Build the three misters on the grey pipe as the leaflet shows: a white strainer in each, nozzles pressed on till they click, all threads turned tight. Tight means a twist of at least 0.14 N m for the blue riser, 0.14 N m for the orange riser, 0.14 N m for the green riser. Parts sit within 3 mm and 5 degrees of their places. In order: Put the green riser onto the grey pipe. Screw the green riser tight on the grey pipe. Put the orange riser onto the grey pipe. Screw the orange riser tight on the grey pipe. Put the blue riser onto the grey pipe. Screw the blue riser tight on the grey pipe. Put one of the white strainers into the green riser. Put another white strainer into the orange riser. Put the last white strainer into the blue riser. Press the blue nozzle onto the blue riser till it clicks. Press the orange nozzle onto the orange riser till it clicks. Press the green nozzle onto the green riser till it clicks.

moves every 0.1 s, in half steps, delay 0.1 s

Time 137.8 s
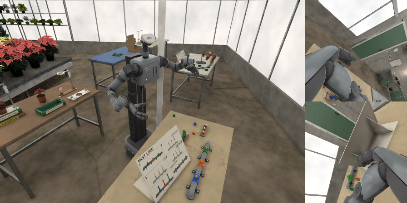C531 R487683529600504508506538408096t517487622i529606624m506607625r482607621e397691625 L589635619464500407411469534096t517513622i529394624m506393625r482393621e568673747

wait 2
Lr501511502
Lr504542495
Lr505564468
Lr504554450
Lr501527455
hold
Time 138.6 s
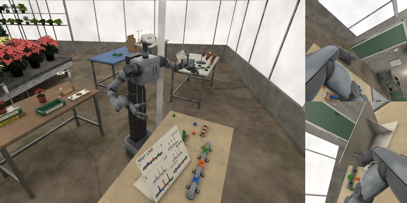C531 R487683529600504508506538408096t517487622i529606624m506607625r482607621e397691625 L589635619464500407411469534096t517513622i529394624m506393625r487459584e568673747

Lr500501492
Lr500500495
R500494500 L500494500r500499496
R500480500e500482500 L500480500e500482500
R500464500e500464500 L500464500e500464500
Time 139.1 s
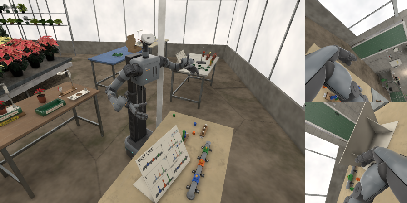C531 R487682529600504508506539408096t517487622i529606624m506607625r482607621e397689625 L589634619464500407411469534096t517513622i529394624m506393625r487460567e568671746

R500454500e498456500 L500454500e502454500
R500452500e496456498 L500452500e504454498
R500454500e498456498 L500454500e502456498
R500464500e502460502 L500464500e496462502
R500480500e505472507 L500480500e492474503
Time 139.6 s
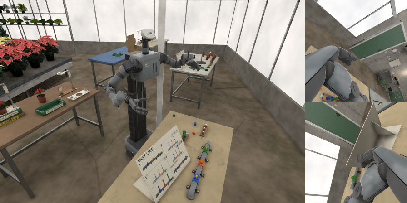C531 R487670529600504508506538408096t517487622i529606624m506607625r482607621e397677625 L589622618464500407411469534096t517513622i529394624m506393625r487460567e569659746

hold
hold
hold
hold
hold
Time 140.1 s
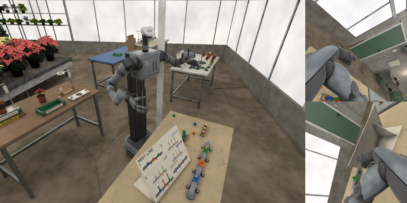C531 R487668529600504508506538408096t517487622i529606624m506607625r482607621e397676625 L589621618464500407411469534096t517513622i529394624m506393625r487460567e568658746

B499500495
B498500483
B495500465
R496500500 B493500449
R492500499 L494498497 B492500438
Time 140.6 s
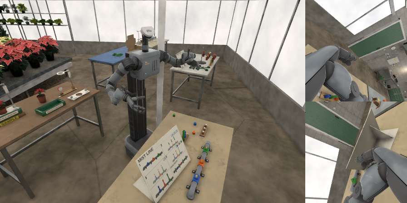C531 R477668529600505501499538408096t517487622i529606624m506607625r482607621e392676634 L584621612458500409414468540096t517513622i529394623m506393625r487460567e573658739

B491501433
B491501432
B491501437
B492500446
B494500458
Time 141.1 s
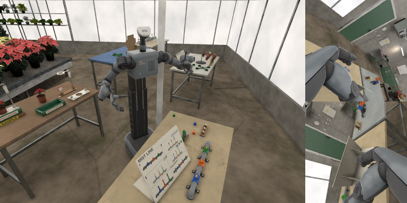C531 R438668537597504477477538411096t517487622i529606624m506607625r482607621e382676658 L562620590437500422426469560096t517513622i529394623m506393625r487460567e584658716

B496500472
R504500498
R506500499 L504502500 B500500499
B500500500
B500500497
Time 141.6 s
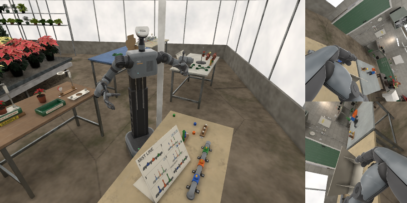C531 R428668541595504470471538413096t517487622i529606623m506607625r482607621e381676663 L556621585432500427431469565096t517513622i529394623m506393625r487460567e585658712

B499500495
B499500492
B499500490
B499500489
B498500489
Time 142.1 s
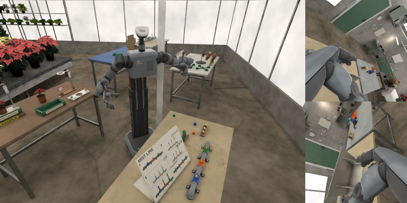C531 R424668542594504468468538413096t517487622i529606623m506607625r482607621e380676666 L553621584430500429432469567096t517513622i529394623m506393625r487460567e586658709

B498500488
L500498502 B498500487
B498500486
B498500485
B498500484
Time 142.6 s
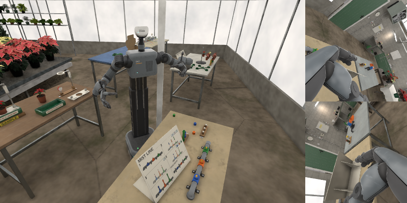C531 R418668545593504463464538415096t517487622i529606623m506607625r482607621e380676672 L548620581426500432436469570096t517513622i529394623m506393625r487460567e587658704

B498500484
B498500484
B498500483
B497500482
B497500482
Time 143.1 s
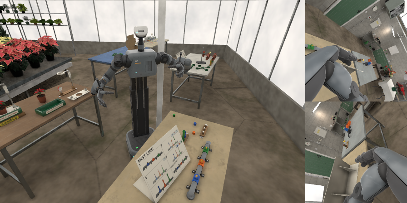C531 R409668550590504457459538417096t517487622i529606623m506607625r482607621e379676679 L542620577422500437440469574096t517513622i529394623m506393625r487460567e588658697

B498500483
B498500483
B498500483
B497500483
B498500484
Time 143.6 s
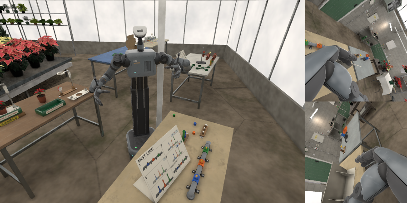C531 R400668555587504451453538420096t517487622i529606623m506607625r482607621e379676686 L534620573418500442445469578096t517513622i529394623m506393625r487460567e588658691

B498500485
B498500486
B498500486
B498500487
B498500488
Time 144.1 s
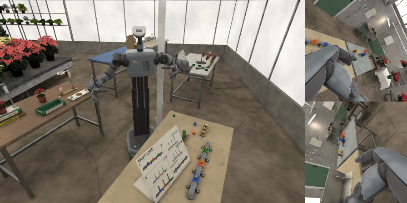C531 R393668561584504446449538423096t517487622i529606623m506607625r482607621e379676692 L528620571415500447450469581096t517513622i529394623m506393625r487460567e588658685

B499500490
B499500491
B499500493
B499500494
B499500495
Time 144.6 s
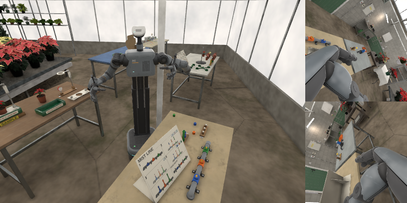C531 R388668564582504443446538425096t517487622i529606623m506607625r482607621e379676695 L524620569413500450453469582096t517513622i529394623m506393625r487460567e588658682

B499500496
hold
hold
hold
hold
hold
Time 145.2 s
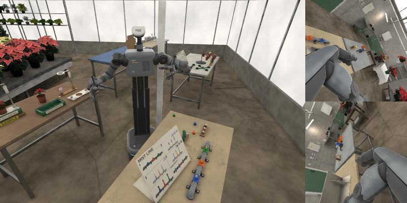C531 R387668565582504443446538425096t517487622i529606623m506607625r482607621e379676696 L523620569413500451453469583096t517513622i529394623m506393625r487460567e588658681

hold
hold
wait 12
B502500492
B505500478
R498500500 L498500498 B508500460
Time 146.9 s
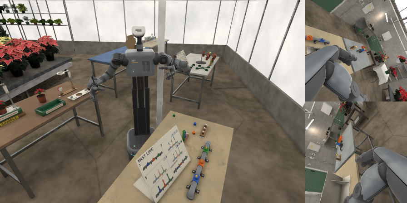C531 R386668566581504442445538426096t517487622i529606624m506607625r482607621e380676697 L521620568412500452454469583096t517513622i529394623m506393625r487460567e588658678

B511499443
B497500506
R500500504 B496501514
B498502514
R504498500
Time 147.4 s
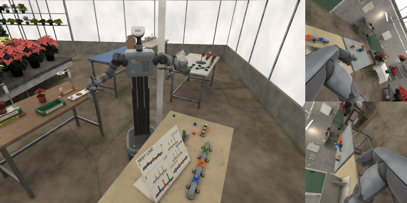C531 R387668565582504443446538425096t517487622i529606623m506607625r482607621e379676695 L522620570413500450453469583096t517513622i529394623m506393625r487460567e588658681

hold
L497502494
hold
hold
hold
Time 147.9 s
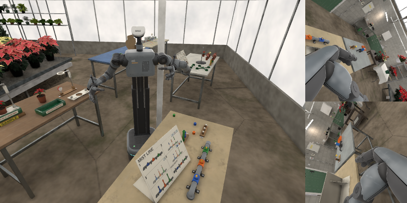C531 R386669565582504442445538426096t517487622i529606623m506607625r482607621e379676696 L521620569413500451454469583096t517513622i529394623m506393625r487460567e588658680

hold
hold
hold
B500500499
hold
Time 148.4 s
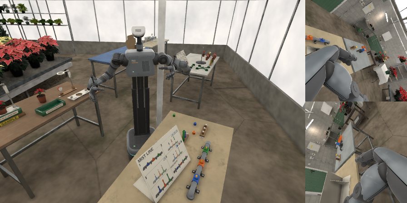C531 R387669565582504443446539425096t517487622i529606623m506607625r482607621e379676696 L522621569413500451453469583096t517513622i529394623m506393625r487460567e588658681

hold
hold
hold
B500500501
B499500504
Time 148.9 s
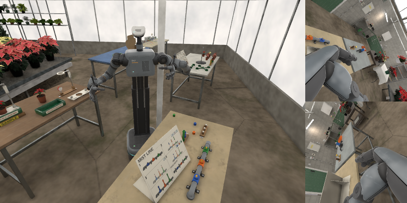C531 R387669565582504443446538425096t517487622i529606623m506607625r482607621e379676696 L522620569413500451453469583096t517513622i529394623m506393625r487460567e588658681

B498500508
B498500510
B499500509
L500500500 B501500496
R496500500 L492498497500502502500
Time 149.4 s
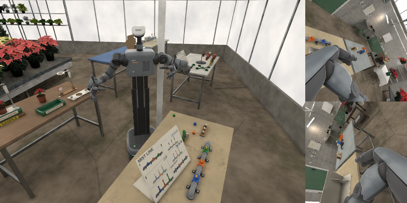C531 R389668564583504445447538424096t517487622i529606623m506607625r482607621e378676695 L525620572414500449451469582096t517513622i529394623m506393625r487460567e588658684

R492502501500502500500 L480494496501506506500
L475486503503510512500e503496488
R502498502500500500500 L475480511504512519500e505496493
R508498501500498500500 L472474515503514523500e503496488
R506500497 L466470514507516527500e504496484
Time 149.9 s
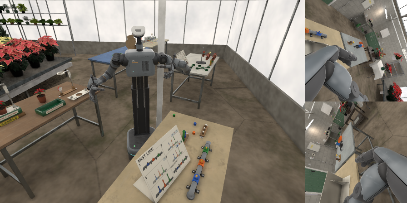C531 R387668565582504443446538425096t517487622i529606623m506607625r482607621e379676696 L517616572410491457463462585096t517513622i529394623m506393625r487460567e588657679

L458464513508520533500e505494478
L454458515512522538500e505492474
L456454517515524542500e505492472
L458450519519526546500e506490468
L462446516523526549500e506488466
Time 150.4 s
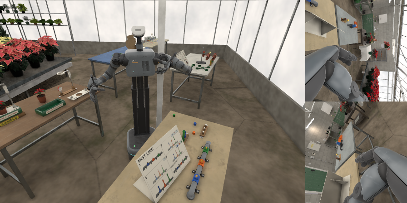C531 R387669565582504443446539425096t517487622i529606623m506607625r482607621e379676696 L506604577411463473497445584096t517513622i529394623m506393625r487460567e590654672

L469446510526528551500e504486464
R500500500 L473448505532528552500e504484464
L478450495538526553500e504482462
L484454486544524555500e504478462
L489462477550522554500e504476464
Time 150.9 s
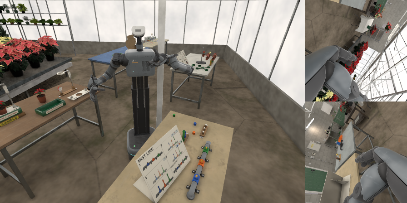C531 R388668565582504443446538425096t517487622i529606623m506607625r482607621e379676696 L499588578433430476547434559096t517513622i529394623m506393625r487460567e592649662

L498466464556520555500e502474464
L518462452557512561500e501478470
L553452442556498569500e500490482
L586452437556486577500e497502490
L602470437559480579500e495512493
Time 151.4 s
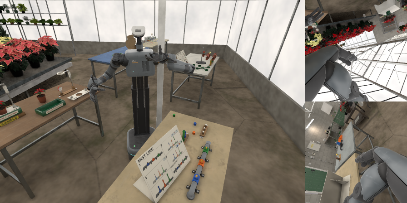C531 R387668565582504443446538425096t517487622i529606623m506607625r482607621e379676696 L507577564475423441587456522096t517513622i529394623m506393625r487460567e592645654

L602500439563482578500e491518493
L587534442570484573500e493516493
L572560452573486569500e493514493
L554582466575488561500e493514493
L534598484578490553500e493512491
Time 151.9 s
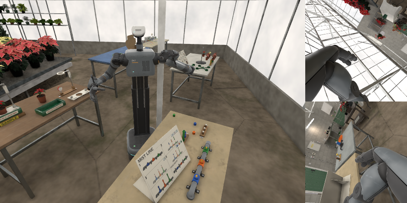C531 R388669565582504443446538425096t517487622i529606623m506607625r482607621e379676696 L532586547525477406597508524096t517513622i529394623m506393625r487460567e590648653

L514608502579494545500e493510491
L499612508577498531500e494506485
L490614503572506508500e495496477
L484612500566518489500e494488469
L481602506559528481500e494482467
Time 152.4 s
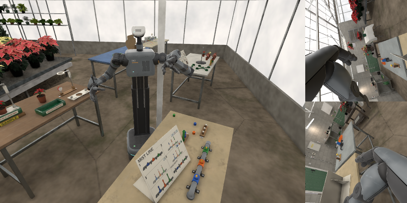C531 R388668565582504443446538425096t517487622i529606623m506607625r482607621e379676696 L533619547524549416594511533096t517513622i529394623m506393625r487460567e588649648

L478590516555534480500e496480467
L477574527548536481500e494480467
L476560537544540483500
L477548544540542486500
L479538544535540490500
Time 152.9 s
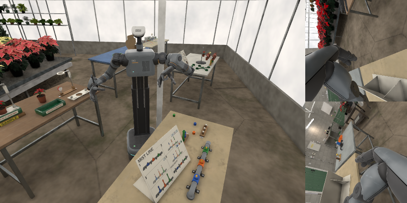C531 R388668565582504443446538425096t517487622i529606623m506607625r482607621e379676696 L526641554511580441599484497096t517513622i529394623m506393625r487460567e587644640

L483528542531538494500e494484479
L485520539527538495500e496482481
L490512535523534497500e494484481
L490508533518530498500e494492485
L493504527516526500500e495492487
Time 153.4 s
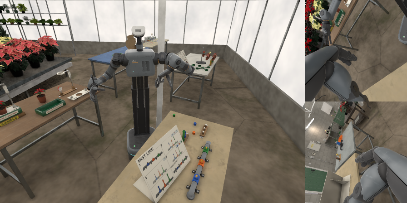C531 R388668565582504443446538425096t517487622i529606623m506607625r482607621e379676696 L521648566498592460590484459096t517513622i529394623m506393625r487460567e585641636

L495502522512520499500e497490490
L498500516508514499500
L499500510506510501500
hold
L500500502
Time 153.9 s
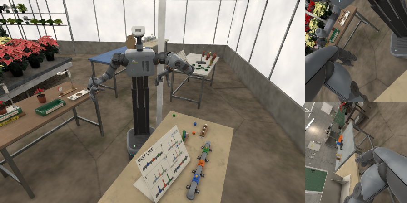C531 R388668565582504443446538425096t517487622i529606623m506607625r482607621e379676696 L520648571492595469582488444096t517513622i529394623m506393625r487460567e585639634

hold
hold
hold
B504500500
B516500500
B530500500
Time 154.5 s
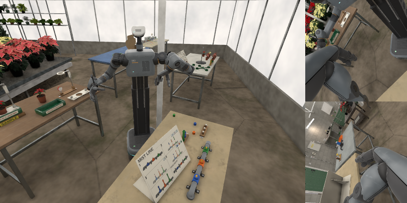C531 R388668563582504444447538425096t517487622i529606623m506607625r482607621e379676693 L521648570493595469582488444096t517513622i529394623m506393625r487460567e585639631

B537500498
B532500497
B518500497
B505500493
B502500484
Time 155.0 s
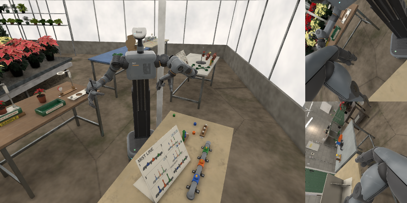C531 R390669546582505443446539426096t517487622i529606623m506607625r482607621e381676681 L522650552492595471582489443096t517513622i529394623m506393625r487460567e587639617

B504500471
L496496502 B507499457
R500508484 B509499444
R498508482 B512499435
R496502498 B513499429
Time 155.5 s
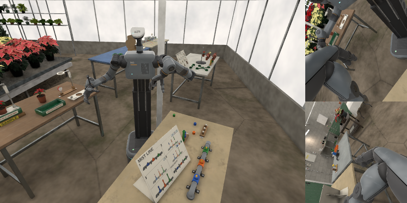C531 R370669560571505430434539436096t517487622i529606623m506607625r482607621e385676692 L502649542487595471571489430096t517513622i529394623m506393625r487460567e577639594

L497496510 B513499426
B512499426
B512499429
B511499436
B510499445
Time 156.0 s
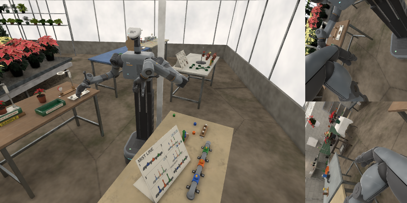C531 R345669585550504413419538456096t517487622i529606623m506607625r482607621e394676707 L467648533480595475549488414096t517513622i529394623m506393625r487460567e553639561

B508499456
R502498502 B506499469
L503498506 B503499483
R504498498 L506498503 B503499495
B508499501
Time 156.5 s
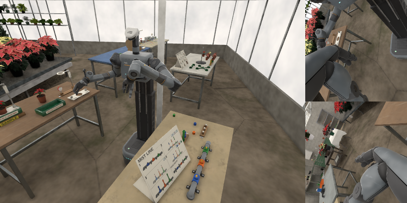C531 R337669595540504409415538464096t517487622i529606623m506607625r482607621e399676711 L453648531478595478540488409096t517513622i529394623m506393625r487460567e541639550

B519500502
B530500502
B539500501
B547500500
B555500501
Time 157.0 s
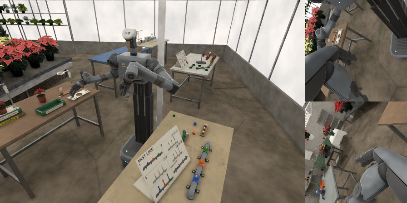C531 R331668579540504409415538464096t517487622i529606623m506607625r482607621e392676695 L447648515478595478540488409096t517513622i529394623m506393625r487460567e535639534

B560500501
B564500501
B566500500
B566500500
B565500500
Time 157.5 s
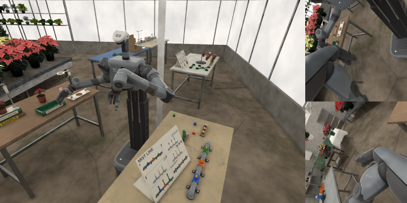C531 R317669546540504409415539464096t517487622i529606623m506607625r482607621e378676663 L433648482478595478540488409096t517513622i529394623m506393625r487460567e521639502

B562500500
B558500499
B551500499
B543500500
B535500500
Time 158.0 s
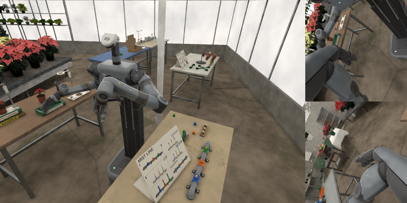C531 R305669518540505409415539464096t517487622i529606623m506607625r482607621e366676635 L421649454478595478540488409096t517513622i529394623m506393625r487460567e509639474

B525500500
B515500500
hold
hold
hold
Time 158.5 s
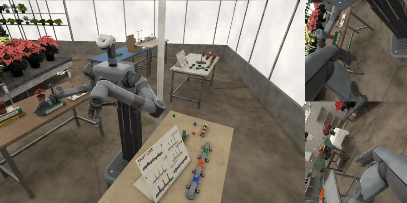C531 R302669511541504409415539464096t517487622i529606623m506607625r482607621e363676628 L418648447478595478540488409096t517513622i529394623m506393625r487460567e506639467

hold
hold
hold
hold
hold
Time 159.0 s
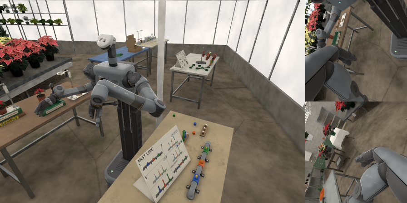C531 R302669512540504409415539464096t517487622i529606623m506607625r482607621e363676628 L418648448478595478540488409096t517513622i529394623m506393625r487460567e506639467

Lt500499500i500501500m500501500
Lt500494502i499506501m500507500
Lt500488502i499511501m500512500
L500498498t500486502i499514501m500512500
L500498500t500489500i499513500m500512500
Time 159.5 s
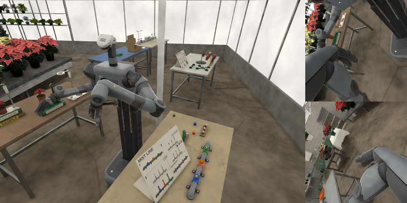C531 R302669512540504409415538464096t517487622i529606623m506607625r482607621e363676628 L418648448478595478540488409082t517502624i528405625m506404625r487460567e506639467

Lt500491499i499512500m500512500
Lt500491499i499511500m500512500
Lt500488500i499512500m500512500
Lt500487500i499510500m500512500
Li500505500m500505500
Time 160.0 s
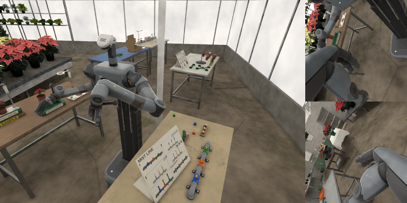C531 R302669512540504409415538464096t517487622i529606623m506607625r482607621e363676628 L418648448478595478540488409048t517487624i526423625m506421625r487460567e506639467

Lt500497500i500503500m500505500
Lt500498500m500502500
Lt500496499i500504499m500504499r500500499
Lt500501500i500501500m500501500r500500499
Lt500499500i500499500r500499500
Lr500500501
Li500499500
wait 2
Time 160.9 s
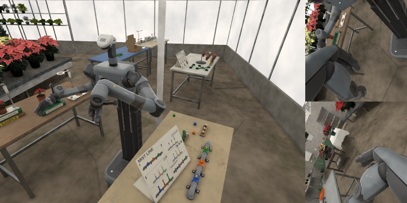C531 R302668512540504409415538464096t517487622i529606623m506607625r482607621e363676628 L418648448478595478540488409038t517481623i526426625m506426625r487460567e506639467

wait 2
L502504502502500502500
L504506502505498505500e505522509
L508508503507498507500e503530510
L509512505509496509500e504536515
L513514506511494511500e508542521
L518516504513492512500e509548527
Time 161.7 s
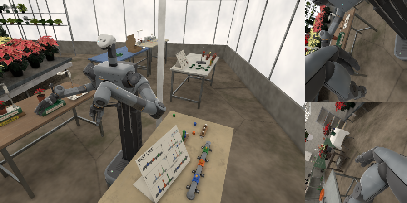C531 R302669512540504409415538464096t517487622i529606623m506607625r482607621e363676628 L420650449472594483543497410038t517481623i526426625m506426625r487460567e508648471

L524520503515492514500e510554533
L532522502516488516500e513560542
L540526501518484516500e516564550
L550530502518482516500e517564560
L560534501518478516500e520564571
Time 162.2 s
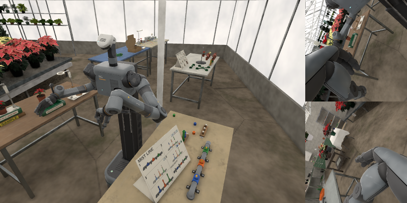C531 R302669512540504409415538464096t517487622i529606623m506607625r482607621e363676628 L428656450459591493553517417038t517481623i526426625m506426625r487460567e511664484

L572540500520472516500e521560583
L584544504520468514500e521556593
L598548507521464512500e522548601
L609552515521462508500e522542609
L620554524520458504500e521532617
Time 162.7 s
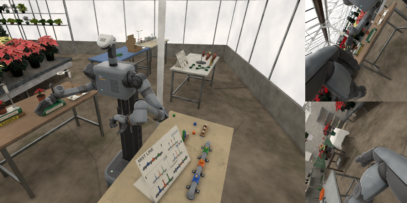C531 R302669512540504409415538464096t517487622i529606623m506607625r482607621e363676628 L451668451448585496570540441038t517481623i526426625m506426625r487460567e517679511

L629554535520456502500e518520623
L635552548520454498500e516508627
L640548562519454494500e511496628
L640542575519454490500
L637532586520454486500
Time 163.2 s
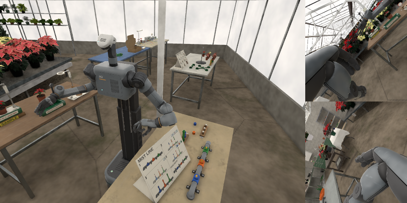C531 R302668512540504409415538464096t517487622i529606623m506607625r482607621e363676628 L489682463451587489587547484038t517481623i526426625m506426625r487460567e520680546

L632522596518454482500
L625510603518456480500
L614498608519460478500e490450602
L602488606517464478500e489444593
L589478603517468478500e485446581
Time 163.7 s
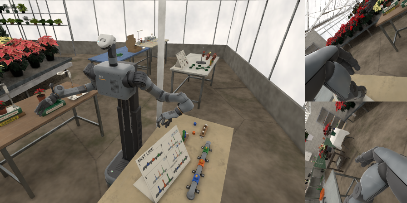C531 R302668512540504409415538464096t517487622i529606623m506607625r482607621e363676628 L524686491473595488591530530038t517481623i526426625m506426625r487460567e517669576

L575472597516470480500e482450568
L562470588514474480500e481452558
L552468576512480481500e482456548
L539470563510484485500e483462538
L528476550510486487500
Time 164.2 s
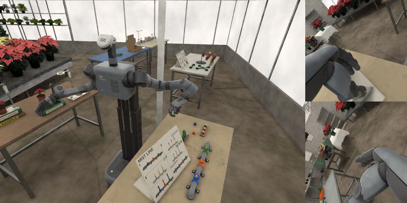C531 R302668512540504409415538464096t517487622i529606623m506607625r482607621e363676628 L543678516494600496584508554038t517481623i526426625m506426625r487460567e512656591

L520480537507490491500
L512488521505494495500
L507494509
hold
hold
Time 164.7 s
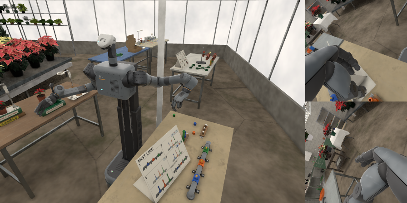C531 R302669512540504409415538464096t517487622i529606623m506607625r482607621e363676628 L547674524500600500580500560038t517481623i526426625m506426625r487460567e511653594

hold
L503506494500498500500
L508516487500494500500
L514532480500492500500
L521550476500490500500
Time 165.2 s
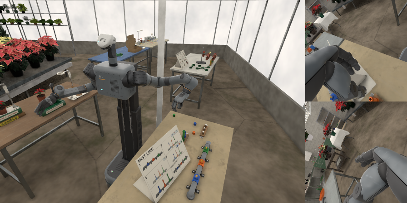C531 R302669512540504409415538464096t517487622i529606623m506607625r482607621e363676628 L548677522500600500578500562038t517481623i526426625m506426625r487460567e511655592

L527574473500486500500
L531592475500480498500
L532602486498476498500
L529606497498472498500
L525598511500472498500
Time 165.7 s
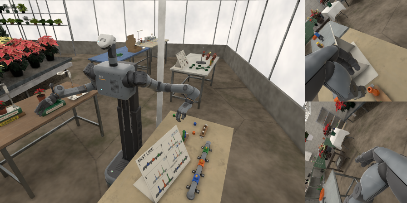C531 R302668512540504409415538464096t517487622i529606623m506607625r482607621e363676628 L556700516499600500566501575038t517481623i526426625m506426625r487460567e508664587

L520586522500472498500
L517566524500476498500
L516546522500482498500
L509532511498488498500
L504524502500492500500
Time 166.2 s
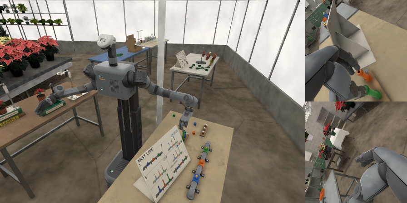C531 R302668512540504409415538464096t517487622i529606623m506607625r482607621e363676628 L561719521500600500548500588038t517481623i526426625m506426625r487460567e502669587

L502512498500496500500
hold
hold
hold
hold
L504502500
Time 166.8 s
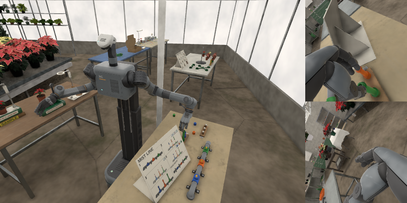C531 R302668512540504409415538464096t517487622i529606623m506607625r482607621e363676628 L562721521500600500546500589038t517481623i526426625m506426625r487460567e501669586

L508506501
L512512501
L512520503t500497500i500503500m500503500
L510530501t500495500i500505500m500505500
L506534501m500505500
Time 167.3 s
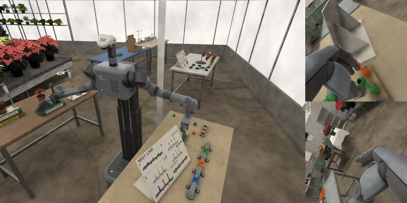C531 R302668512540504409415538464096t517487622i529606623m506607625r482607621e363676628 L565726522500600500545500589034t517478623i526428625m506429625r487460567e503670585

L502534500t500496500i500505500m500505500
L500530500t500496500i500505500m500505500
L500522500i500505500m500505500
L500512500t500496500i500505500m500505500
L500506500t499496500i500505500m500505500
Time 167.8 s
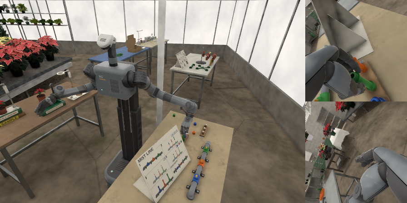C531 R302668512540504409415538464096t517487622i529606623m506607625r482607621e363676628 L565733522500600500545500589021t517473624i525435625m506436625r487460567e503672583

Lt499496500i500505500m500505500
Lt500496500i500505500m500505500
Lt500496500i500505500m500505500
Lt500501500m500501500
Lt501493498i500503499m500503498r500500499
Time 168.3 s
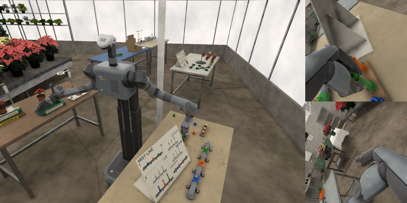C531 R302668512540504409415538464096t517487622i529606623m506607625r482607621e363676628 L565733522500600500545500589013t517470624i525441625m506441625r487460567e503672583

Lt502486495i500505497m500506496r500500497
L500490500t502482494i500506497m500507496
L500478500t501487497i500505498m500505498r500500497
L502466500500494500500t501489497i500506498r500500497
L509456495500484500500m500506498r500500497
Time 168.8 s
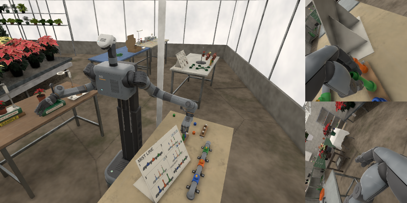C531 R302668512540504409415538464096t517487622i529606623m506607625r482607621e363676628 L565729522500600500544500590010t517467623i525441624m506441625r487460563e503671584

L526456481500464500500r500500497
L547462463500444498500
L567466447500428498500m500507497r500500497
L580466437498416498500t501487496i499507498
L586464431498410498500t501485495i499508497m500508496r500499497e514532451
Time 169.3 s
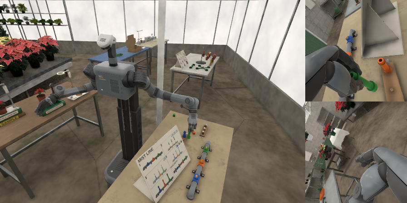C531 R302668512540504409415538464096t517487622i529606623m506607625r482607621e363676628 L579718511500600500490500599010t517467623i525441624m506442625r487460559e504674580

L587462430498406498500t501484495i499509497m500509496e520538436
L585462429500408496500e527536423
L582466433500412496500r500499499
L571474442500424496500
L558484454500440496500
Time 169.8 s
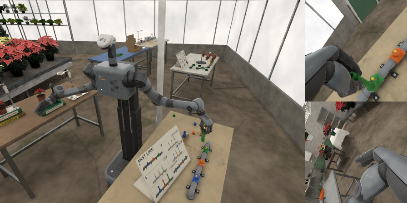C531 R302668512540504409415538464096t517487622i529606623m506607625r482607621e363676628 L601710494499600500420499561009t516467623i525442624m506442625r487458557e513682559

L537496472500460496500
L518504488500476496500
L504504496500488498500
hold
hold
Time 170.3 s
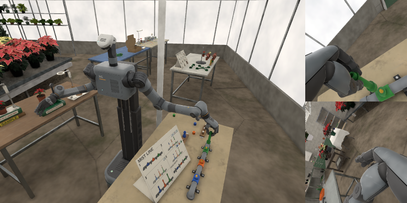C531 R302669512540504409415538464096t517487622i529606623m506607625r482607621e363676628 L606709490500600500409500542009t516467623i525442624m506442625r487458557e515683552

hold
L496514498500500498500
L490528497
L488536497500500498500
L490538497
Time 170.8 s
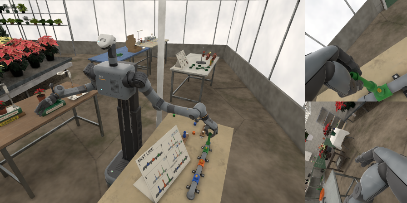C531 R302668512540504409415538464096t517487622i529606623m506607625r482607621e363676628 L605715489502600500409501542009t516467623i525442624m506442625r487458557e512685552

L494530497
L498520500
L500510500
hold
hold
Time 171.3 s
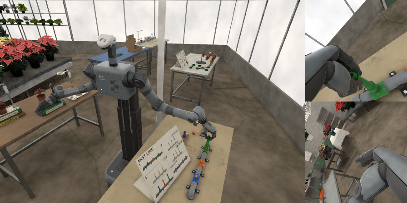C531 R302668512540504409415538464096t517487622i529606623m506607625r482607621e363676628 L604720489502600500409501542009t516467623i525442624m506442625r487458557e510686551

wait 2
L500502502
L500504502
L500506502
L500508500
L500510500
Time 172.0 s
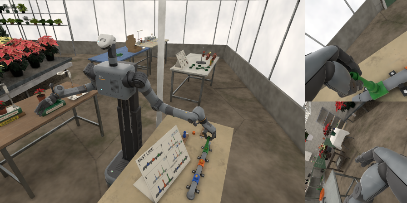C531 R302668512540504409415538464096t517487622i529606623m506607625r482607621e363676628 L604721489502600500409502542009t516467623i525442624m506442625r487458557e510686551

L500510500
L500506500
L500504500
hold
hold
L500506500502524500500
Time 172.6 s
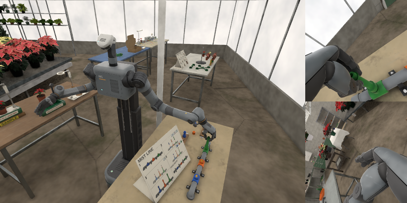C531 R302669512540504409415538464096t517487622i529606623m506607625r482607621e363676628 L604722489502600500409502542009t516467623i525442624m506442624r487458557e510686551

L500506500502552502500
L498508502502582502500
L498508504502600502500t502488496i500505498m500507497r500499500e561440547
L500508504500590504500t501496499i500502499m500502499e558446523
L500508504500566504500t500501500i500499500m500499500r500501500
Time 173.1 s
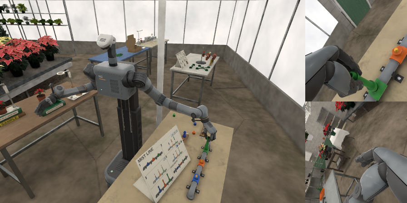C531 R302669512540504409415538464096t517487622i529606623m506607625r482607621e363676628 L604722489502600500452501588009t517467623i525441624m506442625r486458557e522674561

L498506502500536502500t499502500r500501500
L498506502500508502500t499502500i500499500m500498500
L500506502500480500500t499503500i500498500m500498500
L500502500500454500500t500506500i501494500m500493500r500500502
L500498498506424503500t500511501i501487500m500485500r500501505
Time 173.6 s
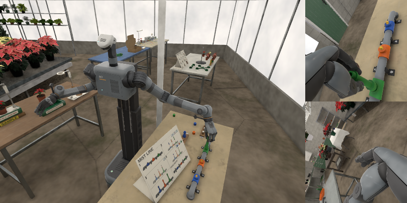C531 R302668512540504409415538464096t517487622i529606623m506607625r482607621e363676628 L604723490501600500462501593015t516470623i525438624m506439625r487458557e522674562

L502496496509404507500t500508501i501487500m500487500r500502506e464544462
L505494495512394516500t500505500i501493500m500493500r500501506
L507494495515390526500r500500505
L510492499512390532500m500501500
L509492505506392533500r500500502
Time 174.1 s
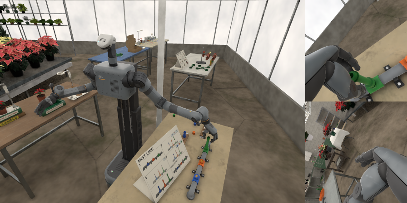C531 R302669512540504409415538464096t517487622i529606623m506607625r482607621e363676628 L604722489481598504405481525036t516479623i526427624m506426625r487460565e519681544

L507494507499392530500r500500501
L503494508493390523500r500500501
L497496508492390513500
L495498505498392504500e496498449
L496498504500392500500
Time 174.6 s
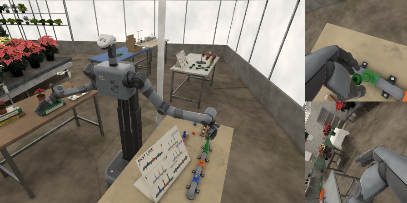C531 R302668512540504409415538464096t517487622i529606623m506607625r482607621e363676628 L605721490471591471435459436036t516479623i526427624m506427625r487460567e521680525

L496498504500392498500
L494498501500392498500
L494498501498396500500t500498500i500502500m500503500
L494500499498416500500t500496500i500504500m500505500
L496500500500440500500m500505500
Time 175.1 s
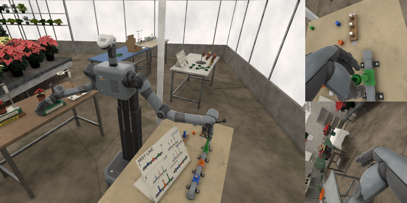C531 R302668512540504409415538464096t517487622i529606623m506607625r482607621e363676628 L604721490509591460519459411034t516478623i526428624m506428625r487460567e520677511

L498500500502468500500t501500500i500499500m500501500
Lt501495499i500502500m500502499r500500499
Lt500499500m500501500r500501500
L500500502500500500500t500496500i500502500m500503500r500500499
Lt501490498i500504499m500505498r500500498
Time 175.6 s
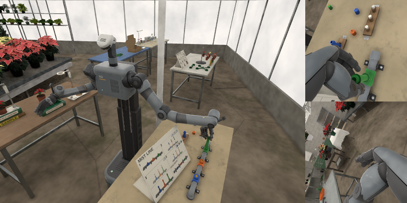C531 R302668512540504409415538464096t517487622i529606623m506607625r482607621e363676628 L604721490516592463537460416026t517474623i525431624m506432624r487460566e520676509

L500502498500498500500t502478493i499510497m500511496r500500497
L498504496500496500500t504466486i499517495m500516493r500500497
L498504498500496500500t504466484i499515495m500515493r500500497
Lt504465484i499512496m500519492r500500497
L498506500500502500500t504465483m500520491r500500497
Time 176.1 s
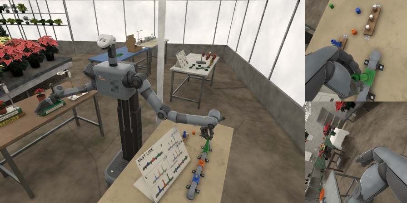C531 R302669512540504409415538464096t517487622i529606623m506607625r482607621e363676628 L604721489517592464539460417015t518469622i525441622m506435623r487460562e520675508

L498506500498510500500r500500497
L500506500498528500500
L502506500500552502500r500499498
L504508500500582502500e499518546
L504508498500604502500e499522560
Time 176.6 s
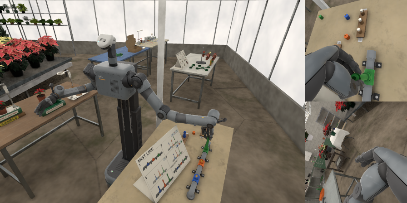C531 R302669512540504409415539464096t517487622i529606623m506607625r482607621e363676628 L605721489502592460505460408014t519468622i525440622m506435624r487459558e520678514

L504508498500614502500t502466484r500499498e501518564
L504508496500618502500e505512563
L502510496500618502500e507504561
L502510496500616504500e509498557
L500510496500616504500
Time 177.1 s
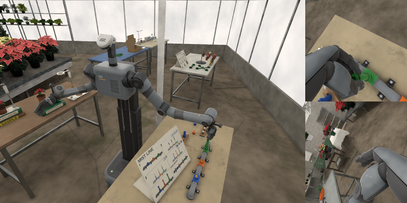C531 R302669512540504409415539464096t517487622i529606623m506607625r482607621e363676628 L605720489466592480421460453014t518469622i525441622m506435624r487458556e523679529

L500510496500616504500
L498512496500616504500
L498512496500616504500
L498512498502616504500
L498512498502616504500
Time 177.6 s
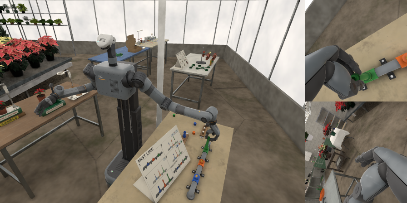C531 R302669512540504409415539464096t517487622i529606623m506607625r482607621e363676628 L604720488467592522421460547014t518469622i525441622m506436624r487458556e528674539

L498512500501616506500
L498512502501616506500
L498514502502616504500
L498514504504618504500
L498514504504618504500
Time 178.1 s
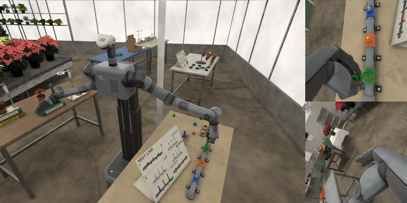C531 R301669512540504409415539464096t517487622i529606623m506607625r482607621e363676628 L603720489504591541506459591015t518469622i525441622m506436624r487458556e535665542

L499514506504616504500
L501514506504616504500
L501514506504612504500t501473489i499508497m500516493r500499500
L504514504504592504500t500490497i500503499m500506498
L504514504504566502500t500501500i500499500m500499500r500501500
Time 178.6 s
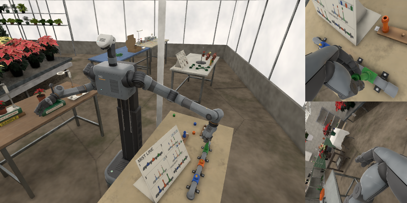C531 R302669512540504409415539464096t517487622i529606623m506607625r482607621e363676628 L604720489536591519581459543015t519470623i525441622m506436624r486457556e540658541

L504514502502536500500t500501500i500498500m500498500r500501500
Lt499501500m500497501
Lt500501499i500497500m500497500
Lt499506500i501493501m500494500r500500502
Li501489502r500501505
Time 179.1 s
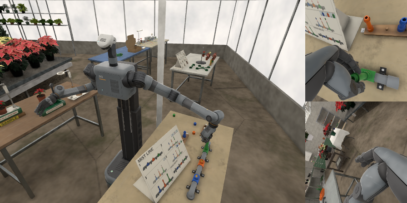C531 R302668512540504409415538464096t517487622i529606623m506607625r482607621e363676628 L604722489539591513586459529023t519473622i525437622m506432624r487458557e540658541

Lt499505501i501488502m500497501r500501505
L500498498500484500500t499502501i500495501r500501506
L500494496500458500500i500500501r500500506
L501494494500428500500
L503498494498402498500r500500503
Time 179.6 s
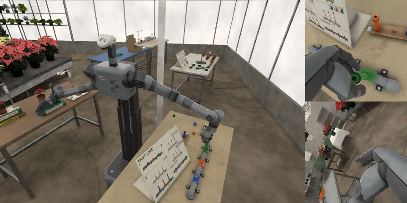C531 R302668512540504409415538464096t517487622i529606623m506607625r482607621e363676628 L604721489533591525573459554033t517478624i526428625m506429625r487460566e540659540

L505502495498388498500
L504502496498386498500
L506500499498386498500
L506500499498386498500e475534505
L504500498498386498500
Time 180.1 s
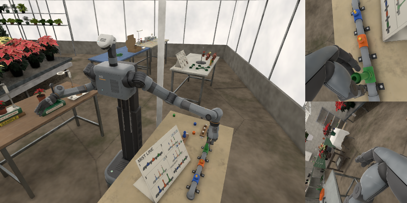C531 R302668512540504409415538464096t517487622i529606623m506607625r482607621e363676628 L604721489494591541487459590033t517478624i526429625m506429625r487460567e535667541

L504500500498386496500
L506500503498386496500
L506500503498386498500
L504500504498386498500
L501502506500384498500
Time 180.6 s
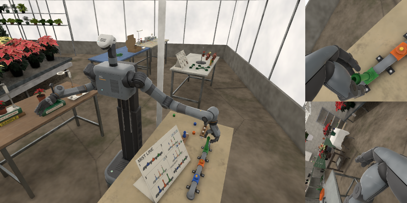C531 R302668512540504409415538464096t517487622i529606623m506607625r482607621e363676628 L605721489462591513414460530033t517478624i526429625m506429625r487460567e528675539

L500500504500384498500
L500500504498386498500
L497500506498388498500
L497500506500386500500i500502500
L495500505500386500500t500495500i499506500m500505500
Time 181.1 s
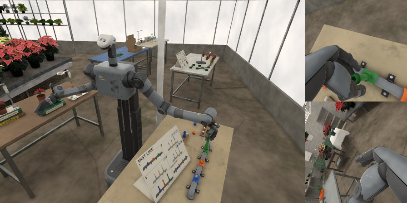C531 R302668512540504409415538464096t517487622i529606623m506607625r482607621e363676628 L605721489471591472433459438033t517478624i526429625m506429625r487460567e522680528

L496500504500386498500
L494500501500386498500i499506500m500505500
L494500501498386500500t500496500i499507500m500505500
L494500499498402500500t500496500i499507500m500505500
L494500499500430500500t500496500i499507500m500505500
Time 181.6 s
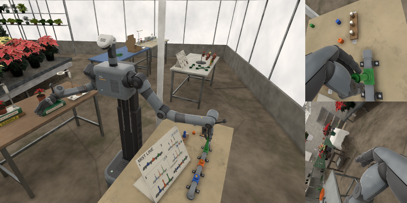C531 R302669512540504409415538464096t517487622i529606623m506607625r482607621e363676628 L604722489509591460520459411020t517473624i525438625m506435625r487460567e520678512

L498500500502474500500t500499499i500503499m500501499
L502500498502522500500t502482494i499509496m500508496r500500498
L504500498500564502500t504467487i499516493m500515493r500500497e502512538
L506498499500596502500t505460481i498521490m500520490
L506498497500612502500r500500497
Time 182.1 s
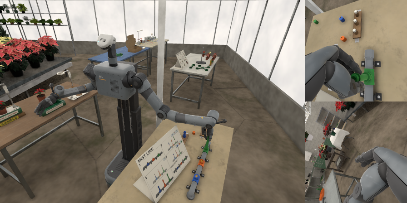C531 R302668512540504409415538464096t517487622i529606623m506607625r482607621e363676628 L604722489497592460493460408015t517470623i525440625m506436624r487460564e520679516

L506498497500616502500r500500497
L505498495498614502500
L503498494498614502500r500500497
L503498494498616502500e515492558
L501500494498614504500
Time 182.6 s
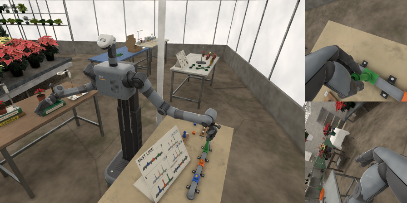C531 R302668512540504409415538464096t517487622i529606623m506607625r482607621e363676628 L604722489463592486416461464015t517470623i525440624m506437624r487460560e523679532

L501500494498614504500r500499497
L499500494499614506500
L497500494501614506500
L496500496501614506500
L496500498501614506500i498520491r500499499
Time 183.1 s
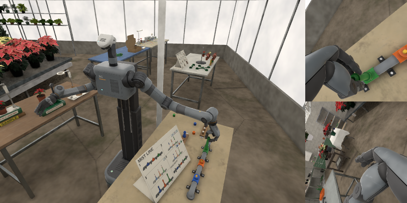C531 R302668512540504409415538464096t517487622i529606623m506607625r482607621e363676628 L604722489470592527429460558015t517470623i525440624m506437624r487459557e529673541

L496500498501614506500
L496498500503614506500
L496498502504614504500
L496498502504616504500
L496498504505614505500
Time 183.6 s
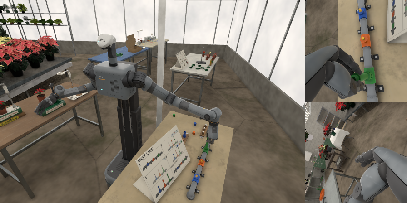C531 R302668512540504409415538464096t517487622i529606623m506607625r482607621e363676628 L604722489509592538519460590016t517471623i525440624m506437624r486458556e536664542

L498498504506614503500
L500498504506614501500t504463482i498519492r500499500
L500498504506600501500t502481494i499510497m500509496
L502498504506576501500t499500500i500501500m500499500r500501500
L502498502506546499500t500501500i500499500r500501500
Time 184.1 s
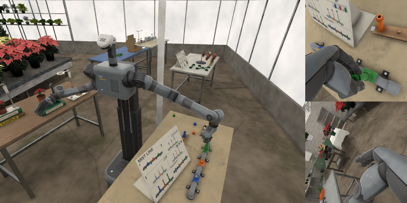C531 R302668512540504409415538464096t517487622i529606623m506607625r482607621e363676628 L604722489537592515584461537017t518471624i525439625m506437624r486457556e540658541

L502498500504520498500t499502500i500499500m500498500
Lt500502500i500498500m500497500
Lt499503499i500497499m500496500
Lt499507499i501491499m500492500r500501504
Lt499505500i501490499m500495500r500501505
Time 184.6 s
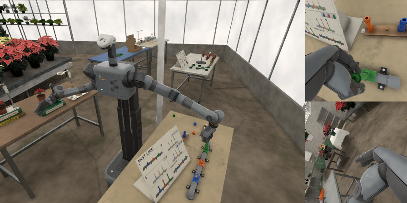C531 R302668512540504409415538464096t517487622i529606623m506607625r482607621e363676628 L604721489538591513587459529026t517475623i525434624m506432624r487458557e541657540

Li501492500r500500507
L500500500500484500500i500498500r500501506
L500500498500460498500t500499500i500501501r500501505
L500500496500434498500
L502500496498410498500
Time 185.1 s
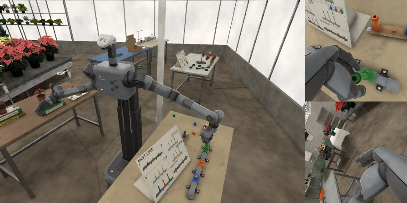C531 R302668512540504409415538464096t517487622i529606623m506607625r482607621e363676628 L604721489533591524575459552034t517478623i526428625m506429624r487460566e540659540

L504500496498396498500r500500501
L504500496498392498500
L504500496498392498500
L506500499498390498500
L506500499498390498500
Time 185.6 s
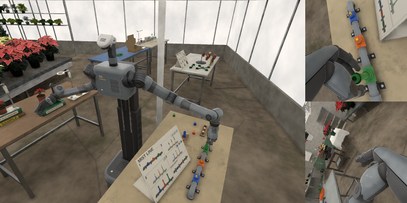C531 R302668512540504409415538464096t517487622i529606623m506607625r482607621e363676628 L604721489498591541495459591033t517478623i526428625m506429624r487460567e536665542

L504500500498392498500e474534499
L504500502498392498500
L504502502498392498500
L504500502500392498500
L504500504500392498500
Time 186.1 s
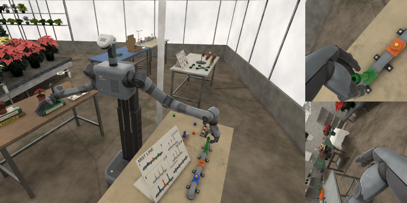C531 R302668512540504409415538464096t517487622i529606623m506607625r482607621e363676628 L604722489464591519419459542033t517478623i526428625m506429624r487460567e529674540

L501500506500390498500
L499500506498390498500
L500500504498392498500
L498500504500392498500
L497500506500392498500
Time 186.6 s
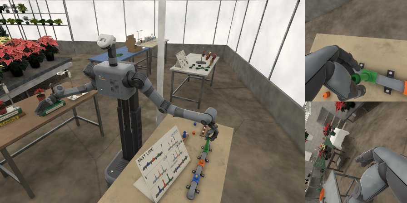C531 R302668512540504409415538464096t517487622i529606623m506607625r482607621e363676628 L605722489466591478422459452033t517478623i526428625m506429624r487460567e523679530

L495500505500392498500
L496500504500392500500t500496500i499506500m500505500
L496500502498392500500
L494500501498392500500t500496500i499506500e498488447
L494500499500392498500t500496500i499506499m500505500
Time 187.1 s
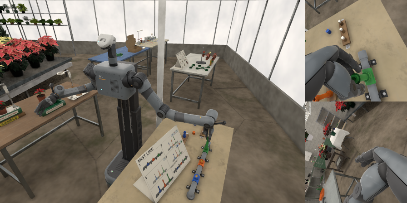C531 R302669512540504409415538464096t517487622i529606623m506607625r482607621e363676628 L604722489501591459502459409025t517475623i525434625m506433624r487460567e520679516

L494500499500406500500i499506499m500505500
L496498498500430500500t500497500i499506500m500505500
L498498500500470500500t500501500i500499500m500501500
L502500500500518500500t502486496i500505498m500507497r500500499
L504500500502562500500t504471489i499513495m500515493r500500497
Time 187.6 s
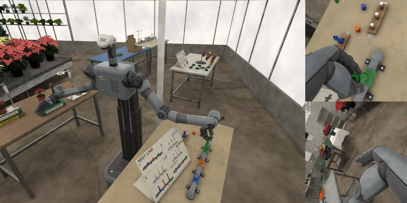C531 R302668512540504409415538464096t517487622i529606623m506607625r482607621e363676628 L604722489518591464541459418019t517472623i525438624m506436625r487460567e520676509

L506500499502594500500t504466486i499516494m500517492
L508500499500610502500t504465484i499518493m500519490r500500497e503518561
L508500497500614502500t504464483m500520490r500500497e507514565
L506500497500614502500r500500497e507508563
L505500495498616502500r500500497
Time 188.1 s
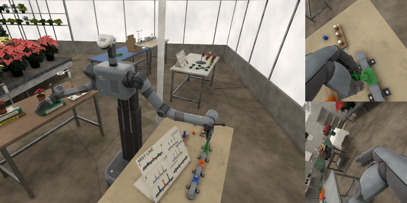C531 R302668512540504409415538464096t517487622i529606623m506607625r482607621e363676628 L604722489479592467454461421015t518469623i525440624m506436625r487460562e522680524

L505500495498616502500
L503500494498614504500r500500497
L503500494498614504500
L501500494500614504500
L499500494500614504500r500499499
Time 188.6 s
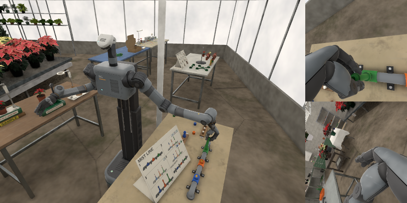C531 R302669512540504409415538464096t517487622i529606623m506607625r482607621e363676628 L604722489461592504408460505015t518470623i525440624m506437625r487460558e526677537

L499500494499614506500
L496500496499614506500
L496500496501614506500t503463482r500499499
L496500498504614504500
L496500500504614504500
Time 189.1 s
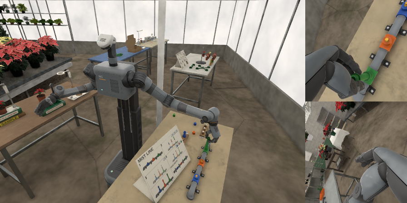C531 R302669512540504409415538464096t517487622i529606623m506607625r482607621e363676628 L604722489485592537462460583016t518470623i525440624m506437625r487458557e532669542

L496500500503614506500
L496500502503614506500
L498500504504616504500
L498500504506614503500
L500498504506614501500
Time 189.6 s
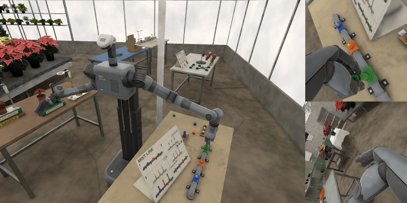C531 R302669512540504409415538464096t517487622i529606623m506607625r482607621e363676628 L604722489525592531556460572016t518470623i525440624m506437625r487458557e539661541

L501498506506614501500
L502498504506602501500t501480493i499509497m500510496
L502498504506578501500t500501500i500501500m500501500
L502498502504550498500i500499500m500499500
L502500500502522498500t500502500i500498500m500498500
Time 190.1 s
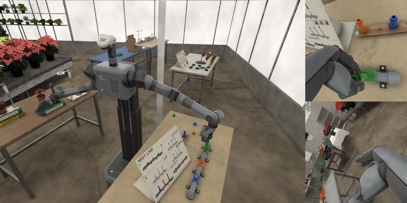C531 R302668512540504409415538464096t517487622i529606623m506607625r482607621e363676628 L604722489540592503591460508019t518472623i525438624m506436625r487458557e541656541

Lt500501500i500498500m500497500
Lt500502500i500498500m500497500
Lt499508500i501492500m500493500r500501504
Lt499506500i501490500m500495500r500501505
Lt499504500r500501505
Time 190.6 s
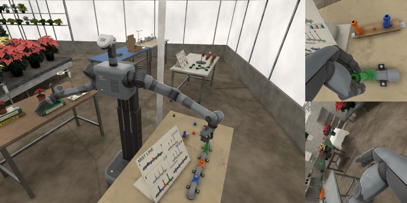C531 R302668512540504409415538464096t517487622i529606623m506607625r482607621e363676628 L604722489541591503591459506032t517478623i526431624m506429625r487459560e541656541

L500498500500496500500i500497500r500501506
L500498498500476500500i500501500
L502500498500450498500t500499500r500500504
L502502496500424498500
L501500494498404498500
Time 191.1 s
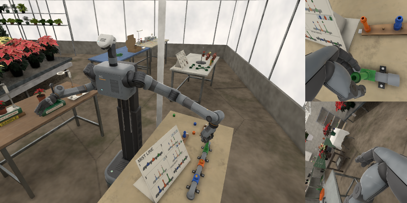C531 R302668512540504409415538464096t517487622i529606623m506607625r482607621e363676628 L604722489537591517583459537033t517478623i526428624m506429625r487460566e541657540

L501500494498394498500
L504500496498392498500
L504500496498392498500
L504500496498392498500
L504502498498392498500
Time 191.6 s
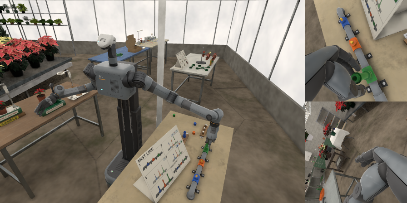C531 R302668512540504409415538464096t517487622i529606623m506607625r482607621e363676628 L604722489505591541512459590033t517478623i526429624m506429625r487460566e537664541

L504502500498392498500
L506500501498392498500
L506500503498392498500e474534495
L504500502498392498500
L502500502500392498500
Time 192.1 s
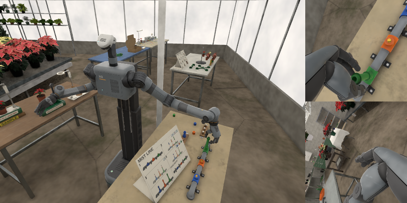C531 R302668512540504409415538464096t517487622i529606623m506607625r482607621e363676628 L605722489468591525428459557033t517478623i526429624m506429625r487460566e530672541

L502500504500392498500
L501500506498392498500
L501500506498392498500
L500500504500392498500t500499500i500501500m500503500
L498500504500392498500t500496500i500504500m500505500
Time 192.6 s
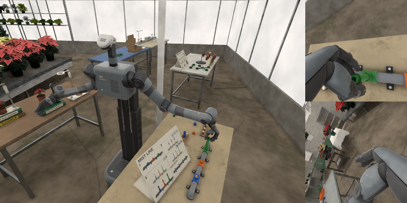C531 R302668512540504409415538464096t517487622i529606623m506607625r482607621e363676628 L605722489462591485414460468033t517478623i526429624m506429625r487460566e524679534

L495500505500392498500m500505500
L495500505500392500500t500496500i500504500m500506500
L496500504498396500500t500496500i500504500m500506500
L496500502500416500500i500504500m500506500
L496500500500444500500t500499500i500504500m500506500
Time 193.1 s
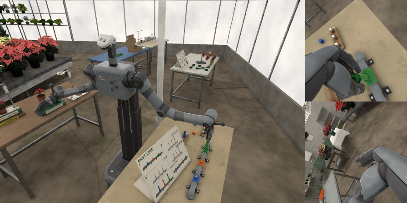C531 R302669512540504409415538464096t517487622i529606623m506607625r482607621e363676628 L604722489490591461477459412021t517473624i525435624m506437625r487460566e520680520

L500500498500488500500t500501500i500504500m500501499
L502502496502534500500i500504500e505500523
L505502495502572500500i500504500
L507500495500598502500t501493498i500502499m500505498
L505500495500608504500t502477493i499509496m500512495r500500498
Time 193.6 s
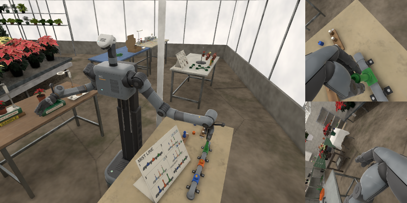C531 R302668512540504409415538464096t517487622i529606623m506607625r482607621e363676628 L605722489476592468446460426019t517474623i525439625m506437625r487460566e522680526

L503500492502608502500t503469489i499513495m500516493r500500497
L501500492500608502500t502471489m500516493
L501500492500608502500t503469487i499514495m500518492r500500497
L501500492500608502500t503466485i499516494m500520491r500500497
L499500494500608504500t504462482i499518493m500521489
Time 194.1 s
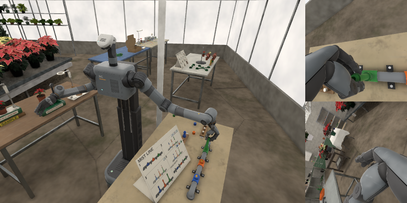C531 R302668512540504409415538464096t517487622i529606623m506607625r482607621e363676628 L605722489461592505409460508015t518471623i525440624m506439625r487459562e526676537

L497500494499608506500r500500497
L496500496499608506500
L495500495502608504500t503461481r500499497
L494500497502608504500
L494500499503608506500
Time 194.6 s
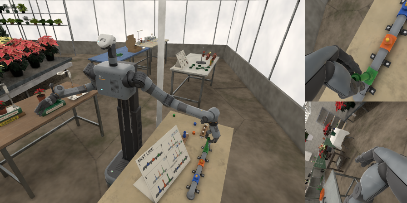C531 R302668512540504409415538464096t517487622i529606623m506607625r482607621e363676628 L604722488484592537461460583015t518471623i525440624m506439625r487459558e533669542

L494500501504608504500i499517493r500499498
L496500504504608504500
L496500504505608505500
L497500506506608503500
L499498506506608503500
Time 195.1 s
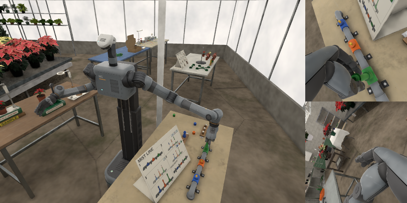C531 R302669512540504409415538464096t517487622i529606623m506607625r482607621e363676628 L604722488523592532551461576015t518471623i525440624m506439625r486458556e538661541

L499498506506608501500
L501498506506604499500t501468487i499514495m500517492
L503498506506586499500t500487496i500505498m500507497
L505498505506564499500t500501500i500499500m500499500
L504498502504536498500i500499500m500499500
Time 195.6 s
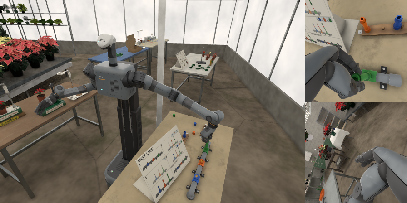C531 R302669512540504409415538464096t517487622i529606623m506607625r482607621e363676628 L604722489539592504591460511017t519471623i525438624m506438625r486458556e541656540

Lt499502500i500499500m500498500
L504500500502502498500t499503500i500499500m500497500
Lt499505500i500496500m500494500r500500501
Lt499507500i501492500m500491500r500501505
Lt499504500i501491500m500494500
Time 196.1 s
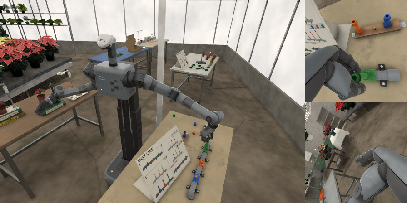C531 R302669512540504409415538464096t517487622i529606623m506607625r482607621e363676628 L604722489540591503591460506028t518477624i525433625m506432625r487458558e542655540

L500500500i501494500r500501505
L500500500500488498500t500493500i500504500m500506500r500501507
L502500500500450498500t500493500i500505500m500506500
L504500496498416498500m500506500
L505500495498402498500t500496500i500505500m500501499r500500501
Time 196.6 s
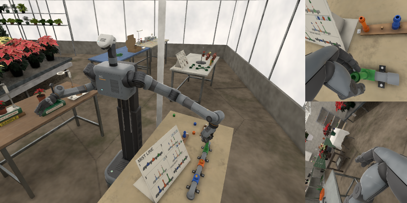C531 R302669512540504409415538464096t517487622i529606623m506607625r482607621e363676628 L605722489538591517584459536024t517473624i525432625m506433625r487460567e541657540

L505500495498408500500t500496500i500501500m500501499
L504500496500434500500i500500499
L502500498500464498500t500496500i500499500
Lt500496500
Lt500497499i500501500m500501500
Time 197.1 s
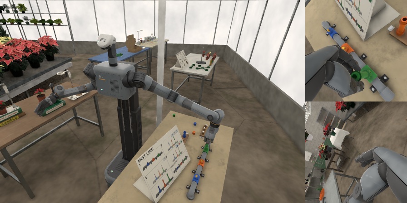C531 R302668512540504409415538464096t517487622i529606623m506607625r482607621e363676628 L605722489524591533554459573020t517469624i526431625m506434624r487460567e539660540

Lt502482494i499510498m500509497r500500498
Lt504469486i499517495m500515494r500500497
Lt505463481i498521493m500517492
L500500498500500500500t505468485i499519494m500512495r500500497
Lt506470486m500507498r500500497
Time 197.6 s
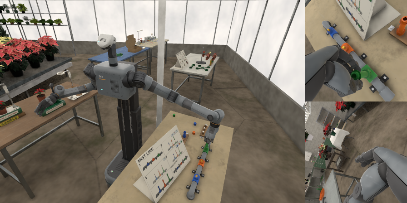C531 R302668512540504409415538464096t517487622i529606623m506607625r482607621e363676628 L605722489524591533555459573009t515465622i525432625m506446620r487460564e539660540

Lt507466483i498523492m500502500
L498500498502508498500t508460477i498526490m500505498r500500497
L496500498502528500500
L496500500502556500500i498527490r500500497
L494500501502586500500t509460476r500499497
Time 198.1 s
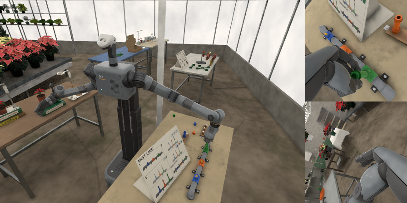C531 R302668512540504409415538464096t517487622i529606623m506607625r482607621e363676628 L605722489530592526569460560008t515464622i525432625m506447620r487460560e540658539

L492500503502600500500
L491500505502586500500
L493498507502562498500i498527489m500502499r500499499
L493498505502532498500
hold
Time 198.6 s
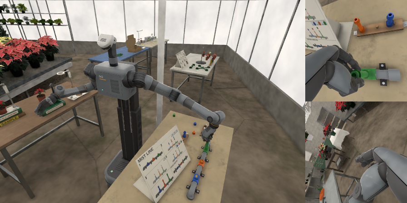C531 R303668512540504409415538464096t517487622i529606623m506607625r482607621e363676628 L605722488540592502592460507008t521464622i526431624m506449620r487458557e542655539

hold
Lt501472487i498519494m500501499
L493498505502504496500t500493498i500505499m500500499
Lt500501500i500499500m500499500
L493498505t500501500i500499500m500498500
Lt500501499i500498500m500497500
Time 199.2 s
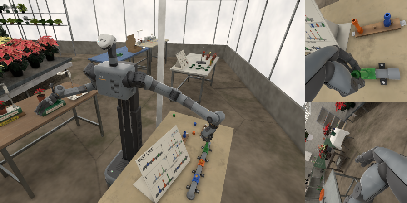C531 R302668512540504409415538464096t517487622i529606623m506607625r482607621e363676628 L605722488540591502591460506012t521467623i526430624m506448620r487458557e542655539

Lt499501499i500498500m500496500
Lt498508500i501493500m500486502r500501502
Lt496515500i501489500m500477503r500501505
Lt496514501i501492500m500474504r500501505
Lt497507501i500497500m500481503r500501506
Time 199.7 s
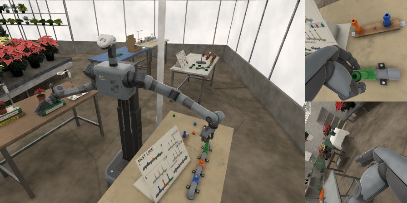C531 R302669512540504409415538464096t517487622i529606623m506607625r482607621e363676628 L604722489541591503591459505039t518479623i527420624m506428623r487459561e542655540

Li500502500m500496501r500501505
Li500504500m500503501r500500504
Lt500499500i500505500m500505500
Li500505500m500503500r500500501
Lr500500501
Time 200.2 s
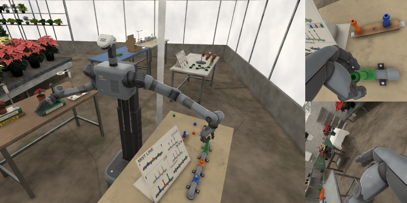C531 R302668512540504409415538464096t517487622i529606623m506607625r482607621e363676628 L605722489541591503591459505040t517481624i526424624m506425624r487459566e542655540

hold
L500498500
hold
hold
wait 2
Le511478505
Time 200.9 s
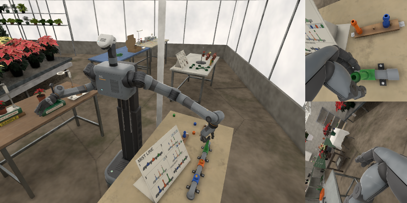C531 R302668512540504409415538464096t517487622i529606623m506607625r482607621e363676628 L605722489541591503591459505038t517480624i526426624m506425624r487460567e542655540

Le519458510
Le521450508
Le518452504
Le512466499
hold
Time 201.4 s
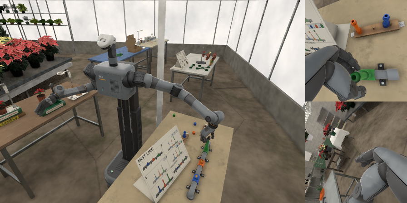C531 R302668512540504409415538464096t517487622i529606623m506607625r482607621e363676628 L605722489541591503591459505038t517480624i526426624m506425624r487460567e546644542

hold
hold
L500488502
L500474502
L500454500
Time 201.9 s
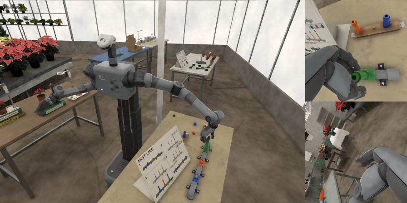C531 R302668512540504409415538464096t517487622i529606623m506607625r482607621e363676628 L605720489541591503591459505038t517480624i526426624m506425624r487460567e546642543

L498440500500496502500
L492450503499474506500
L485470506499450510500
L475500511494426515500e487534529
L464526516490410519500
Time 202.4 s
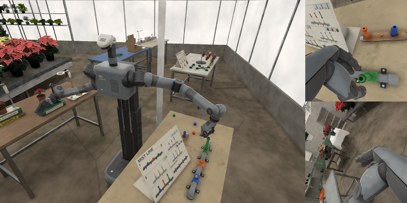C531 R302669512540504409415538464096t517487622i529606623m506607625r482607621e363676628 L602708490534593512589464530038t517480624i526426624m506425624r487460567e546642549

L452542517486402518500
L442546517482400514500e443566590
L425544522481404510500e415578605
L410536528479410508500e394570613
L397526534479416504500e374552612
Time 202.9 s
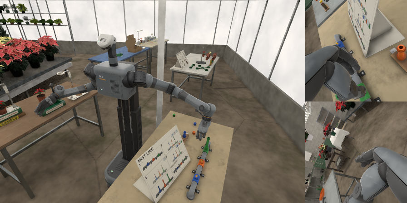C531 R302668512540504409415538464096t517487622i529606623m506607625r482607621e363676628 L585720496505599515532484593038t517480624i526426624m506425624r487460567e527660574

L389518539482424502500e353540602
L395514536484436500500e356528576
L412516532488450499500e381508557
L443518522492464499500e419496537
L473520511494476499500e454498517
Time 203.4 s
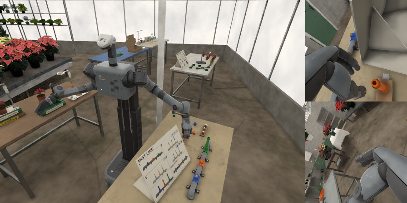C531 R302669512540504409415539464096t517487622i529606623m506607625r482607621e363676628 L559724505500600502472498596038t517480624i526426624m506426624r487460567e494665593

L490516503498488502500e479500506
hold
L500502500
hold
L500502500
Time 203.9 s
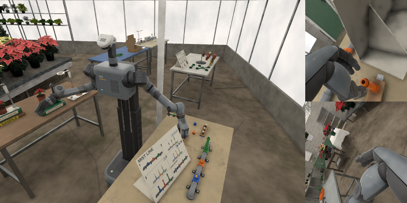C531 R302668512540504409415538464096t517487622i529606623m506607625r482607621e363676628 L557727506499600500464500593038t517480624i526426624m506426624r487460567e491665594

L500510500e506494503
L500522500t500499500i500501500m500501500e515486508
L500534502t500495500i500504500m500504500e519484508
L502540502e512494501
L500538502t500495500i500504500m500504500
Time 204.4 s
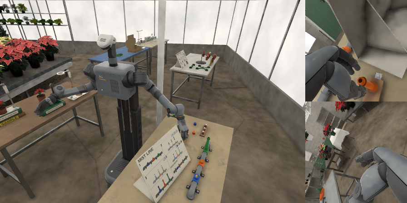C531 R302668512540504409415538464096t517487622i529606623m506607625r482607621e363676628 L557732506499600500464499593034t517478624i526428624m506428624r487460567e495663594

L500536500t500495500i500504500m500504500
L500528500t500495500i500504500m500504500
L500518500t500496500i500504500m500504500
L500508500t500496500i500504500m500504500
Lt500495500i500504500m500504500
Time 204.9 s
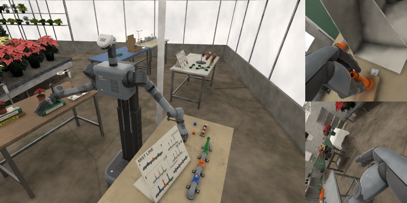C531 R302669512540504409415538464096t517487622i529606623m506607625r482607621e363676628 L557740506499600500464499593021t517472624i525434624m506434624r487460567e495665593

Lt500495500i500504500m500504500
Lt500495500i500504500m500504500
Lt500495500i500504500m500504500
Lt500500499i500499500m500505500
Lt500496499i500502500m500501500
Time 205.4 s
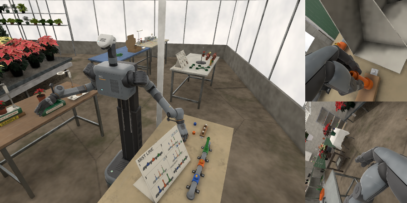C531 R302669512540504409415538464096t517487622i529606623m506607625r482607621e363676628 L557740506499600500464500593012t517467624i525438625m506439625r487460567e494665593

L500492500t501489496i500505498m500503498r500500498
L500480500t501484495i499507498m500504497r500500497
L506470497t501486496m500505497
L515466492m500506498r500500497
L539474476r500500497
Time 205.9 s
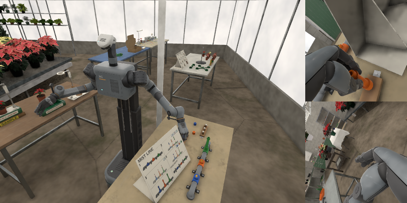C531 R302669512540504409415538464096t517487622i529606623m506607625r482607621e363676628 L558734505499600500464500593010t517465623i525439625m506439624r487459564e496663594

L565484459500498500500
L581488441t502488496r500500497
L591486426500498498500t502487496i499507498m500507497e569532427
L583472413t502485495i499508497r500500497e562536415
L563458405t502484494i499509497m500508496r500499497e564520419
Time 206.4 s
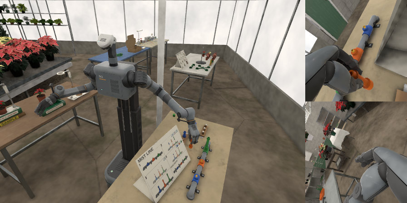C531 R302668512540504409415538464096t517487622i529606623m506607625r482607621e363676628 L579729488499600500463500593009t517465623i525439625m506439624r487459559e515669578

L542448400t502483494i499510497
L528446397i499509497
L523452406r500499499
L521466420
L517482444t502488496i499507498m500506498r500499499
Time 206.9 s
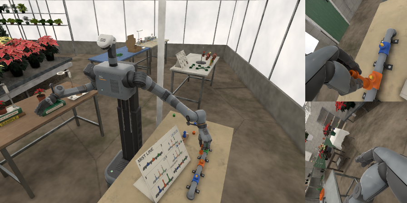C531 R302668512540504409415538464096t517487622i529606623m506607625r482607621e363676628 L588717462499600500463499593009t517464623i525439625m506439624r487458557e529669557

L512494465t502489497
L506500485
hold
Lt501488496
hold
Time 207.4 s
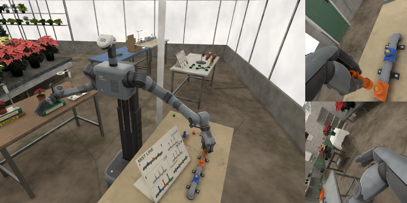C531 R302668512540504409415538464096t517487622i529606623m506607625r482607621e363676628 L590716457499600500463500593010t517465624i525439625m506440624r486457556e531668553

hold
L498510502498500500500
L491524505496500500500
L489534507
L491536505496500500500
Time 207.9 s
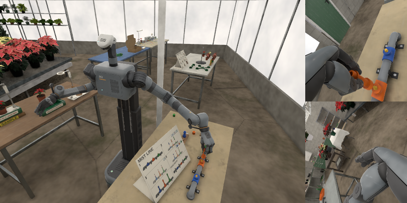C531 R302668512540504409415538464096t517487622i529606623m506607625r482607621e363676628 L588721458500600498463501593009t517465624i525439625m506440624r486457556e529670554

L496530502
L498522502
L500510500
hold
hold
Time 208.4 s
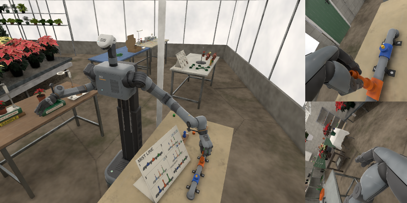C531 R302668512540504409415538464096t517487622i529606623m506607625r482607621e363676628 L588726459500600497463503593009t517465624i525439625m506440624r486457556e527672554

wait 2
L500500500
L502502500
L500508500
L500510500
L500510500
L500508500
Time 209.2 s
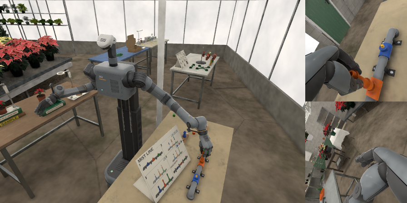C531 R302668512540504409415538464096t517487622i529606623m506607625r482607621e363676628 L588727459500600497463503593009t517465624i525439625m506439624r486457556e527672553

L500506500
L500504498t501486496
Lt501485495m500505497
Lt502484495i499507498m500506497
Lt502482494i499508497m500507497
hold
L502504500500506500500
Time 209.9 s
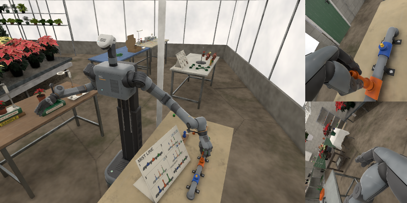C531 R302669512540504409415538464096t517487622i529606623m506607625r482607621e363676628 L588728459500600497463503593009t517465624i525440624m506440624r486457556e527673553

L502504500502526500500
L502506500502548500500
L504508502502572500500e538464464
L504506502504590502500t501484494m500506497e540464434
L502506502502588502500t500493498i500504499m500503499
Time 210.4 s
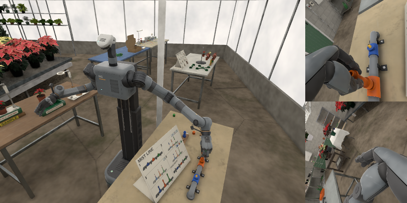C531 R302669512540504409415538464096t517487622i529606623m506607625r482607621e363676628 L588728459500600498514502599009t517465623i525439624m506440624r486457556e535665546

L502504502500572502500t500501500i500501500m500501500
L502502502500544502500t500502500i500499500m500499500
Lt500502500i500499500m500498500
L500504502502488500500t499502500i500498500m500497500
L498504502502464500500t500504500i500497500m500496500
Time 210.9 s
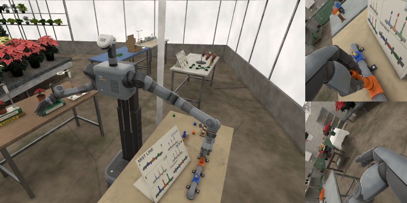C531 R302669512540504409415538464096t517487622i529606623m506607625r482607621e363676628 L588729458498600498544502590014t518468624i525437625m506438624r486457556e538662536

L498502502504440498500t500510500i501489500m500489500r500502505
L498498498510420497500t500511500i501489500m500489501r500501505e477522564
L499494494516412498500i501492500m500492501r500500507
L499492492522412501500i500498500r500501506
L501494492526410505500r500501505e490518483
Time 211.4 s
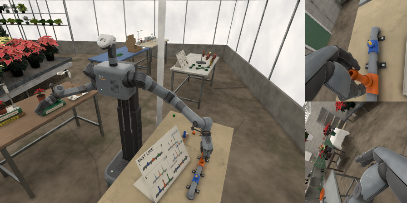C531 R302668512540504409415538464096t517487622i529606623m506607625r482607621e363676628 L588728459496599511474489596036t517479624i526426625m506427625r487459563e534666549

L505494493529404513500
L509494495528400519500
L510494499522400521500r500500501
L508494503514398518500
L504496504507398511500
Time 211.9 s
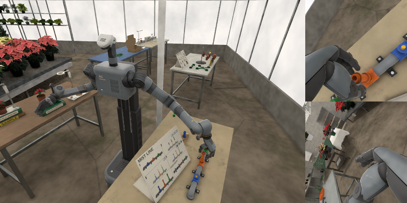C531 R302668512540504409415538464096t517487622i529606623m506607625r482607621e363676628 L589727458464592513414461534037t517480624i526427625m506427625r487460566e532670534

L501498506502400504500
L499500506500400500500e481520476
L499500506500398498500
L499498506500398498500
L498500504498400500500
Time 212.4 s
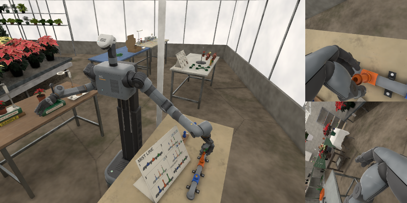C531 R302668512540504409415538464096t517487622i529606623m506607625r482607621e363676628 L589726459467591477424460449037t517480624i526427625m506427625r487460567e526676526

L496500504498400500500
L494500503500404500500t500496500i500504500m500504500
L496500502500424500500t500495500i500505500m500505500e486502464
L498500502500450500500t500499500i500501500m500501500
L500500500500476500500t500494499i500503500m500503499r500500499
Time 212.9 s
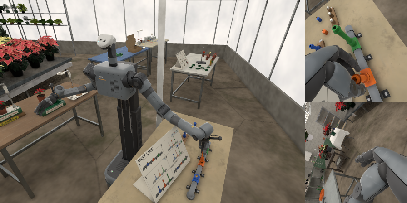C531 R302669512540504409415539464096t517487622i529606623m506607625r482607621e363676628 L588727459491591460480459411029t517476624i526430625m506430625r487460567e521678516

L500500500t499500500i500501500m500501500r500501500
Lt500493499i500504499m500505499r500500499
L498498500500500500500t501488497i500506498m500506498r500500497
Lt500500501i500500501m500500501r500500501
Lt500502501i500498501m500498501r500500501
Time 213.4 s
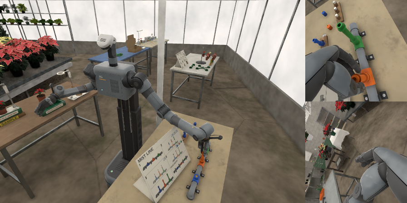C531 R302669512540504409415538464096t517487622i529606623m506607625r482607621e363676628 L588726458493591460483459410020t517471623i525435624m506435623r487460565e521678515

L500502502i500500501m500501501r500500502
L498504500500496500500i499506500m500505500
L496504496
L496502496500500500500i499506500m500505500
L498502498500512500500i499506500m500501500
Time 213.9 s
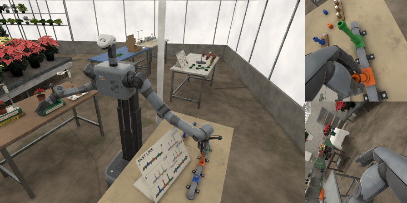C531 R302668512540504409415538464096t517487622i529606623m506607625r482607621e363676628 L588727458493591460485459410021t517474624i525438625m506437625r487460567e520678515

L500502498500532500500t501487497i500506498m500506498r500500499
L502500496500556500500t502471490i499513495m500512494r500500497
L505502495502586500500t504459481i498520490m500518490
L505502493502608500500t504460481i498521491m500519490r500500497
L505500493500614502500t505460481i498521491m500520490r500500497e532480552
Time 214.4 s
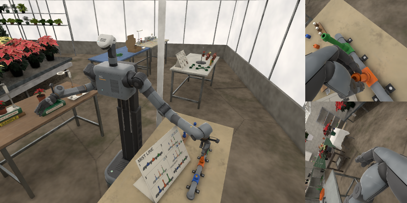C531 R302669512540504409415538464096t517487622i529606623m506607625r482607621e363676628 L588727458471592473434461436015t517470623i525440624m506439624r487460564e524677523

L503500492500614504500r500500497e533476548
L499502492500614504500r500500497e530474540
L497502492500614504500r500500497
L495502491500614504500
L495502493502616504500r500499498
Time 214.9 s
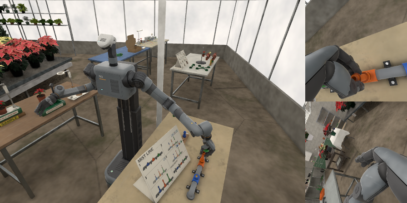C531 R302668512540504409415538464096t517487622i529606623m506607625r482607621e363676628 L588727458463592513413460529015t517471624i525440624m506439624r487460559e533670533

L493502495501616506500
L492502497501614506500
L492504499504614504500t506460480r500499499
L492504501504614504500
L492502503505614505500
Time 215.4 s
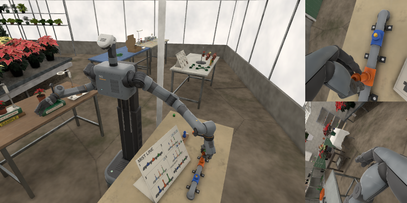C531 R302668512540504409415538464096t517487622i529606623m506607625r482607621e363676628 L588727457495592539486461591015t517471624i525440624m506439624r487458557e538662532

L491502505505614505500
L493502505506614503500
L495502507506614503500
L497502510506614501500
R500500498 L499502510506616501500
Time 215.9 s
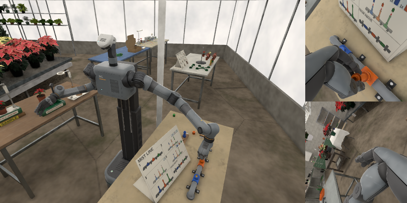C531 R302669512540504409415538464096t517487622i529606623m506607625r482607621e363676628 L587727457533592522573461555015t518471624i525440624m506439624r487458557e541656526

L501502510506616499500
L503502510506606499500t502471489i499513495m500513494r500499499
L505502509506586499500t500493498i500503499m500503499r500500499
L505502507504560496500t500501500i500499500m500499500r500501500
L505502505502528496500t500501500i500499500m500498500r500501501
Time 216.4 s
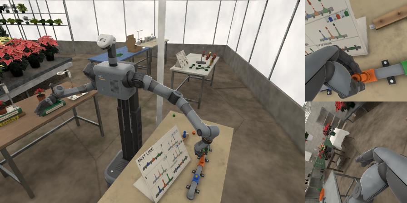C531 R302669512540504409415539464096t517487622i529606623m506607625r482607621e363676628 L587727458538592490589460479017t518473624i525439624m506439624r487458557e542652524

Lt500502500i500498500m500497500r500500501
L504502502t500502500i500498500m500497500
L502500500500500498500t500505499i501493500m500493500r500500502
L500500498t499505499i501491500m500490500r500501505
R500500502 Lt499503500r500502506
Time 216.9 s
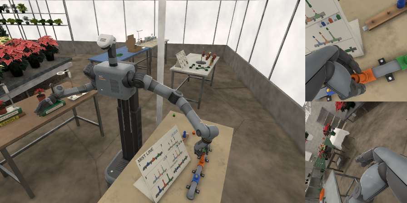C531 R302668512540504409415538464096t517487622i529606623m506607625r482607621e363676628 L588728458539591489588460476029t518478623i525432624m506431624r487459559e542652524

Lm500497500r500501506
L500498498500478498500r500501504
L500498496500450498500r500500503
L501500494498422500500t500499500
L501500494498398500500
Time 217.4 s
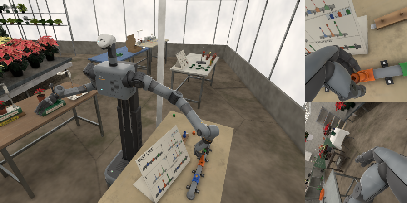C531 R302669512540504409415538464096t517487622i529606623m506607625r482607621e363676628 L588727458541591503591459507034t517479624i526428624m506428624r487460566e542654524

L501500494498388498500
L501500494498386498500
L502500496498386498500
L504500496498386498500
L506500497496386498500
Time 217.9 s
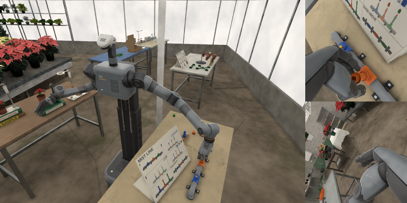C531 R302669512540504409415538464096t517487622i529606623m506607625r482607621e363676628 L588727458516591538537459583034t517478624i526428624m506428624r487460566e540659528

L506500497496386498500e493518527
L504500498498386500500
L504500502498384500500
L504500502498384498500
L504500502498386498500
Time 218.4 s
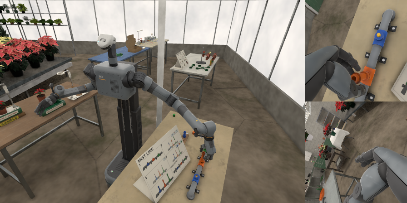C531 R302668512540504409415538464096t517487622i529606623m506607625r482607621e363676628 L588727458474591532443459571034t517478624i526428624m506428624r487460566e536665533

L504500502498386498500
L504500504498386498500
L502500504498384498500
L500500504498384498500t500498500i500501500m500501500
L497500506498386498500t500494500i500504500m500504500e475522469
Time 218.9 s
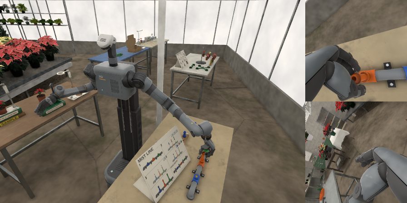C531 R302668512540504409415538464096t517487622i529606623m506607625r482607621e363676628 L588727458460591491410459482033t517478624i526428624m506428624r487460566e529674530

L497500506498386500500
L495500505498386500500t500495500i500504500m500504500
L494500503500388500500t500496500i500504500m500504500
L496500502500408500500t500501499i500504500m500504500
L496500500500436500500i500504500m500504500e490500469
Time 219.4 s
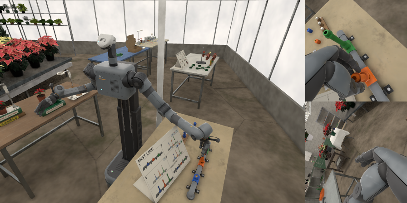C531 R302669512540504409415538464096t517487622i529606623m506607625r482607621e363676628 L588727458486591461469459414021t517472624i525435624m506434624r487460566e521678518

L500500500502484500500t500502500i500504500m500504500
L502500500502532500500i500499500m500504500
L504500498500572500500t501489497i500505498m500504498
L505500495500600502500t503473491i499512496m500511495r500500497
L505500493502612502500t504467486i499516494m500513493
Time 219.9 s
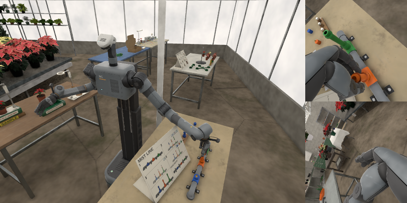C531 R302669512540504409415538464096t517487622i529606623m506607625r482607621e363676628 L588728458473591470440459431017t517471623i525437624m506437624r487460566e524677523

L505500493502614502500t503470488i499515495m500514493r500500497e533478546
L503500490500616502500t504468486i499517494m500515492r500500497e533474544
L501500490500614502500t505465483i499518493m500517491r500500497e528472533
L499500490500614502500
L499500492500614504500r500500497
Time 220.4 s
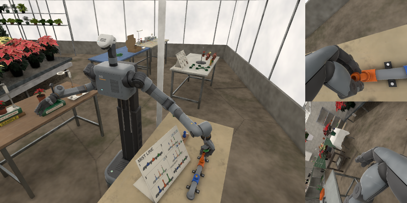C531 R302668512540504409415538464096t517487622i529606623m506607625r482607621e363676628 L588728458462592510411460521015t517469623i525438624m506439623r487460561e532670533

L497500492502614504500
L495500493502614504500
L495500495502614504500t505464483m500516492r500499498
L492500497504614504500
L492500499505616505500
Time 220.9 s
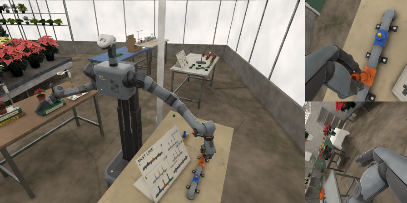C531 R302668512540504409415538464096t517487622i529606623m506607625r482607621e363676628 L588728458491592539477460589015t517470623i525438624m506439623r487459558e538662533

L492500501506616503500r500499499
L492500503504614502500
L493500505506614503500
L493500505506616503500
L495500507506616501500
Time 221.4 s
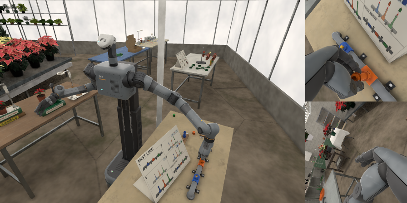C531 R302668512540504409415538464096t517487622i529606623m506607625r482607621e363676628 L588728457530592525569460561015t517470623i525438624m506439623r487458557e541656526

L497500508506614499500
L499500510506612499500t504468486i499516495m500513494r500499500
R500500500 L501500510504596498500t501486496i499507498m500506498
L503500508504572498500t500501500i500499500m500499500r500501500
R500500500 L503500506502540498500t500501500r500501500
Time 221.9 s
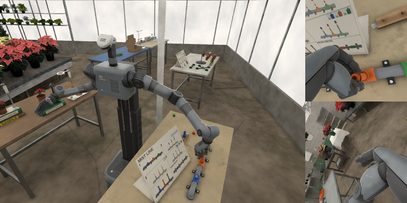C531 R302669512540504409415538464096t517487622i529606623m506607625r482607621e363676628 L587728457539592491590460481017t517471623i525437624m506439624r486457557e542652523

Lt500501500i500498500m500498500
Lt500501500i500498500m500497500
Lt500504499i500495500m500495500
Lt500507500i501492501m500491501r500501505
Lt500506500i501494501m500491501
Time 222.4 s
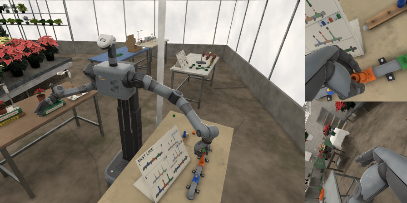C531 R302669512540504409415538464096t517487622i529606623m506607625r482607621e363676628 L588728458539591489588460476027t517476623i525432624m506433624r487459558e542652524

R500500502 L498498498t500503501m500494501r500500507
L498498498500482500500m500499500r500501506
L500498498500454498500t500499500
L502500496498424498500
L501502494498400498500r500500501
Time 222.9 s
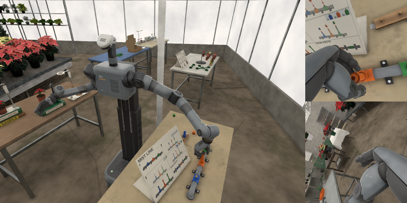C531 R302669512540504409415538464096t517487622i529606623m506607625r482607621e363676628 L588727458541591503591459506034t517478624i526429625m506428624r487460566e542653524

L501502494498388500500
L503500494498386500500
L503500494498386498500
L503500494498386498500
L502500496498386498500e495514530
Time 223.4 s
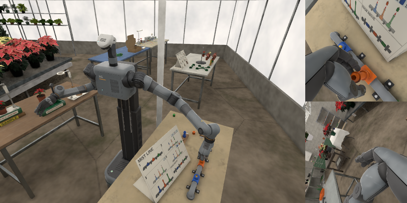C531 R302669512540504409415538464096t517487622i529606623m506607625r482607621e363676628 L588728458517591538538459583033t517478623i526429625m506428624r487460566e540658528

L504500498498386498500
L504500500496386498500
L504500500496386498500
L504500500498386498500
L504500500498386500500
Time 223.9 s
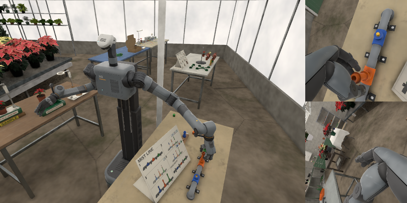C531 R302669512540504409415538464096t517487622i529606623m506607625r482607621e363676628 L588728458475591533444459572033t517478623i526429625m506428624r487460566e537664534

L504500502498384500500
L504500504498384498500
L502500504498386498500
L499500506498386498500i500502500
L497500506498386498500t500496500i499506500m500504500e475524471
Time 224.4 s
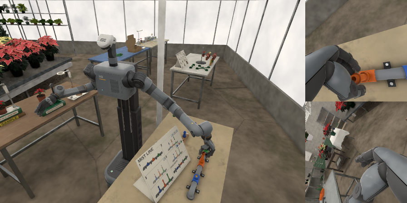C531 R302669512540504409415538464096t517487622i529606623m506607625r482607621e363676628 L588728458460591492410459484033t517478623i526429625m506428624r487460566e530673531

L496500504500386498500
L496498504500386500500t500496500i499506500m500504500
L496500504498386500500t500496500i499506500m500505500
L496500504498404500500i499506500e481510458
L494502501500432500500t500497500i499506499m500505500
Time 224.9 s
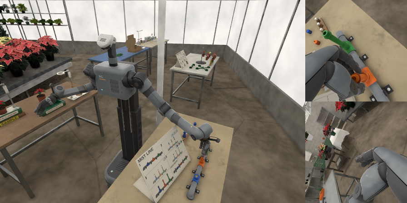C531 R302669512540504409415538464096t517487622i529606623m506607625r482607621e363676628 L588728458486591461468459415020t517473623i525437625m506435624r487460566e523678519

L498500500502478500500t500499500i500501499m500505500
L500500498502528500500i500503499m500501500
L502500496500570500500t502483495i499510497m500507497r500500499
L505500495500598502500t503471490i499516495m500512494r500500497
L505500495502612502500t503471489i499517494m500513494
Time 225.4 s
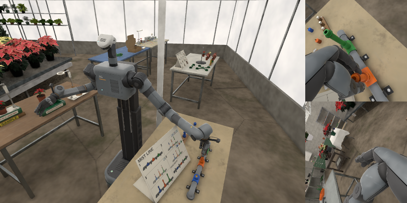C531 R302669512540504409415538464096t517487622i529606623m506607625r482607621e363676628 L588728458474591469442460430016t517471623i525440625m506437624r487460565e525676523

L503500494502616502500t503471488i499517493m500514493r500500497e533476548
L501500494500614502500t503467486i498519493m500516492r500500497
L499500494500614502500t504464483i498520492m500518491r500500497
L497500494502614504500t504461481i498521491m500519490r500500497
L496502496502614504500r500500497
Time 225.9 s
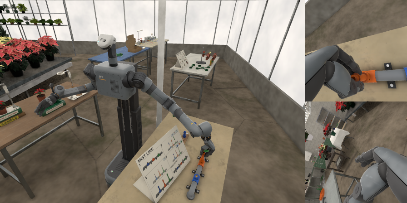C531 R302669512540504409415538464096t517487622i529606623m506607625r482607621e363676628 L588728458461592510410460519015t517470623i525441625m506437624r487460561e533669533

L496502498502614504500
L496502500502614504500t506461481r500499498
L496502500504616504500
R500498500 L496500502504616504500
L496500504504614504500r500499499
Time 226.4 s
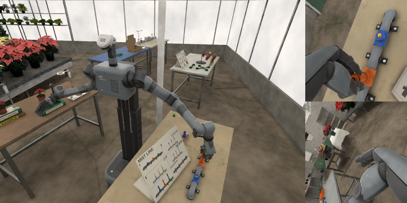C531 R302669512540504409415539464096t517487622i529606623m506607625r482607621e363676628 L587728457491592539476460589015t517471624i525441625m506437624r487459558e538662533

L497502506505612505500
R502500498 L499500508506614503500
R502500498 L501500508506614503500t505460480r500499499
L501500508506614501500
L503500510506614501500
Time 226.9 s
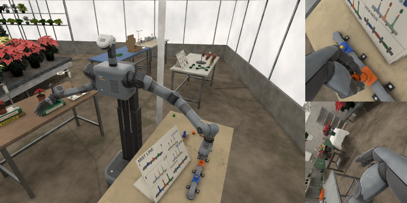C531 R302669512540504409415539464096t517487622i529606623m506607625r482607621e363676628 L587728458530592526567461563016t517471623i525440625m506437624r486457557e541656527

L505500511506614501500
L507500509506614499500t504465484i498519492m500518491
L507500509506598497500t501483495i499509497m500508497
L507500507504574496500t500501500i500499500m500501500
R502498502 L506500503504544496500t500501500m500499500
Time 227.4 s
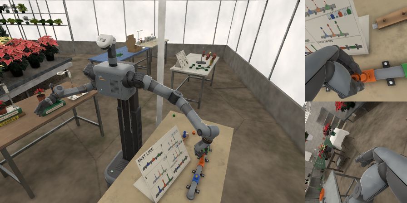C531 R302669512540504409415539464096t517487622i529606623m506607625r482607621e363676628 L587728458539592491590460482017t517471624i525439625m506436624r486457556e542652524

Lt500502500i500499500m500498500
Lt500502500i500499500m500498500
Lt500504500i500497500m500496500
Lt500507500i501490499m500491500r500502504
Lt500505500i501489499m500490500r500501505
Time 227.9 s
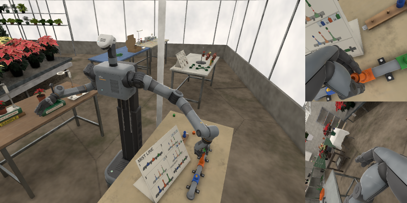C531 R302668512540504409415538464096t517487622i529606623m506607625r482607621e363676628 L588728458539591489588459476027t517476624i525434625m506431624r487458557e542652524

L500500500500500500500i501493500m500494500r500500506
L500500500500498500500i500498500m500501500r500501506
L500500500500476500500i500501500r500501505
L498500498498450500500m500503500
L498500496498422498500t500499500i500501500r500500502
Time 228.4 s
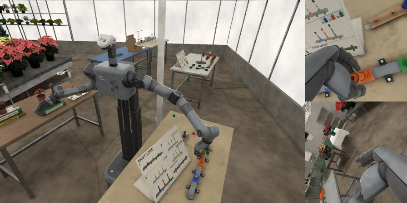C531 R302668512540504409415538464096t517487622i529606623m506607625r482607621e363676628 L588728458540591497591459493035t517479624i526428624m506428624r487460566e542653524

L501500494498402498500
L501500494498392500500
L501500494498390500500e498508516
L501500494498390498500
L504500496498390498500
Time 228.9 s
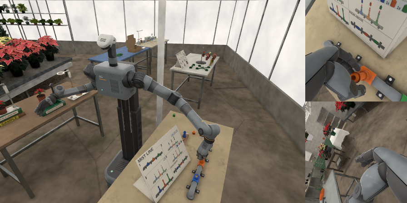C531 R302668512540504409415538464096t517487622i529606623m506607625r482607621e363676628 L588728458525591533556459572033t517478624i526428624m506428624r487459567e541656527

L504500496498390500500
L504500496498390498500
L504500498498390498500
L504500500498390498500
L504500500496390498500
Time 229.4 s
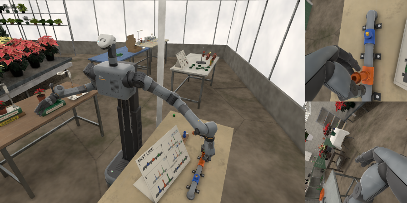C531 R302668512540504409415538464096t517487622i529606623m506607625r482607621e363676628 L588728458484591538465459584033t517478624i526428624m506428624r487459567e538661533

L504500502496390498500
L502500504498390500500
L502500502498390500500
L502502504500390498500
L502500504500390498500t500498500i500502500m500502500
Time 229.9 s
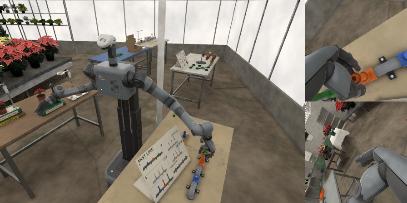C531 R302668512540504409415538464096t517487622i529606623m506607625r482607621e363676628 L588728458460591505409459512033t517478624i526428624m506428624r487459567e533670533

L500498504498390498500t500495500i500504500m500505500e479524475
L497500506498390498500i500504500
L495500505498390500500t500495500i500504500m500505500
L496500504498392500500t500496500i500504500m500505500
L496500502500414500500t500496500i500504500m500505500
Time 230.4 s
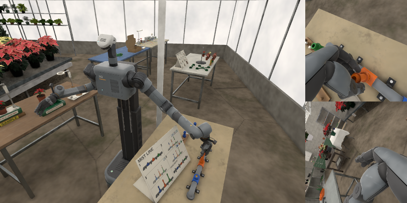C531 R302668512540504409415538464096t517487622i529606623m506607625r482607621e363676628 L588728458475591467444459428022t517473624i525434624m506435625r487459567e525676524

L498500502502442500500t500501500i500504500m500505500e491502473
L500500500502488500500i500504500m500500499
L502500498500536500500t501493498i500502499m500503498
L504500496500574500500t502476493i499509497m500510496r500500498
L503500494502598502500t504464485i499516494m500516493r500500497
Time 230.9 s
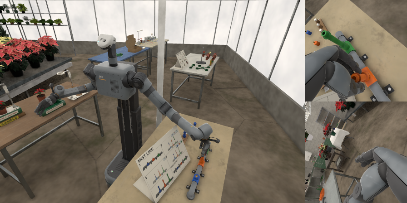C531 R302668512540504409415538464096t517487622i529606623m506607625r482607621e363676628 L588728458474591469441460430017t517471623i525437624m506437624r487459566e526676524

L505500493502608502500t503469488i499514495m500515494
L503502492500610502500t503467485i499516494m500517492r500500497e530472540
L503502492500610502500t504463482i499517493m500519491r500500497
L501502492500610504500t504462481i499518493
L499502494500610504500r500500497
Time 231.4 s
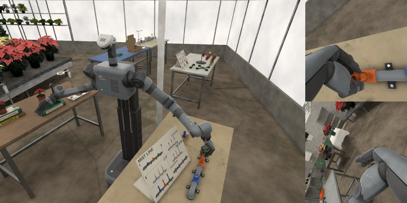C531 R302668512540504409415538464096t517487622i529606623m506607625r482607621e363676628 L588728458461592508410460515015t517469623i525439624m506438624r487459562e533669533

L497502494500610504500
L496502496502610504500t504461480r500500497
L496502498502610504500
L496502498504610504500
L496502500504610504500m500519490r500499498
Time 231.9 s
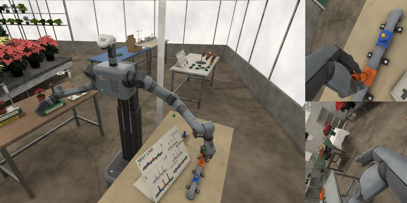C531 R302668512540504409415538464096t517487622i529606623m506607625r482607621e363676628 L588728458488592538468460586015t517470623i525439624m506438624r487459558e539661534

L496502502505610505500
L496502504505610505500
L497502506506610503500i499517493r500498499
L497500506506610503500
L499500508508610501500
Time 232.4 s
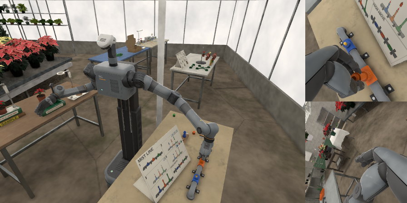C531 R302668512540504409415538464096t517487622i529606623m506607625r482607621e363676628 L588728458526592529558461571015t517470623i525438624m506438624r486457556e541656528

L499500508508610501500
R500500500 L501500508506610499500
R500500500 L503500510506608499500t503468486i499514495m500516493
L505500511506590499500t501487496i500506498m500506497
L505500509506566497500t500501500i500499500m500499500
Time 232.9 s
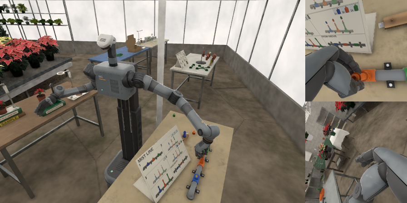C531 R302669512540504409415539464096t517487622i529606623m506607625r482607621e363676628 L587728458539592494592461491016t518470623i525438624m506437624r486457556e542652523

L505500507504536496500t500501500i500499500
L505500507502512496500t500502500i500499500m500498500
Lt500502500i500498500m500498500
L504502504t500506500i500495500m500495500r500501501
Lt500508500i501491500m500492500r500501505
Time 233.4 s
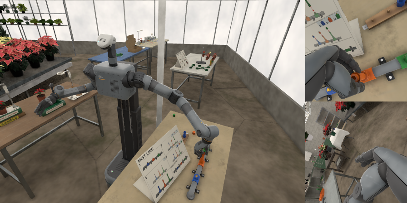C531 R302669512540504409415538464096t517487622i529606623m506607625r482607621e363676628 L588728458539591488588459476023t518473624i525434624m506433624r486457556e543651524

L500502500t499506500i501494500m500492500
L498500498t499496500i500500501m500500501r500502509
L500498496500484500500t499493500
L503498494500462500500t500493500i500504500
L500500496500452500500t500495500i499506500m500506500
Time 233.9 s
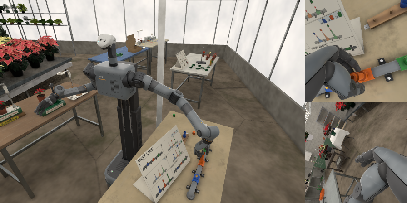C531 R302668512540504409415538464096t517487622i529606623m506607625r482607621e363676628 L588728458540591495591460488026t517472624i526431625m506430625r487460566e542652522

L500502498500452498500t500495500i499506500m500506500r500500501
L500500498498464498500m500501499
L502500498498480500500t500496500i500499500
L504500498500492500500t501488496i499508497m500509496r500500499
Lt504472488i499517494m500518493r500500497
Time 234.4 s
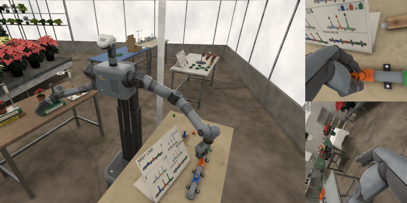C531 R302668512540504409415538464096t517487622i529606623m506607625r482607621e363676628 L588728458540591506591460513018t517467624i525434625m506431625r487460567e542653523

Lt506460478i498525490m500526489
Lt506460477i498524490m500526488r500500497
Lr500500497
Lr500500497
Lr500500497
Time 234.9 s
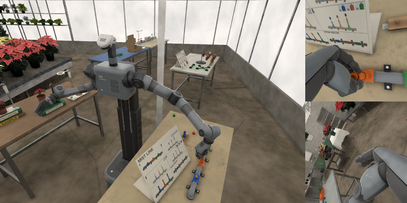C531 R302668512540504409415538464096t517487622i529606623m506607625r482607621e363676628 L588729458538592506591461513015t517465623i525436624m506432625r487459562e541653522

Lr500500497
L502498496501502494500
L500498496501520494500r500499497
L500498496500542496500
L500498496500554496500
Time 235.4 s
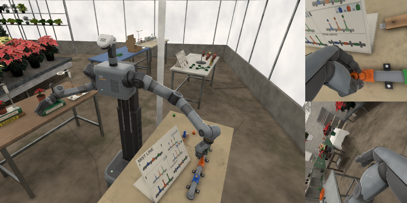C531 R302668512540504409415538464096t517487622i529606623m506607625r482607621e363676628 L588729458538592500592462500015t517466623i525436624m506432625r487459558e542653522

L500498498503556494500
L500498498503538494500r500499499
L500498498501516494500
hold
hold
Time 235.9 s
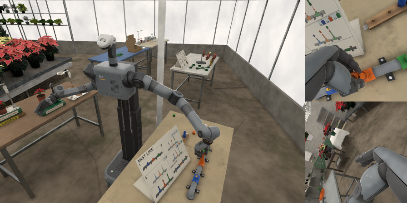C531 R302668512540504409415538464096t517487622i529606623m506607625r482607621e363676628 L588729458537592489589461476015t520466623i525436624m506433625r486458556e542652522

Lt500474489i499515495m500515494
Lt500495498i500503499m500503499
Lt500501500i500499500m500499500
L498498498t500501500i500499500m500498500
Lt500502500i500499500m500498500
Lt500502500i500498500m500497500
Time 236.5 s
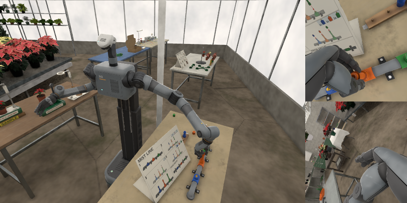C531 R302668512540504409415538464096t517487622i529606623m506607625r482607621e363676628 L588728458539591489588460475019t520468623i525433625m506432625r486458556e542652522

Lt499510500i501493500m500493500r500501503
Lt497511500i501492500m500496500r500502506
L500500500t497508500m500499500r500503507
Lt498503500i500499500m500502500r500501506
Lt499500500i500503500r500500505
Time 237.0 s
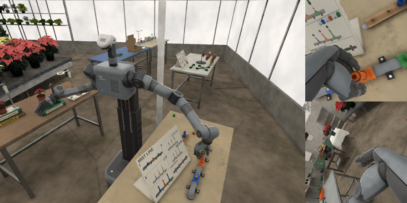C531 R302669512540504409415538464096t517487622i529606623m506607625r482607621e363676628 L588728457539591489588459475036t518478623i526425625m506427625r487460562e542652522

hold
hold
hold
L502500500500468500500t500499500i500502500m500502500
L504500498500436500500t500496500i500505500m500506500
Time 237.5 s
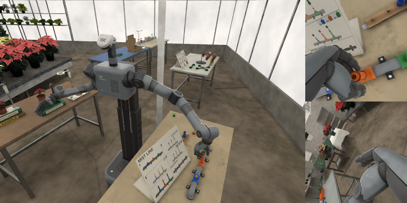C531 R302668512540504409415538464096t517487622i529606623m506607625r482607621e363676628 L588728457540591490589459478034t517478623i526429625m506428625r487460566e542652522

L502500496498424500500
L500500496498426498500t499496500i500503500m500506500e501502508
L502500498498446498500t499496500i500500499m500501499
L502500498498470500500
L502500498t500496500
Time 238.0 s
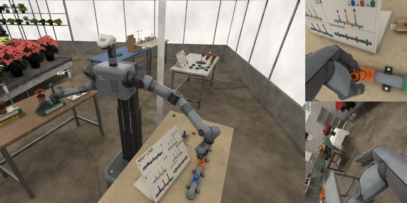C531 R302669512540504409415538464096t517487622i529606623m506607625r482607621e363676628 L588728458538591514585459532025t517473623i526431625m506433625r487460566e542653523

L502500498500498500500t500496500i500499500
Lt500496500
Lt500496500i500499500m500499500
Lt500496500
hold
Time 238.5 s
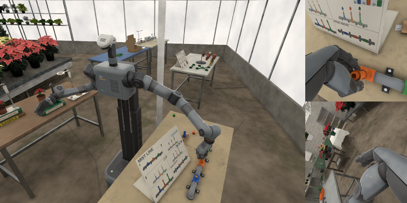C531 R302668512540504409415538464096t517487622i529606623m506607625r482607621e363676628 L589728458538591515585459535020t517467624i526429624m506432624r487460566e542653523

Lt501494498i500503499m500503499
Lt503478491i499512497m500511496r500500498
L498500500500504500500t505464481i498520494m500518492r500500497
L498500500500518500500t506460477i498523493m500519491
L496498502502538500500i498523493m500514494r500500497
L494498503502562500500i498524492r500500497
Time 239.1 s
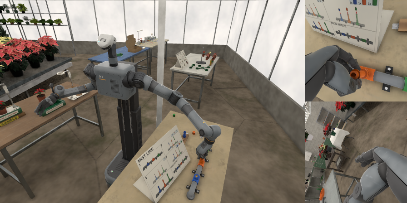C531 R303668512540504409415538464096t517487622i529606623m506607625r482607621e363676628 L589728457539592510589460522007t515462622i526430624m506446619r487460563e542653522

L494498503502576500500t509463478i498525492
L493498505502568498500r500500497
L493498505500552498500
L493498505500530498500
Lr500499498
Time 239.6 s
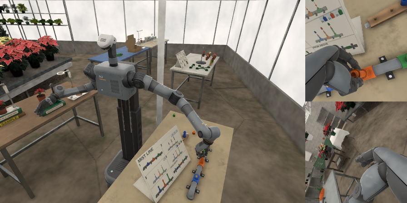C531 R303668512540505409415538464096t517487622i529606623m506607625r482607621e363676628 L589729456538592489589460476007t519462622i526430624m506448619r487460559e542651521

L495498505
hold
Lt502470485i498519495m500503498
Lt500489496i499507499m500501499
Lt500501500i500499500m500499500r500500501
Lt500501500i500499500m500499500
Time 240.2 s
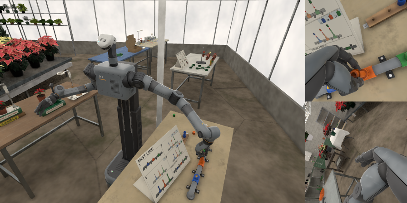C531 R302668512540505409415538464096t517487622i529606623m506607625r482607621e363676628 L589728456538592489588460476008t520463623i526429624m506448619r487459558e542651521

Lt500501500i500498500m500498500
Lt500501499i500498500m500496500
Lt499507499i501494500m500489501r500501501
Lt498516500i501488500m500479503r500501504
Lt497516501i501490501m500475505r500501505
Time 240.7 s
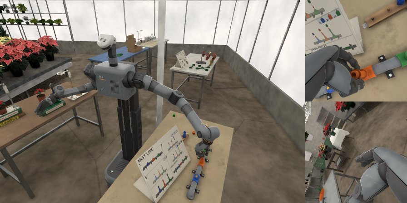C531 R302668512540504409415538464096t517487622i529606623m506607625r482607621e363676628 L589728456539591489588459475018t520469622i526424624m506444619r487459559e542651522

Lt498510501i500496500m500476504r500500506
Lt499503500i500502500m500492502r500500504
L500500500t499500500i500505500m500502501r500500503
Li500505500m500507500
Li500505500m500505500
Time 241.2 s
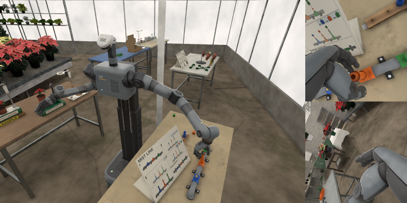C531 R302668512540504409415538464096t517487622i529606623m506607625r482607621e363676628 L588728457539591489588459475043t517481623i527420625m506423624r487460566e542651523

Li500504500m500502500
L500498500i500504500
hold
hold
L500498500
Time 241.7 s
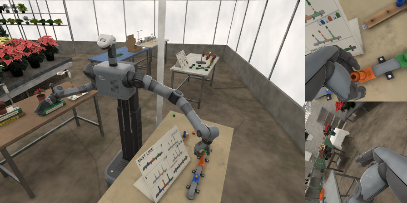C531 R302668512540504409415538464096t517487622i529606623m506607625r482607621e363676628 L588728457539591489588459475039t517481623i526426624m506426624r487460567e542651522

L500486500
L500474500
L498456500
L498442504502500502500
L496450514503500506500
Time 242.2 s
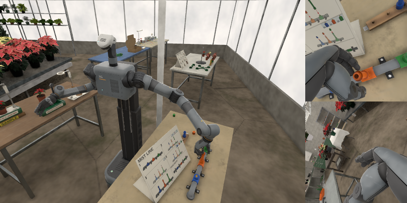C531 R302668512540504409415538464096t517487622i529606623m506607625r482607621e363676628 L588720457539591489588459475039t517481623i526426624m506426624r487460567e544648525

L492470531503500510500
L487494559504500515500
L482514585506500519500
L480528602506502519500
L481536613506500519500
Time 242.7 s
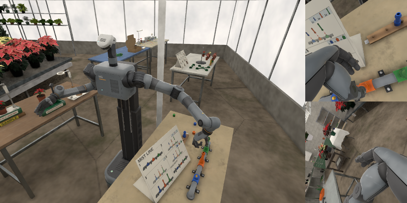C531 R302668512540504409415538464096t517487622i529606623m506607625r482607621e363676628 L584717472528596492592471473039t517481623i526426624m506426624r487460567e545648539

L480538617506498517500
L481536615504496517500e485502577
L478536616504492517500e481498576
L478532616504490515500
L474528616505490513500
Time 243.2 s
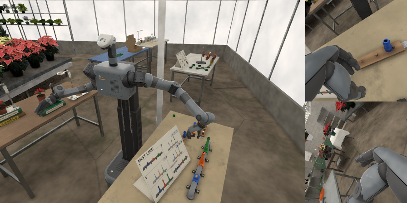C531 R302668512540504409415538464096t517487622i529606623m506607625r482607621e363676628 L578727505513599497596487476039t517481623i526426624m506426624r487460567e540649561

L473524614505492513500
L475518598503494512500
L477512578503494512500
L482510552503496508500
L489510529501498506500
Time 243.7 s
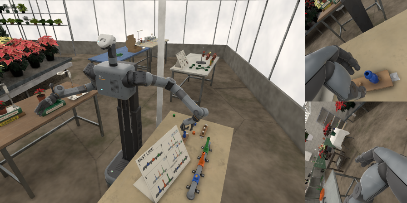C531 R302668512540504409415538464096t517487622i529606623m506607625r482607621e363676628 L571732531502600499598498483039t517481623i526426624m506426624r487460567e533648575

L495506511502498504500
hold
L500500500
hold
L500502500
L500512496
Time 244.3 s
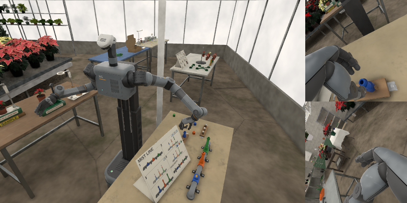C531 R302668512540504409415538464096t517487622i529606623m506607625r482607621e363676628 L570733534500600500599500484039t517481623i526426624m506426624r487460567e533648575

L499524494t500498500i500502500m500502500
L498532496t500496500i500504500m500505500
L498538496i500504500
L500538498t500496500i500504500m500505500
L500534500t500497500i500504500m500505500
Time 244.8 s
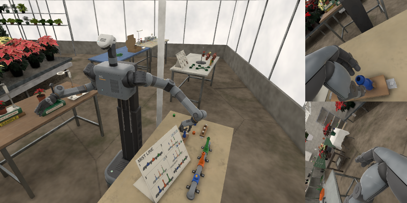C531 R302668512540504409415538464096t517487622i529606623m506607625r482607621e363676628 L570741532500600500599500484032t517478623i526430624m506430624r487460567e533653571

L500524500t500497500i500504500m500505500
L500516500t500497500i500504500m500505500
Lt500497500i500504500m500505500
Lt500497500i500504500m500505500
Lt500496500i500504500m500505500
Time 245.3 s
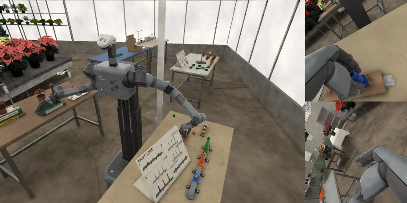C531 R302668512540504409415538464096t517487622i529606623m506607625r482607621e363676628 L570746533500600500599500484021t517474623i525435624m506438624r487460567e533655569

Lt500496500i500504500m500505500
Lt500496500i500504500m500505500
Lt500496500i500505500m500505500
L500498500t500501500i500505500m500499500
L500488500t500497500i500501500m500502499
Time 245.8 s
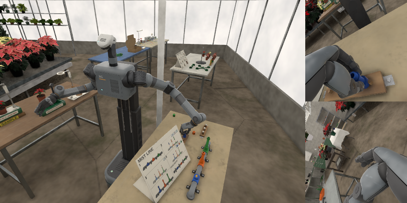C531 R302668512540504409415538464096t517487622i529606623m506607625r482607621e363676628 L570746533500600500599500484012t517470624i525441625m506443625r487460567e533655570

L500474500t501490497i500503498m500505497r500500498
L501452494500492500500t501485496i500504498m500507497r500500497
L504432484500482500500t501489497
L513426455500470500500t501489497i500506498r500500497
L523430422500458500500t501487496i499507497m500508496r500500497
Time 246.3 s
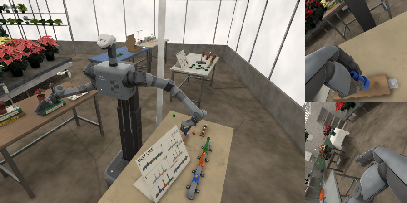C531 R302668512540504409415538464096t517487622i529606623m506607625r482607621e363676628 L571734530500600501600500493010t517468623i525441625m506443625r487460564e534650573

L528440399498456500500t501489497i500506498m500507497e524494463
L529452389498456500500t501487496i499506498r500500497e525496455
L526458382500458500500t501489497
L522460382500458500500t501487496r500500497
L518462381498458498500t501485495i499507497m500508496
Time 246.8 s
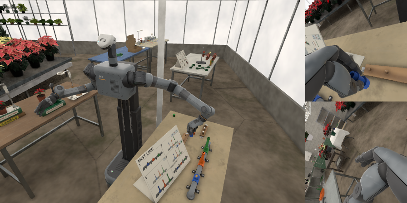C531 R302668512540504409415538464096t517487622i529606623m506607625r482607621e363676628 L578719501499600501594500533010t517468623i525441624m506444625r487460560e540650560

L514464381498456498500t501484495i499508497m500509496r500499498
L512468379498454498500
L508472376498452498500e512498447
L504476376498450498500t502484495r500499499e509496453
L498478377498446498500
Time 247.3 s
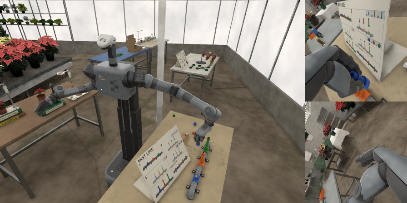C531 R302668512540504409415538464096t517487622i529606623m506607625r482607621e363676628 L581710467499600501571500570009t517468623i525441624m506444625r487459557e544650545

L490486376498440498500
L484496375498434496500
L475516382498426496500
L468536394496424498500
L471554424496436498500
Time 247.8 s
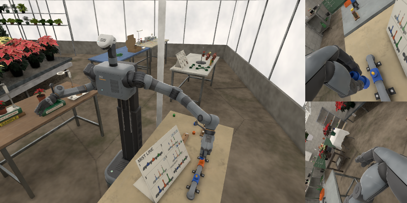C531 R302668512540504409415538464096t517487622i529606623m506607625r482607621e363676628 L578710434499600502517499599009t517468623i525441624m506444625r487458557e543653534

L475564455496452498500
L484556480496470498500e487526494
L493538495498484498500
L498520502t501487496i499507498m500507497r500499500
Lt501489497i500505498m500506497
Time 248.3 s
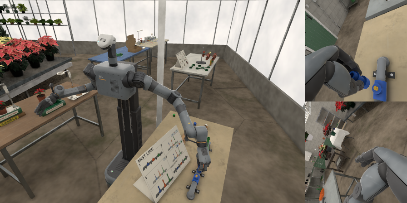C531 R302668512540504409415538464096t517487622i529606623m506607625r482607621e363676628 L573722425499600500483500599009t517468623i525441624m506444625r487458557e540658532

hold
hold
L495514505496500500500
L491526509494500501500
L491534509
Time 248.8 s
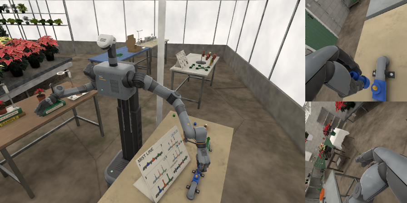C531 R302669512540504409415538464096t517487622i529606623m506607625r482607621e363676628 L573725426499600498483502599010t517468623i525441624m506444625r486457557e539660533

L493534505498500502500
L496530502
L498520500498500500500
L502508500
hold
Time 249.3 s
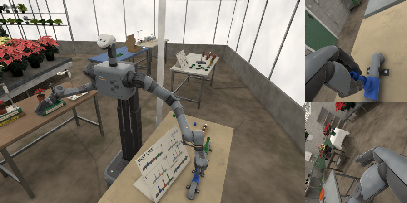C531 R302668512540504409415538464096t517487622i529606623m506607625r482607621e363676628 L571732427499600496483504598010t517468623i525441624m506444625r486457557e538663533

hold
hold
L500502500
L500504500
L500508500
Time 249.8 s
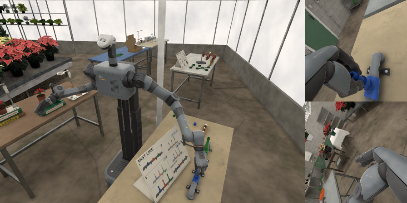C531 R302668512540504409415538464096t517487622i529606623m506607625r482607621e363676628 L572732427499600496483504598010t517468623i525441624m506444625r486457557e537663533

L500510500
L500510500
L500508500
L498506500
L498506500t501487496i500506499m500507497
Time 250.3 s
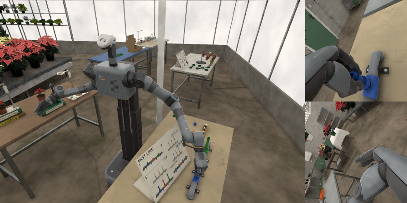C531 R302668512540504409415538464096t517487622i529606623m506607625r482607621e363676628 L572734427499600496483504598010t517468623i525441624m506444624r486457557e537664532

Lt501485495i499507498m500508496
Lt501483495i499508498m500509496
L500506500
hold
L500506500502504500500
L500508500502524500500
L500508502502546500500
L502508502504564500500
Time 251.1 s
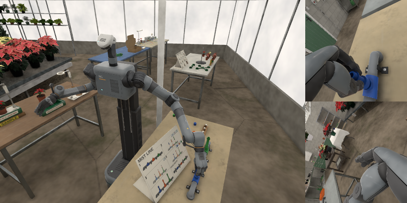C531 R302669512540504409415538464096t517487622i529606623m506607625r482607621e363676628 L572734427499600496495504600009t517468623i525442624m506444624r486457557e539661529

L502508502504574500500
L502506502502576502500t501488496i500506498m500507497
L502506502502566502500t500496499i500502499m500502499
L502506502502554500500t500501500i500499500m500499500
L504504504502536500500i500499500m500498500
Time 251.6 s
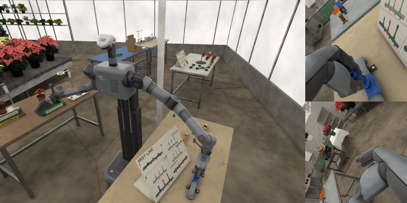C531 R302669512540504409415538464096t517487622i529606623m506607625r482607621e363676628 L571734427497600498555503584010t517468623i525441624m506444625r486457557e535657506

L502502504502516500500t499502500i500498500m500498500
L502504502502492500500t499502500i500498500m500497500
L500504502500468500500t500506500i501494500m500492500r500501501
L500500502502448498500t500511500i501488500m500484500r500501505
L498496500504434496500t500509500i501488500m500487500r500503507
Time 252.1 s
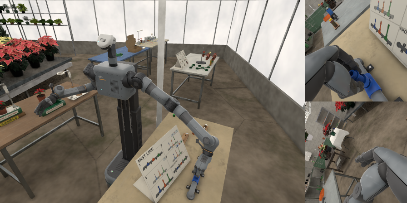C531 R302668512540504409415538464096t517487622i529606623m506607625r482607621e363676628 L572735427497600499550502586020t517473623i525435625m506437624r486458557e537658514

L496498498507426495500t500505500i501493500m500492500r500502507
L495498495512424497500i500499500r500501505e502516553
L497494492518422500500i500501500r500500503e474548519
L501494492522418501500r500500502e467548492
L505494495528406505500e472528465
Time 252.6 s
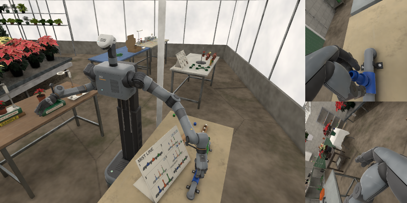C531 R302668512540504409415538464096t517487622i529606623m506607625r482607621e363676628 L571734427495599512482488598037t517480623i526427625m506427625r487460566e535665524

L506494497531396512500
L508494499526392517500
L508494501520392518500
L505496505511392513500
L503498506502390504500
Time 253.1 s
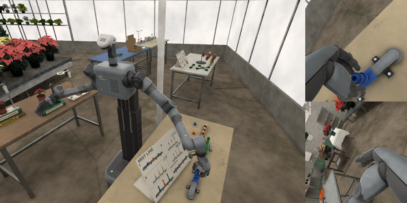C531 R302669512540504409415538464096t517487622i529606623m506607625r482607621e363676628 L572733427464592515416461537037t517480623i526427625m506427625r487460566e528668510

L501500508500390500500
L499498508500392500500e477512475
L497498506498392498500e479510471
L498500504498392498500t500498500i500502500m500502500
L498500504500412500500t500496500i500505500m500505500
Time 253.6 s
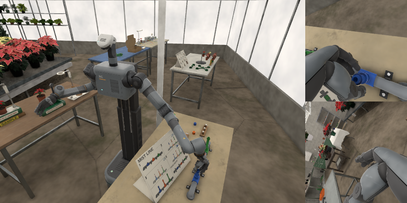C531 R302668512540504409415538464096t517487622i529606623m506607625r482607621e363676628 L572733427468591476426460447036t517480623i526427625m506427625r487460566e522672503

L498500504500436500500t500496500
L498500502500464500500t500499500i500501500m500501500
Lt500493499i500503499m500503499r500500499
Lt500501500i500501500m500501500r500500501
Lt500495499i500504499m500504499r500500499
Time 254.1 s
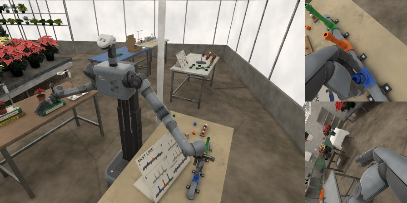C531 R302668512540504409415538464096t517487622i529606623m506607625r482607621e363676628 L572733427480591465453459421026t517474623i525432624m506431624r487460566e519671499

L500500500500500500500t501489497i500506498m500506498r500500497
L498502500500498500500t502476493i499512497m500512496r500500497
L496504500500494500500t504465485i499517494m500516493r500500497
L498506500t504465484i499515495m500516493r500500497
Lt504465484i499515495m500519492
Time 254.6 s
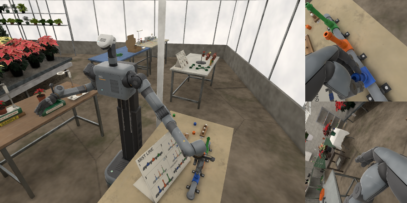C531 R302669512540504409415538464096t517487622i529606623m506607625r482607621e363676628 L571733427481591464455460420015t517469622i525440623m506435623r487460563e519671498

L500506502500502500500r500500497
L500508502500508500500m500520491r500500497
L500510500502526502500
L502510498502550502500
L502510498502578502500m500520490r500499498
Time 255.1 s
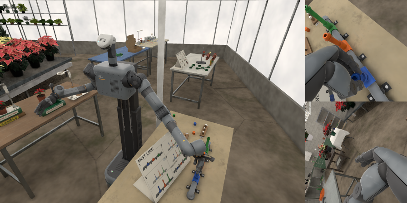C531 R302669512540504409415539464096t517487622i529606623m506607625r482607621e363676628 L571732427476592468445460427014t517468622i525440623m506435624r487460559e520671500

L502510496502602500500
L500512496502614500500e534492540
L500512496502616502500r500499499
L498512496504616502500
L498512496504618500500
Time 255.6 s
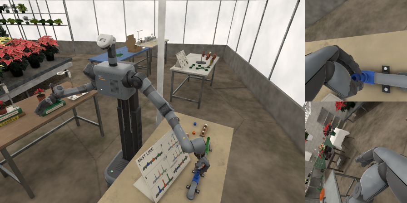C531 R302669512540504409415538464096t517487622i529606623m506607625r482607621e363676628 L571732426460591502409460505014t517468622i525440623m506436624r487458557e528668508

L496512498502618500500
L496514498502616502500
L496514500504616502500
L496514500504616502500
L498514502504616502500
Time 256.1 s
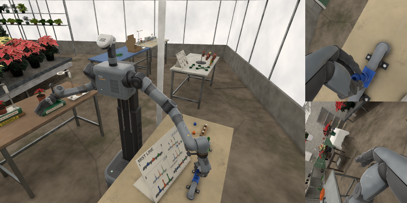C531 R302669512540504409415539464096t517487622i529606623m506607625r482607621e363676628 L571732426484591537463459583014t517468622i525440623m506436624r487458557e532662507

L498514504502616502500
L497514506502616502500
L499514506504616502500
L501512506504616502500
L503512506504616502500
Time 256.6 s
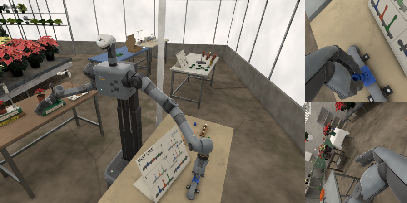C531 R302669513540504409415539464096t517487622i529606623m506607625r482607621e363676628 L570732427526591532556459572013t517468622i525440623m506436624r487458557e531657499

L503512506504616502500
L505512509504616500500
L507512507504616500500
L507512507504614500500t503473489i499512495m500516492r500499500
L507512505504594500500t501489497i500505498m500506497
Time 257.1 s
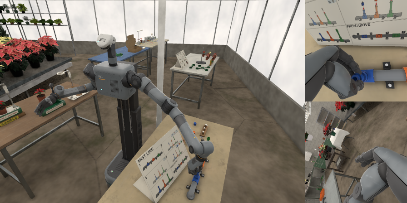C531 R302669512540504409415539464096t517487622i529606623m506607625r482607621e363676628 L570732427540591491590459484013t518468622i525440624m506436624r487458557e529654495

L506512503504570500500t500501500i500499500m500499500r500501500
L506512501504540498500t499501500i500499500r500501500
L504510500502514498500t499501499i500498500m500497500
Lt499501499i500498500m500498500
Lt500504500i501494500m500495500r500500501
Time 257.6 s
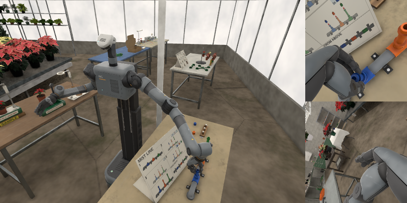C531 R302669512540504409415538464096t517487622i529606623m506607625r482607621e363676628 L571733427533591476574459447019t518471622i525438623m506434624r487458557e529654495

Lt499507501i501491501m500493501r500501505
Lm500495501
L498500500500486500500t499504501m500498501r500501505
L498502498498460500500r500500506
L499502494498430500500m500501500r500500505
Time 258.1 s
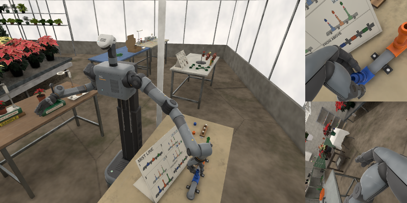C531 R302668512540504409415538464096t517487622i529606623m506607625r482607621e363676628 L571734427535591479578459453034t517478623i526429624m506428625r487460562e529655494

L497502494498404500500
L497502494498390500500
L501500494498386498500
L503500494496386498500
L502500496496386500500e518510536
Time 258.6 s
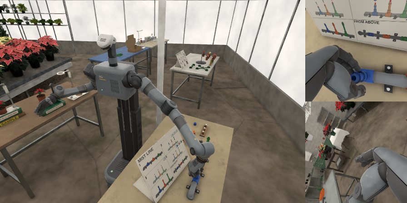C531 R302668512540504409415538464096t517487622i529606623m506607625r482607621e363676628 L571734427538591517583458537034t517479623i526429624m506428625r487459566e529657496

L502500496496386500500
L505500495496386500500
L502502496498386500500
L504500498498386500500
L504500500496386498500
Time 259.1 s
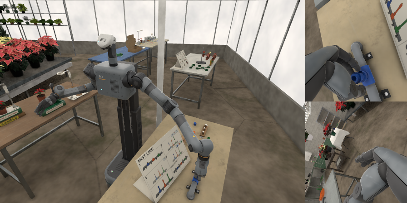C531 R302668512540504409415538464096t517487622i529606623m506607625r482607621e363676628 L571734426503591541506459591034t517479623i526429624m506428625r487459566e532661505

L504500500496386498500
L506500503496386500500
L504500502496384500500
L504500502498384500500
L502498504498386500500e485518494
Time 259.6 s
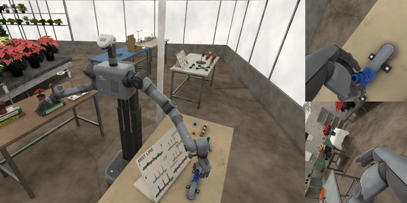C531 R302668512540504409415538464096t517487622i529606623m506607625r482607621e363676628 L571734427465592521422460547034t517479623i526429624m506428625r487459566e529667509

L501498506498386498500t500495500i500504500m500505500
L499500506498386498500
L499500506498384500500i500504500m500505500
L497500506498384500500t500496500i500504500m500506500
L496500504498400500500t500501500i500504500m500505500
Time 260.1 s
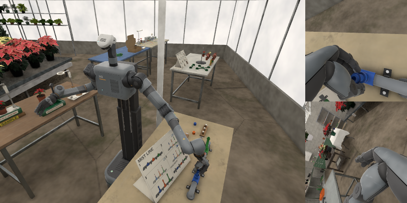C531 R302668512540504409415538464096t517487622i529606623m506607625r482607621e363676628 L572734427465591478422459452025t517474623i525433624m506434625r487459566e522671503

L496500502500428500500i500504500m500506500
L498500502i500504500m500501499
L500500498500518500500i500504500e509496509
L500500496500562500500i500504500m500500499
L503500494502594500500t501492499i500503499m500505499
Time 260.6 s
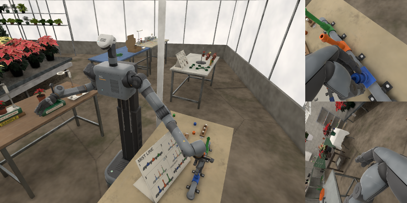C531 R302668512540504409415538464096t517487622i529606623m506607625r482607621e363676628 L571734427473591469439459432022t517475623i525438625m506437624r487459566e521671502

L503502492502610500500t502477493i499510496m500512495r500500498
L499502492502614502500t504464485i499517493m500518492r500500497
L497502492502614502500t503469488i499514495m500516493
L497502494502614502500t502472489i499513495r500500497
L495502493502614502500t502468487i499514495m500517492r500500497
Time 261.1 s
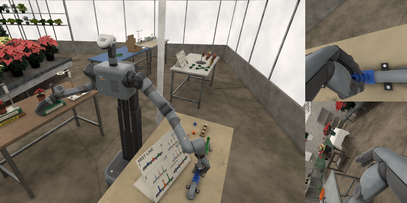C531 R302668512540504409415538464096t517487622i529606623m506607625r482607621e363676628 L571734427461592508410460517015t518471623i525440624m506438624r487459564e528668509

L495502495502616502500t503465484i499516493m500519490
L494502497504616504500t504463483i499517493m500520490r500500497
L494502499504614504500t504463482
L494502501504614504500i499516493r500499497
L494502503504614502500
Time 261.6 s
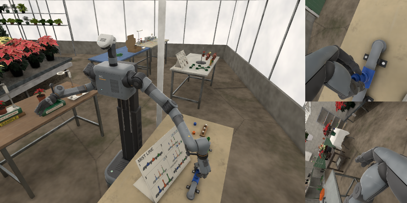C531 R302668512540504409415538464096t517487622i529606623m506607625r482607621e363676628 L571734426490592538474460588015t518471623i525441624m506439624r487459559e532662507

L496502504506614503500
L495502505508614503500t502462482r500499498
L497502506506616501500
L501502508506616501500
R502500498 L503500508508614499500
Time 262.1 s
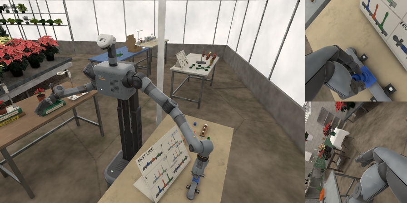C531 R302669512540504409415539464096t517487622i529606623m506607625r482607621e363676628 L570734426530592526566461564015t519472623i525441623m506439624r486458556e530657498

L505502509508614499500
L507502509506616497500
R502498498 L507502507506616497500t500462482r500499500
L509502505506602497500t499479493i499508497m500510496
R502498500 L508502501505578495500t501500500i500500501m500501500r500501500
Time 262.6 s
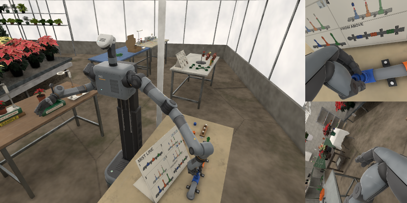C531 R302669512540504409415539464096t517487622i529606623m506607625r482607621e363676628 L570734427537592486588461472015t519472623i525441623m506439624r486457556e528654493

L506502501503550494500t501501500i500499500m500499500r500501500
L506502499503522494500t500502500i500499500m500499500
R502500498 Lt499502500i500498499m500497500
Lt499503500i500498500m500497500
Lt499506500i501491500m500491500r500501504
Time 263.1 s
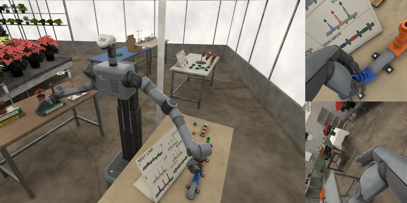C531 R302669512540504409415538464096t517487622i529606623m506607625r482607621e363676628 L570734427533591476574460446021t520474624i525437624m506436624r487458556e528654493

Lt498504500i501489501m500490500r500502506
Li501490501m500493501r500501508
L500500500500496500500t498500500i500497500m500498500
L500498500498472500500i500501500m500501500r500500504
L500498498498444500500r500500503
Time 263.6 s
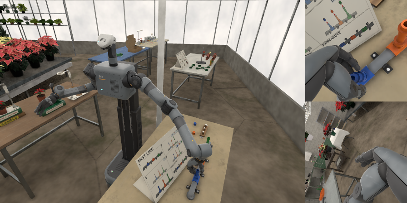C531 R302669512540504409415538464096t517487622i529606623m506607625r482607621e363676628 L571735427534591478576459450035t517479624i526427624m506427624r487459564e528655493

L500498496498416500500
L499500494498396500500
L499500494498388498500
L499500494498386498500e515506524
L501500494496386500500
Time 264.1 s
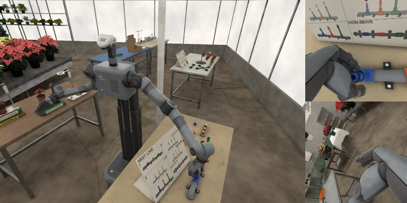C531 R302669512540504409415538464096t517487622i529606623m506607625r482607621e363676628 L571735427539591513587459528034t517478624i526428624m506428624r487459567e528656494

L503498494496386500500
L504500496496386500500
L504502496496386500500
L504500498498384500500
L504500498498386500500
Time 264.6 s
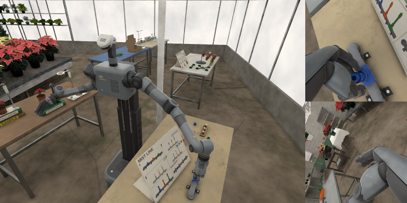C531 R302669512540504409415538464096t517487622i529606623m506607625r482607621e363676628 L571734427507591540516459590034t517478624i526428624m506428624r487459567e532660504

L504500500496386498500
L504500502496386498500
L504500502498384500500
L504500502498384500500
L504500502496384498500
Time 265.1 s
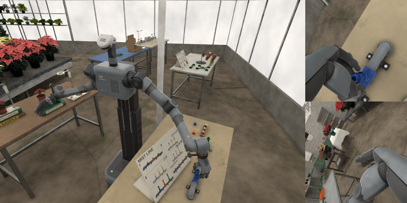C531 R302668512540504409415538464096t517487622i529606623m506607625r482607621e363676628 L571734427468591525427459555034t517478624i526428624m506428624r487459567e530666509

L501500506496386498500t500498500i500502500m500502500
L499498506498386500500t500495500i500504500m500504500e480516486
L499498506498386500500i500504500
L497498506498386500500t500496500i500504500m500504500
L495502505498390500500t500496500i500504500m500504500
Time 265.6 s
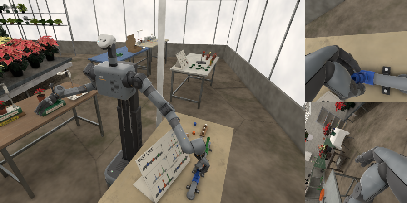C531 R302669512540504409415538464096t517487622i529606623m506607625r482607621e363676628 L572734427463591482417459462026t517474624i525432624m506432624r487459567e524671505

L498500504500412500500t500496500i500504500m500504500
L498500502500444500500t500496500i500504500m500504500
L500500500500494498500t500501500i500505500m500504500
L502502498502540500500t500502500i500505500m500499500
L502502496502578502500t501491498i500503499m500503499e525492527
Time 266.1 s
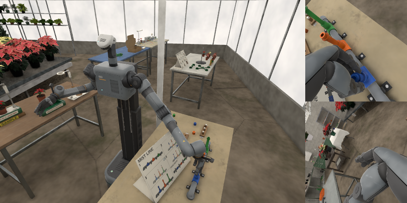C531 R302669512540504409415538464096t517487622i529606623m506607625r482607621e363676628 L571734427476592468443460428020t517473624i525437625m506437624r487459567e521671501

L503500492502604502500t502474492i499509497m500509496r500500497
L501500492502614500500t503473490i499511495m500511495
L501502494502614500500t502473490i499512496m500512495r500500497
L499502494502614502500t503470488i499513495m500515494r500500497
L499502494502616502500t503467485i499515494m500516492r500500497
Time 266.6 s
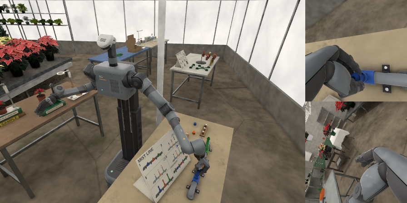C531 R302669512540504409415538464096t517487622i529606623m506607625r482607621e363676628 L571734427460592504409460507015t518469623i525439624m506436624r487459564e528667508

L498502496502616504500t503463482i499517493m500518491
L496502496502614504500t504461481m500519491r500500497
L496502498502614504500
L496502500504614504500r500499497
L496502500504614504500
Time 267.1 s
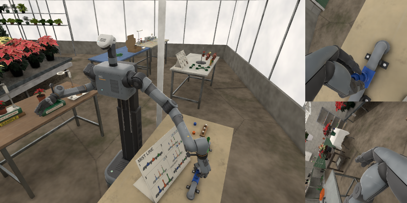C531 R302669512540504409415538464096t517487622i529606623m506607625r482607621e363676628 L571734426486592537464460585015t518470624i525440624m506437624r487459559e532662508

L498502502506614503500
L498502502506614503500t503461480r500499498
L500502504506614503500
L502502504506614503500
L504502504506614501500
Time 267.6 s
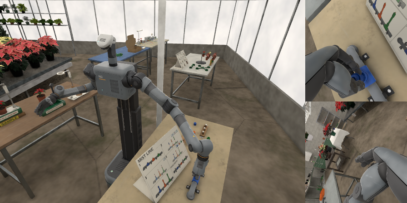C531 R302669512540504409415539464096t517487622i529606623m506607625r482607621e363676628 L570734427526592530558460571015t518470624i525440624m506437624r486458556e530657499

L504502504506616499500
L505502505506616497500
L507502505506616497500
L507502505506610497500t501470487i499513495m500515493
L508502503506590497500t500489497i500505498m500506498
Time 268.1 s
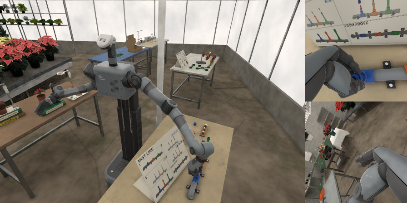C531 R302669512540504409415539464096t517487622i529606623m506607625r482607621e363676628 L571734427538592490590460481016t518469623i525439624m506436624r486458556e528654493

L506502501505564495500t500501500i500499500m500501500
L506502501503534494500t500502500i500499500m500499500
L504502500500512496500t500502500i500499500m500498500
Lt500502500i500498500m500497500
Lt499507500i501495500m500494500r500501502
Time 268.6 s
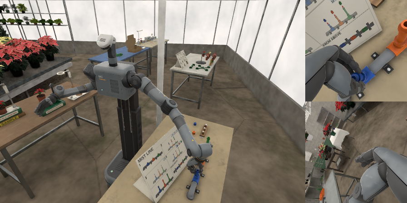C531 R302669512540504409415538464096t517487622i529606623m506607625r482607621e363676628 L571735427533591476574459446020t519472624i525436624m506434624r486458556e529654493

Lt499507500i501491500m500491500r500501505
Li501491501m500493501r500501505
L500500500500496500500t499502500i500496501m500498501r500501506
L498498498500472500500m500502500r500501505
L498498498500446500500i500502500m500503500r500501505
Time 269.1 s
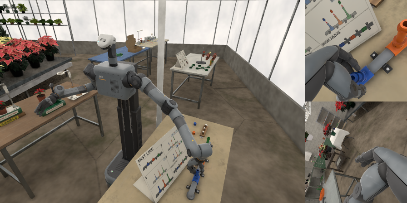C531 R302669512540504409415538464096t517487622i529606623m506607625r482607621e363676628 L571735427534591477576459450036t518478624i526427625m506426625r487459563e528654493

L498500496498418500500
L497500494498396498500
L499500494498388498500
L500500496496388500500e515504524
L500500496496388500500
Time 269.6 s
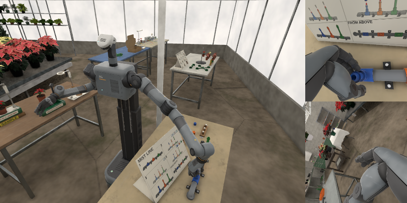C531 R302669512540504409415538464096t517487622i529606623m506607625r482607621e363676628 L571735426540591512587459526034t517479624i526428625m506428625r487460566e528655494

L503500494496386500500
L503502494496386500500
L504500496498388500500
L504500498498388498500
L504500498496388498500
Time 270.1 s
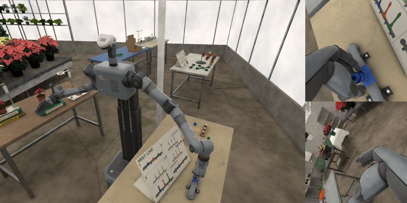C531 R302669512540504409415538464096t517487622i529606623m506607625r482607621e363676628 L571734426508591540518459589034t517479624i526428625m506429625r487460567e532659504

L504502500496386500500
L504500500496386500500
L504500502498388500500
L504500504498388500500t500497500i500504500m500503500
L502500504498386498500t500495500i499506500m500505500e489518505
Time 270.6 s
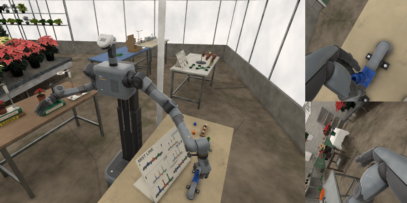C531 R302669512540504409415538464096t517487622i529606623m506607625r482607621e363676628 L571734427469591526430459559034t517479624i526428625m506429625r487460567e530665509

L502500504498386498500i499506500m500505500
L502498504496386498500t500495500i499506500m500505500
L499498506496390500500t499496500i499506500m500505500
L498500504498414500500t499496500i499506500m500505500
L500500502500446500500t500501500m500505500
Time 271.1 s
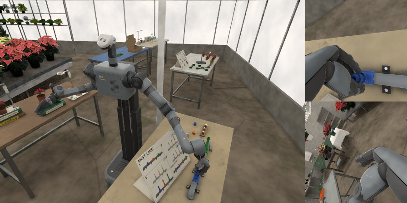C531 R302669512540504409415538464096t517487622i529606623m506607625r482607621e363676628 L571734427462591485414459469020t517473624i525437625m506436625r487460567e525670506

L500502500502494500500t501493498i500505498m500504498
L498502498502540500500t503477492i499512495m500511495r500499498
L498500496502578500500t505462483i499518492m500517491r500500497
L499500494502602502500t505459480i498520491m500519490
L499500492502612502500t505460481r500500497e528476517
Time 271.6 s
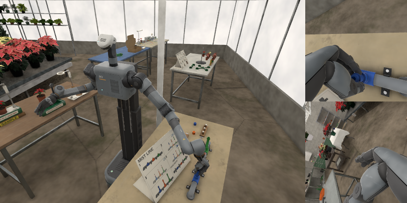C531 R302669512540504409415538464096t517487622i529606623m506607625r482607621e363676628 L571735427460592497409460492015t517471623i525440624m506438624r487460564e528668508

L497500494502614502500r500500497
L497500494502614504500
L496500496504614504500r500500497
L494500497504612504500
L494500499504612504500
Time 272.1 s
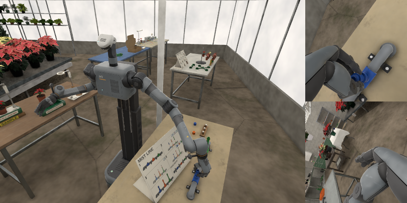C531 R302669512540504409415538464096t517487622i529606623m506607625r482607621e363676628 L571735426479592534450460577015t516471623i525440624m506438624r487460560e532662508

L496500502504612502500r500499498
L496500502506614503500
L498500504508614501500
L498500504506614501500r500499498
L499500506506614501500
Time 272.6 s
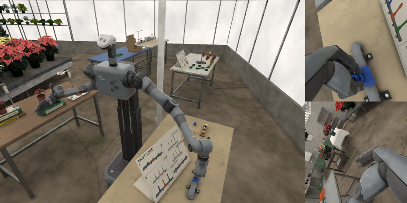C531 R302669512540504409415538464096t517487622i529606623m506607625r482607621e363676628 L571735426520592534543461581016t517471624i525440624m506439624r487459558e531657501

L503498508508614499500
L505498509508614499500
L507498509506612497500
R502498498 L507498507504614496500
L509498507504610496500t502469487i499516494m500514493r500499500
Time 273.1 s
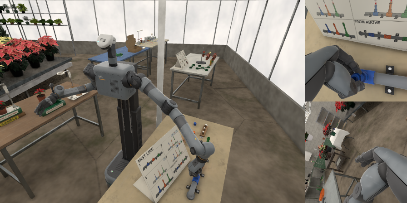C531 R302669512540504409415539464096t517487622i529606623m506607625r482607621e363676628 L570735427539592498592461500016t518471623i525439624m506438624r487458556e528654493

L509500505505590495500t500489497i500506498m500505498r500499500
L510500503505564495500t500501500i500500499m500501500r500501500
L508500501503534494500t500502500i500499500m500499500r500501500
R500500500 Lt500502500i500499500m500499500
L506500501t500503500i500499500m500498500
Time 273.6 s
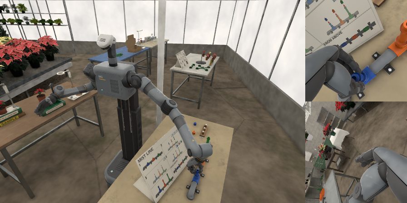C531 R302669512540504409415539464096t517487622i529606623m506607625r482607621e363676628 L571735427532592476575460447019t518472624i525436624m506437624r487458556e528654493

Lt500506500i500496500m500494500r500500502
Lt500507500i501492500m500491500r500501505
L504502500502500498500t499504500i501491500m500490500r500501507
Li500495500m500496500r500502506
L498500500500496500500t499495500i500504500m500503500r500501506
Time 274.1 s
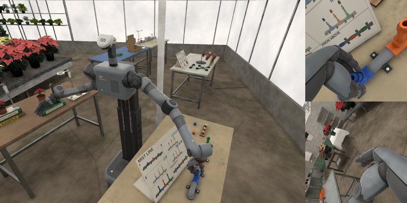C531 R302668512540504409415538464096t517487622i529606623m506607625r482607621e363676628 L572735427533591476574459447035t517479624i526428625m506426624r487459562e528654492

L498498500500476500500t500493500i500505500
L500498498498454500500t500494500i500505500m500505500
L500500496498446500500t500495500i500505500m500505500
L498500496500448500500t500496500i500505500m500505500
L498500496500464498500i500499500m500499500
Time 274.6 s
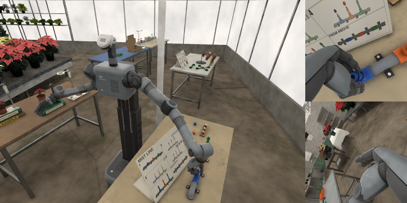C531 R302668512540504409415538464096t517487622i529606623m506607625r482607621e363676628 L571735427539591488588459474023t517471624i525433625m506431625r487460567e527654491

L500500496498480498500t500496500i500499500m500499500
Lt500496500
Lt500496500
Lt500499500i500502500m500501500
Lt502484494i499511497m500509497r500500499
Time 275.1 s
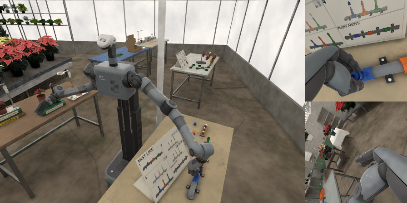C531 R302668512540504409415538464096t517487622i529606623m506607625r482607621e363676628 L571735426541591494590459486018t517467624i525433625m506432625r487460567e527654491

Lt504468485i498519494m500517493r500500497
Lt506458475i498525490m500523489
Lt505461479i498522492m500521491r500500497
Lr500500497
L500498500500502498500t506463480i498521492m500520491r500500497
L500498498500514498500t507460476i498523491m500522490r500500497
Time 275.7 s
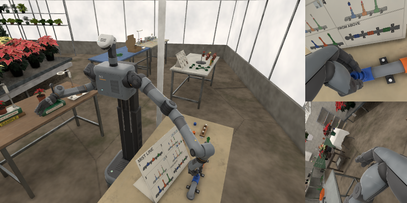C531 R302668512540504409415538464096t517487622i529606623m506607625r482607621e363676628 L571735426539592493591460486016t516465623i525434624m506432624r487460562e527654491

L498498498500528496500r500500497
L498498500500544496500
L498498500500554496500r500499498
L498498502500548496500
L498498502500536496500
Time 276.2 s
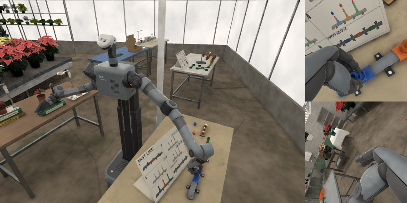C531 R302668512540504409415538464096t517487622i529606623m506607625r482607621e363676628 L571735426533592479579461453015t517465623i525435624m506433624r487459558e527654491

L498498500500520496500t507460477r500499499
hold
hold
L498498502498512496500m500521490r500499499
L498498502498524496500
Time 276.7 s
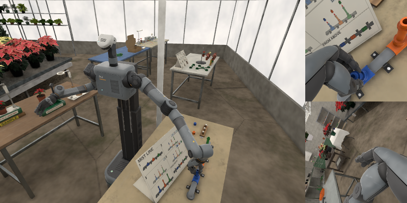C531 R302668512540505409415538464096t517487622i529606623m506607625r482607621e363676628 L571735426531592475573461444015t517466623i525435624m506433624r487458557e527654491

L498498502498518496500
hold
hold
Lt503478491i499512497m500511496
Lt499500500i500501500m500501500
Lt500501500i500499500m500499500
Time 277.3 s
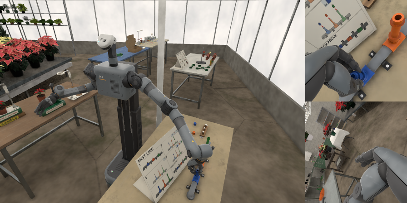C531 R302668512540504409415538464096t517487622i529606623m506607625r482607621e363676628 L571735426529592473568460438017t517467623i525435625m506433624r486457557e528654492

Lt500501500i500498500m500498500
Lt500500499i500498500m500497500
R500500500 Lt500501499i500497500m500496500
Lt500509500i501493500m500494500r500501504
Lt500511500i501493500m500496500r500502506
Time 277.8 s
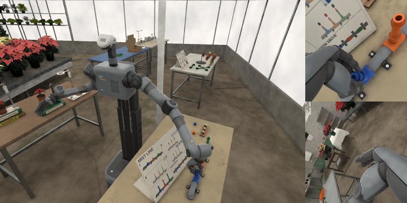C531 R302668512540504409415538464096t517487622i529606623m506607625r482607621e363676628 L571735426530591472567459439025t517471623i526430625m506429624r487458557e529654493

Lt500509500i500496500m500499500r500502507
Lt500503500i500501500m500502500r500501505
Lr500500504
Lr500500503
Lt500499500i500501500
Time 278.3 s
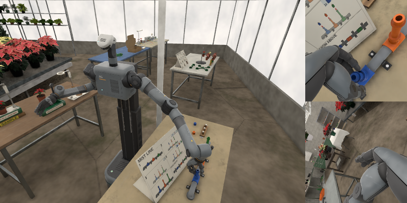C531 R302668512540504409415538464096t517487622i529606623m506607625r482607621e363676628 L571735426530591472567459439034t517479623i526428625m506429624r487460566e529654494

hold
hold
L500498500500478500500
L500498498500452500500t500498500i500503500m500502500
L500500496498428500500t500496500i500505500m500504500
L498500496498414500500m500504500
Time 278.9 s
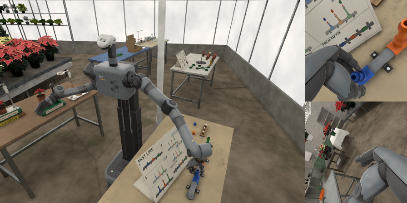C531 R302668512540504409415538464096t517487622i529606623m506607625r482607621e363676628 L571735426536591481580459457032t517478623i526430625m506430624r487460567e527654491

L498500496498408500500t500496500i500501500m500504500
L499500494498410500500t500497500i500499500m500504500
L500500496498428500500t500497500m500504500e507498509
L500500498498452500500t500497500m500504500
L500500500500476500500t500497500m500505500
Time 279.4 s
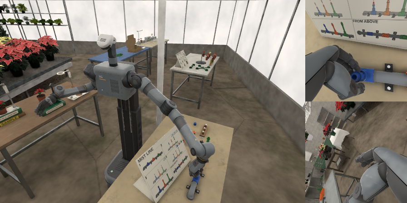C531 R302668512540504409415538464096t517487622i529606623m506607625r482607621e363676628 L571735426539591511588459525023t517473623i526431625m506436624r487460567e528654493

Lt500497500m500505500
L500500500t500497500m500505500
Lt500501500m500505500
Lt500494498i500504499m500504498
Lt502476492i499513497m500511494r500500498
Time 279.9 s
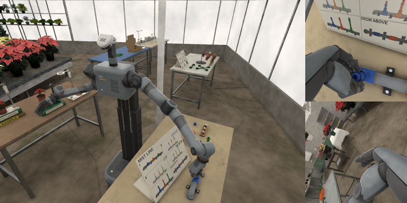C531 R302669512540504409415538464096t517487622i529606623m506607625r482607621e363676628 L571735426538591513586459530019t517471623i525431625m506441625r487460567e527654492

Lt505461482i498521493m500518489r500500497
Lt505461480i498521493m500519489
L498498500500504498500t505467484i498519494m500512494r500500497
L496498500500524498500t506464481i498523492m500507497r500500497
L496498502500544498500t507460478i498525491m500509496
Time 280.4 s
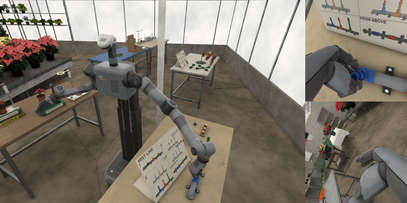C531 R302668512540504409415538464096t517487622i529606623m506607625r482607621e363676628 L572735426539591510588460524008t516466622i525433624m506450621r487460562e527654492

L496498504502554498500i498525490r500500497
L496498504502552498500t508460477
L496498504502532498500m500507495r500499497
L496496504500512498500
L496498504500504498500i498525490m500505497r500499498
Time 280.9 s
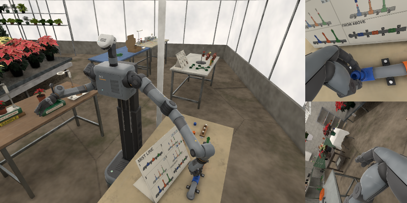C531 R302668512540505409415538464096t517487622i529606623m506607625r482607621e363676628 L571735426540592497591460494007t514465622i525433624m506452620r487459558e527654491

hold
hold
L496498504500518498500t510460477r500499499
L495498505500536498500
L495498507500542498500
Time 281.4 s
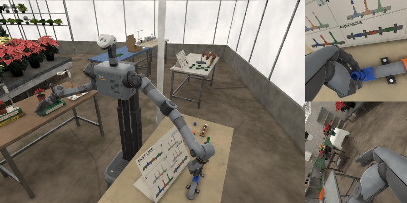C531 R302668512540505409415538464096t517487622i529606623m506607625r482607621e363676628 L571735426539592492590460482007t516466622i525433624m506452621r486458557e526654490

L495498507500540496500
L495498507500526496500t509460476i498526490m500504498
L495498505500512498500
hold
L495498505
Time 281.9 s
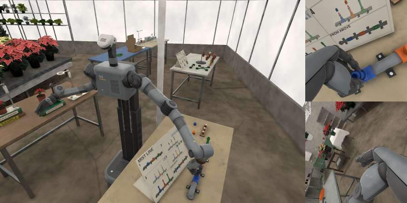C531 R303668512540505409415538464096t517487622i529606623m506607625r482607621e363676628 L571735425537592484585460465007t518466623i525433624m506452621r486458557e527654490

Lm500502498
L495498507500514498500
L495498507500526498500
L495498509500530496500
L495498509500530496500
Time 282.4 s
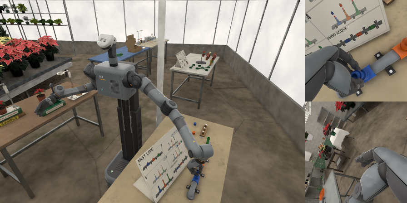C531 R303668511540505409415538464096t517487622i529606623m506607625r482607621e363676628 L571735425534592479579460453007t519466623i525433624m506452621r486458557e527654492

L497498510500520498500
Lt505459476m500501499
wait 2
Lt501477491i499514496m500501500
Lt501500500i500501500m500501500
Lt500501500i500499500m500499500
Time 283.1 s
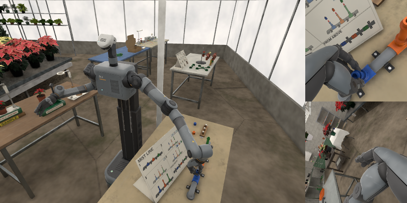C531 R302668511540505409415538464096t517487622i529606623m506607625r482607621e363676628 L571735425532592477575460447008t520467623i525433624m506452622r486458557e528654492

Lt500501499i500498500m500498499
Lt500500499i500497500m500496500
Lt500500499i500497500m500495500
L499496506t498507500i501491500m500481502r500501504
Lt497513500i501489500m500476502r500502506
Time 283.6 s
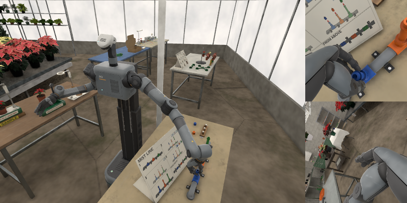C531 R302668512540505409415538464096t517487622i529606623m506607625r482607621e363676628 L570735426533591476574459447014t520471623i526429624m506451621r486458557e528654493

Li501492500m500470502r500502507
Lt498506501i500498501m500481502r500501506
Lt499501501i500502501m500495502
Lt499498500i500504500m500504501r500500503
Li500504500
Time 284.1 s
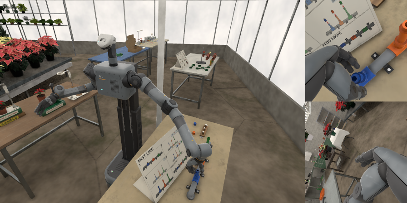C531 R302668512540504409415538464096t517487622i529606623m506607625r482607621e363676628 L571735427533591476574459447044t517482624i526422625m506421624r487460565e529654493

Lt500499500i500504500m500503500
Li500502500
hold
hold
hold
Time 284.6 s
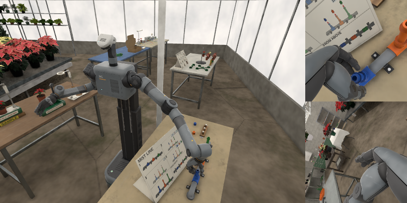C531 R302668512540504409415538464096t517487622i529606623m506607625r482607621e363676628 L570735426533591476574459447038t517481624i526426625m506426624r487460567e528654493

hold
L498498500
hold
L500498500
L500494500
L500488500
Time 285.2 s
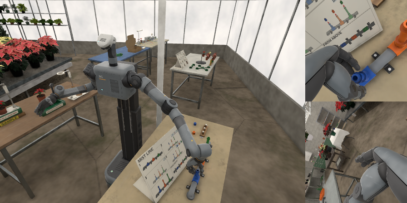C531 R302668512540504409415538464096t517487622i529606623m506607625r482607621e363676628 L570734426533591476574459447038t517481624i526426625m506426624r487460567e529654494

L500476500
L500464502
L500458502
L500456500
L498462500
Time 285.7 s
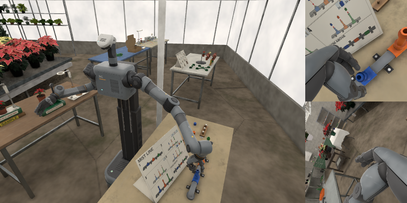C531 R302668512540504409415538464096t517487622i529606623m506607625r482607621e363676628 L570726426533591476574459447038t517481624i526426625m506426624r487460567e533651498

L498472500
L500484500
L500494500
hold
hold
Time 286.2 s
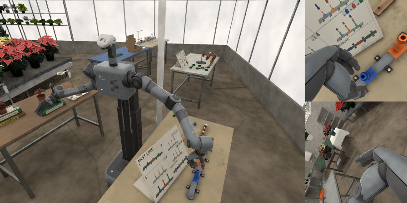C531 R302668512540504409415538464096t517487622i529606623m506607625r482607621e363676628 L570720426533591476574459447038t517481624i526426625m506426624r487460567e535649499

hold
L500500500t500503501i500496501m500504498
Lt500513501i502485502m500517488
Lt500524500i502476500m500529468
Lt500528498i502475498m500525459
Lt500521497i502483497m500513464
Li501491498m500503484
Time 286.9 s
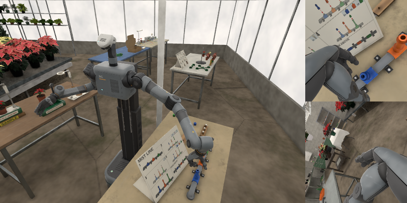C531 R302668512540504409415538464096t517487622i529606623m506607625r482607621e363676628 L570720426533591476574459447062t517506624i528400625m506455588r487460567e535649499

Lm500502494
Lm500500497
Lt500493501i499506501
L502490504500492502500t500487502i499512502
L501482510498482504500t500483501i499511501
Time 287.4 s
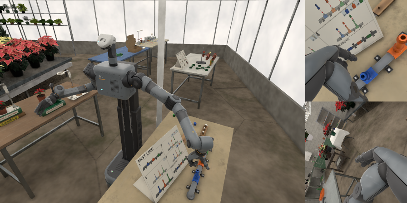C531 R302668512540504409415538464096t517487622i529606623m506607625r482607621e363676628 L570720426533591477575459447065t517509623i529398625m506456575r487460567e535649500

L504478535497468510500t500487500i499512500e529484544
L509480563494456513500t500489500i499510500e542486575
L514488590492448515500t500488500i499511500
L522498609490442517500t500485500i499511500
L529504616488442517500t500487500i499511500
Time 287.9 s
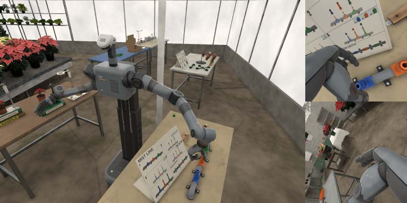C531 R302668512540504409415538464096t517487622i529606623m506607625r482607621e363676628 L573716442531594485592467482036t517488624i527416625m506456575r487460567e544647523

L533510619488444515500t500491500i499511500
L537514617488446513500t500501500i500504500
L539516615487446511500t501486497i498517496m500500497r500500498
L541516615485448508500t500501500i500504500m500500499r500500501
L543516614485448508500t500494499i499508498r500500499
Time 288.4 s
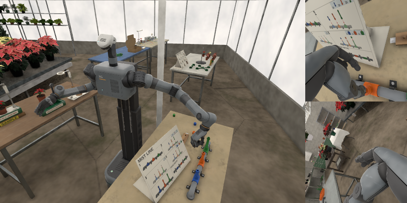C531 R302668512540504409415538464096t517487622i529606623m506607625r482607621e363676628 L583718475526596488591479536013t517474623i525433624m506456574r487460566e540652557

L545516612485448506500t502481494i499519493m500500498r500500498e448532581
L546516610483450504500t500502501i500497501m500500501r500500501e444538568
L548518610484450502500r500500501e439544553
L550516608486448500500t499513503e443536544
L550518608486448498500
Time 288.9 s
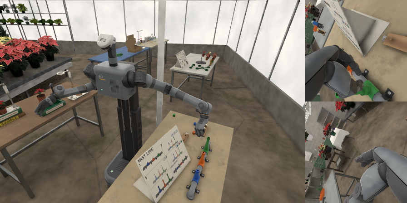C531 R302669512540504409415538464096t517487622i529606623m506607625r482607621e363676628 L596722506528595487563492577012t517473623i525434625m506456574r487460567e525662575

L552516609484450496500
L552516609485448494500
L552516607485448492500
L550516604485448492500
L550518604487446490500
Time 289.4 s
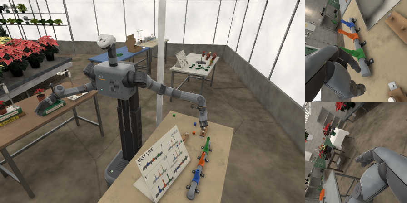C531 R302668512540504409415538464096t517487622i529606623m506607625r482607621e363676628 L611727537538592489518504598016t517476623i525431625m506456575r487460567e515665582

L550522604487444488500
L549528598487444486500
L539536583490446485500
L529538562494452485500
L516536534495466489500
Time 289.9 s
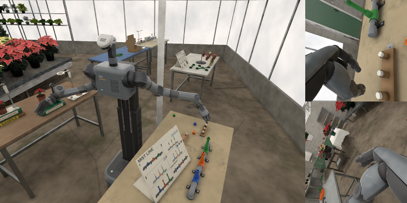C531 R302668512540504409415538464096t517487622i529606623m506607625r482607621e363676628 L623734564550587502468516593016t517476623i525431625m506456575r487460567e509670581

L507526511497478492500
L502516500
hold
hold
L500500498500500500500
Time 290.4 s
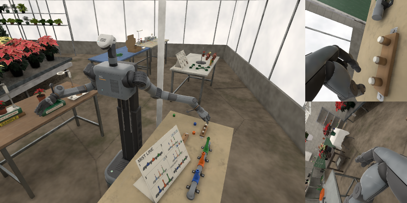C531 R302668512540504409415538464096t517487622i529606623m506607625r482607621e363676628 L625739567553584508456520588016t517476623i525431625m506456575r487460567e508673579

hold
L504508500
L508516503t500498500i500503500
L508522503t500495500i500506500
L506526503
L504526500t500496500i500506500
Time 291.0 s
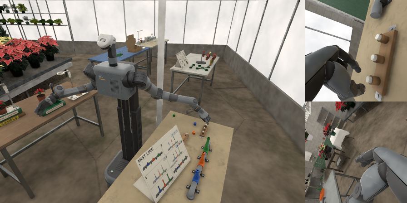C531 R302668512540504409415538464096t517487622i529606623m506607625r482607621e363676628 L626743568553584508456520588012t517474623i525435625m506456575r487460567e511673576

L500522500t500497500i500506500
L500516500t500497500i500506499
L500512500t500496500i500506499
Lt500496500i500503500
Lt500499500i500501500
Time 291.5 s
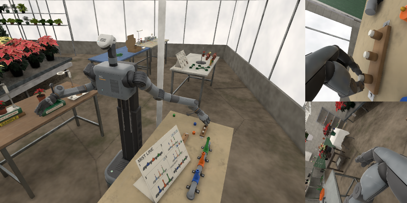C531 R302668512540504409415538464096t517487622i529606623m506607625r482607621e363676628 L626748568553584508456520588004t517469624i524442625m506456575r487460567e514673573

Lt501496499i500505498m500500499r500500499
Lt501492497i499509496m500500497r500500497
Lt501491497i499510496
Lm500500497r500500497
Lt502491498i499510497m500500497r500500497
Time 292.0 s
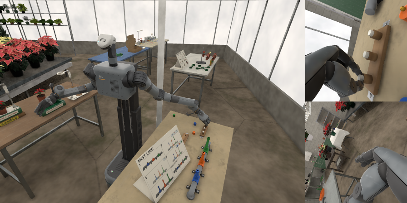C531 R302668512540504409415538464096t517487622i529606623m506607625r482607621e363676628 L626748568553584508456520588002t516468623i524443624m506456572r487460564e514673573

L500490502m500500497r500500497
L500478502m500500497r500500497
L498466496500502500500
L495456487500504500500i499510496m500500497r500499497
L490452465500508500500
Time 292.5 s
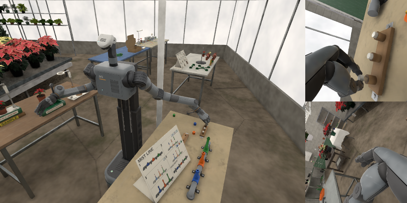C531 R302668512540504409415538464096t517487622i529606623m506607625r482607621e363676628 L626742567553584507457520588002t516468623i524443625m506456568r487460560e510673577

L483454440500512500500
L479452417500516500500m500500497r500499498
L475448400500516500500
L474446394500514500500
L474446394500512500500
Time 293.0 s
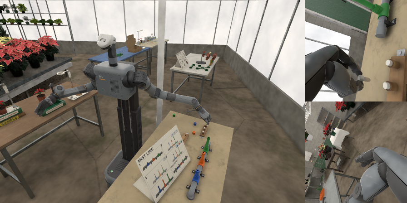C531 R302668512540504409415538464096t517487622i529606623m506607625r482607621e363676628 L621729546554584501468519593002t516468623i524444625m506456564r487458557e504673581

L474446394498510500500
L474446392498510500500
L472448392500508500500
L472448392500506500500
L470452392498506500500
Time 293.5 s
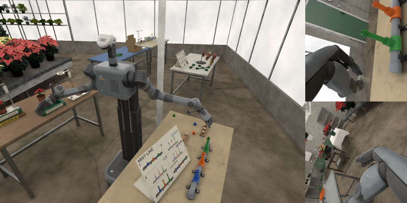C531 R302668512540504409415538464096t517487622i529606623m506607625r482607621e363676628 L613714517553585496476519595002t516468623i524444625m506456564r487458557e504676577

L470454394498506500500e511524459
L475464406
L479474423500504498500
L484490448
L489502471500502500500
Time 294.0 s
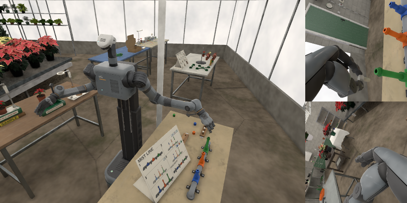C531 R302668512540504409415538464096t517487622i529606623m506607625r482607621e363676628 L606704491554584493481520596002t516468623i524444625m506456564r487458557e507681568

L495504487t503490497m500499500r500499500
hold
L500502500
hold
hold
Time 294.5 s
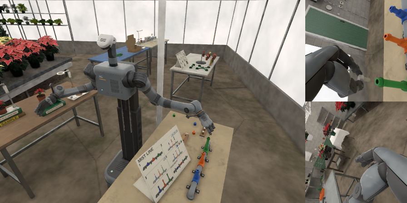C531 R302668512540504409415538464096t517487622i529606623m506607625r482607621e363676628 L605705489553584493481520596002t516468623i524444625m506455564r486457556e507682567

hold
L502506502498500504500
L502512504497500506500
L502516502498502504500
L502518502498502504500
L500516500
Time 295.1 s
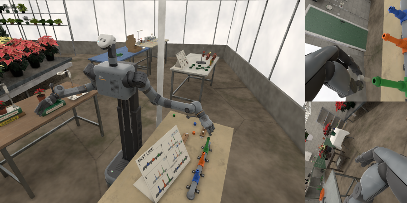C531 R302668512540504409415538464096t517487622i529606623m506607625r482607621e363676628 L606708489551586491481521596002t516468623i524444625m506455564r486457556e507681567

L500516500
L498518500
L498520500
L500520500
L502516500
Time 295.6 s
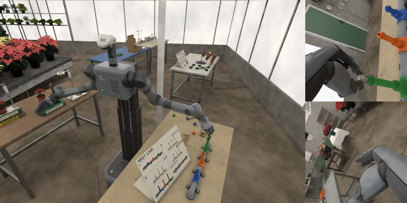C531 R302668512540504409415538464096t517487622i529606623m506607625r482607621e363676628 L606713489550586491481521596002t516468623i524444625m506455564r486457556e506682567

L500510500
L500506500
hold
Lt504491497
L500502500
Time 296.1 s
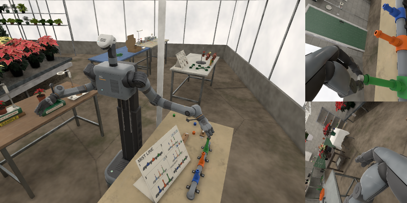C531 R302668512540504409415538464096t517487622i529606623m506607625r482607621e363676628 L606715489550586491481521596002t516468623i524444625m506455564r486457556e506682566

hold
hold
hold
Lt502495499i500505498
Lt499500500i500501500
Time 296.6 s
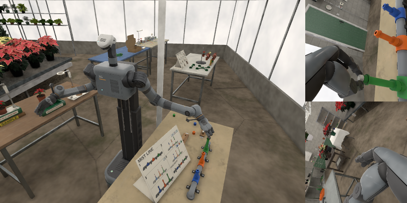C531 R302669512540504409415538464096t517487622i529606623m506607625r482607621e363676628 L606715489550586491481521596004t516469623i524443625m506455564r486457556e506682566

L500500500t500501500i500499500
Lt500502500i500498500
Lt501502500i500498500
Lt501503500i500497500
Lt500508500i501490500m500501504r500501504
Lt500506500m500500506r500501505
Lt500503500m500500506r500501505
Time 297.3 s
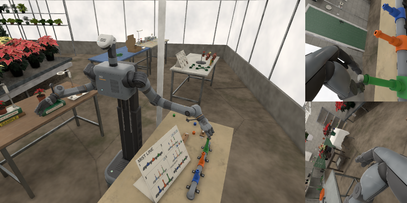C531 R302668512540504409415538464096t517487622i529606623m506607625r482607621e363676628 L606715489550586491481521596015t517476623i525434625m506456567r487458559e506682567

Lm500500506r500501505
Li500499500m500501505r500501505
Lm500501504r500501504
L500494500
L500482500m500500501
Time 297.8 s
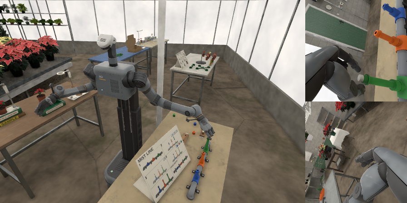C531 R302668512540504409415538464096t517487622i529606623m506607625r482607621e363676628 L606715489550586491481521596016t517476623i525431625m506456574r487459566e506682567

L502468504500498500500m500500501r500500501
L503454510e504494504
L507460529502496498500
L510486552502496498500
L515516576502496500500
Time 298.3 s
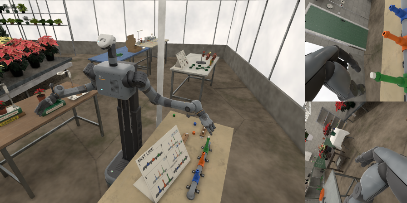C531 R302669512540504409415538464096t517487622i529606623m506607625r482607621e363676628 L607706496551586493479520596016t517476623i526431625m506456575r487459567e506680570

L521540595502496500500
L524552605502496498500
L524558607500496498500e484486532
L524558607500496500500e489486525
L524556605
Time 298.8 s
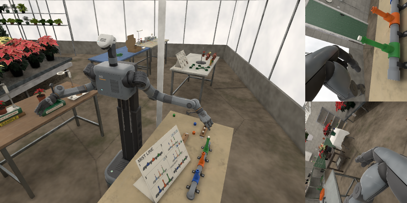C531 R302668512540504409415538464096t517487622i529606623m506607625r482607621e363676628 L613720524552585496475520595016t517476623i526431625m506456575r487459567e502675580

L524556607502498500500
L522556609
L521550599
L517546578
L510540552
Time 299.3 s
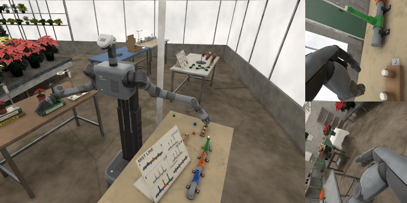C531 R302668512540504409415538464096t517487622i529606623m506607625r482607621e363676628 L619734551552585497474519595016t517476623i526431625m506456575r487459567e506671582

L505532527
L501520510
L500508502
hold
hold
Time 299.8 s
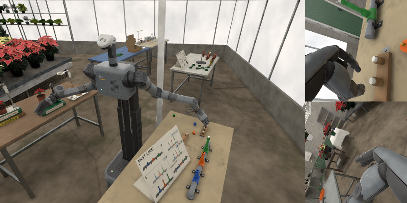C531 R302668512540504409415538464096t517487622i529606623m506607625r482607621e363676628 L619739555552585497474519595016t517476623i526431625m506456575r487459567e508672580

hold
L502508502
L502516504t500499500i500502500
L502522502t500497500i500504500
L502526502
L502526502t500497500i500504500
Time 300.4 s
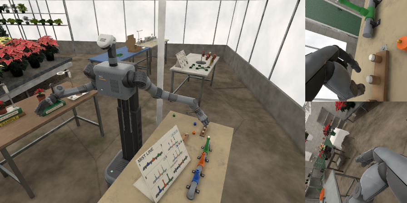C531 R302668512540504409415538464096t517487622i529606623m506607625r482607621e363676628 L620743556552585497474519595013t517474623i525434625m506456575r487459567e510673577

L502522500t500497500i500504500
L500518500i500504500
L500512500t500497500i500504500
Li500505500
Lt500497500i500499500
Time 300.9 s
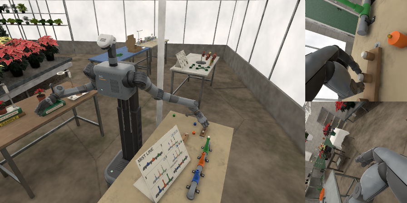C531 R302668512540504409415538464096t517487622i529606623m506607625r482607621e363676628 L620748556552585497474519595006t517471623i525439625m506456575r487459567e512673575

Lt500497501i500499500
hold
Lt500496500
Lt500495500
L500498500t500496499i500504499m500500499r500500499
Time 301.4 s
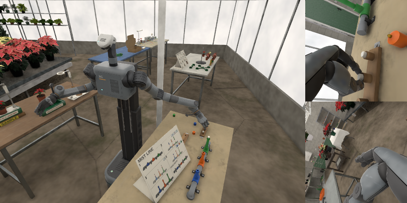C531 R302668512540504409415538464096t517487622i529606623m506607625r482607621e363676628 L620748556552585497474519595003t517467624i525438625m506456575r487459567e512673575

L500488500i500506498m500500497r500500497
L500476498t501496498
L497462494500502500500t501495499m500500497r500500497
L491454487500508500500i500504499m500500497r500500497
L478452463500516500500t501495499m500500497r500500497
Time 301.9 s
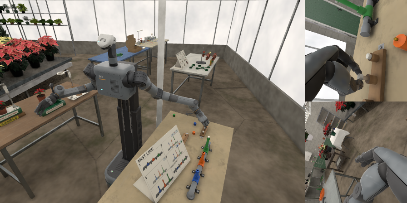C531 R302668512540504409415538464096t517487622i529606623m506607625r482607621e363676628 L620741555552585497475519595001t517466623i525440624m506456572r487459563e509672579

L465456436500522500500m500500497
L454460414500526500500t501495498i500505499r500499498
L447464399500526502500t501494498i500506498m500500498
L446464393500524502500t501493498i499507498m500499498r500499498
L448464389498522500500t501494498m500500497r500499498
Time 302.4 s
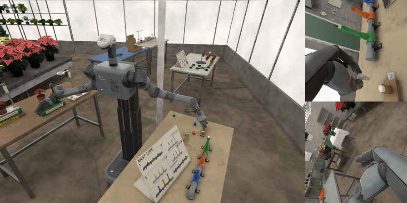C531 R302668512540504409415538464096t517487622i529606623m506607625r482607621e363676628 L608730533550585486496518598000t516465623i525440625m506456568r487458560e502672583

L452466390498520500500t501496499i500504499m500500499r500500499
L457468386500520500500
L461466385500518500500m500500501r500501501
L465466383498516500500m500500501
L469466382498514500500
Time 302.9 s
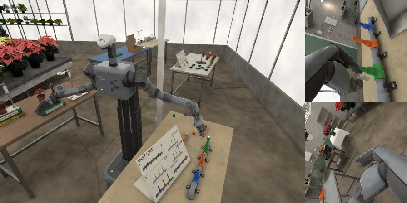C531 R302668512540504409415538464096t517487622i529606623m506607625r482607621e363676628 L596720502547585477514518597001t516465623i525440625m506456566r487459559e505674580

L473466382500514500500e533516456
L478468381500512500500
L483472383500512500500
L490476396498510500500
L494484415498508500500
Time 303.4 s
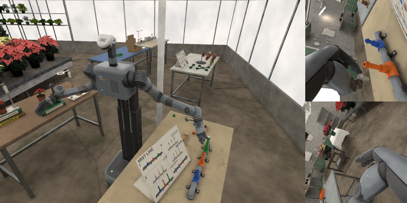C531 R302668512540504409415538464096t517487622i529606623m506607625r482607621e363676628 L590712469543585471526519595001t516465623i525440625m506456567r487459560e516677565

L497496443500508500500
L499502470
L499502488
hold
L500500500
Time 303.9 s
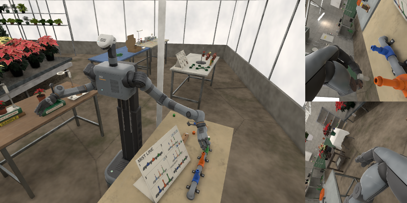C531 R302668512540504409415538464096t517487622i529606623m506607625r482607621e363676628 L589711458542585469530519593001t516465623i525440625m506456567r487459560e520677559

hold
hold
L502506502500502504500
L504512504497502508500
L504514504497500510500
L502518502499500508500
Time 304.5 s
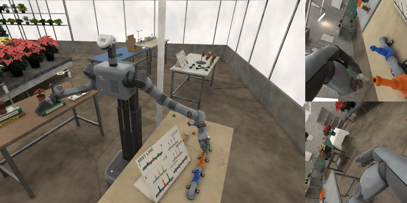C531 R302668512540504409415538464096t517487622i529606623m506607625r482607621e363676628 L590713458538586468530521593001t516465623i525440625m506456567r487459560e520677559

L500516500
L500516500
L500518500
L500522500
L500520500
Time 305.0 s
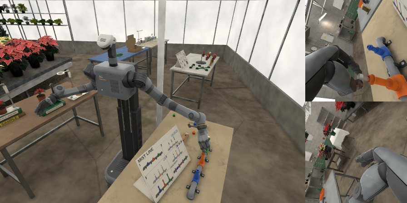C531 R302668512540504409415538464096t517487622i529606623m506607625r482607621e363676628 L590718458536587468530522593001t516465623i525440625m506456567r487459560e520677558

L500516500
L500510500
L500506500
Lt503496499i500505499m500500501
hold
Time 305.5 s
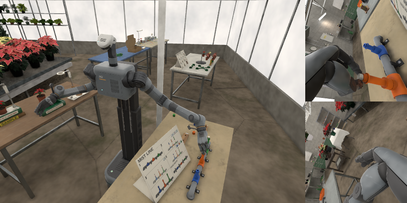C531 R302668512540504409415538464096t517487622i529606623m506607625r482607621e363676628 L590721458536587467530522593001t516465623i525440625m506456567r487459560e519678557

hold
Lt501498499i500502499
Lt499500500i500500499m500500499
Lt499501500i500499500
Lt499502500i500498500
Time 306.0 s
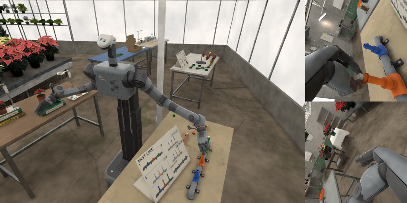C531 R302668512540504409415538464096t517487622i529606623m506607625r482607621e363676628 L590721458536587468530522593002t517466623i525439625m506456567r487459560e519678557

Lt500502500i500498500
Lt500503500i500497500
Lt501508500i501493500m500500503r500501503
Lt501508500m500500505r500501505
Lm500500506r500501505
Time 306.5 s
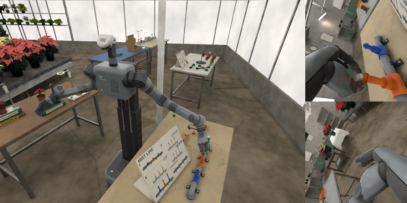C531 R302668512540504409415538464096t517487622i529606623m506607625r482607621e363676628 L590721458536587468530522593010t517472623i525434625m506456568r487459561e519678557

Lt500503500m500500505r500500504
hold
Lm500500502r500500502
hold
hold
L500492500
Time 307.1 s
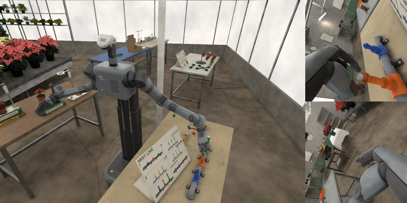C531 R302668512540504409415538464096t517487622i529606623m506607625r482607621e363676628 L590721458536587468530522593016t517476623i526431625m506456575r487460567e519678557

L500482500
L499472506500498500500
L498462518500494500500
L497468542500492498500
L498488572500490498500
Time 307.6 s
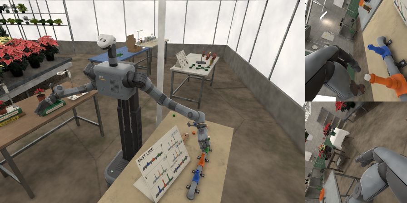C531 R302668512540504409415538464096t517487622i529606623m506607625r482607621e363676628 L589714463538587469527522594016t517476623i526431625m506456575r487460567e518677562

L503506597500488498500
L509516612500488498500e451496559
L517522617500488498500e452494553
L523526617502488498500e460490546
L531528616502488498500
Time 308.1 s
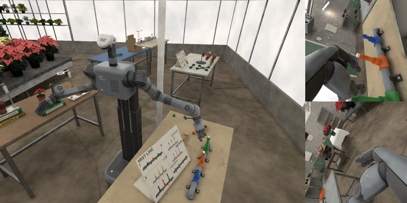C531 R302669512540504409415538464096t517487622i529606623m506607625r482607621e363676628 L593718493543586474516521597016t517476623i526431625m506456575r487460567e506675578

L535530615500488500500
L539532613500486500500
L543534612502486498500
L546538608502486498500
L550542604502488498500
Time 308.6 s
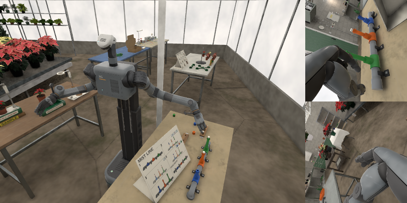C531 R302668512540504409415538464096t517487622i529606623m506607625r482607621e363676628 L604727525548586481504520598016t517476623i526431625m506456575r487460567e503672583

L548544592502488498500
L542546571502488500500
L530542550502490500500
L517530526502494498500
L507518511
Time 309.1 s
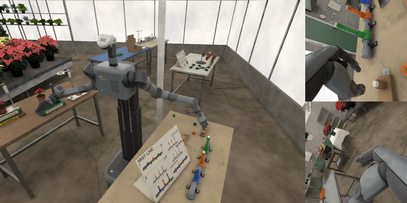C531 R302668512540504409415538464096t517487622i529606623m506607625r482607621e363676628 L614738542550586486495519598016t517476623i526431625m506456575r487460567e508672579

hold
hold
hold
hold
L500508502
L500516504t500498500i500502500
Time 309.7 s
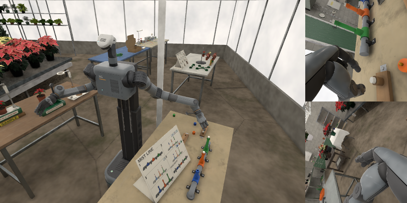C531 R302668512540504409415538464096t517487622i529606623m506607625r482607621e363676628 L614739543550585487495519598016t517476623i526431625m506456575r487460567e509673579

L500524502t500496500i500504500
L500526500t500496500i500504500
L500524500t500496500i500505500
L500522500t500497500i500505500
L500518500t500497500i500505500
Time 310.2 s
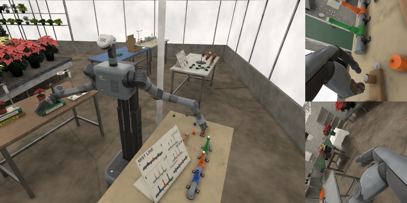C531 R302668512540504409415538464096t517487622i529606623m506607625r482607621e363676628 L614746543550586487495519598009t517472623i525436625m506456575r487460567e511674575

L500510502t500497500i500505500
L500504502t500496500i500505500
Lt500496500i500500499
Lt500499500i500499499
Lt500498499i499505498
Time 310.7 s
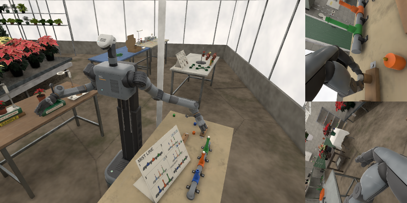C531 R302669512540504409415538464096t517487622i529606623m506607625r482607621e363676628 L614748543550585487495519598004t517468624i525440625m506456575r487460567e511674575

Lt500495498i499509498m500500497r500500498
Lr500500497
L500498500t501495499m500500497
L500490502i499508498m500500497r500500497
L500478500t502493498i499509497m500500497r500500497
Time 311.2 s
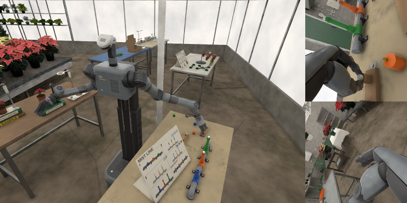C531 R302669512540504409415538464096t517487622i529606623m506607625r482607621e363676628 L614747543550586487495519598002t516467623i525442625m506456572r487460564e511674575

L498466498500506500500t501496499i499505498m500500497
L493458491500514500500t501497499i500504499m500500497r500500497
L482464468500528500500r500499498
L468474444500538502500
L457478421500544502500r500499500
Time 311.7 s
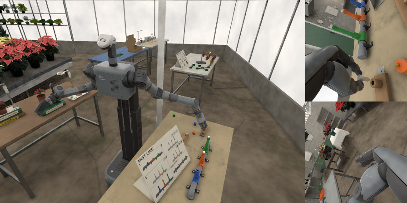C531 R302668512540504409415538464096t517487622i529606623m506607625r482607621e363676628 L611738538548585479510518598003t517468623i524442625m506456567r487459560e511672578

L449480405500546500500t501495499r500499500
L443480399498546500500t501494499i499506498m500500499r500499499
L442478397500544502500t501493498i499507497m500499498r500499498
L444478395500540502500t501492498i499508497r500499498
L448478395500536502500t502491498i499509497m500499498r500499498
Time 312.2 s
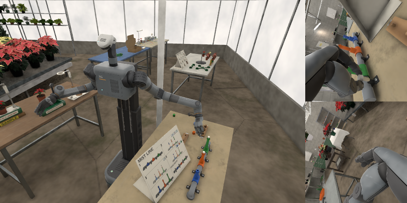C531 R302668512540504409415538464096t517487622i529606623m506607625r482607621e363676628 L596732511535586462549518585002t516468623i524443625m506456566r487458559e514672575

L452478396500534502500t502495499i499505498
L452476394500532500500t502497499i500503499r500501500
L456474390498528500500m500501501r500501502
L458474390500526500500m500501502
L463474389500526500500e539494444
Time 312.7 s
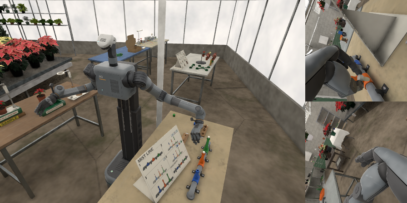C531 R302668512540504409415538464096t517487622i529606623m506607625r482607621e363676628 L582726481522586453572519567003t517468623i524442625m506455565r487458558e521673564

L469472388500524502500e542492434
L475474386500522502500e539492422
L477474383500522500500
L483474383498520498500
L489478388498520500500
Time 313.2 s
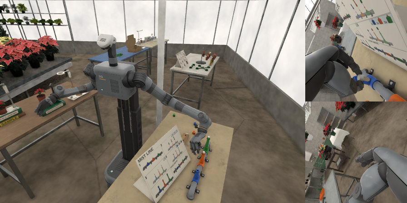C531 R302668512540504409415538464096t517487622i529606623m506607625r482607621e363676628 L574719449510586449585519549003t517468623i524442625m506456566r487458559e531671541

L495486401500518500500t501496499m500500501r500500501
L499494419500514498500
L502502448500512498500t501495499i499505498
L503508472500508500500t501496499m500500499r500500499
L501506490500504500500i500504499
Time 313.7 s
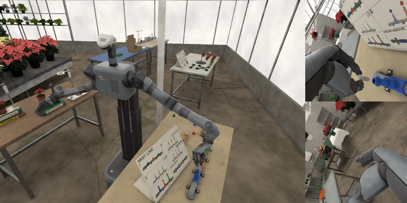C531 R302669512540504409415538464096t517487622i529606623m506607625r482607621e363676628 L572717427502585448592519535003t517468623i524442625m506456567r487458560e534664518

Lm500500499
Lm500500501r500500501
hold
hold
L498504498502500500500
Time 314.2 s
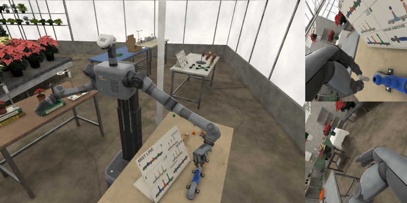C531 R302668512540504409415538464096t517487622i529606623m506607625r482607621e363676628 L572718426502585448592519535003t517468623i524442625m506456567r487458560e534664517

L496510498506500499500
L496512498506500499500
L496514498
L498516498502500500500
L500516500
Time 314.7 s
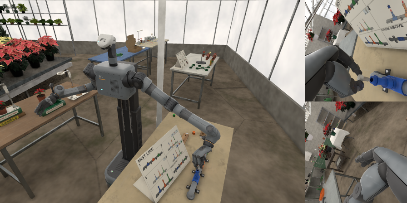C531 R302668512540504409415538464096t517487622i529606623m506607625r482607621e363676628 L572721426502587451592517535003t517468623i524442625m506456567r487458560e534663514

L500516500
L500520502
L500520502
L500516500
L500510500
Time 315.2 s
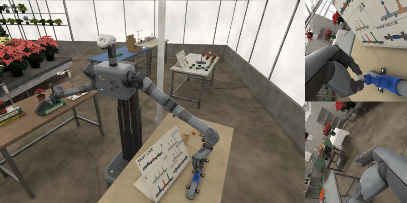C531 R302668512540504409415538464096t517487622i529606623m506607625r482607621e363676628 L572727426502588452592517535003t517468623i524442625m506456567r487458560e533663512

L500504500
L500502500
hold
hold
Lt501497500i500503499
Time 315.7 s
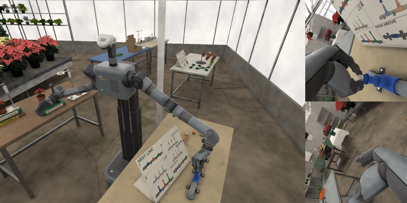C531 R302668512540504409415538464096t517487622i529606623m506607625r482607621e363676628 L572727426502588452592517535003t517468623i524442625m506456567r487458560e533663511

Lt500499500i500501500
Lt500501500i500499500
Lt500501500
Lt500502500i500498500
Lt500503500i500497500
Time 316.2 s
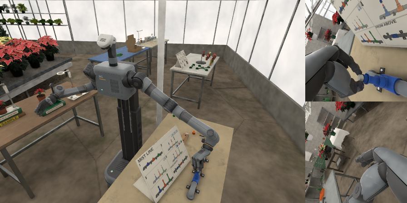C531 R302668512540504409415538464096t517487622i529606623m506607625r482607621e363676628 L572727426502588452592517535005t517470623i525440625m506456567r487458560e533663511

Lt500506500i501493500m500500501r500500501
Lt500507500i501491500m500500504r500501504
Lt500504500m500500505r500501505
Lt500502500m500500505
Li500499500m500500504r500501503
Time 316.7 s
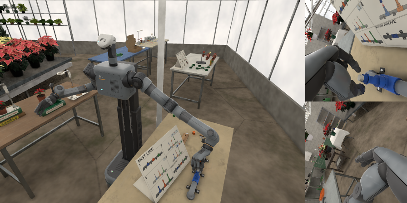C531 R302668512540504409415538464096t517487622i529606623m506607625r482607621e363676628 L572727426502588452592517535016t517476623i526431625m506456572r487459565e533663511

hold
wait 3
L500496500
L500490500
L500484500
L498478502
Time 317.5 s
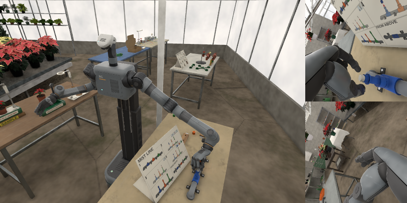C531 R302668512540504409415538464096t517487622i529606623m506607625r482607621e363676628 L572726426502588452592517535017t517476623i526431625m506456575r487460566e533663512

L498476500
L500478500
L500482500
L500488500
L500494500
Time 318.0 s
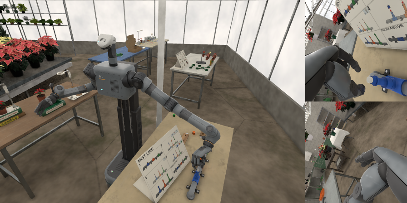C531 R302668512540504409415538464096t517487622i529606623m506607625r482607621e363676628 L571720426502588452592517535017t517476623i526431625m506456575r487460566e534663515

hold
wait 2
Lt500504501i500495501m500500504
Lt500515502i502483502m500496522
Lt500527501i502474501m500475542
Lt500531498i503469497m500451544
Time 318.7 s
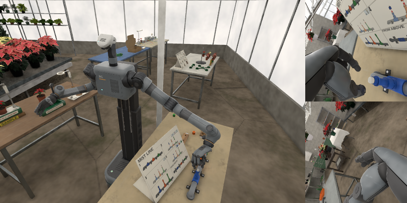C531 R302668512540504409415538464096t517487622i529606623m506607625r482607621e363676628 L572720426502588452592517535030t516484625i526420627m506456587r487460566e534663515

Lt501523496m500442528
Lm500462509
Lm500479501
Lm500492500
Lt500491502i499507501m500504500
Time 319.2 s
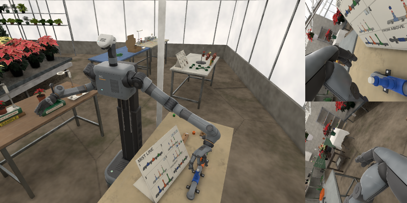C531 R302668512540504409415538464096t517487622i529606623m506607625r482607621e363676628 L572720426502588452592517535096t517512622i529394623m506396625r487460566e534663515

L499498506500494498500t500485502i499512501m500511499
L498496516502486498500t499482502i499515501
L495494542502480498500t500486500i499512500m500511500e500526585
L494496570502472498500t500488500i499512500m500513500e495528616
L499500598504468498500t500488500i499512500m500512500e481526631
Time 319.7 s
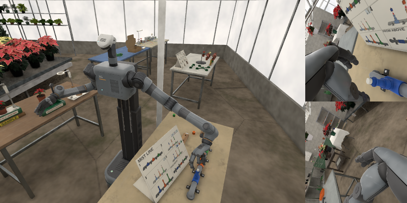C531 R302669512540504409415539464096t517487622i529606623m506607625r482607621e363676628 L571719432509588454587515547067t517493624i527411625m506408624r487460566e533669533

L503504615504466498500t500494500i499511500m500512500
L506510620504468498500t500496500i500505500m500505500
L510514618504470498500t500498500i500504500m500505500
L515516616504472500500t500497500m500504500
L519518617504474500500t500498500m500502500
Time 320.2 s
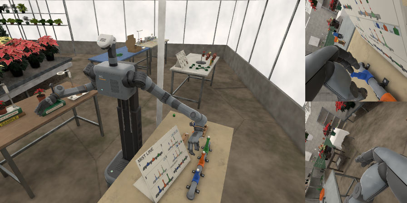C531 R302668512540504409415538464096t517487622i529606623m506607625r482607621e363676628 L574721465524590464569511572046t517485624i526423625m506421624r487460566e522672565

L521520617504474500500t500499500m500501500
L523522617504474500500t500498500i500501500m500501500
L525524618506476501500t500499500i500499500m500501500
L527522616504478500500i500499500
L529524614504478500500
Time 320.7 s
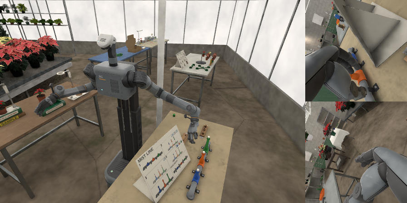C531 R302668512540504409415538464096t517487622i529606623m506607625r482607621e363676628 L580727498531591474549508587042t517482624i526424625m506424624r487460566e509669582

L531524616506478501500
L531524614504480500500
L533522615504480500500
L533522617504480502500
L533522615504480502500
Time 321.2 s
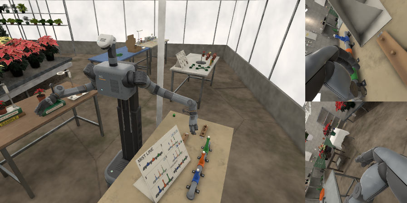C531 R302668512540504409415538464096t517487622i529606623m506607625r482607621e363676628 L589733530535592484531505595042t517482624i526424625m506424624r487460566e503666589

L535522615504480500500
L535520617504480500500
L533518615504480502500
L532518610506480503500
L527516596506480501500
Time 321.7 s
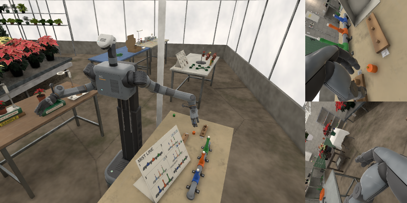C531 R302668512540504409415538464096t517487622i529606623m506607625r482607621e363676628 L598739563535593493512503599042t517482624i526424625m506424624r487460566e506664589

L521514579504482500500
L514512552502486500500
L507510529502488500500
L503506512
L502502504502498500500
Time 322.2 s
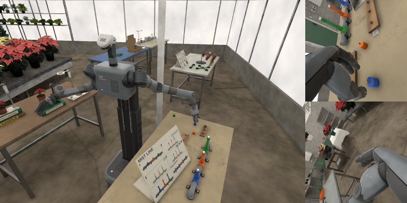C531 R302668512540504409415538464096t517487622i529606623m506607625r482607621e363676628 L602742579535594500498501600042t517482624i526424625m506424624r487460566e509663588

hold
hold
L500510498
L500522498t500497500i500503500m500502500
L502530498t500495500i500505500m500505500
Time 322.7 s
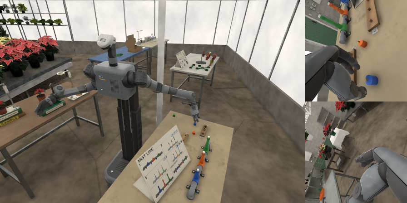C531 R302668512540504409415538464096t517487622i529606623m506607625r482607621e363676628 L603744579535594501498500600042t517482624i526424625m506424624r487460566e510664587

L502532498
L502532500t500496500i500505500m500505500
L500530502t500496500i500505500m500505500
L500522500t500496500i500505500m500505500
L500512500t500496500i500505500m500505500
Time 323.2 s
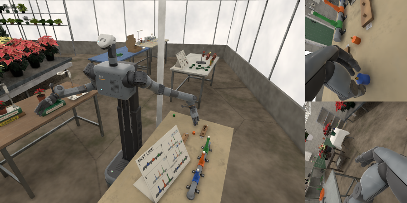C531 R302668512540504409415538464096t517487622i529606623m506607625r482607621e363676628 L603753579535594501497500600028t517476624i526431625m506431624r487460566e515666581

Lt500496500i500505500m500505500
L498502500t500496500i500505500m500505500
Lt500495500i499506500m500505500
Lt500499500i500501500m500501500
Lt501483495i499508497m500506497r500500499
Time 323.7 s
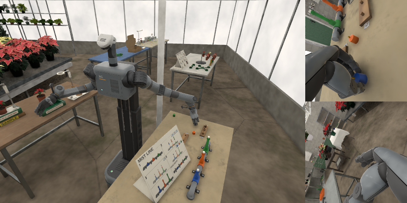C531 R302668512540504409415538464096t517487622i529606623m506607625r482607621e363676628 L603753579535594501497500600020t517473624i525436625m506438625r487460566e515666581

Lt503467487i499515494m500513493r500500497
L500500500t506457479i498522491m500519490
L502490498t506460480r500500497
L501478494500504500500t506460480i498523491m500520490r500500497
L493468475500510500500
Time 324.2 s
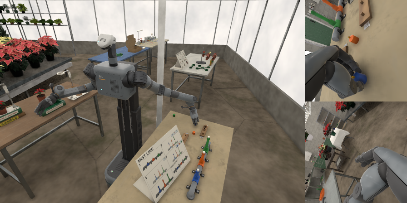C531 R302668512540504409415538464096t517487622i529606623m506607625r482607621e363676628 L603752578535594501498500600016t516469623i525437625m506438624r487460563e514665582

L486462450500514500500r500500497
L479458421500518500500
L474458398500520500500t507461480r500499497
L471458388500520500500e478496518
L471460384498520500500
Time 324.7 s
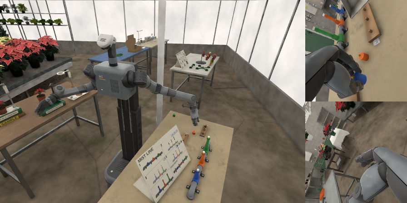C531 R302668512540504409415538464096t517487622i529606623m506607625r482607621e363676628 L598741559535594496513499599016t515469623i525437625m506438624r487459559e505665589

L471464382498520500500t507464483i498521491m500519491r500499498
L471468382498520502500t507465484
L471468382500522502500t506472488i499517493m500515493
L472470380500522500500t506472489i499517494r500499499
L474472380498522500500
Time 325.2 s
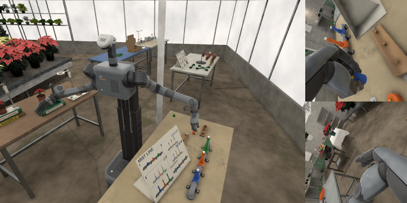C531 R302668512540504409415538464096t517487622i529606623m506607625r482607621e363676628 L590732526533594489533499594016t517470623i525437625m506438624r487458556e508666587

L474472380498522500500t505471488
L474474380500524500500
L474476380500524500500t504469487i498519493m500515493
L476476378498524500500
L478476381498524500500t504468486i498520492m500516492
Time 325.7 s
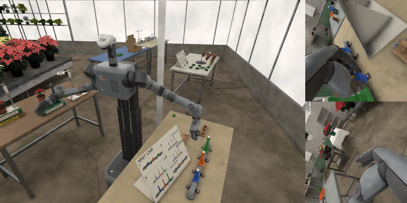C531 R302668512540504409415538464096t517487622i529606623m506607625r482607621e363676628 L582724492530594482553500585016t518470623i525436625m506438624r486457556e519667575

L478478381500526500500t504467486
L478478379500528500500t504466485i498521492m500517492
L478480379500528500500
L480480379500528500500t504465484
L482482379500530500500t505463482i498522491m500518491
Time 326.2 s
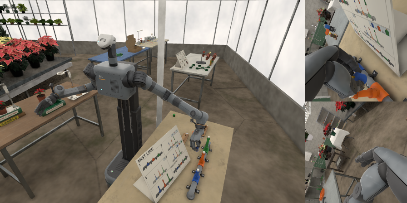C531 R302668512540504409415538464096t517487622i529606623m506607625r482607621e363676628 L576719459524594475573500568016t518469623i525436625m506438624r486457556e533667551

L484484381500532500500t505461481i498524490m500520490
L488490396500530500500
L490496414500528500500
L494502445500524498500t506461480
L497506471498518498500
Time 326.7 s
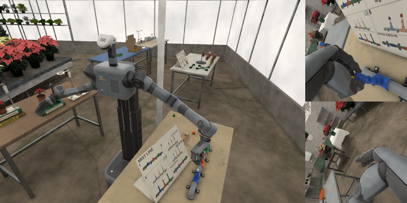C531 R302668512540504409415538464096t517487622i529606623m506607625r482607621e363676628 L572716430515594469589500545016t517470623i525437625m506438624r486457556e537661522

L499506490498510500500
hold
hold
hold
L502508498505500507500
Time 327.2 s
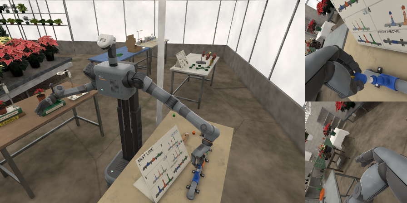C531 R302668512540504409415538464096t517487622i529606623m506607625r482607621e363676628 L571717427514594468592500539015t517469623i525437625m506438624r486457556e537661519

L502516498511500513500
L502520496511498513500
L502522498507498509500
L502518500504500504500
L500512502
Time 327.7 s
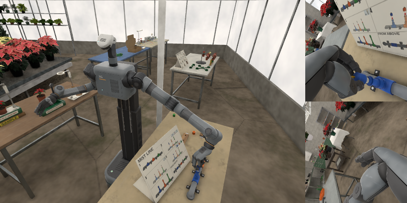C531 R302668512540504409415538464096t517487622i529606623m506607625r482607621e363676628 L571722427505596474592506540015t517469623i525437625m506438624r486457556e535658508

hold
hold
hold
hold
L502502498
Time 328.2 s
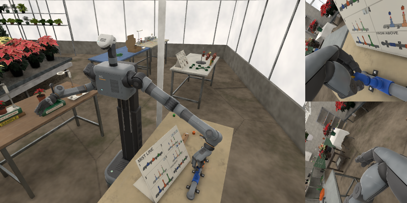C531 R302668512540504409415538464096t517487622i529606623m506607625r482607621e363676628 L571723427505597474592506539015t517469623i525437625m506438624r486457556e535658508

L502504498
L502506500
L500512500
L500514500
L500516500
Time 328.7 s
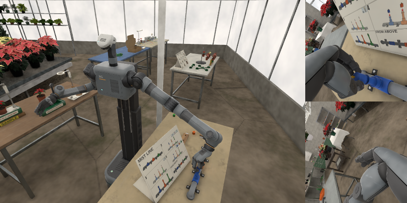C531 R302668512540504409415538464096t517487622i529606623m506607625r482607621e363676628 L572725427505596474592506539015t517469623i525437625m506438624r486457556e534657505

L500522500
L500528500
L500532502
L500536502t506459480i498522491m500518491
L500538502
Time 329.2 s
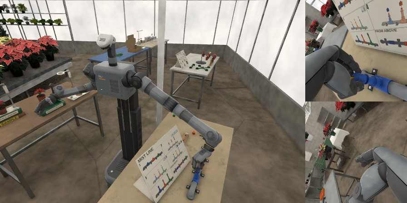C531 R301669513540504409415539464096t517487622i529606623m506607625r482607621e363676628 L572726427505596473592507539015t516471623i525438624m506440623r486457556e533656503

L502540502
hold
hold
hold
L502516500
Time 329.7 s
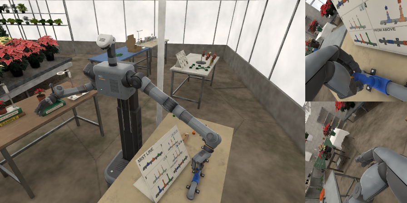C531 R301669513540504409415539464096t517487622i529606623m506607625r482607621e363676628 L571728427505596473592506539015t515470623i525437624m506439624r486457556e532656501

R507498493 L502510500
L500504500
R504498496 L500500500500500500500
R502498500 L498498500
hold
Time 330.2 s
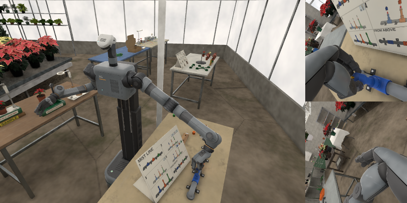C531 R302668512540504409415538464096t517487622i529606623m506607625r482607621e363676628 L571728427505596474592506539015t515470623i525437624m506439624r486457556e533658505

hold
L500498500
hold
hold
L500500500
L500504500
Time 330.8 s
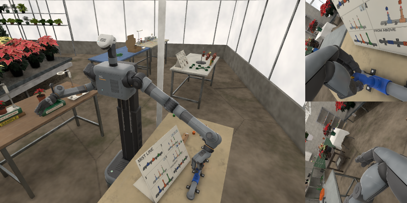C531 R302668512540504409415538464096t517487622i529606623m506607625r482607621e363676628 L571728427505596474592506539015t515470623i525437624m506438624r486457556e533658505

L500506500
L500508500t505469487i499517494m500515493
L500504500t501489497i500506498m500505498
L500500500t500501500i500499500m500499500
Lt500501500i500499500m500499500
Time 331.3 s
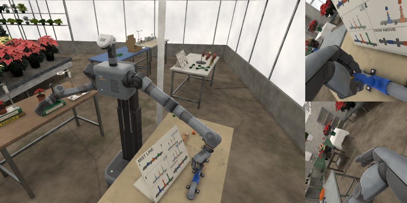C531 R302668512540504409415538464096t517487622i529606623m506607625r482607621e363676628 L571728427505596474592506539018t515471623i525436625m506437624r486457556e533658505

L500502500t500501500i500498500m500499500
Lt500501500i500498500m500498500
L500500500t500505500i501494500m500495500r500501502
L500490498t501511500i501489500m500488500r500501505
L500476498t502511500m500489500r500502508
L498458502500498500500t501507500r500502507
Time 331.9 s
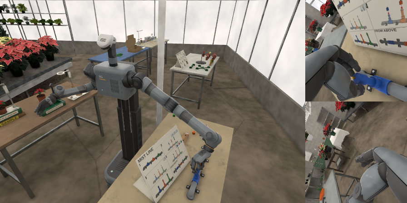C531 R302668512540504409415538464096t517487622i529606623m506607625r482607621e363676628 L571725427505596474592506539039t516481623i526426625m506426625r487459560e534658506

L497448508498496500500t501502500r500501505
L497456528498488500500r500500503e521508577
L498472554498480500500t500499500
L500490585498476498500
L504504607498474498500r500500501
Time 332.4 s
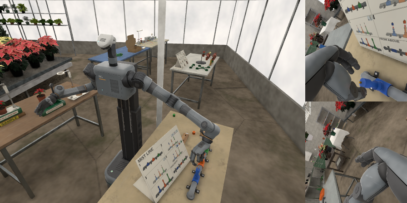C531 R302668512540504409415538464096t517487622i529606623m506607625r482607621e363676628 L571716438510596474586505551043t517483623i526424625m506424625r487460566e538662530

L507514618498474498500
L510520618498476498500
L513524616500476498500
L515528616500476500500
L519532617500478500500
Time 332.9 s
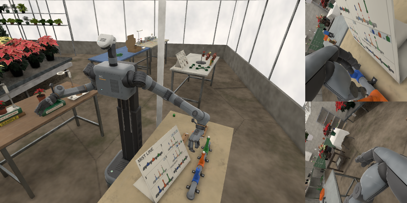C531 R302668512540504409415538464096t517487622i529606623m506607625r482607621e363676628 L575721471518596477571504571043t517483623i526424625m506424625r487460567e529666563

L521532615500478498500
L523530613500476498500
L523532613500476498500
L525532614500476498500
L527530612502476498500e448512534
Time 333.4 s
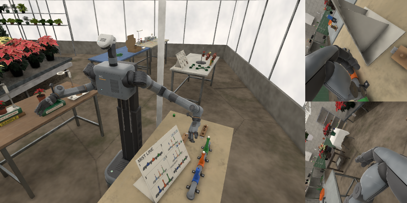C531 R302668512540504409415538464096t517487622i529606623m506607625r482607621e363676628 L582729503525595481553503585043t517483623i526424625m506424625r487460567e515666580

L527530614502476498500e451516525
L527532614502476498500
L529530612500474496500
L530528608500474496500
L523526593502476498500
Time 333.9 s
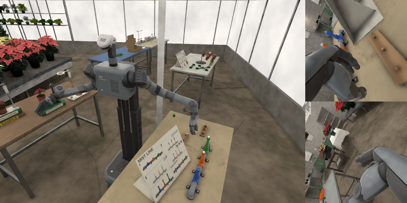C531 R302668512540504409415538464096t517487622i529606623m506607625r482607621e363676628 L590737534531594489531501595043t517483623i526424625m506424625r487460567e505668586

L520522575502478498500
L513520548502482498500
L507516525502488498500
hold
L500502502500498500500
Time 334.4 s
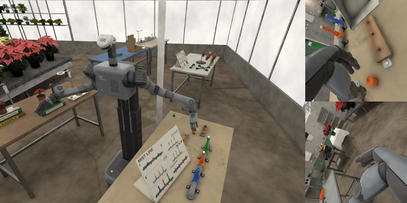C531 R302668512540504409415538464096t517487622i529606623m506607625r482607621e363676628 L593742547533594495517500598043t517483623i526424625m506424625r487460567e503668587

hold
hold
L500512498
L502522498t500498500i500503500m500503500
L502530498t500495500i500505500m500505500
L502534498m500505500
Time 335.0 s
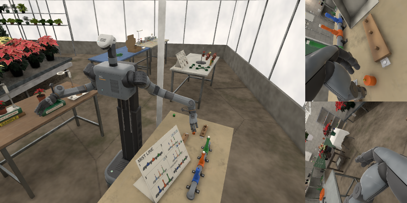C531 R302668512540504409415538464096t517487622i529606623m506607625r482607621e363676628 L593745547533594494517500599041t517482623i526425625m506425625r487460567e504669585

L502534498t500496500i500505500m500505500
L500530500t500497500i500505500m500505500
L500522502t500497500i500505500m500505500
L500514500t500496500i500505500m500505500
Lt500496500i500505500m500505500
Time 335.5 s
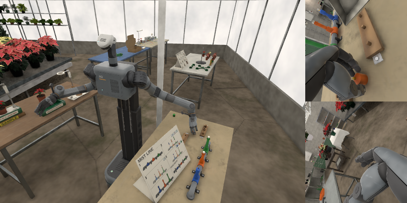C531 R302668512540504409415538464096t517487622i529606623m506607625r482607621e363676628 L593753547533594494517500599027t517476623i525433625m506433625r487460567e505672582

Lt500496500i500505500m500505500
Lt500496500i500505500m500505500
Lt500501500i500501500m500505500
Lt501485496i499507498m500506497r500500499
Lt503469488i499514494m500513493r500500497
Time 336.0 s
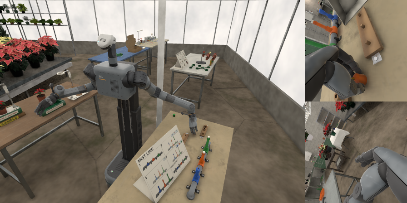C531 R302668512540504409415538464096t517487622i529606623m506607625r482607621e363676628 L593754546533594495517500599021t517475624i525437625m506439625r487460567e505672582

L500498500t506457479i498520491m500518489
L500490500t506460480i498520491r500500497
L498480496t506460481i498521491m500519490r500500497
L497470475500502500500t506461481r500500497
L496464451500504500500r500500497
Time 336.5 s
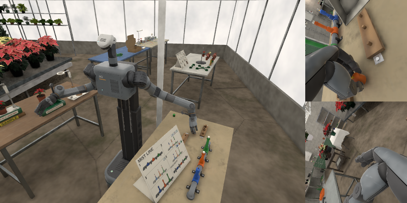C531 R302668512540504409415538464096t517487622i529606623m506607625r482607621e363676628 L593751546533594495517500599016t516470623i525438624m506439624r487460562e504671584

L494458427500504500500
L493454407500504500500t507461481r500500497
L492450396500506500500
L492446392498506500500
L495444391498506500500r500499499
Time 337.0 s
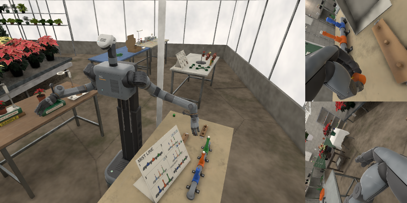C531 R302668512540504409415538464096t517487622i529606623m506607625r482607621e363676628 L591738522532594493522499598016t515470623i525438624m506439624r487460558e507671582

L494446393500506500500
L495446391500508498500
L495446391498508498500t508461481r500499499
L494446393498508500500
L494446393500508500500
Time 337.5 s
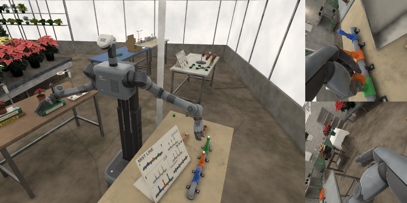C531 R302668512540504409415538464096t517487622i529606623m506607625r482607621e363676628 L590723492532594490529500596016t516470623i525438624m506439624r487458557e518670573

L496450393500510500500
L496454395500510500500
L497464407500510500500
L495476423498510500500
L496490449498508500500
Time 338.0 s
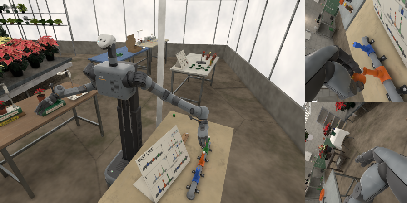C531 R302668512540504409415538464096t517487622i529606623m506607625r482607621e363676628 L589711464531594488538499593016t516470623i525438624m506439624r487458557e529668557

L497500471
L499502488500502500500
hold
hold
hold
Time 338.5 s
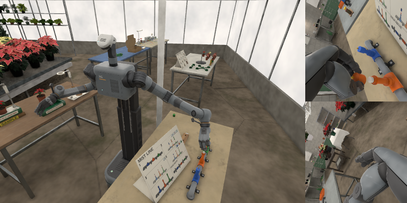C531 R302668512540504409415538464096t517487622i529606623m506607625r482607621e363676628 L588711458530594487540500591016t516470623i525438624m506439624r487458557e531668554

hold
L500502500502500504500
L502504500505500511500
L502510498507500513500
L502516498507500513500
L500524500505500511500
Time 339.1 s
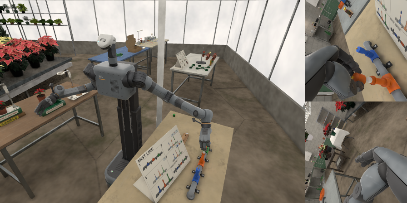C531 R302668512540504409415538464096t517487622i529606623m506607625r482607621e363676628 L588713458523597490541500591016t516470623i525438624m506439624r487458557e533667550

L500524500503500508500
L498520500
L498514500
L500508500
hold
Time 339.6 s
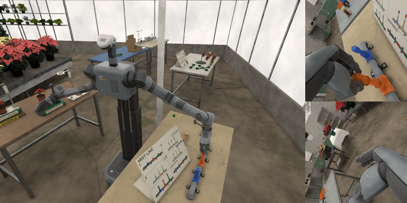C531 R302668512540504409415538464096t517487622i529606623m506607625r482607621e363676628 L588718458518598492541500591016t516470623i525438624m506439624r487458557e533668548

hold
L500500500
L500502500
L500508500
L500512500
L500514500
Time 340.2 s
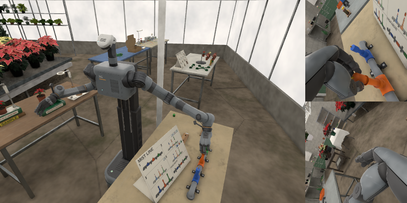C531 R302668512540504409415538464096t517487622i529606623m506607625r482607621e363676628 L588719458518598492540500591016t516470623i525438624m506439624r487458557e533668548

L500518500
L500520500
L500526500
L502530500
L502532502
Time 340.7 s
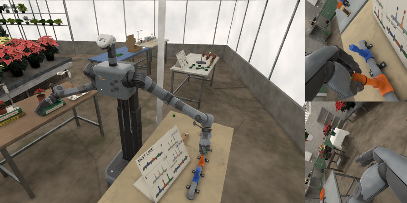C531 R302669513540504409415539464096t517487622i529606623m506607625r482607621e363676628 L588721458519598491540500591015t516471623i525438624m506439623r487458557e532669547

L502534502t506461481i498521492r500499500
L502536500
hold
hold
hold
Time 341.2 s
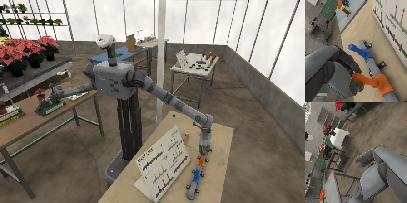C531 R301669513540504409415539464096t517487622i529606623m506607625r482607621e363676628 L588722458519598491540501592015t515471623i525439624m506439623r486457557e532669547

hold
L502520500
L502512500
L502506500500500500500
L500502500
L500500500
L500500500
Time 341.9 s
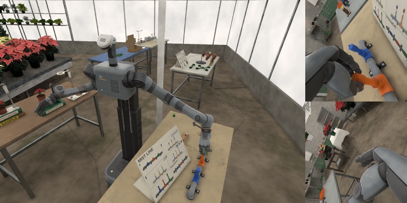C531 R302668512540504409415538464096t517487622i529606623m506607625r482607621e363676628 L588721458519598491540501592016t515471623i525439624m506439624r486457557e532669548

hold
L500498500
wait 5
L502498500
hold
L500498500
hold
hold
hold
hold
L500500500t503477492i499512496m500511495
L500502500t500498500i500501500m500501500
Lt500501500i500499500m500499500
Lt500501500i500498500m500499500
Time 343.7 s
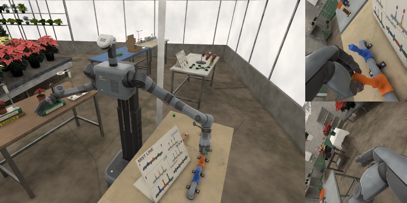C531 R302668512540504409415538464096t517487622i529606623m506607625r482607621e363676628 L588721458519598491540501592018t515472623i525438625m506438624r486457557e532669548

Lt500501499i500498499m500498499
L502500500t500502500i500498500m500498500
L500490502t501507500i501492500m500491500r500501503
L500472502t501510500i501486500m500486500r500502506
L500448502t501508500i501489500m500489500r500503507
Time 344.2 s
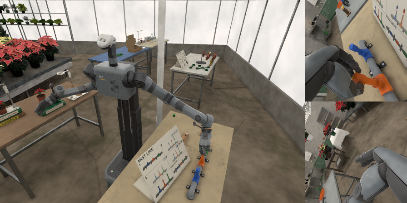C531 R302668512540504409415538464096t517487622i529606623m506607625r482607621e363676628 L588720458519598491540500592029t516477623i525432625m506432624r487458558e532668549

L501430508500502498500i501495500m500495500r500502506
L508432535498506498500r500501504
L518448567498512498500r500500503
L527470598498516496500t500500501
L531488616498518496500
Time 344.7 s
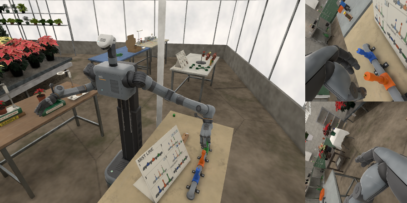C531 R302669512540504409415538464096t517487622i529606623m506607625r482607621e363676628 L591704469522597489546500589043t516483623i526424625m506424624r487460566e533663559

R500500500 L530506626498516498500
L528514626498512498500
L524520626
L520524625500502498500
L516526625498498498500
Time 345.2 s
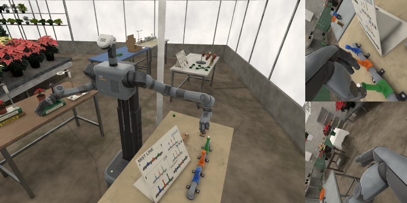C531 R302669512540504409415538464096t517487622i529606623m506607625r482607621e363676628 L598706503523596484555500583043t516483624i526424625m506424624r487460567e526661574

L512526624498494498500e462512534
L504526623500492498500e459522525
L498530623500492498500e461512528
L492530624500492500500e462500534
L485530625500492500500
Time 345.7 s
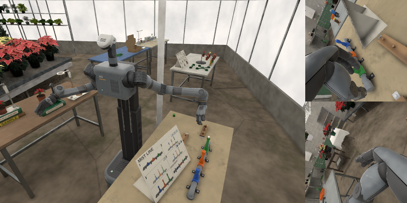C531 R302668512540504409415538464096t517487622i529606623m506607625r482607621e363676628 L599714537527595484550500586043t516483624i526424625m506424624r487460567e516663583

L478532622500494498500
L470532619500496498500
L462532616500496500500e463502522
L455534614e465512510
L447536609500498500500e462508512
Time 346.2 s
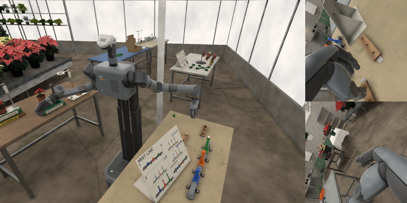C531 R302668512540504409415538464096t517487622i529606623m506607625r482607621e363676628 L591722571529594485546500589043t516483624i526424625m506424624r487460567e506664589

L439536606e464500518
L434536603
L428538598
L425538592e468514500
L422538586e474532485
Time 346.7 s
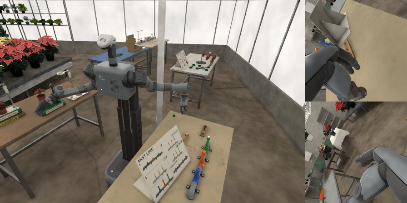C531 R302669512540504409415538464096t517487622i529606623m506607625r482607621e363676628 L573733599530594485545500589043t516483624i526424625m506424624r487460567e496665593

L427538570e482532480
L439536553e492524481
L458528535e498516486
L478520518500500500500e501508490
L491510507e503504494
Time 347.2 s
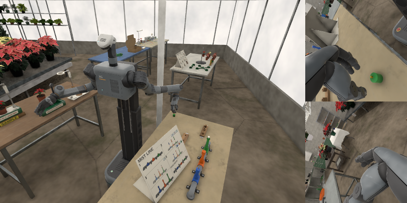C531 R302669512540504409415538464096t517487622i529606623m506607625r482607621e363676628 L557742615530594485545500589043t516483624i526424625m506424624r487460567e493670589

hold
hold
hold
L500510498
L498522498t500496499i500503500m500502500
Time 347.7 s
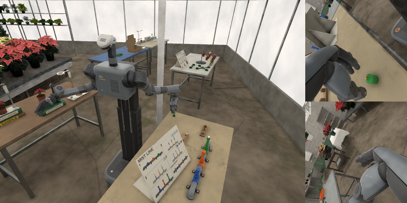C531 R302669512540504409415538464096t517487622i529606623m506607625r482607621e363676628 L556743615530594485545500589043t516483624i526424625m506424624r487460567e494671588

L496530498t500494499i500505500m500504500
L498532498t500495500
L500532500t500496500i500505500m500504500
L500530502t500497500i500505500m500504500
L500520500t500496500i500505500m500504500
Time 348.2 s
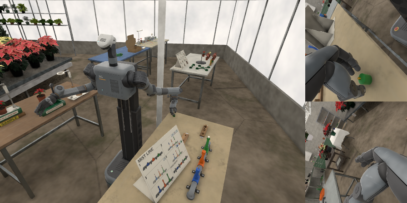C531 R302669512540504409415538464096t517487622i529606623m506607625r482607621e363676628 L556751615530594485545500589032t516477623i526430625m506429624r487460567e499670587

L500512500i500505500m500504500
L500506500t500497500i500505500m500504500
Lt500496500i500505500m500504500
Li500505500m500504500
Lt500501500i500499500m500504501
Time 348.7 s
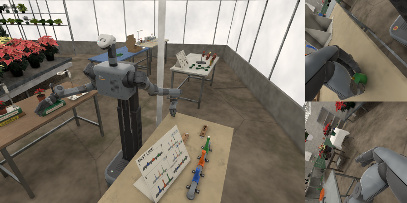C531 R302669512540504409415538464096t517487622i529606623m506607625r482607621e363676628 L556754615530594485545500589022t516474624i525436625m506435624r487460567e501670587

Li500499500m500504501
Lm500505500
Lt501491499i500505499m500503499
Lt502477494i499512497m500508496r500500498
L500502500t503475492i499512496m500508495r500500497
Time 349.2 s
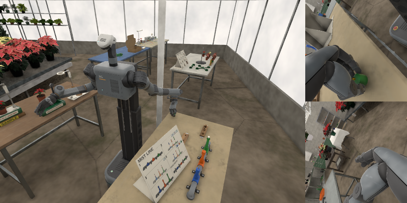C531 R302669512540504409415538464096t517487622i529606623m506607625r482607621e363676628 L556754615530594485545500589020t516474624i525437625m506439625r487460567e501670587

Lt503475492i499512496m500511495
L500502500t504473490i499514495m500513494r500500497
Lt504471489i499516494m500514493r500500497
Lt504469488i499517494m500515493
Lt505466485i498519493m500517492r500500497
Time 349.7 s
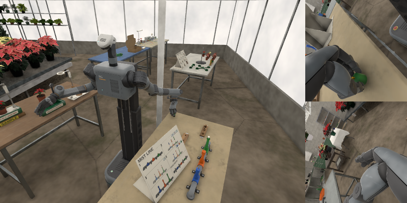C531 R302669512540504409415538464096t517487622i529606623m506607625r482607621e363676628 L556754615530594485545500589016t516471623i525438625m506439624r487460562e501669587

L500496498t506460481i498521491m500519490
L502486498r500500497
L514480487t506464483i498520492m500518491r500499497e489512495
L536480470t505470488i499516494m500515493
L555482446t505472489i499515494m500514493
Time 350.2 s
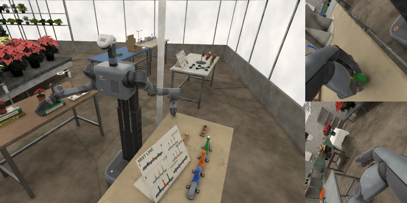C531 R302669512540504409415538464096t517487622i529606623m506607625r482607621e363676628 L558751613530594485545500589016t515470623i525438625m506439624r487459558e499672586

L569478423r500499499
L571474408r500498499
L566466399
L559460394
L553458393500500498500t506470488i499516494m500515493e504524464
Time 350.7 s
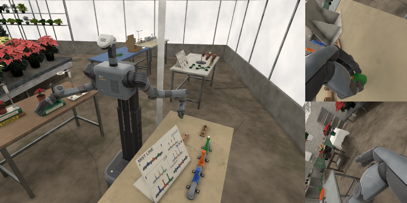C531 R302668512540504409415538464096t517487622i529606623m506607625r482607621e363676628 L576743590530594485545500589016t515471623i525438624m506439624r486457556e501677579

L547456393t506471488e506524462
L543454392t505472489m500514493e510520465
L539452390
L537452390
L533452389
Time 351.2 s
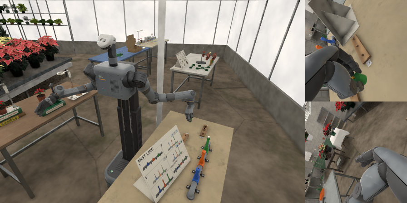C531 R302668512540504409415538464096t517487622i529606623m506607625r482607621e363676628 L588730560530594485545499589016t516471623i525438624m506439624r486457556e504682569

L529450387
L527452388
L527452388e528506453
L527452386500498498500e530504447
L526454384
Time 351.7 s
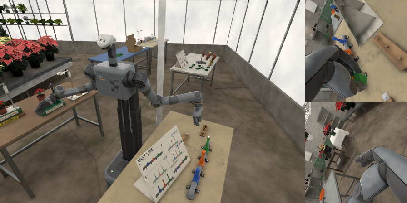C531 R302669512540504409415538464096t517487622i529606623m506607625r482607621e363676628 L596717529530594485545500589016t516471623i525438624m506439624r486457556e511684557

L523456386
L523460386498500500500
L522466394
L521476410
L516486431m500513494
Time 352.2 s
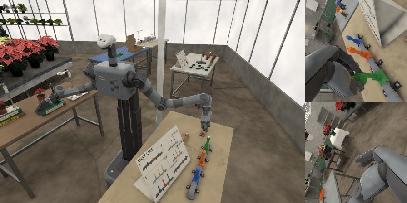C531 R302669512540504409415538464096t517487622i529606623m506607625r482607621e363676628 L603707498530594485545500589016t516471623i525438624m506439624r486457556e521680544

L511496457
L505502478
hold
hold
L500500500
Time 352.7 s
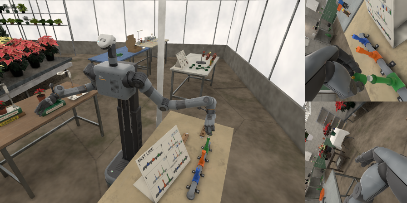C531 R302668512540504409415538464096t517487622i529606623m506607625r482607621e363676628 L605706490530594485545500589016t516471623i525438624m506439624r486457556e523679541

Le497502492
hold
hold
hold
hold
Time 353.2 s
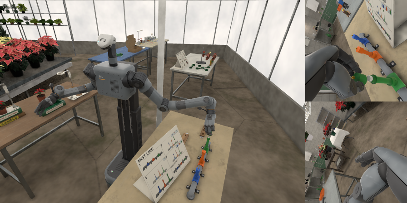C531 R302669512540504409415538464096t517487622i529606623m506607625r482607621e363676628 L605706490530594485545500589016t516471623i525438624m506439624r486457556e523679540

hold
L502500502
hold
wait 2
L498506498502498504500
L496514498503498510500
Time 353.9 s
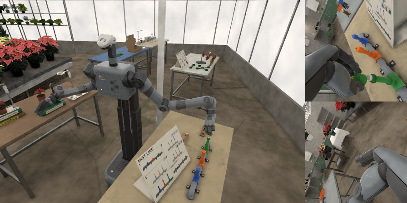C531 R302669512540504409415538464096t517487622i529606623m506607625r482607621e363676628 L605707490529595486544500590016t516471623i525438624m506439624r486457556e523679540

L496520498501500510500
L498520498501500508500
L498518498
L500510500
L500506500
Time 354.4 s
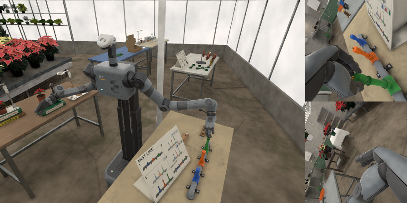C531 R302668512540504409415538464096t517487622i529606623m506607625r482607621e363676628 L604711489523596487544502590016t516471623i525438624m506439624r486457556e524678539

hold
hold
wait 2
L498502500
L498508500
L500512500
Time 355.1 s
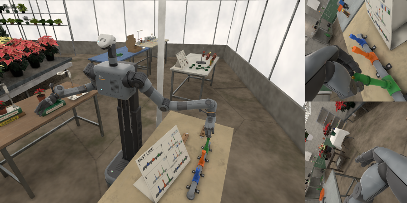C531 R302669512540504409415538464096t517487622i529606623m506607625r482607621e363676628 L604712489523596487544502590016t516471623i525438624m506439624r486457556e524678539

L500514500
L500514500
L500520502t505468487i499518494m500515493
L500524500t506464484i498520492m500517492
L502528500t507461481i498522491m500519490
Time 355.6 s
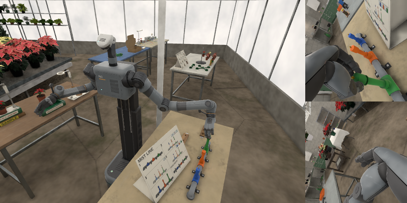C531 R302669512540504409415539464096t517487622i529606623m506607625r482607621e363676628 L604714489524596486544502590016t515471623i525438624m506439624r486457556e524678539

L502532500
L502532500i498521491
L502532500
hold
hold
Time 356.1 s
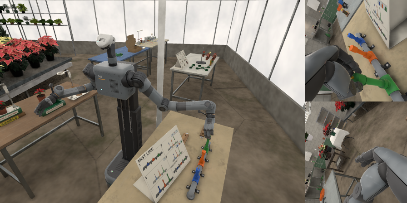C531 R301669512540504409415539464096t517487622i529606623m506607625r482607621e363676628 L604716489524596486544502590015t514471623i525439624m506439624r486457556e524679539

L502524500
hold
hold
L502518500
L502510500
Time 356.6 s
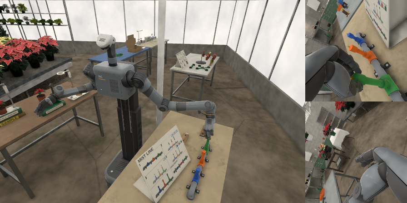C531 R301669512540504409415539464096t517487622i529606623m506607625r482607621e363676628 L604716489524596486544502590015t514471623i525439624m506439624r486457556e523679539

L500504500
L500500500500500498500
L500498500
L500496500
L500496500t507465485i499517494m500516492
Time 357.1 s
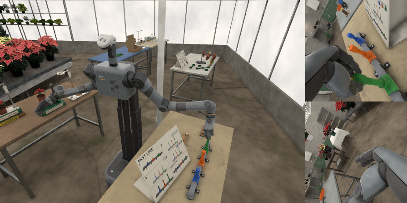C531 R302668512540504409415538464096t517487622i529606623m506607625r482607621e363676628 L604715489524596486544502590016t514471623i525439624m506439624r486457556e523679539

Lt506469488i499515495m500514493
Lt507466485i499517494m500516492
Lt507462482i498520492m500518490
Lt508460481i498521491m500519490
Lt507462482i498520492
Lt503481494i499510497m500509496
L500500500t500501500i500499500m500500501
Lm500499500
Lt500501500i500498500m500498500
L500502500t500501500i500498500m500498499
Li500499500
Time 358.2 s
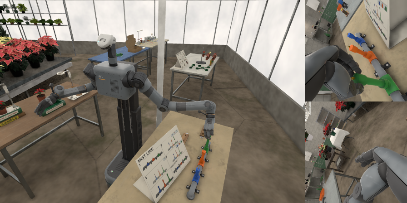C531 R302669512540504409415538464096t517487622i529606623m506607625r482607621e363676628 L604715489524596486544502590021t514474623i525436624m506436625r486457556e523679539

L500494500t501506500i501493500m500494500r500501503
L498486500t502510500i501488500m500488500r500501505
L498468500500498500500t502514500i502484500m500484500r500501506
L500452502t502514500i501485500m500484500r500501505
L489442505500496500500t501509500r500501505
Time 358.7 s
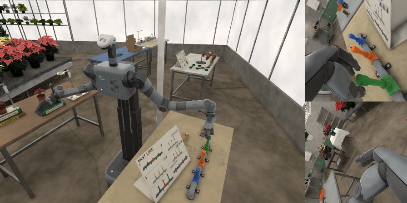C531 R302668512540504409415538464096t517487622i529606623m506607625r482607621e363676628 L604710489525596486543502590046t516485623i526422625m506423624r487458561e524679540

L471440511500490500500r500501504e479518504
L450438518500482500500r500501503e462530514
L435436521500474500500e453528537
L437438519498474502500e462516550
L448444514498480502500e474506549
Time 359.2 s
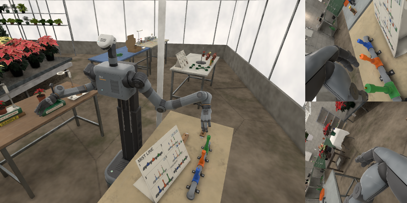C531 R302668512540504409415538464096t517487622i529606623m506607625r482607621e363676628 L592693493527596491529501596060t516492623i527415625m506415624r487460566e514684547

L463462510500486502500e484504530
L477480505500490502500
L488492501
L496498500
hold
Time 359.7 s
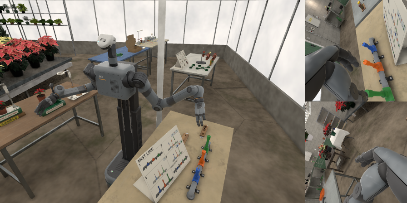C531 R302668512540504409415538464096t517487622i529606623m506607625r482607621e363676628 L585685495527596493519502598060t516492623i527415625m506415624r487460566e512685551

hold
hold
hold
hold
hold
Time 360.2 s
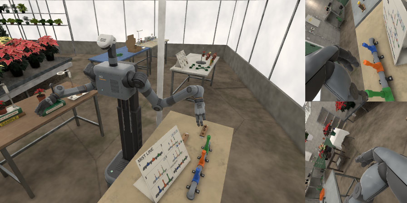C531 R302668512540504409415538464096t517487622i529606623m506607625r482607621e363676628 L585685496527596493519502598060t516492623i527415625m506415624r487460566e512685551

hold
hold
hold
hold
hold
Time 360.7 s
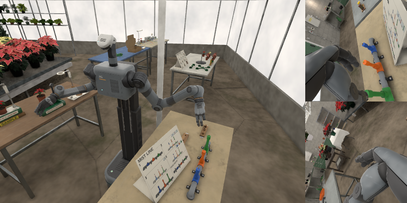C531 R302668512540504409415538464096t517487622i529606623m506607625r482607621e363676628 L585685496527596493519502598060t516492623i527415625m506415624r487460566e512685551

done
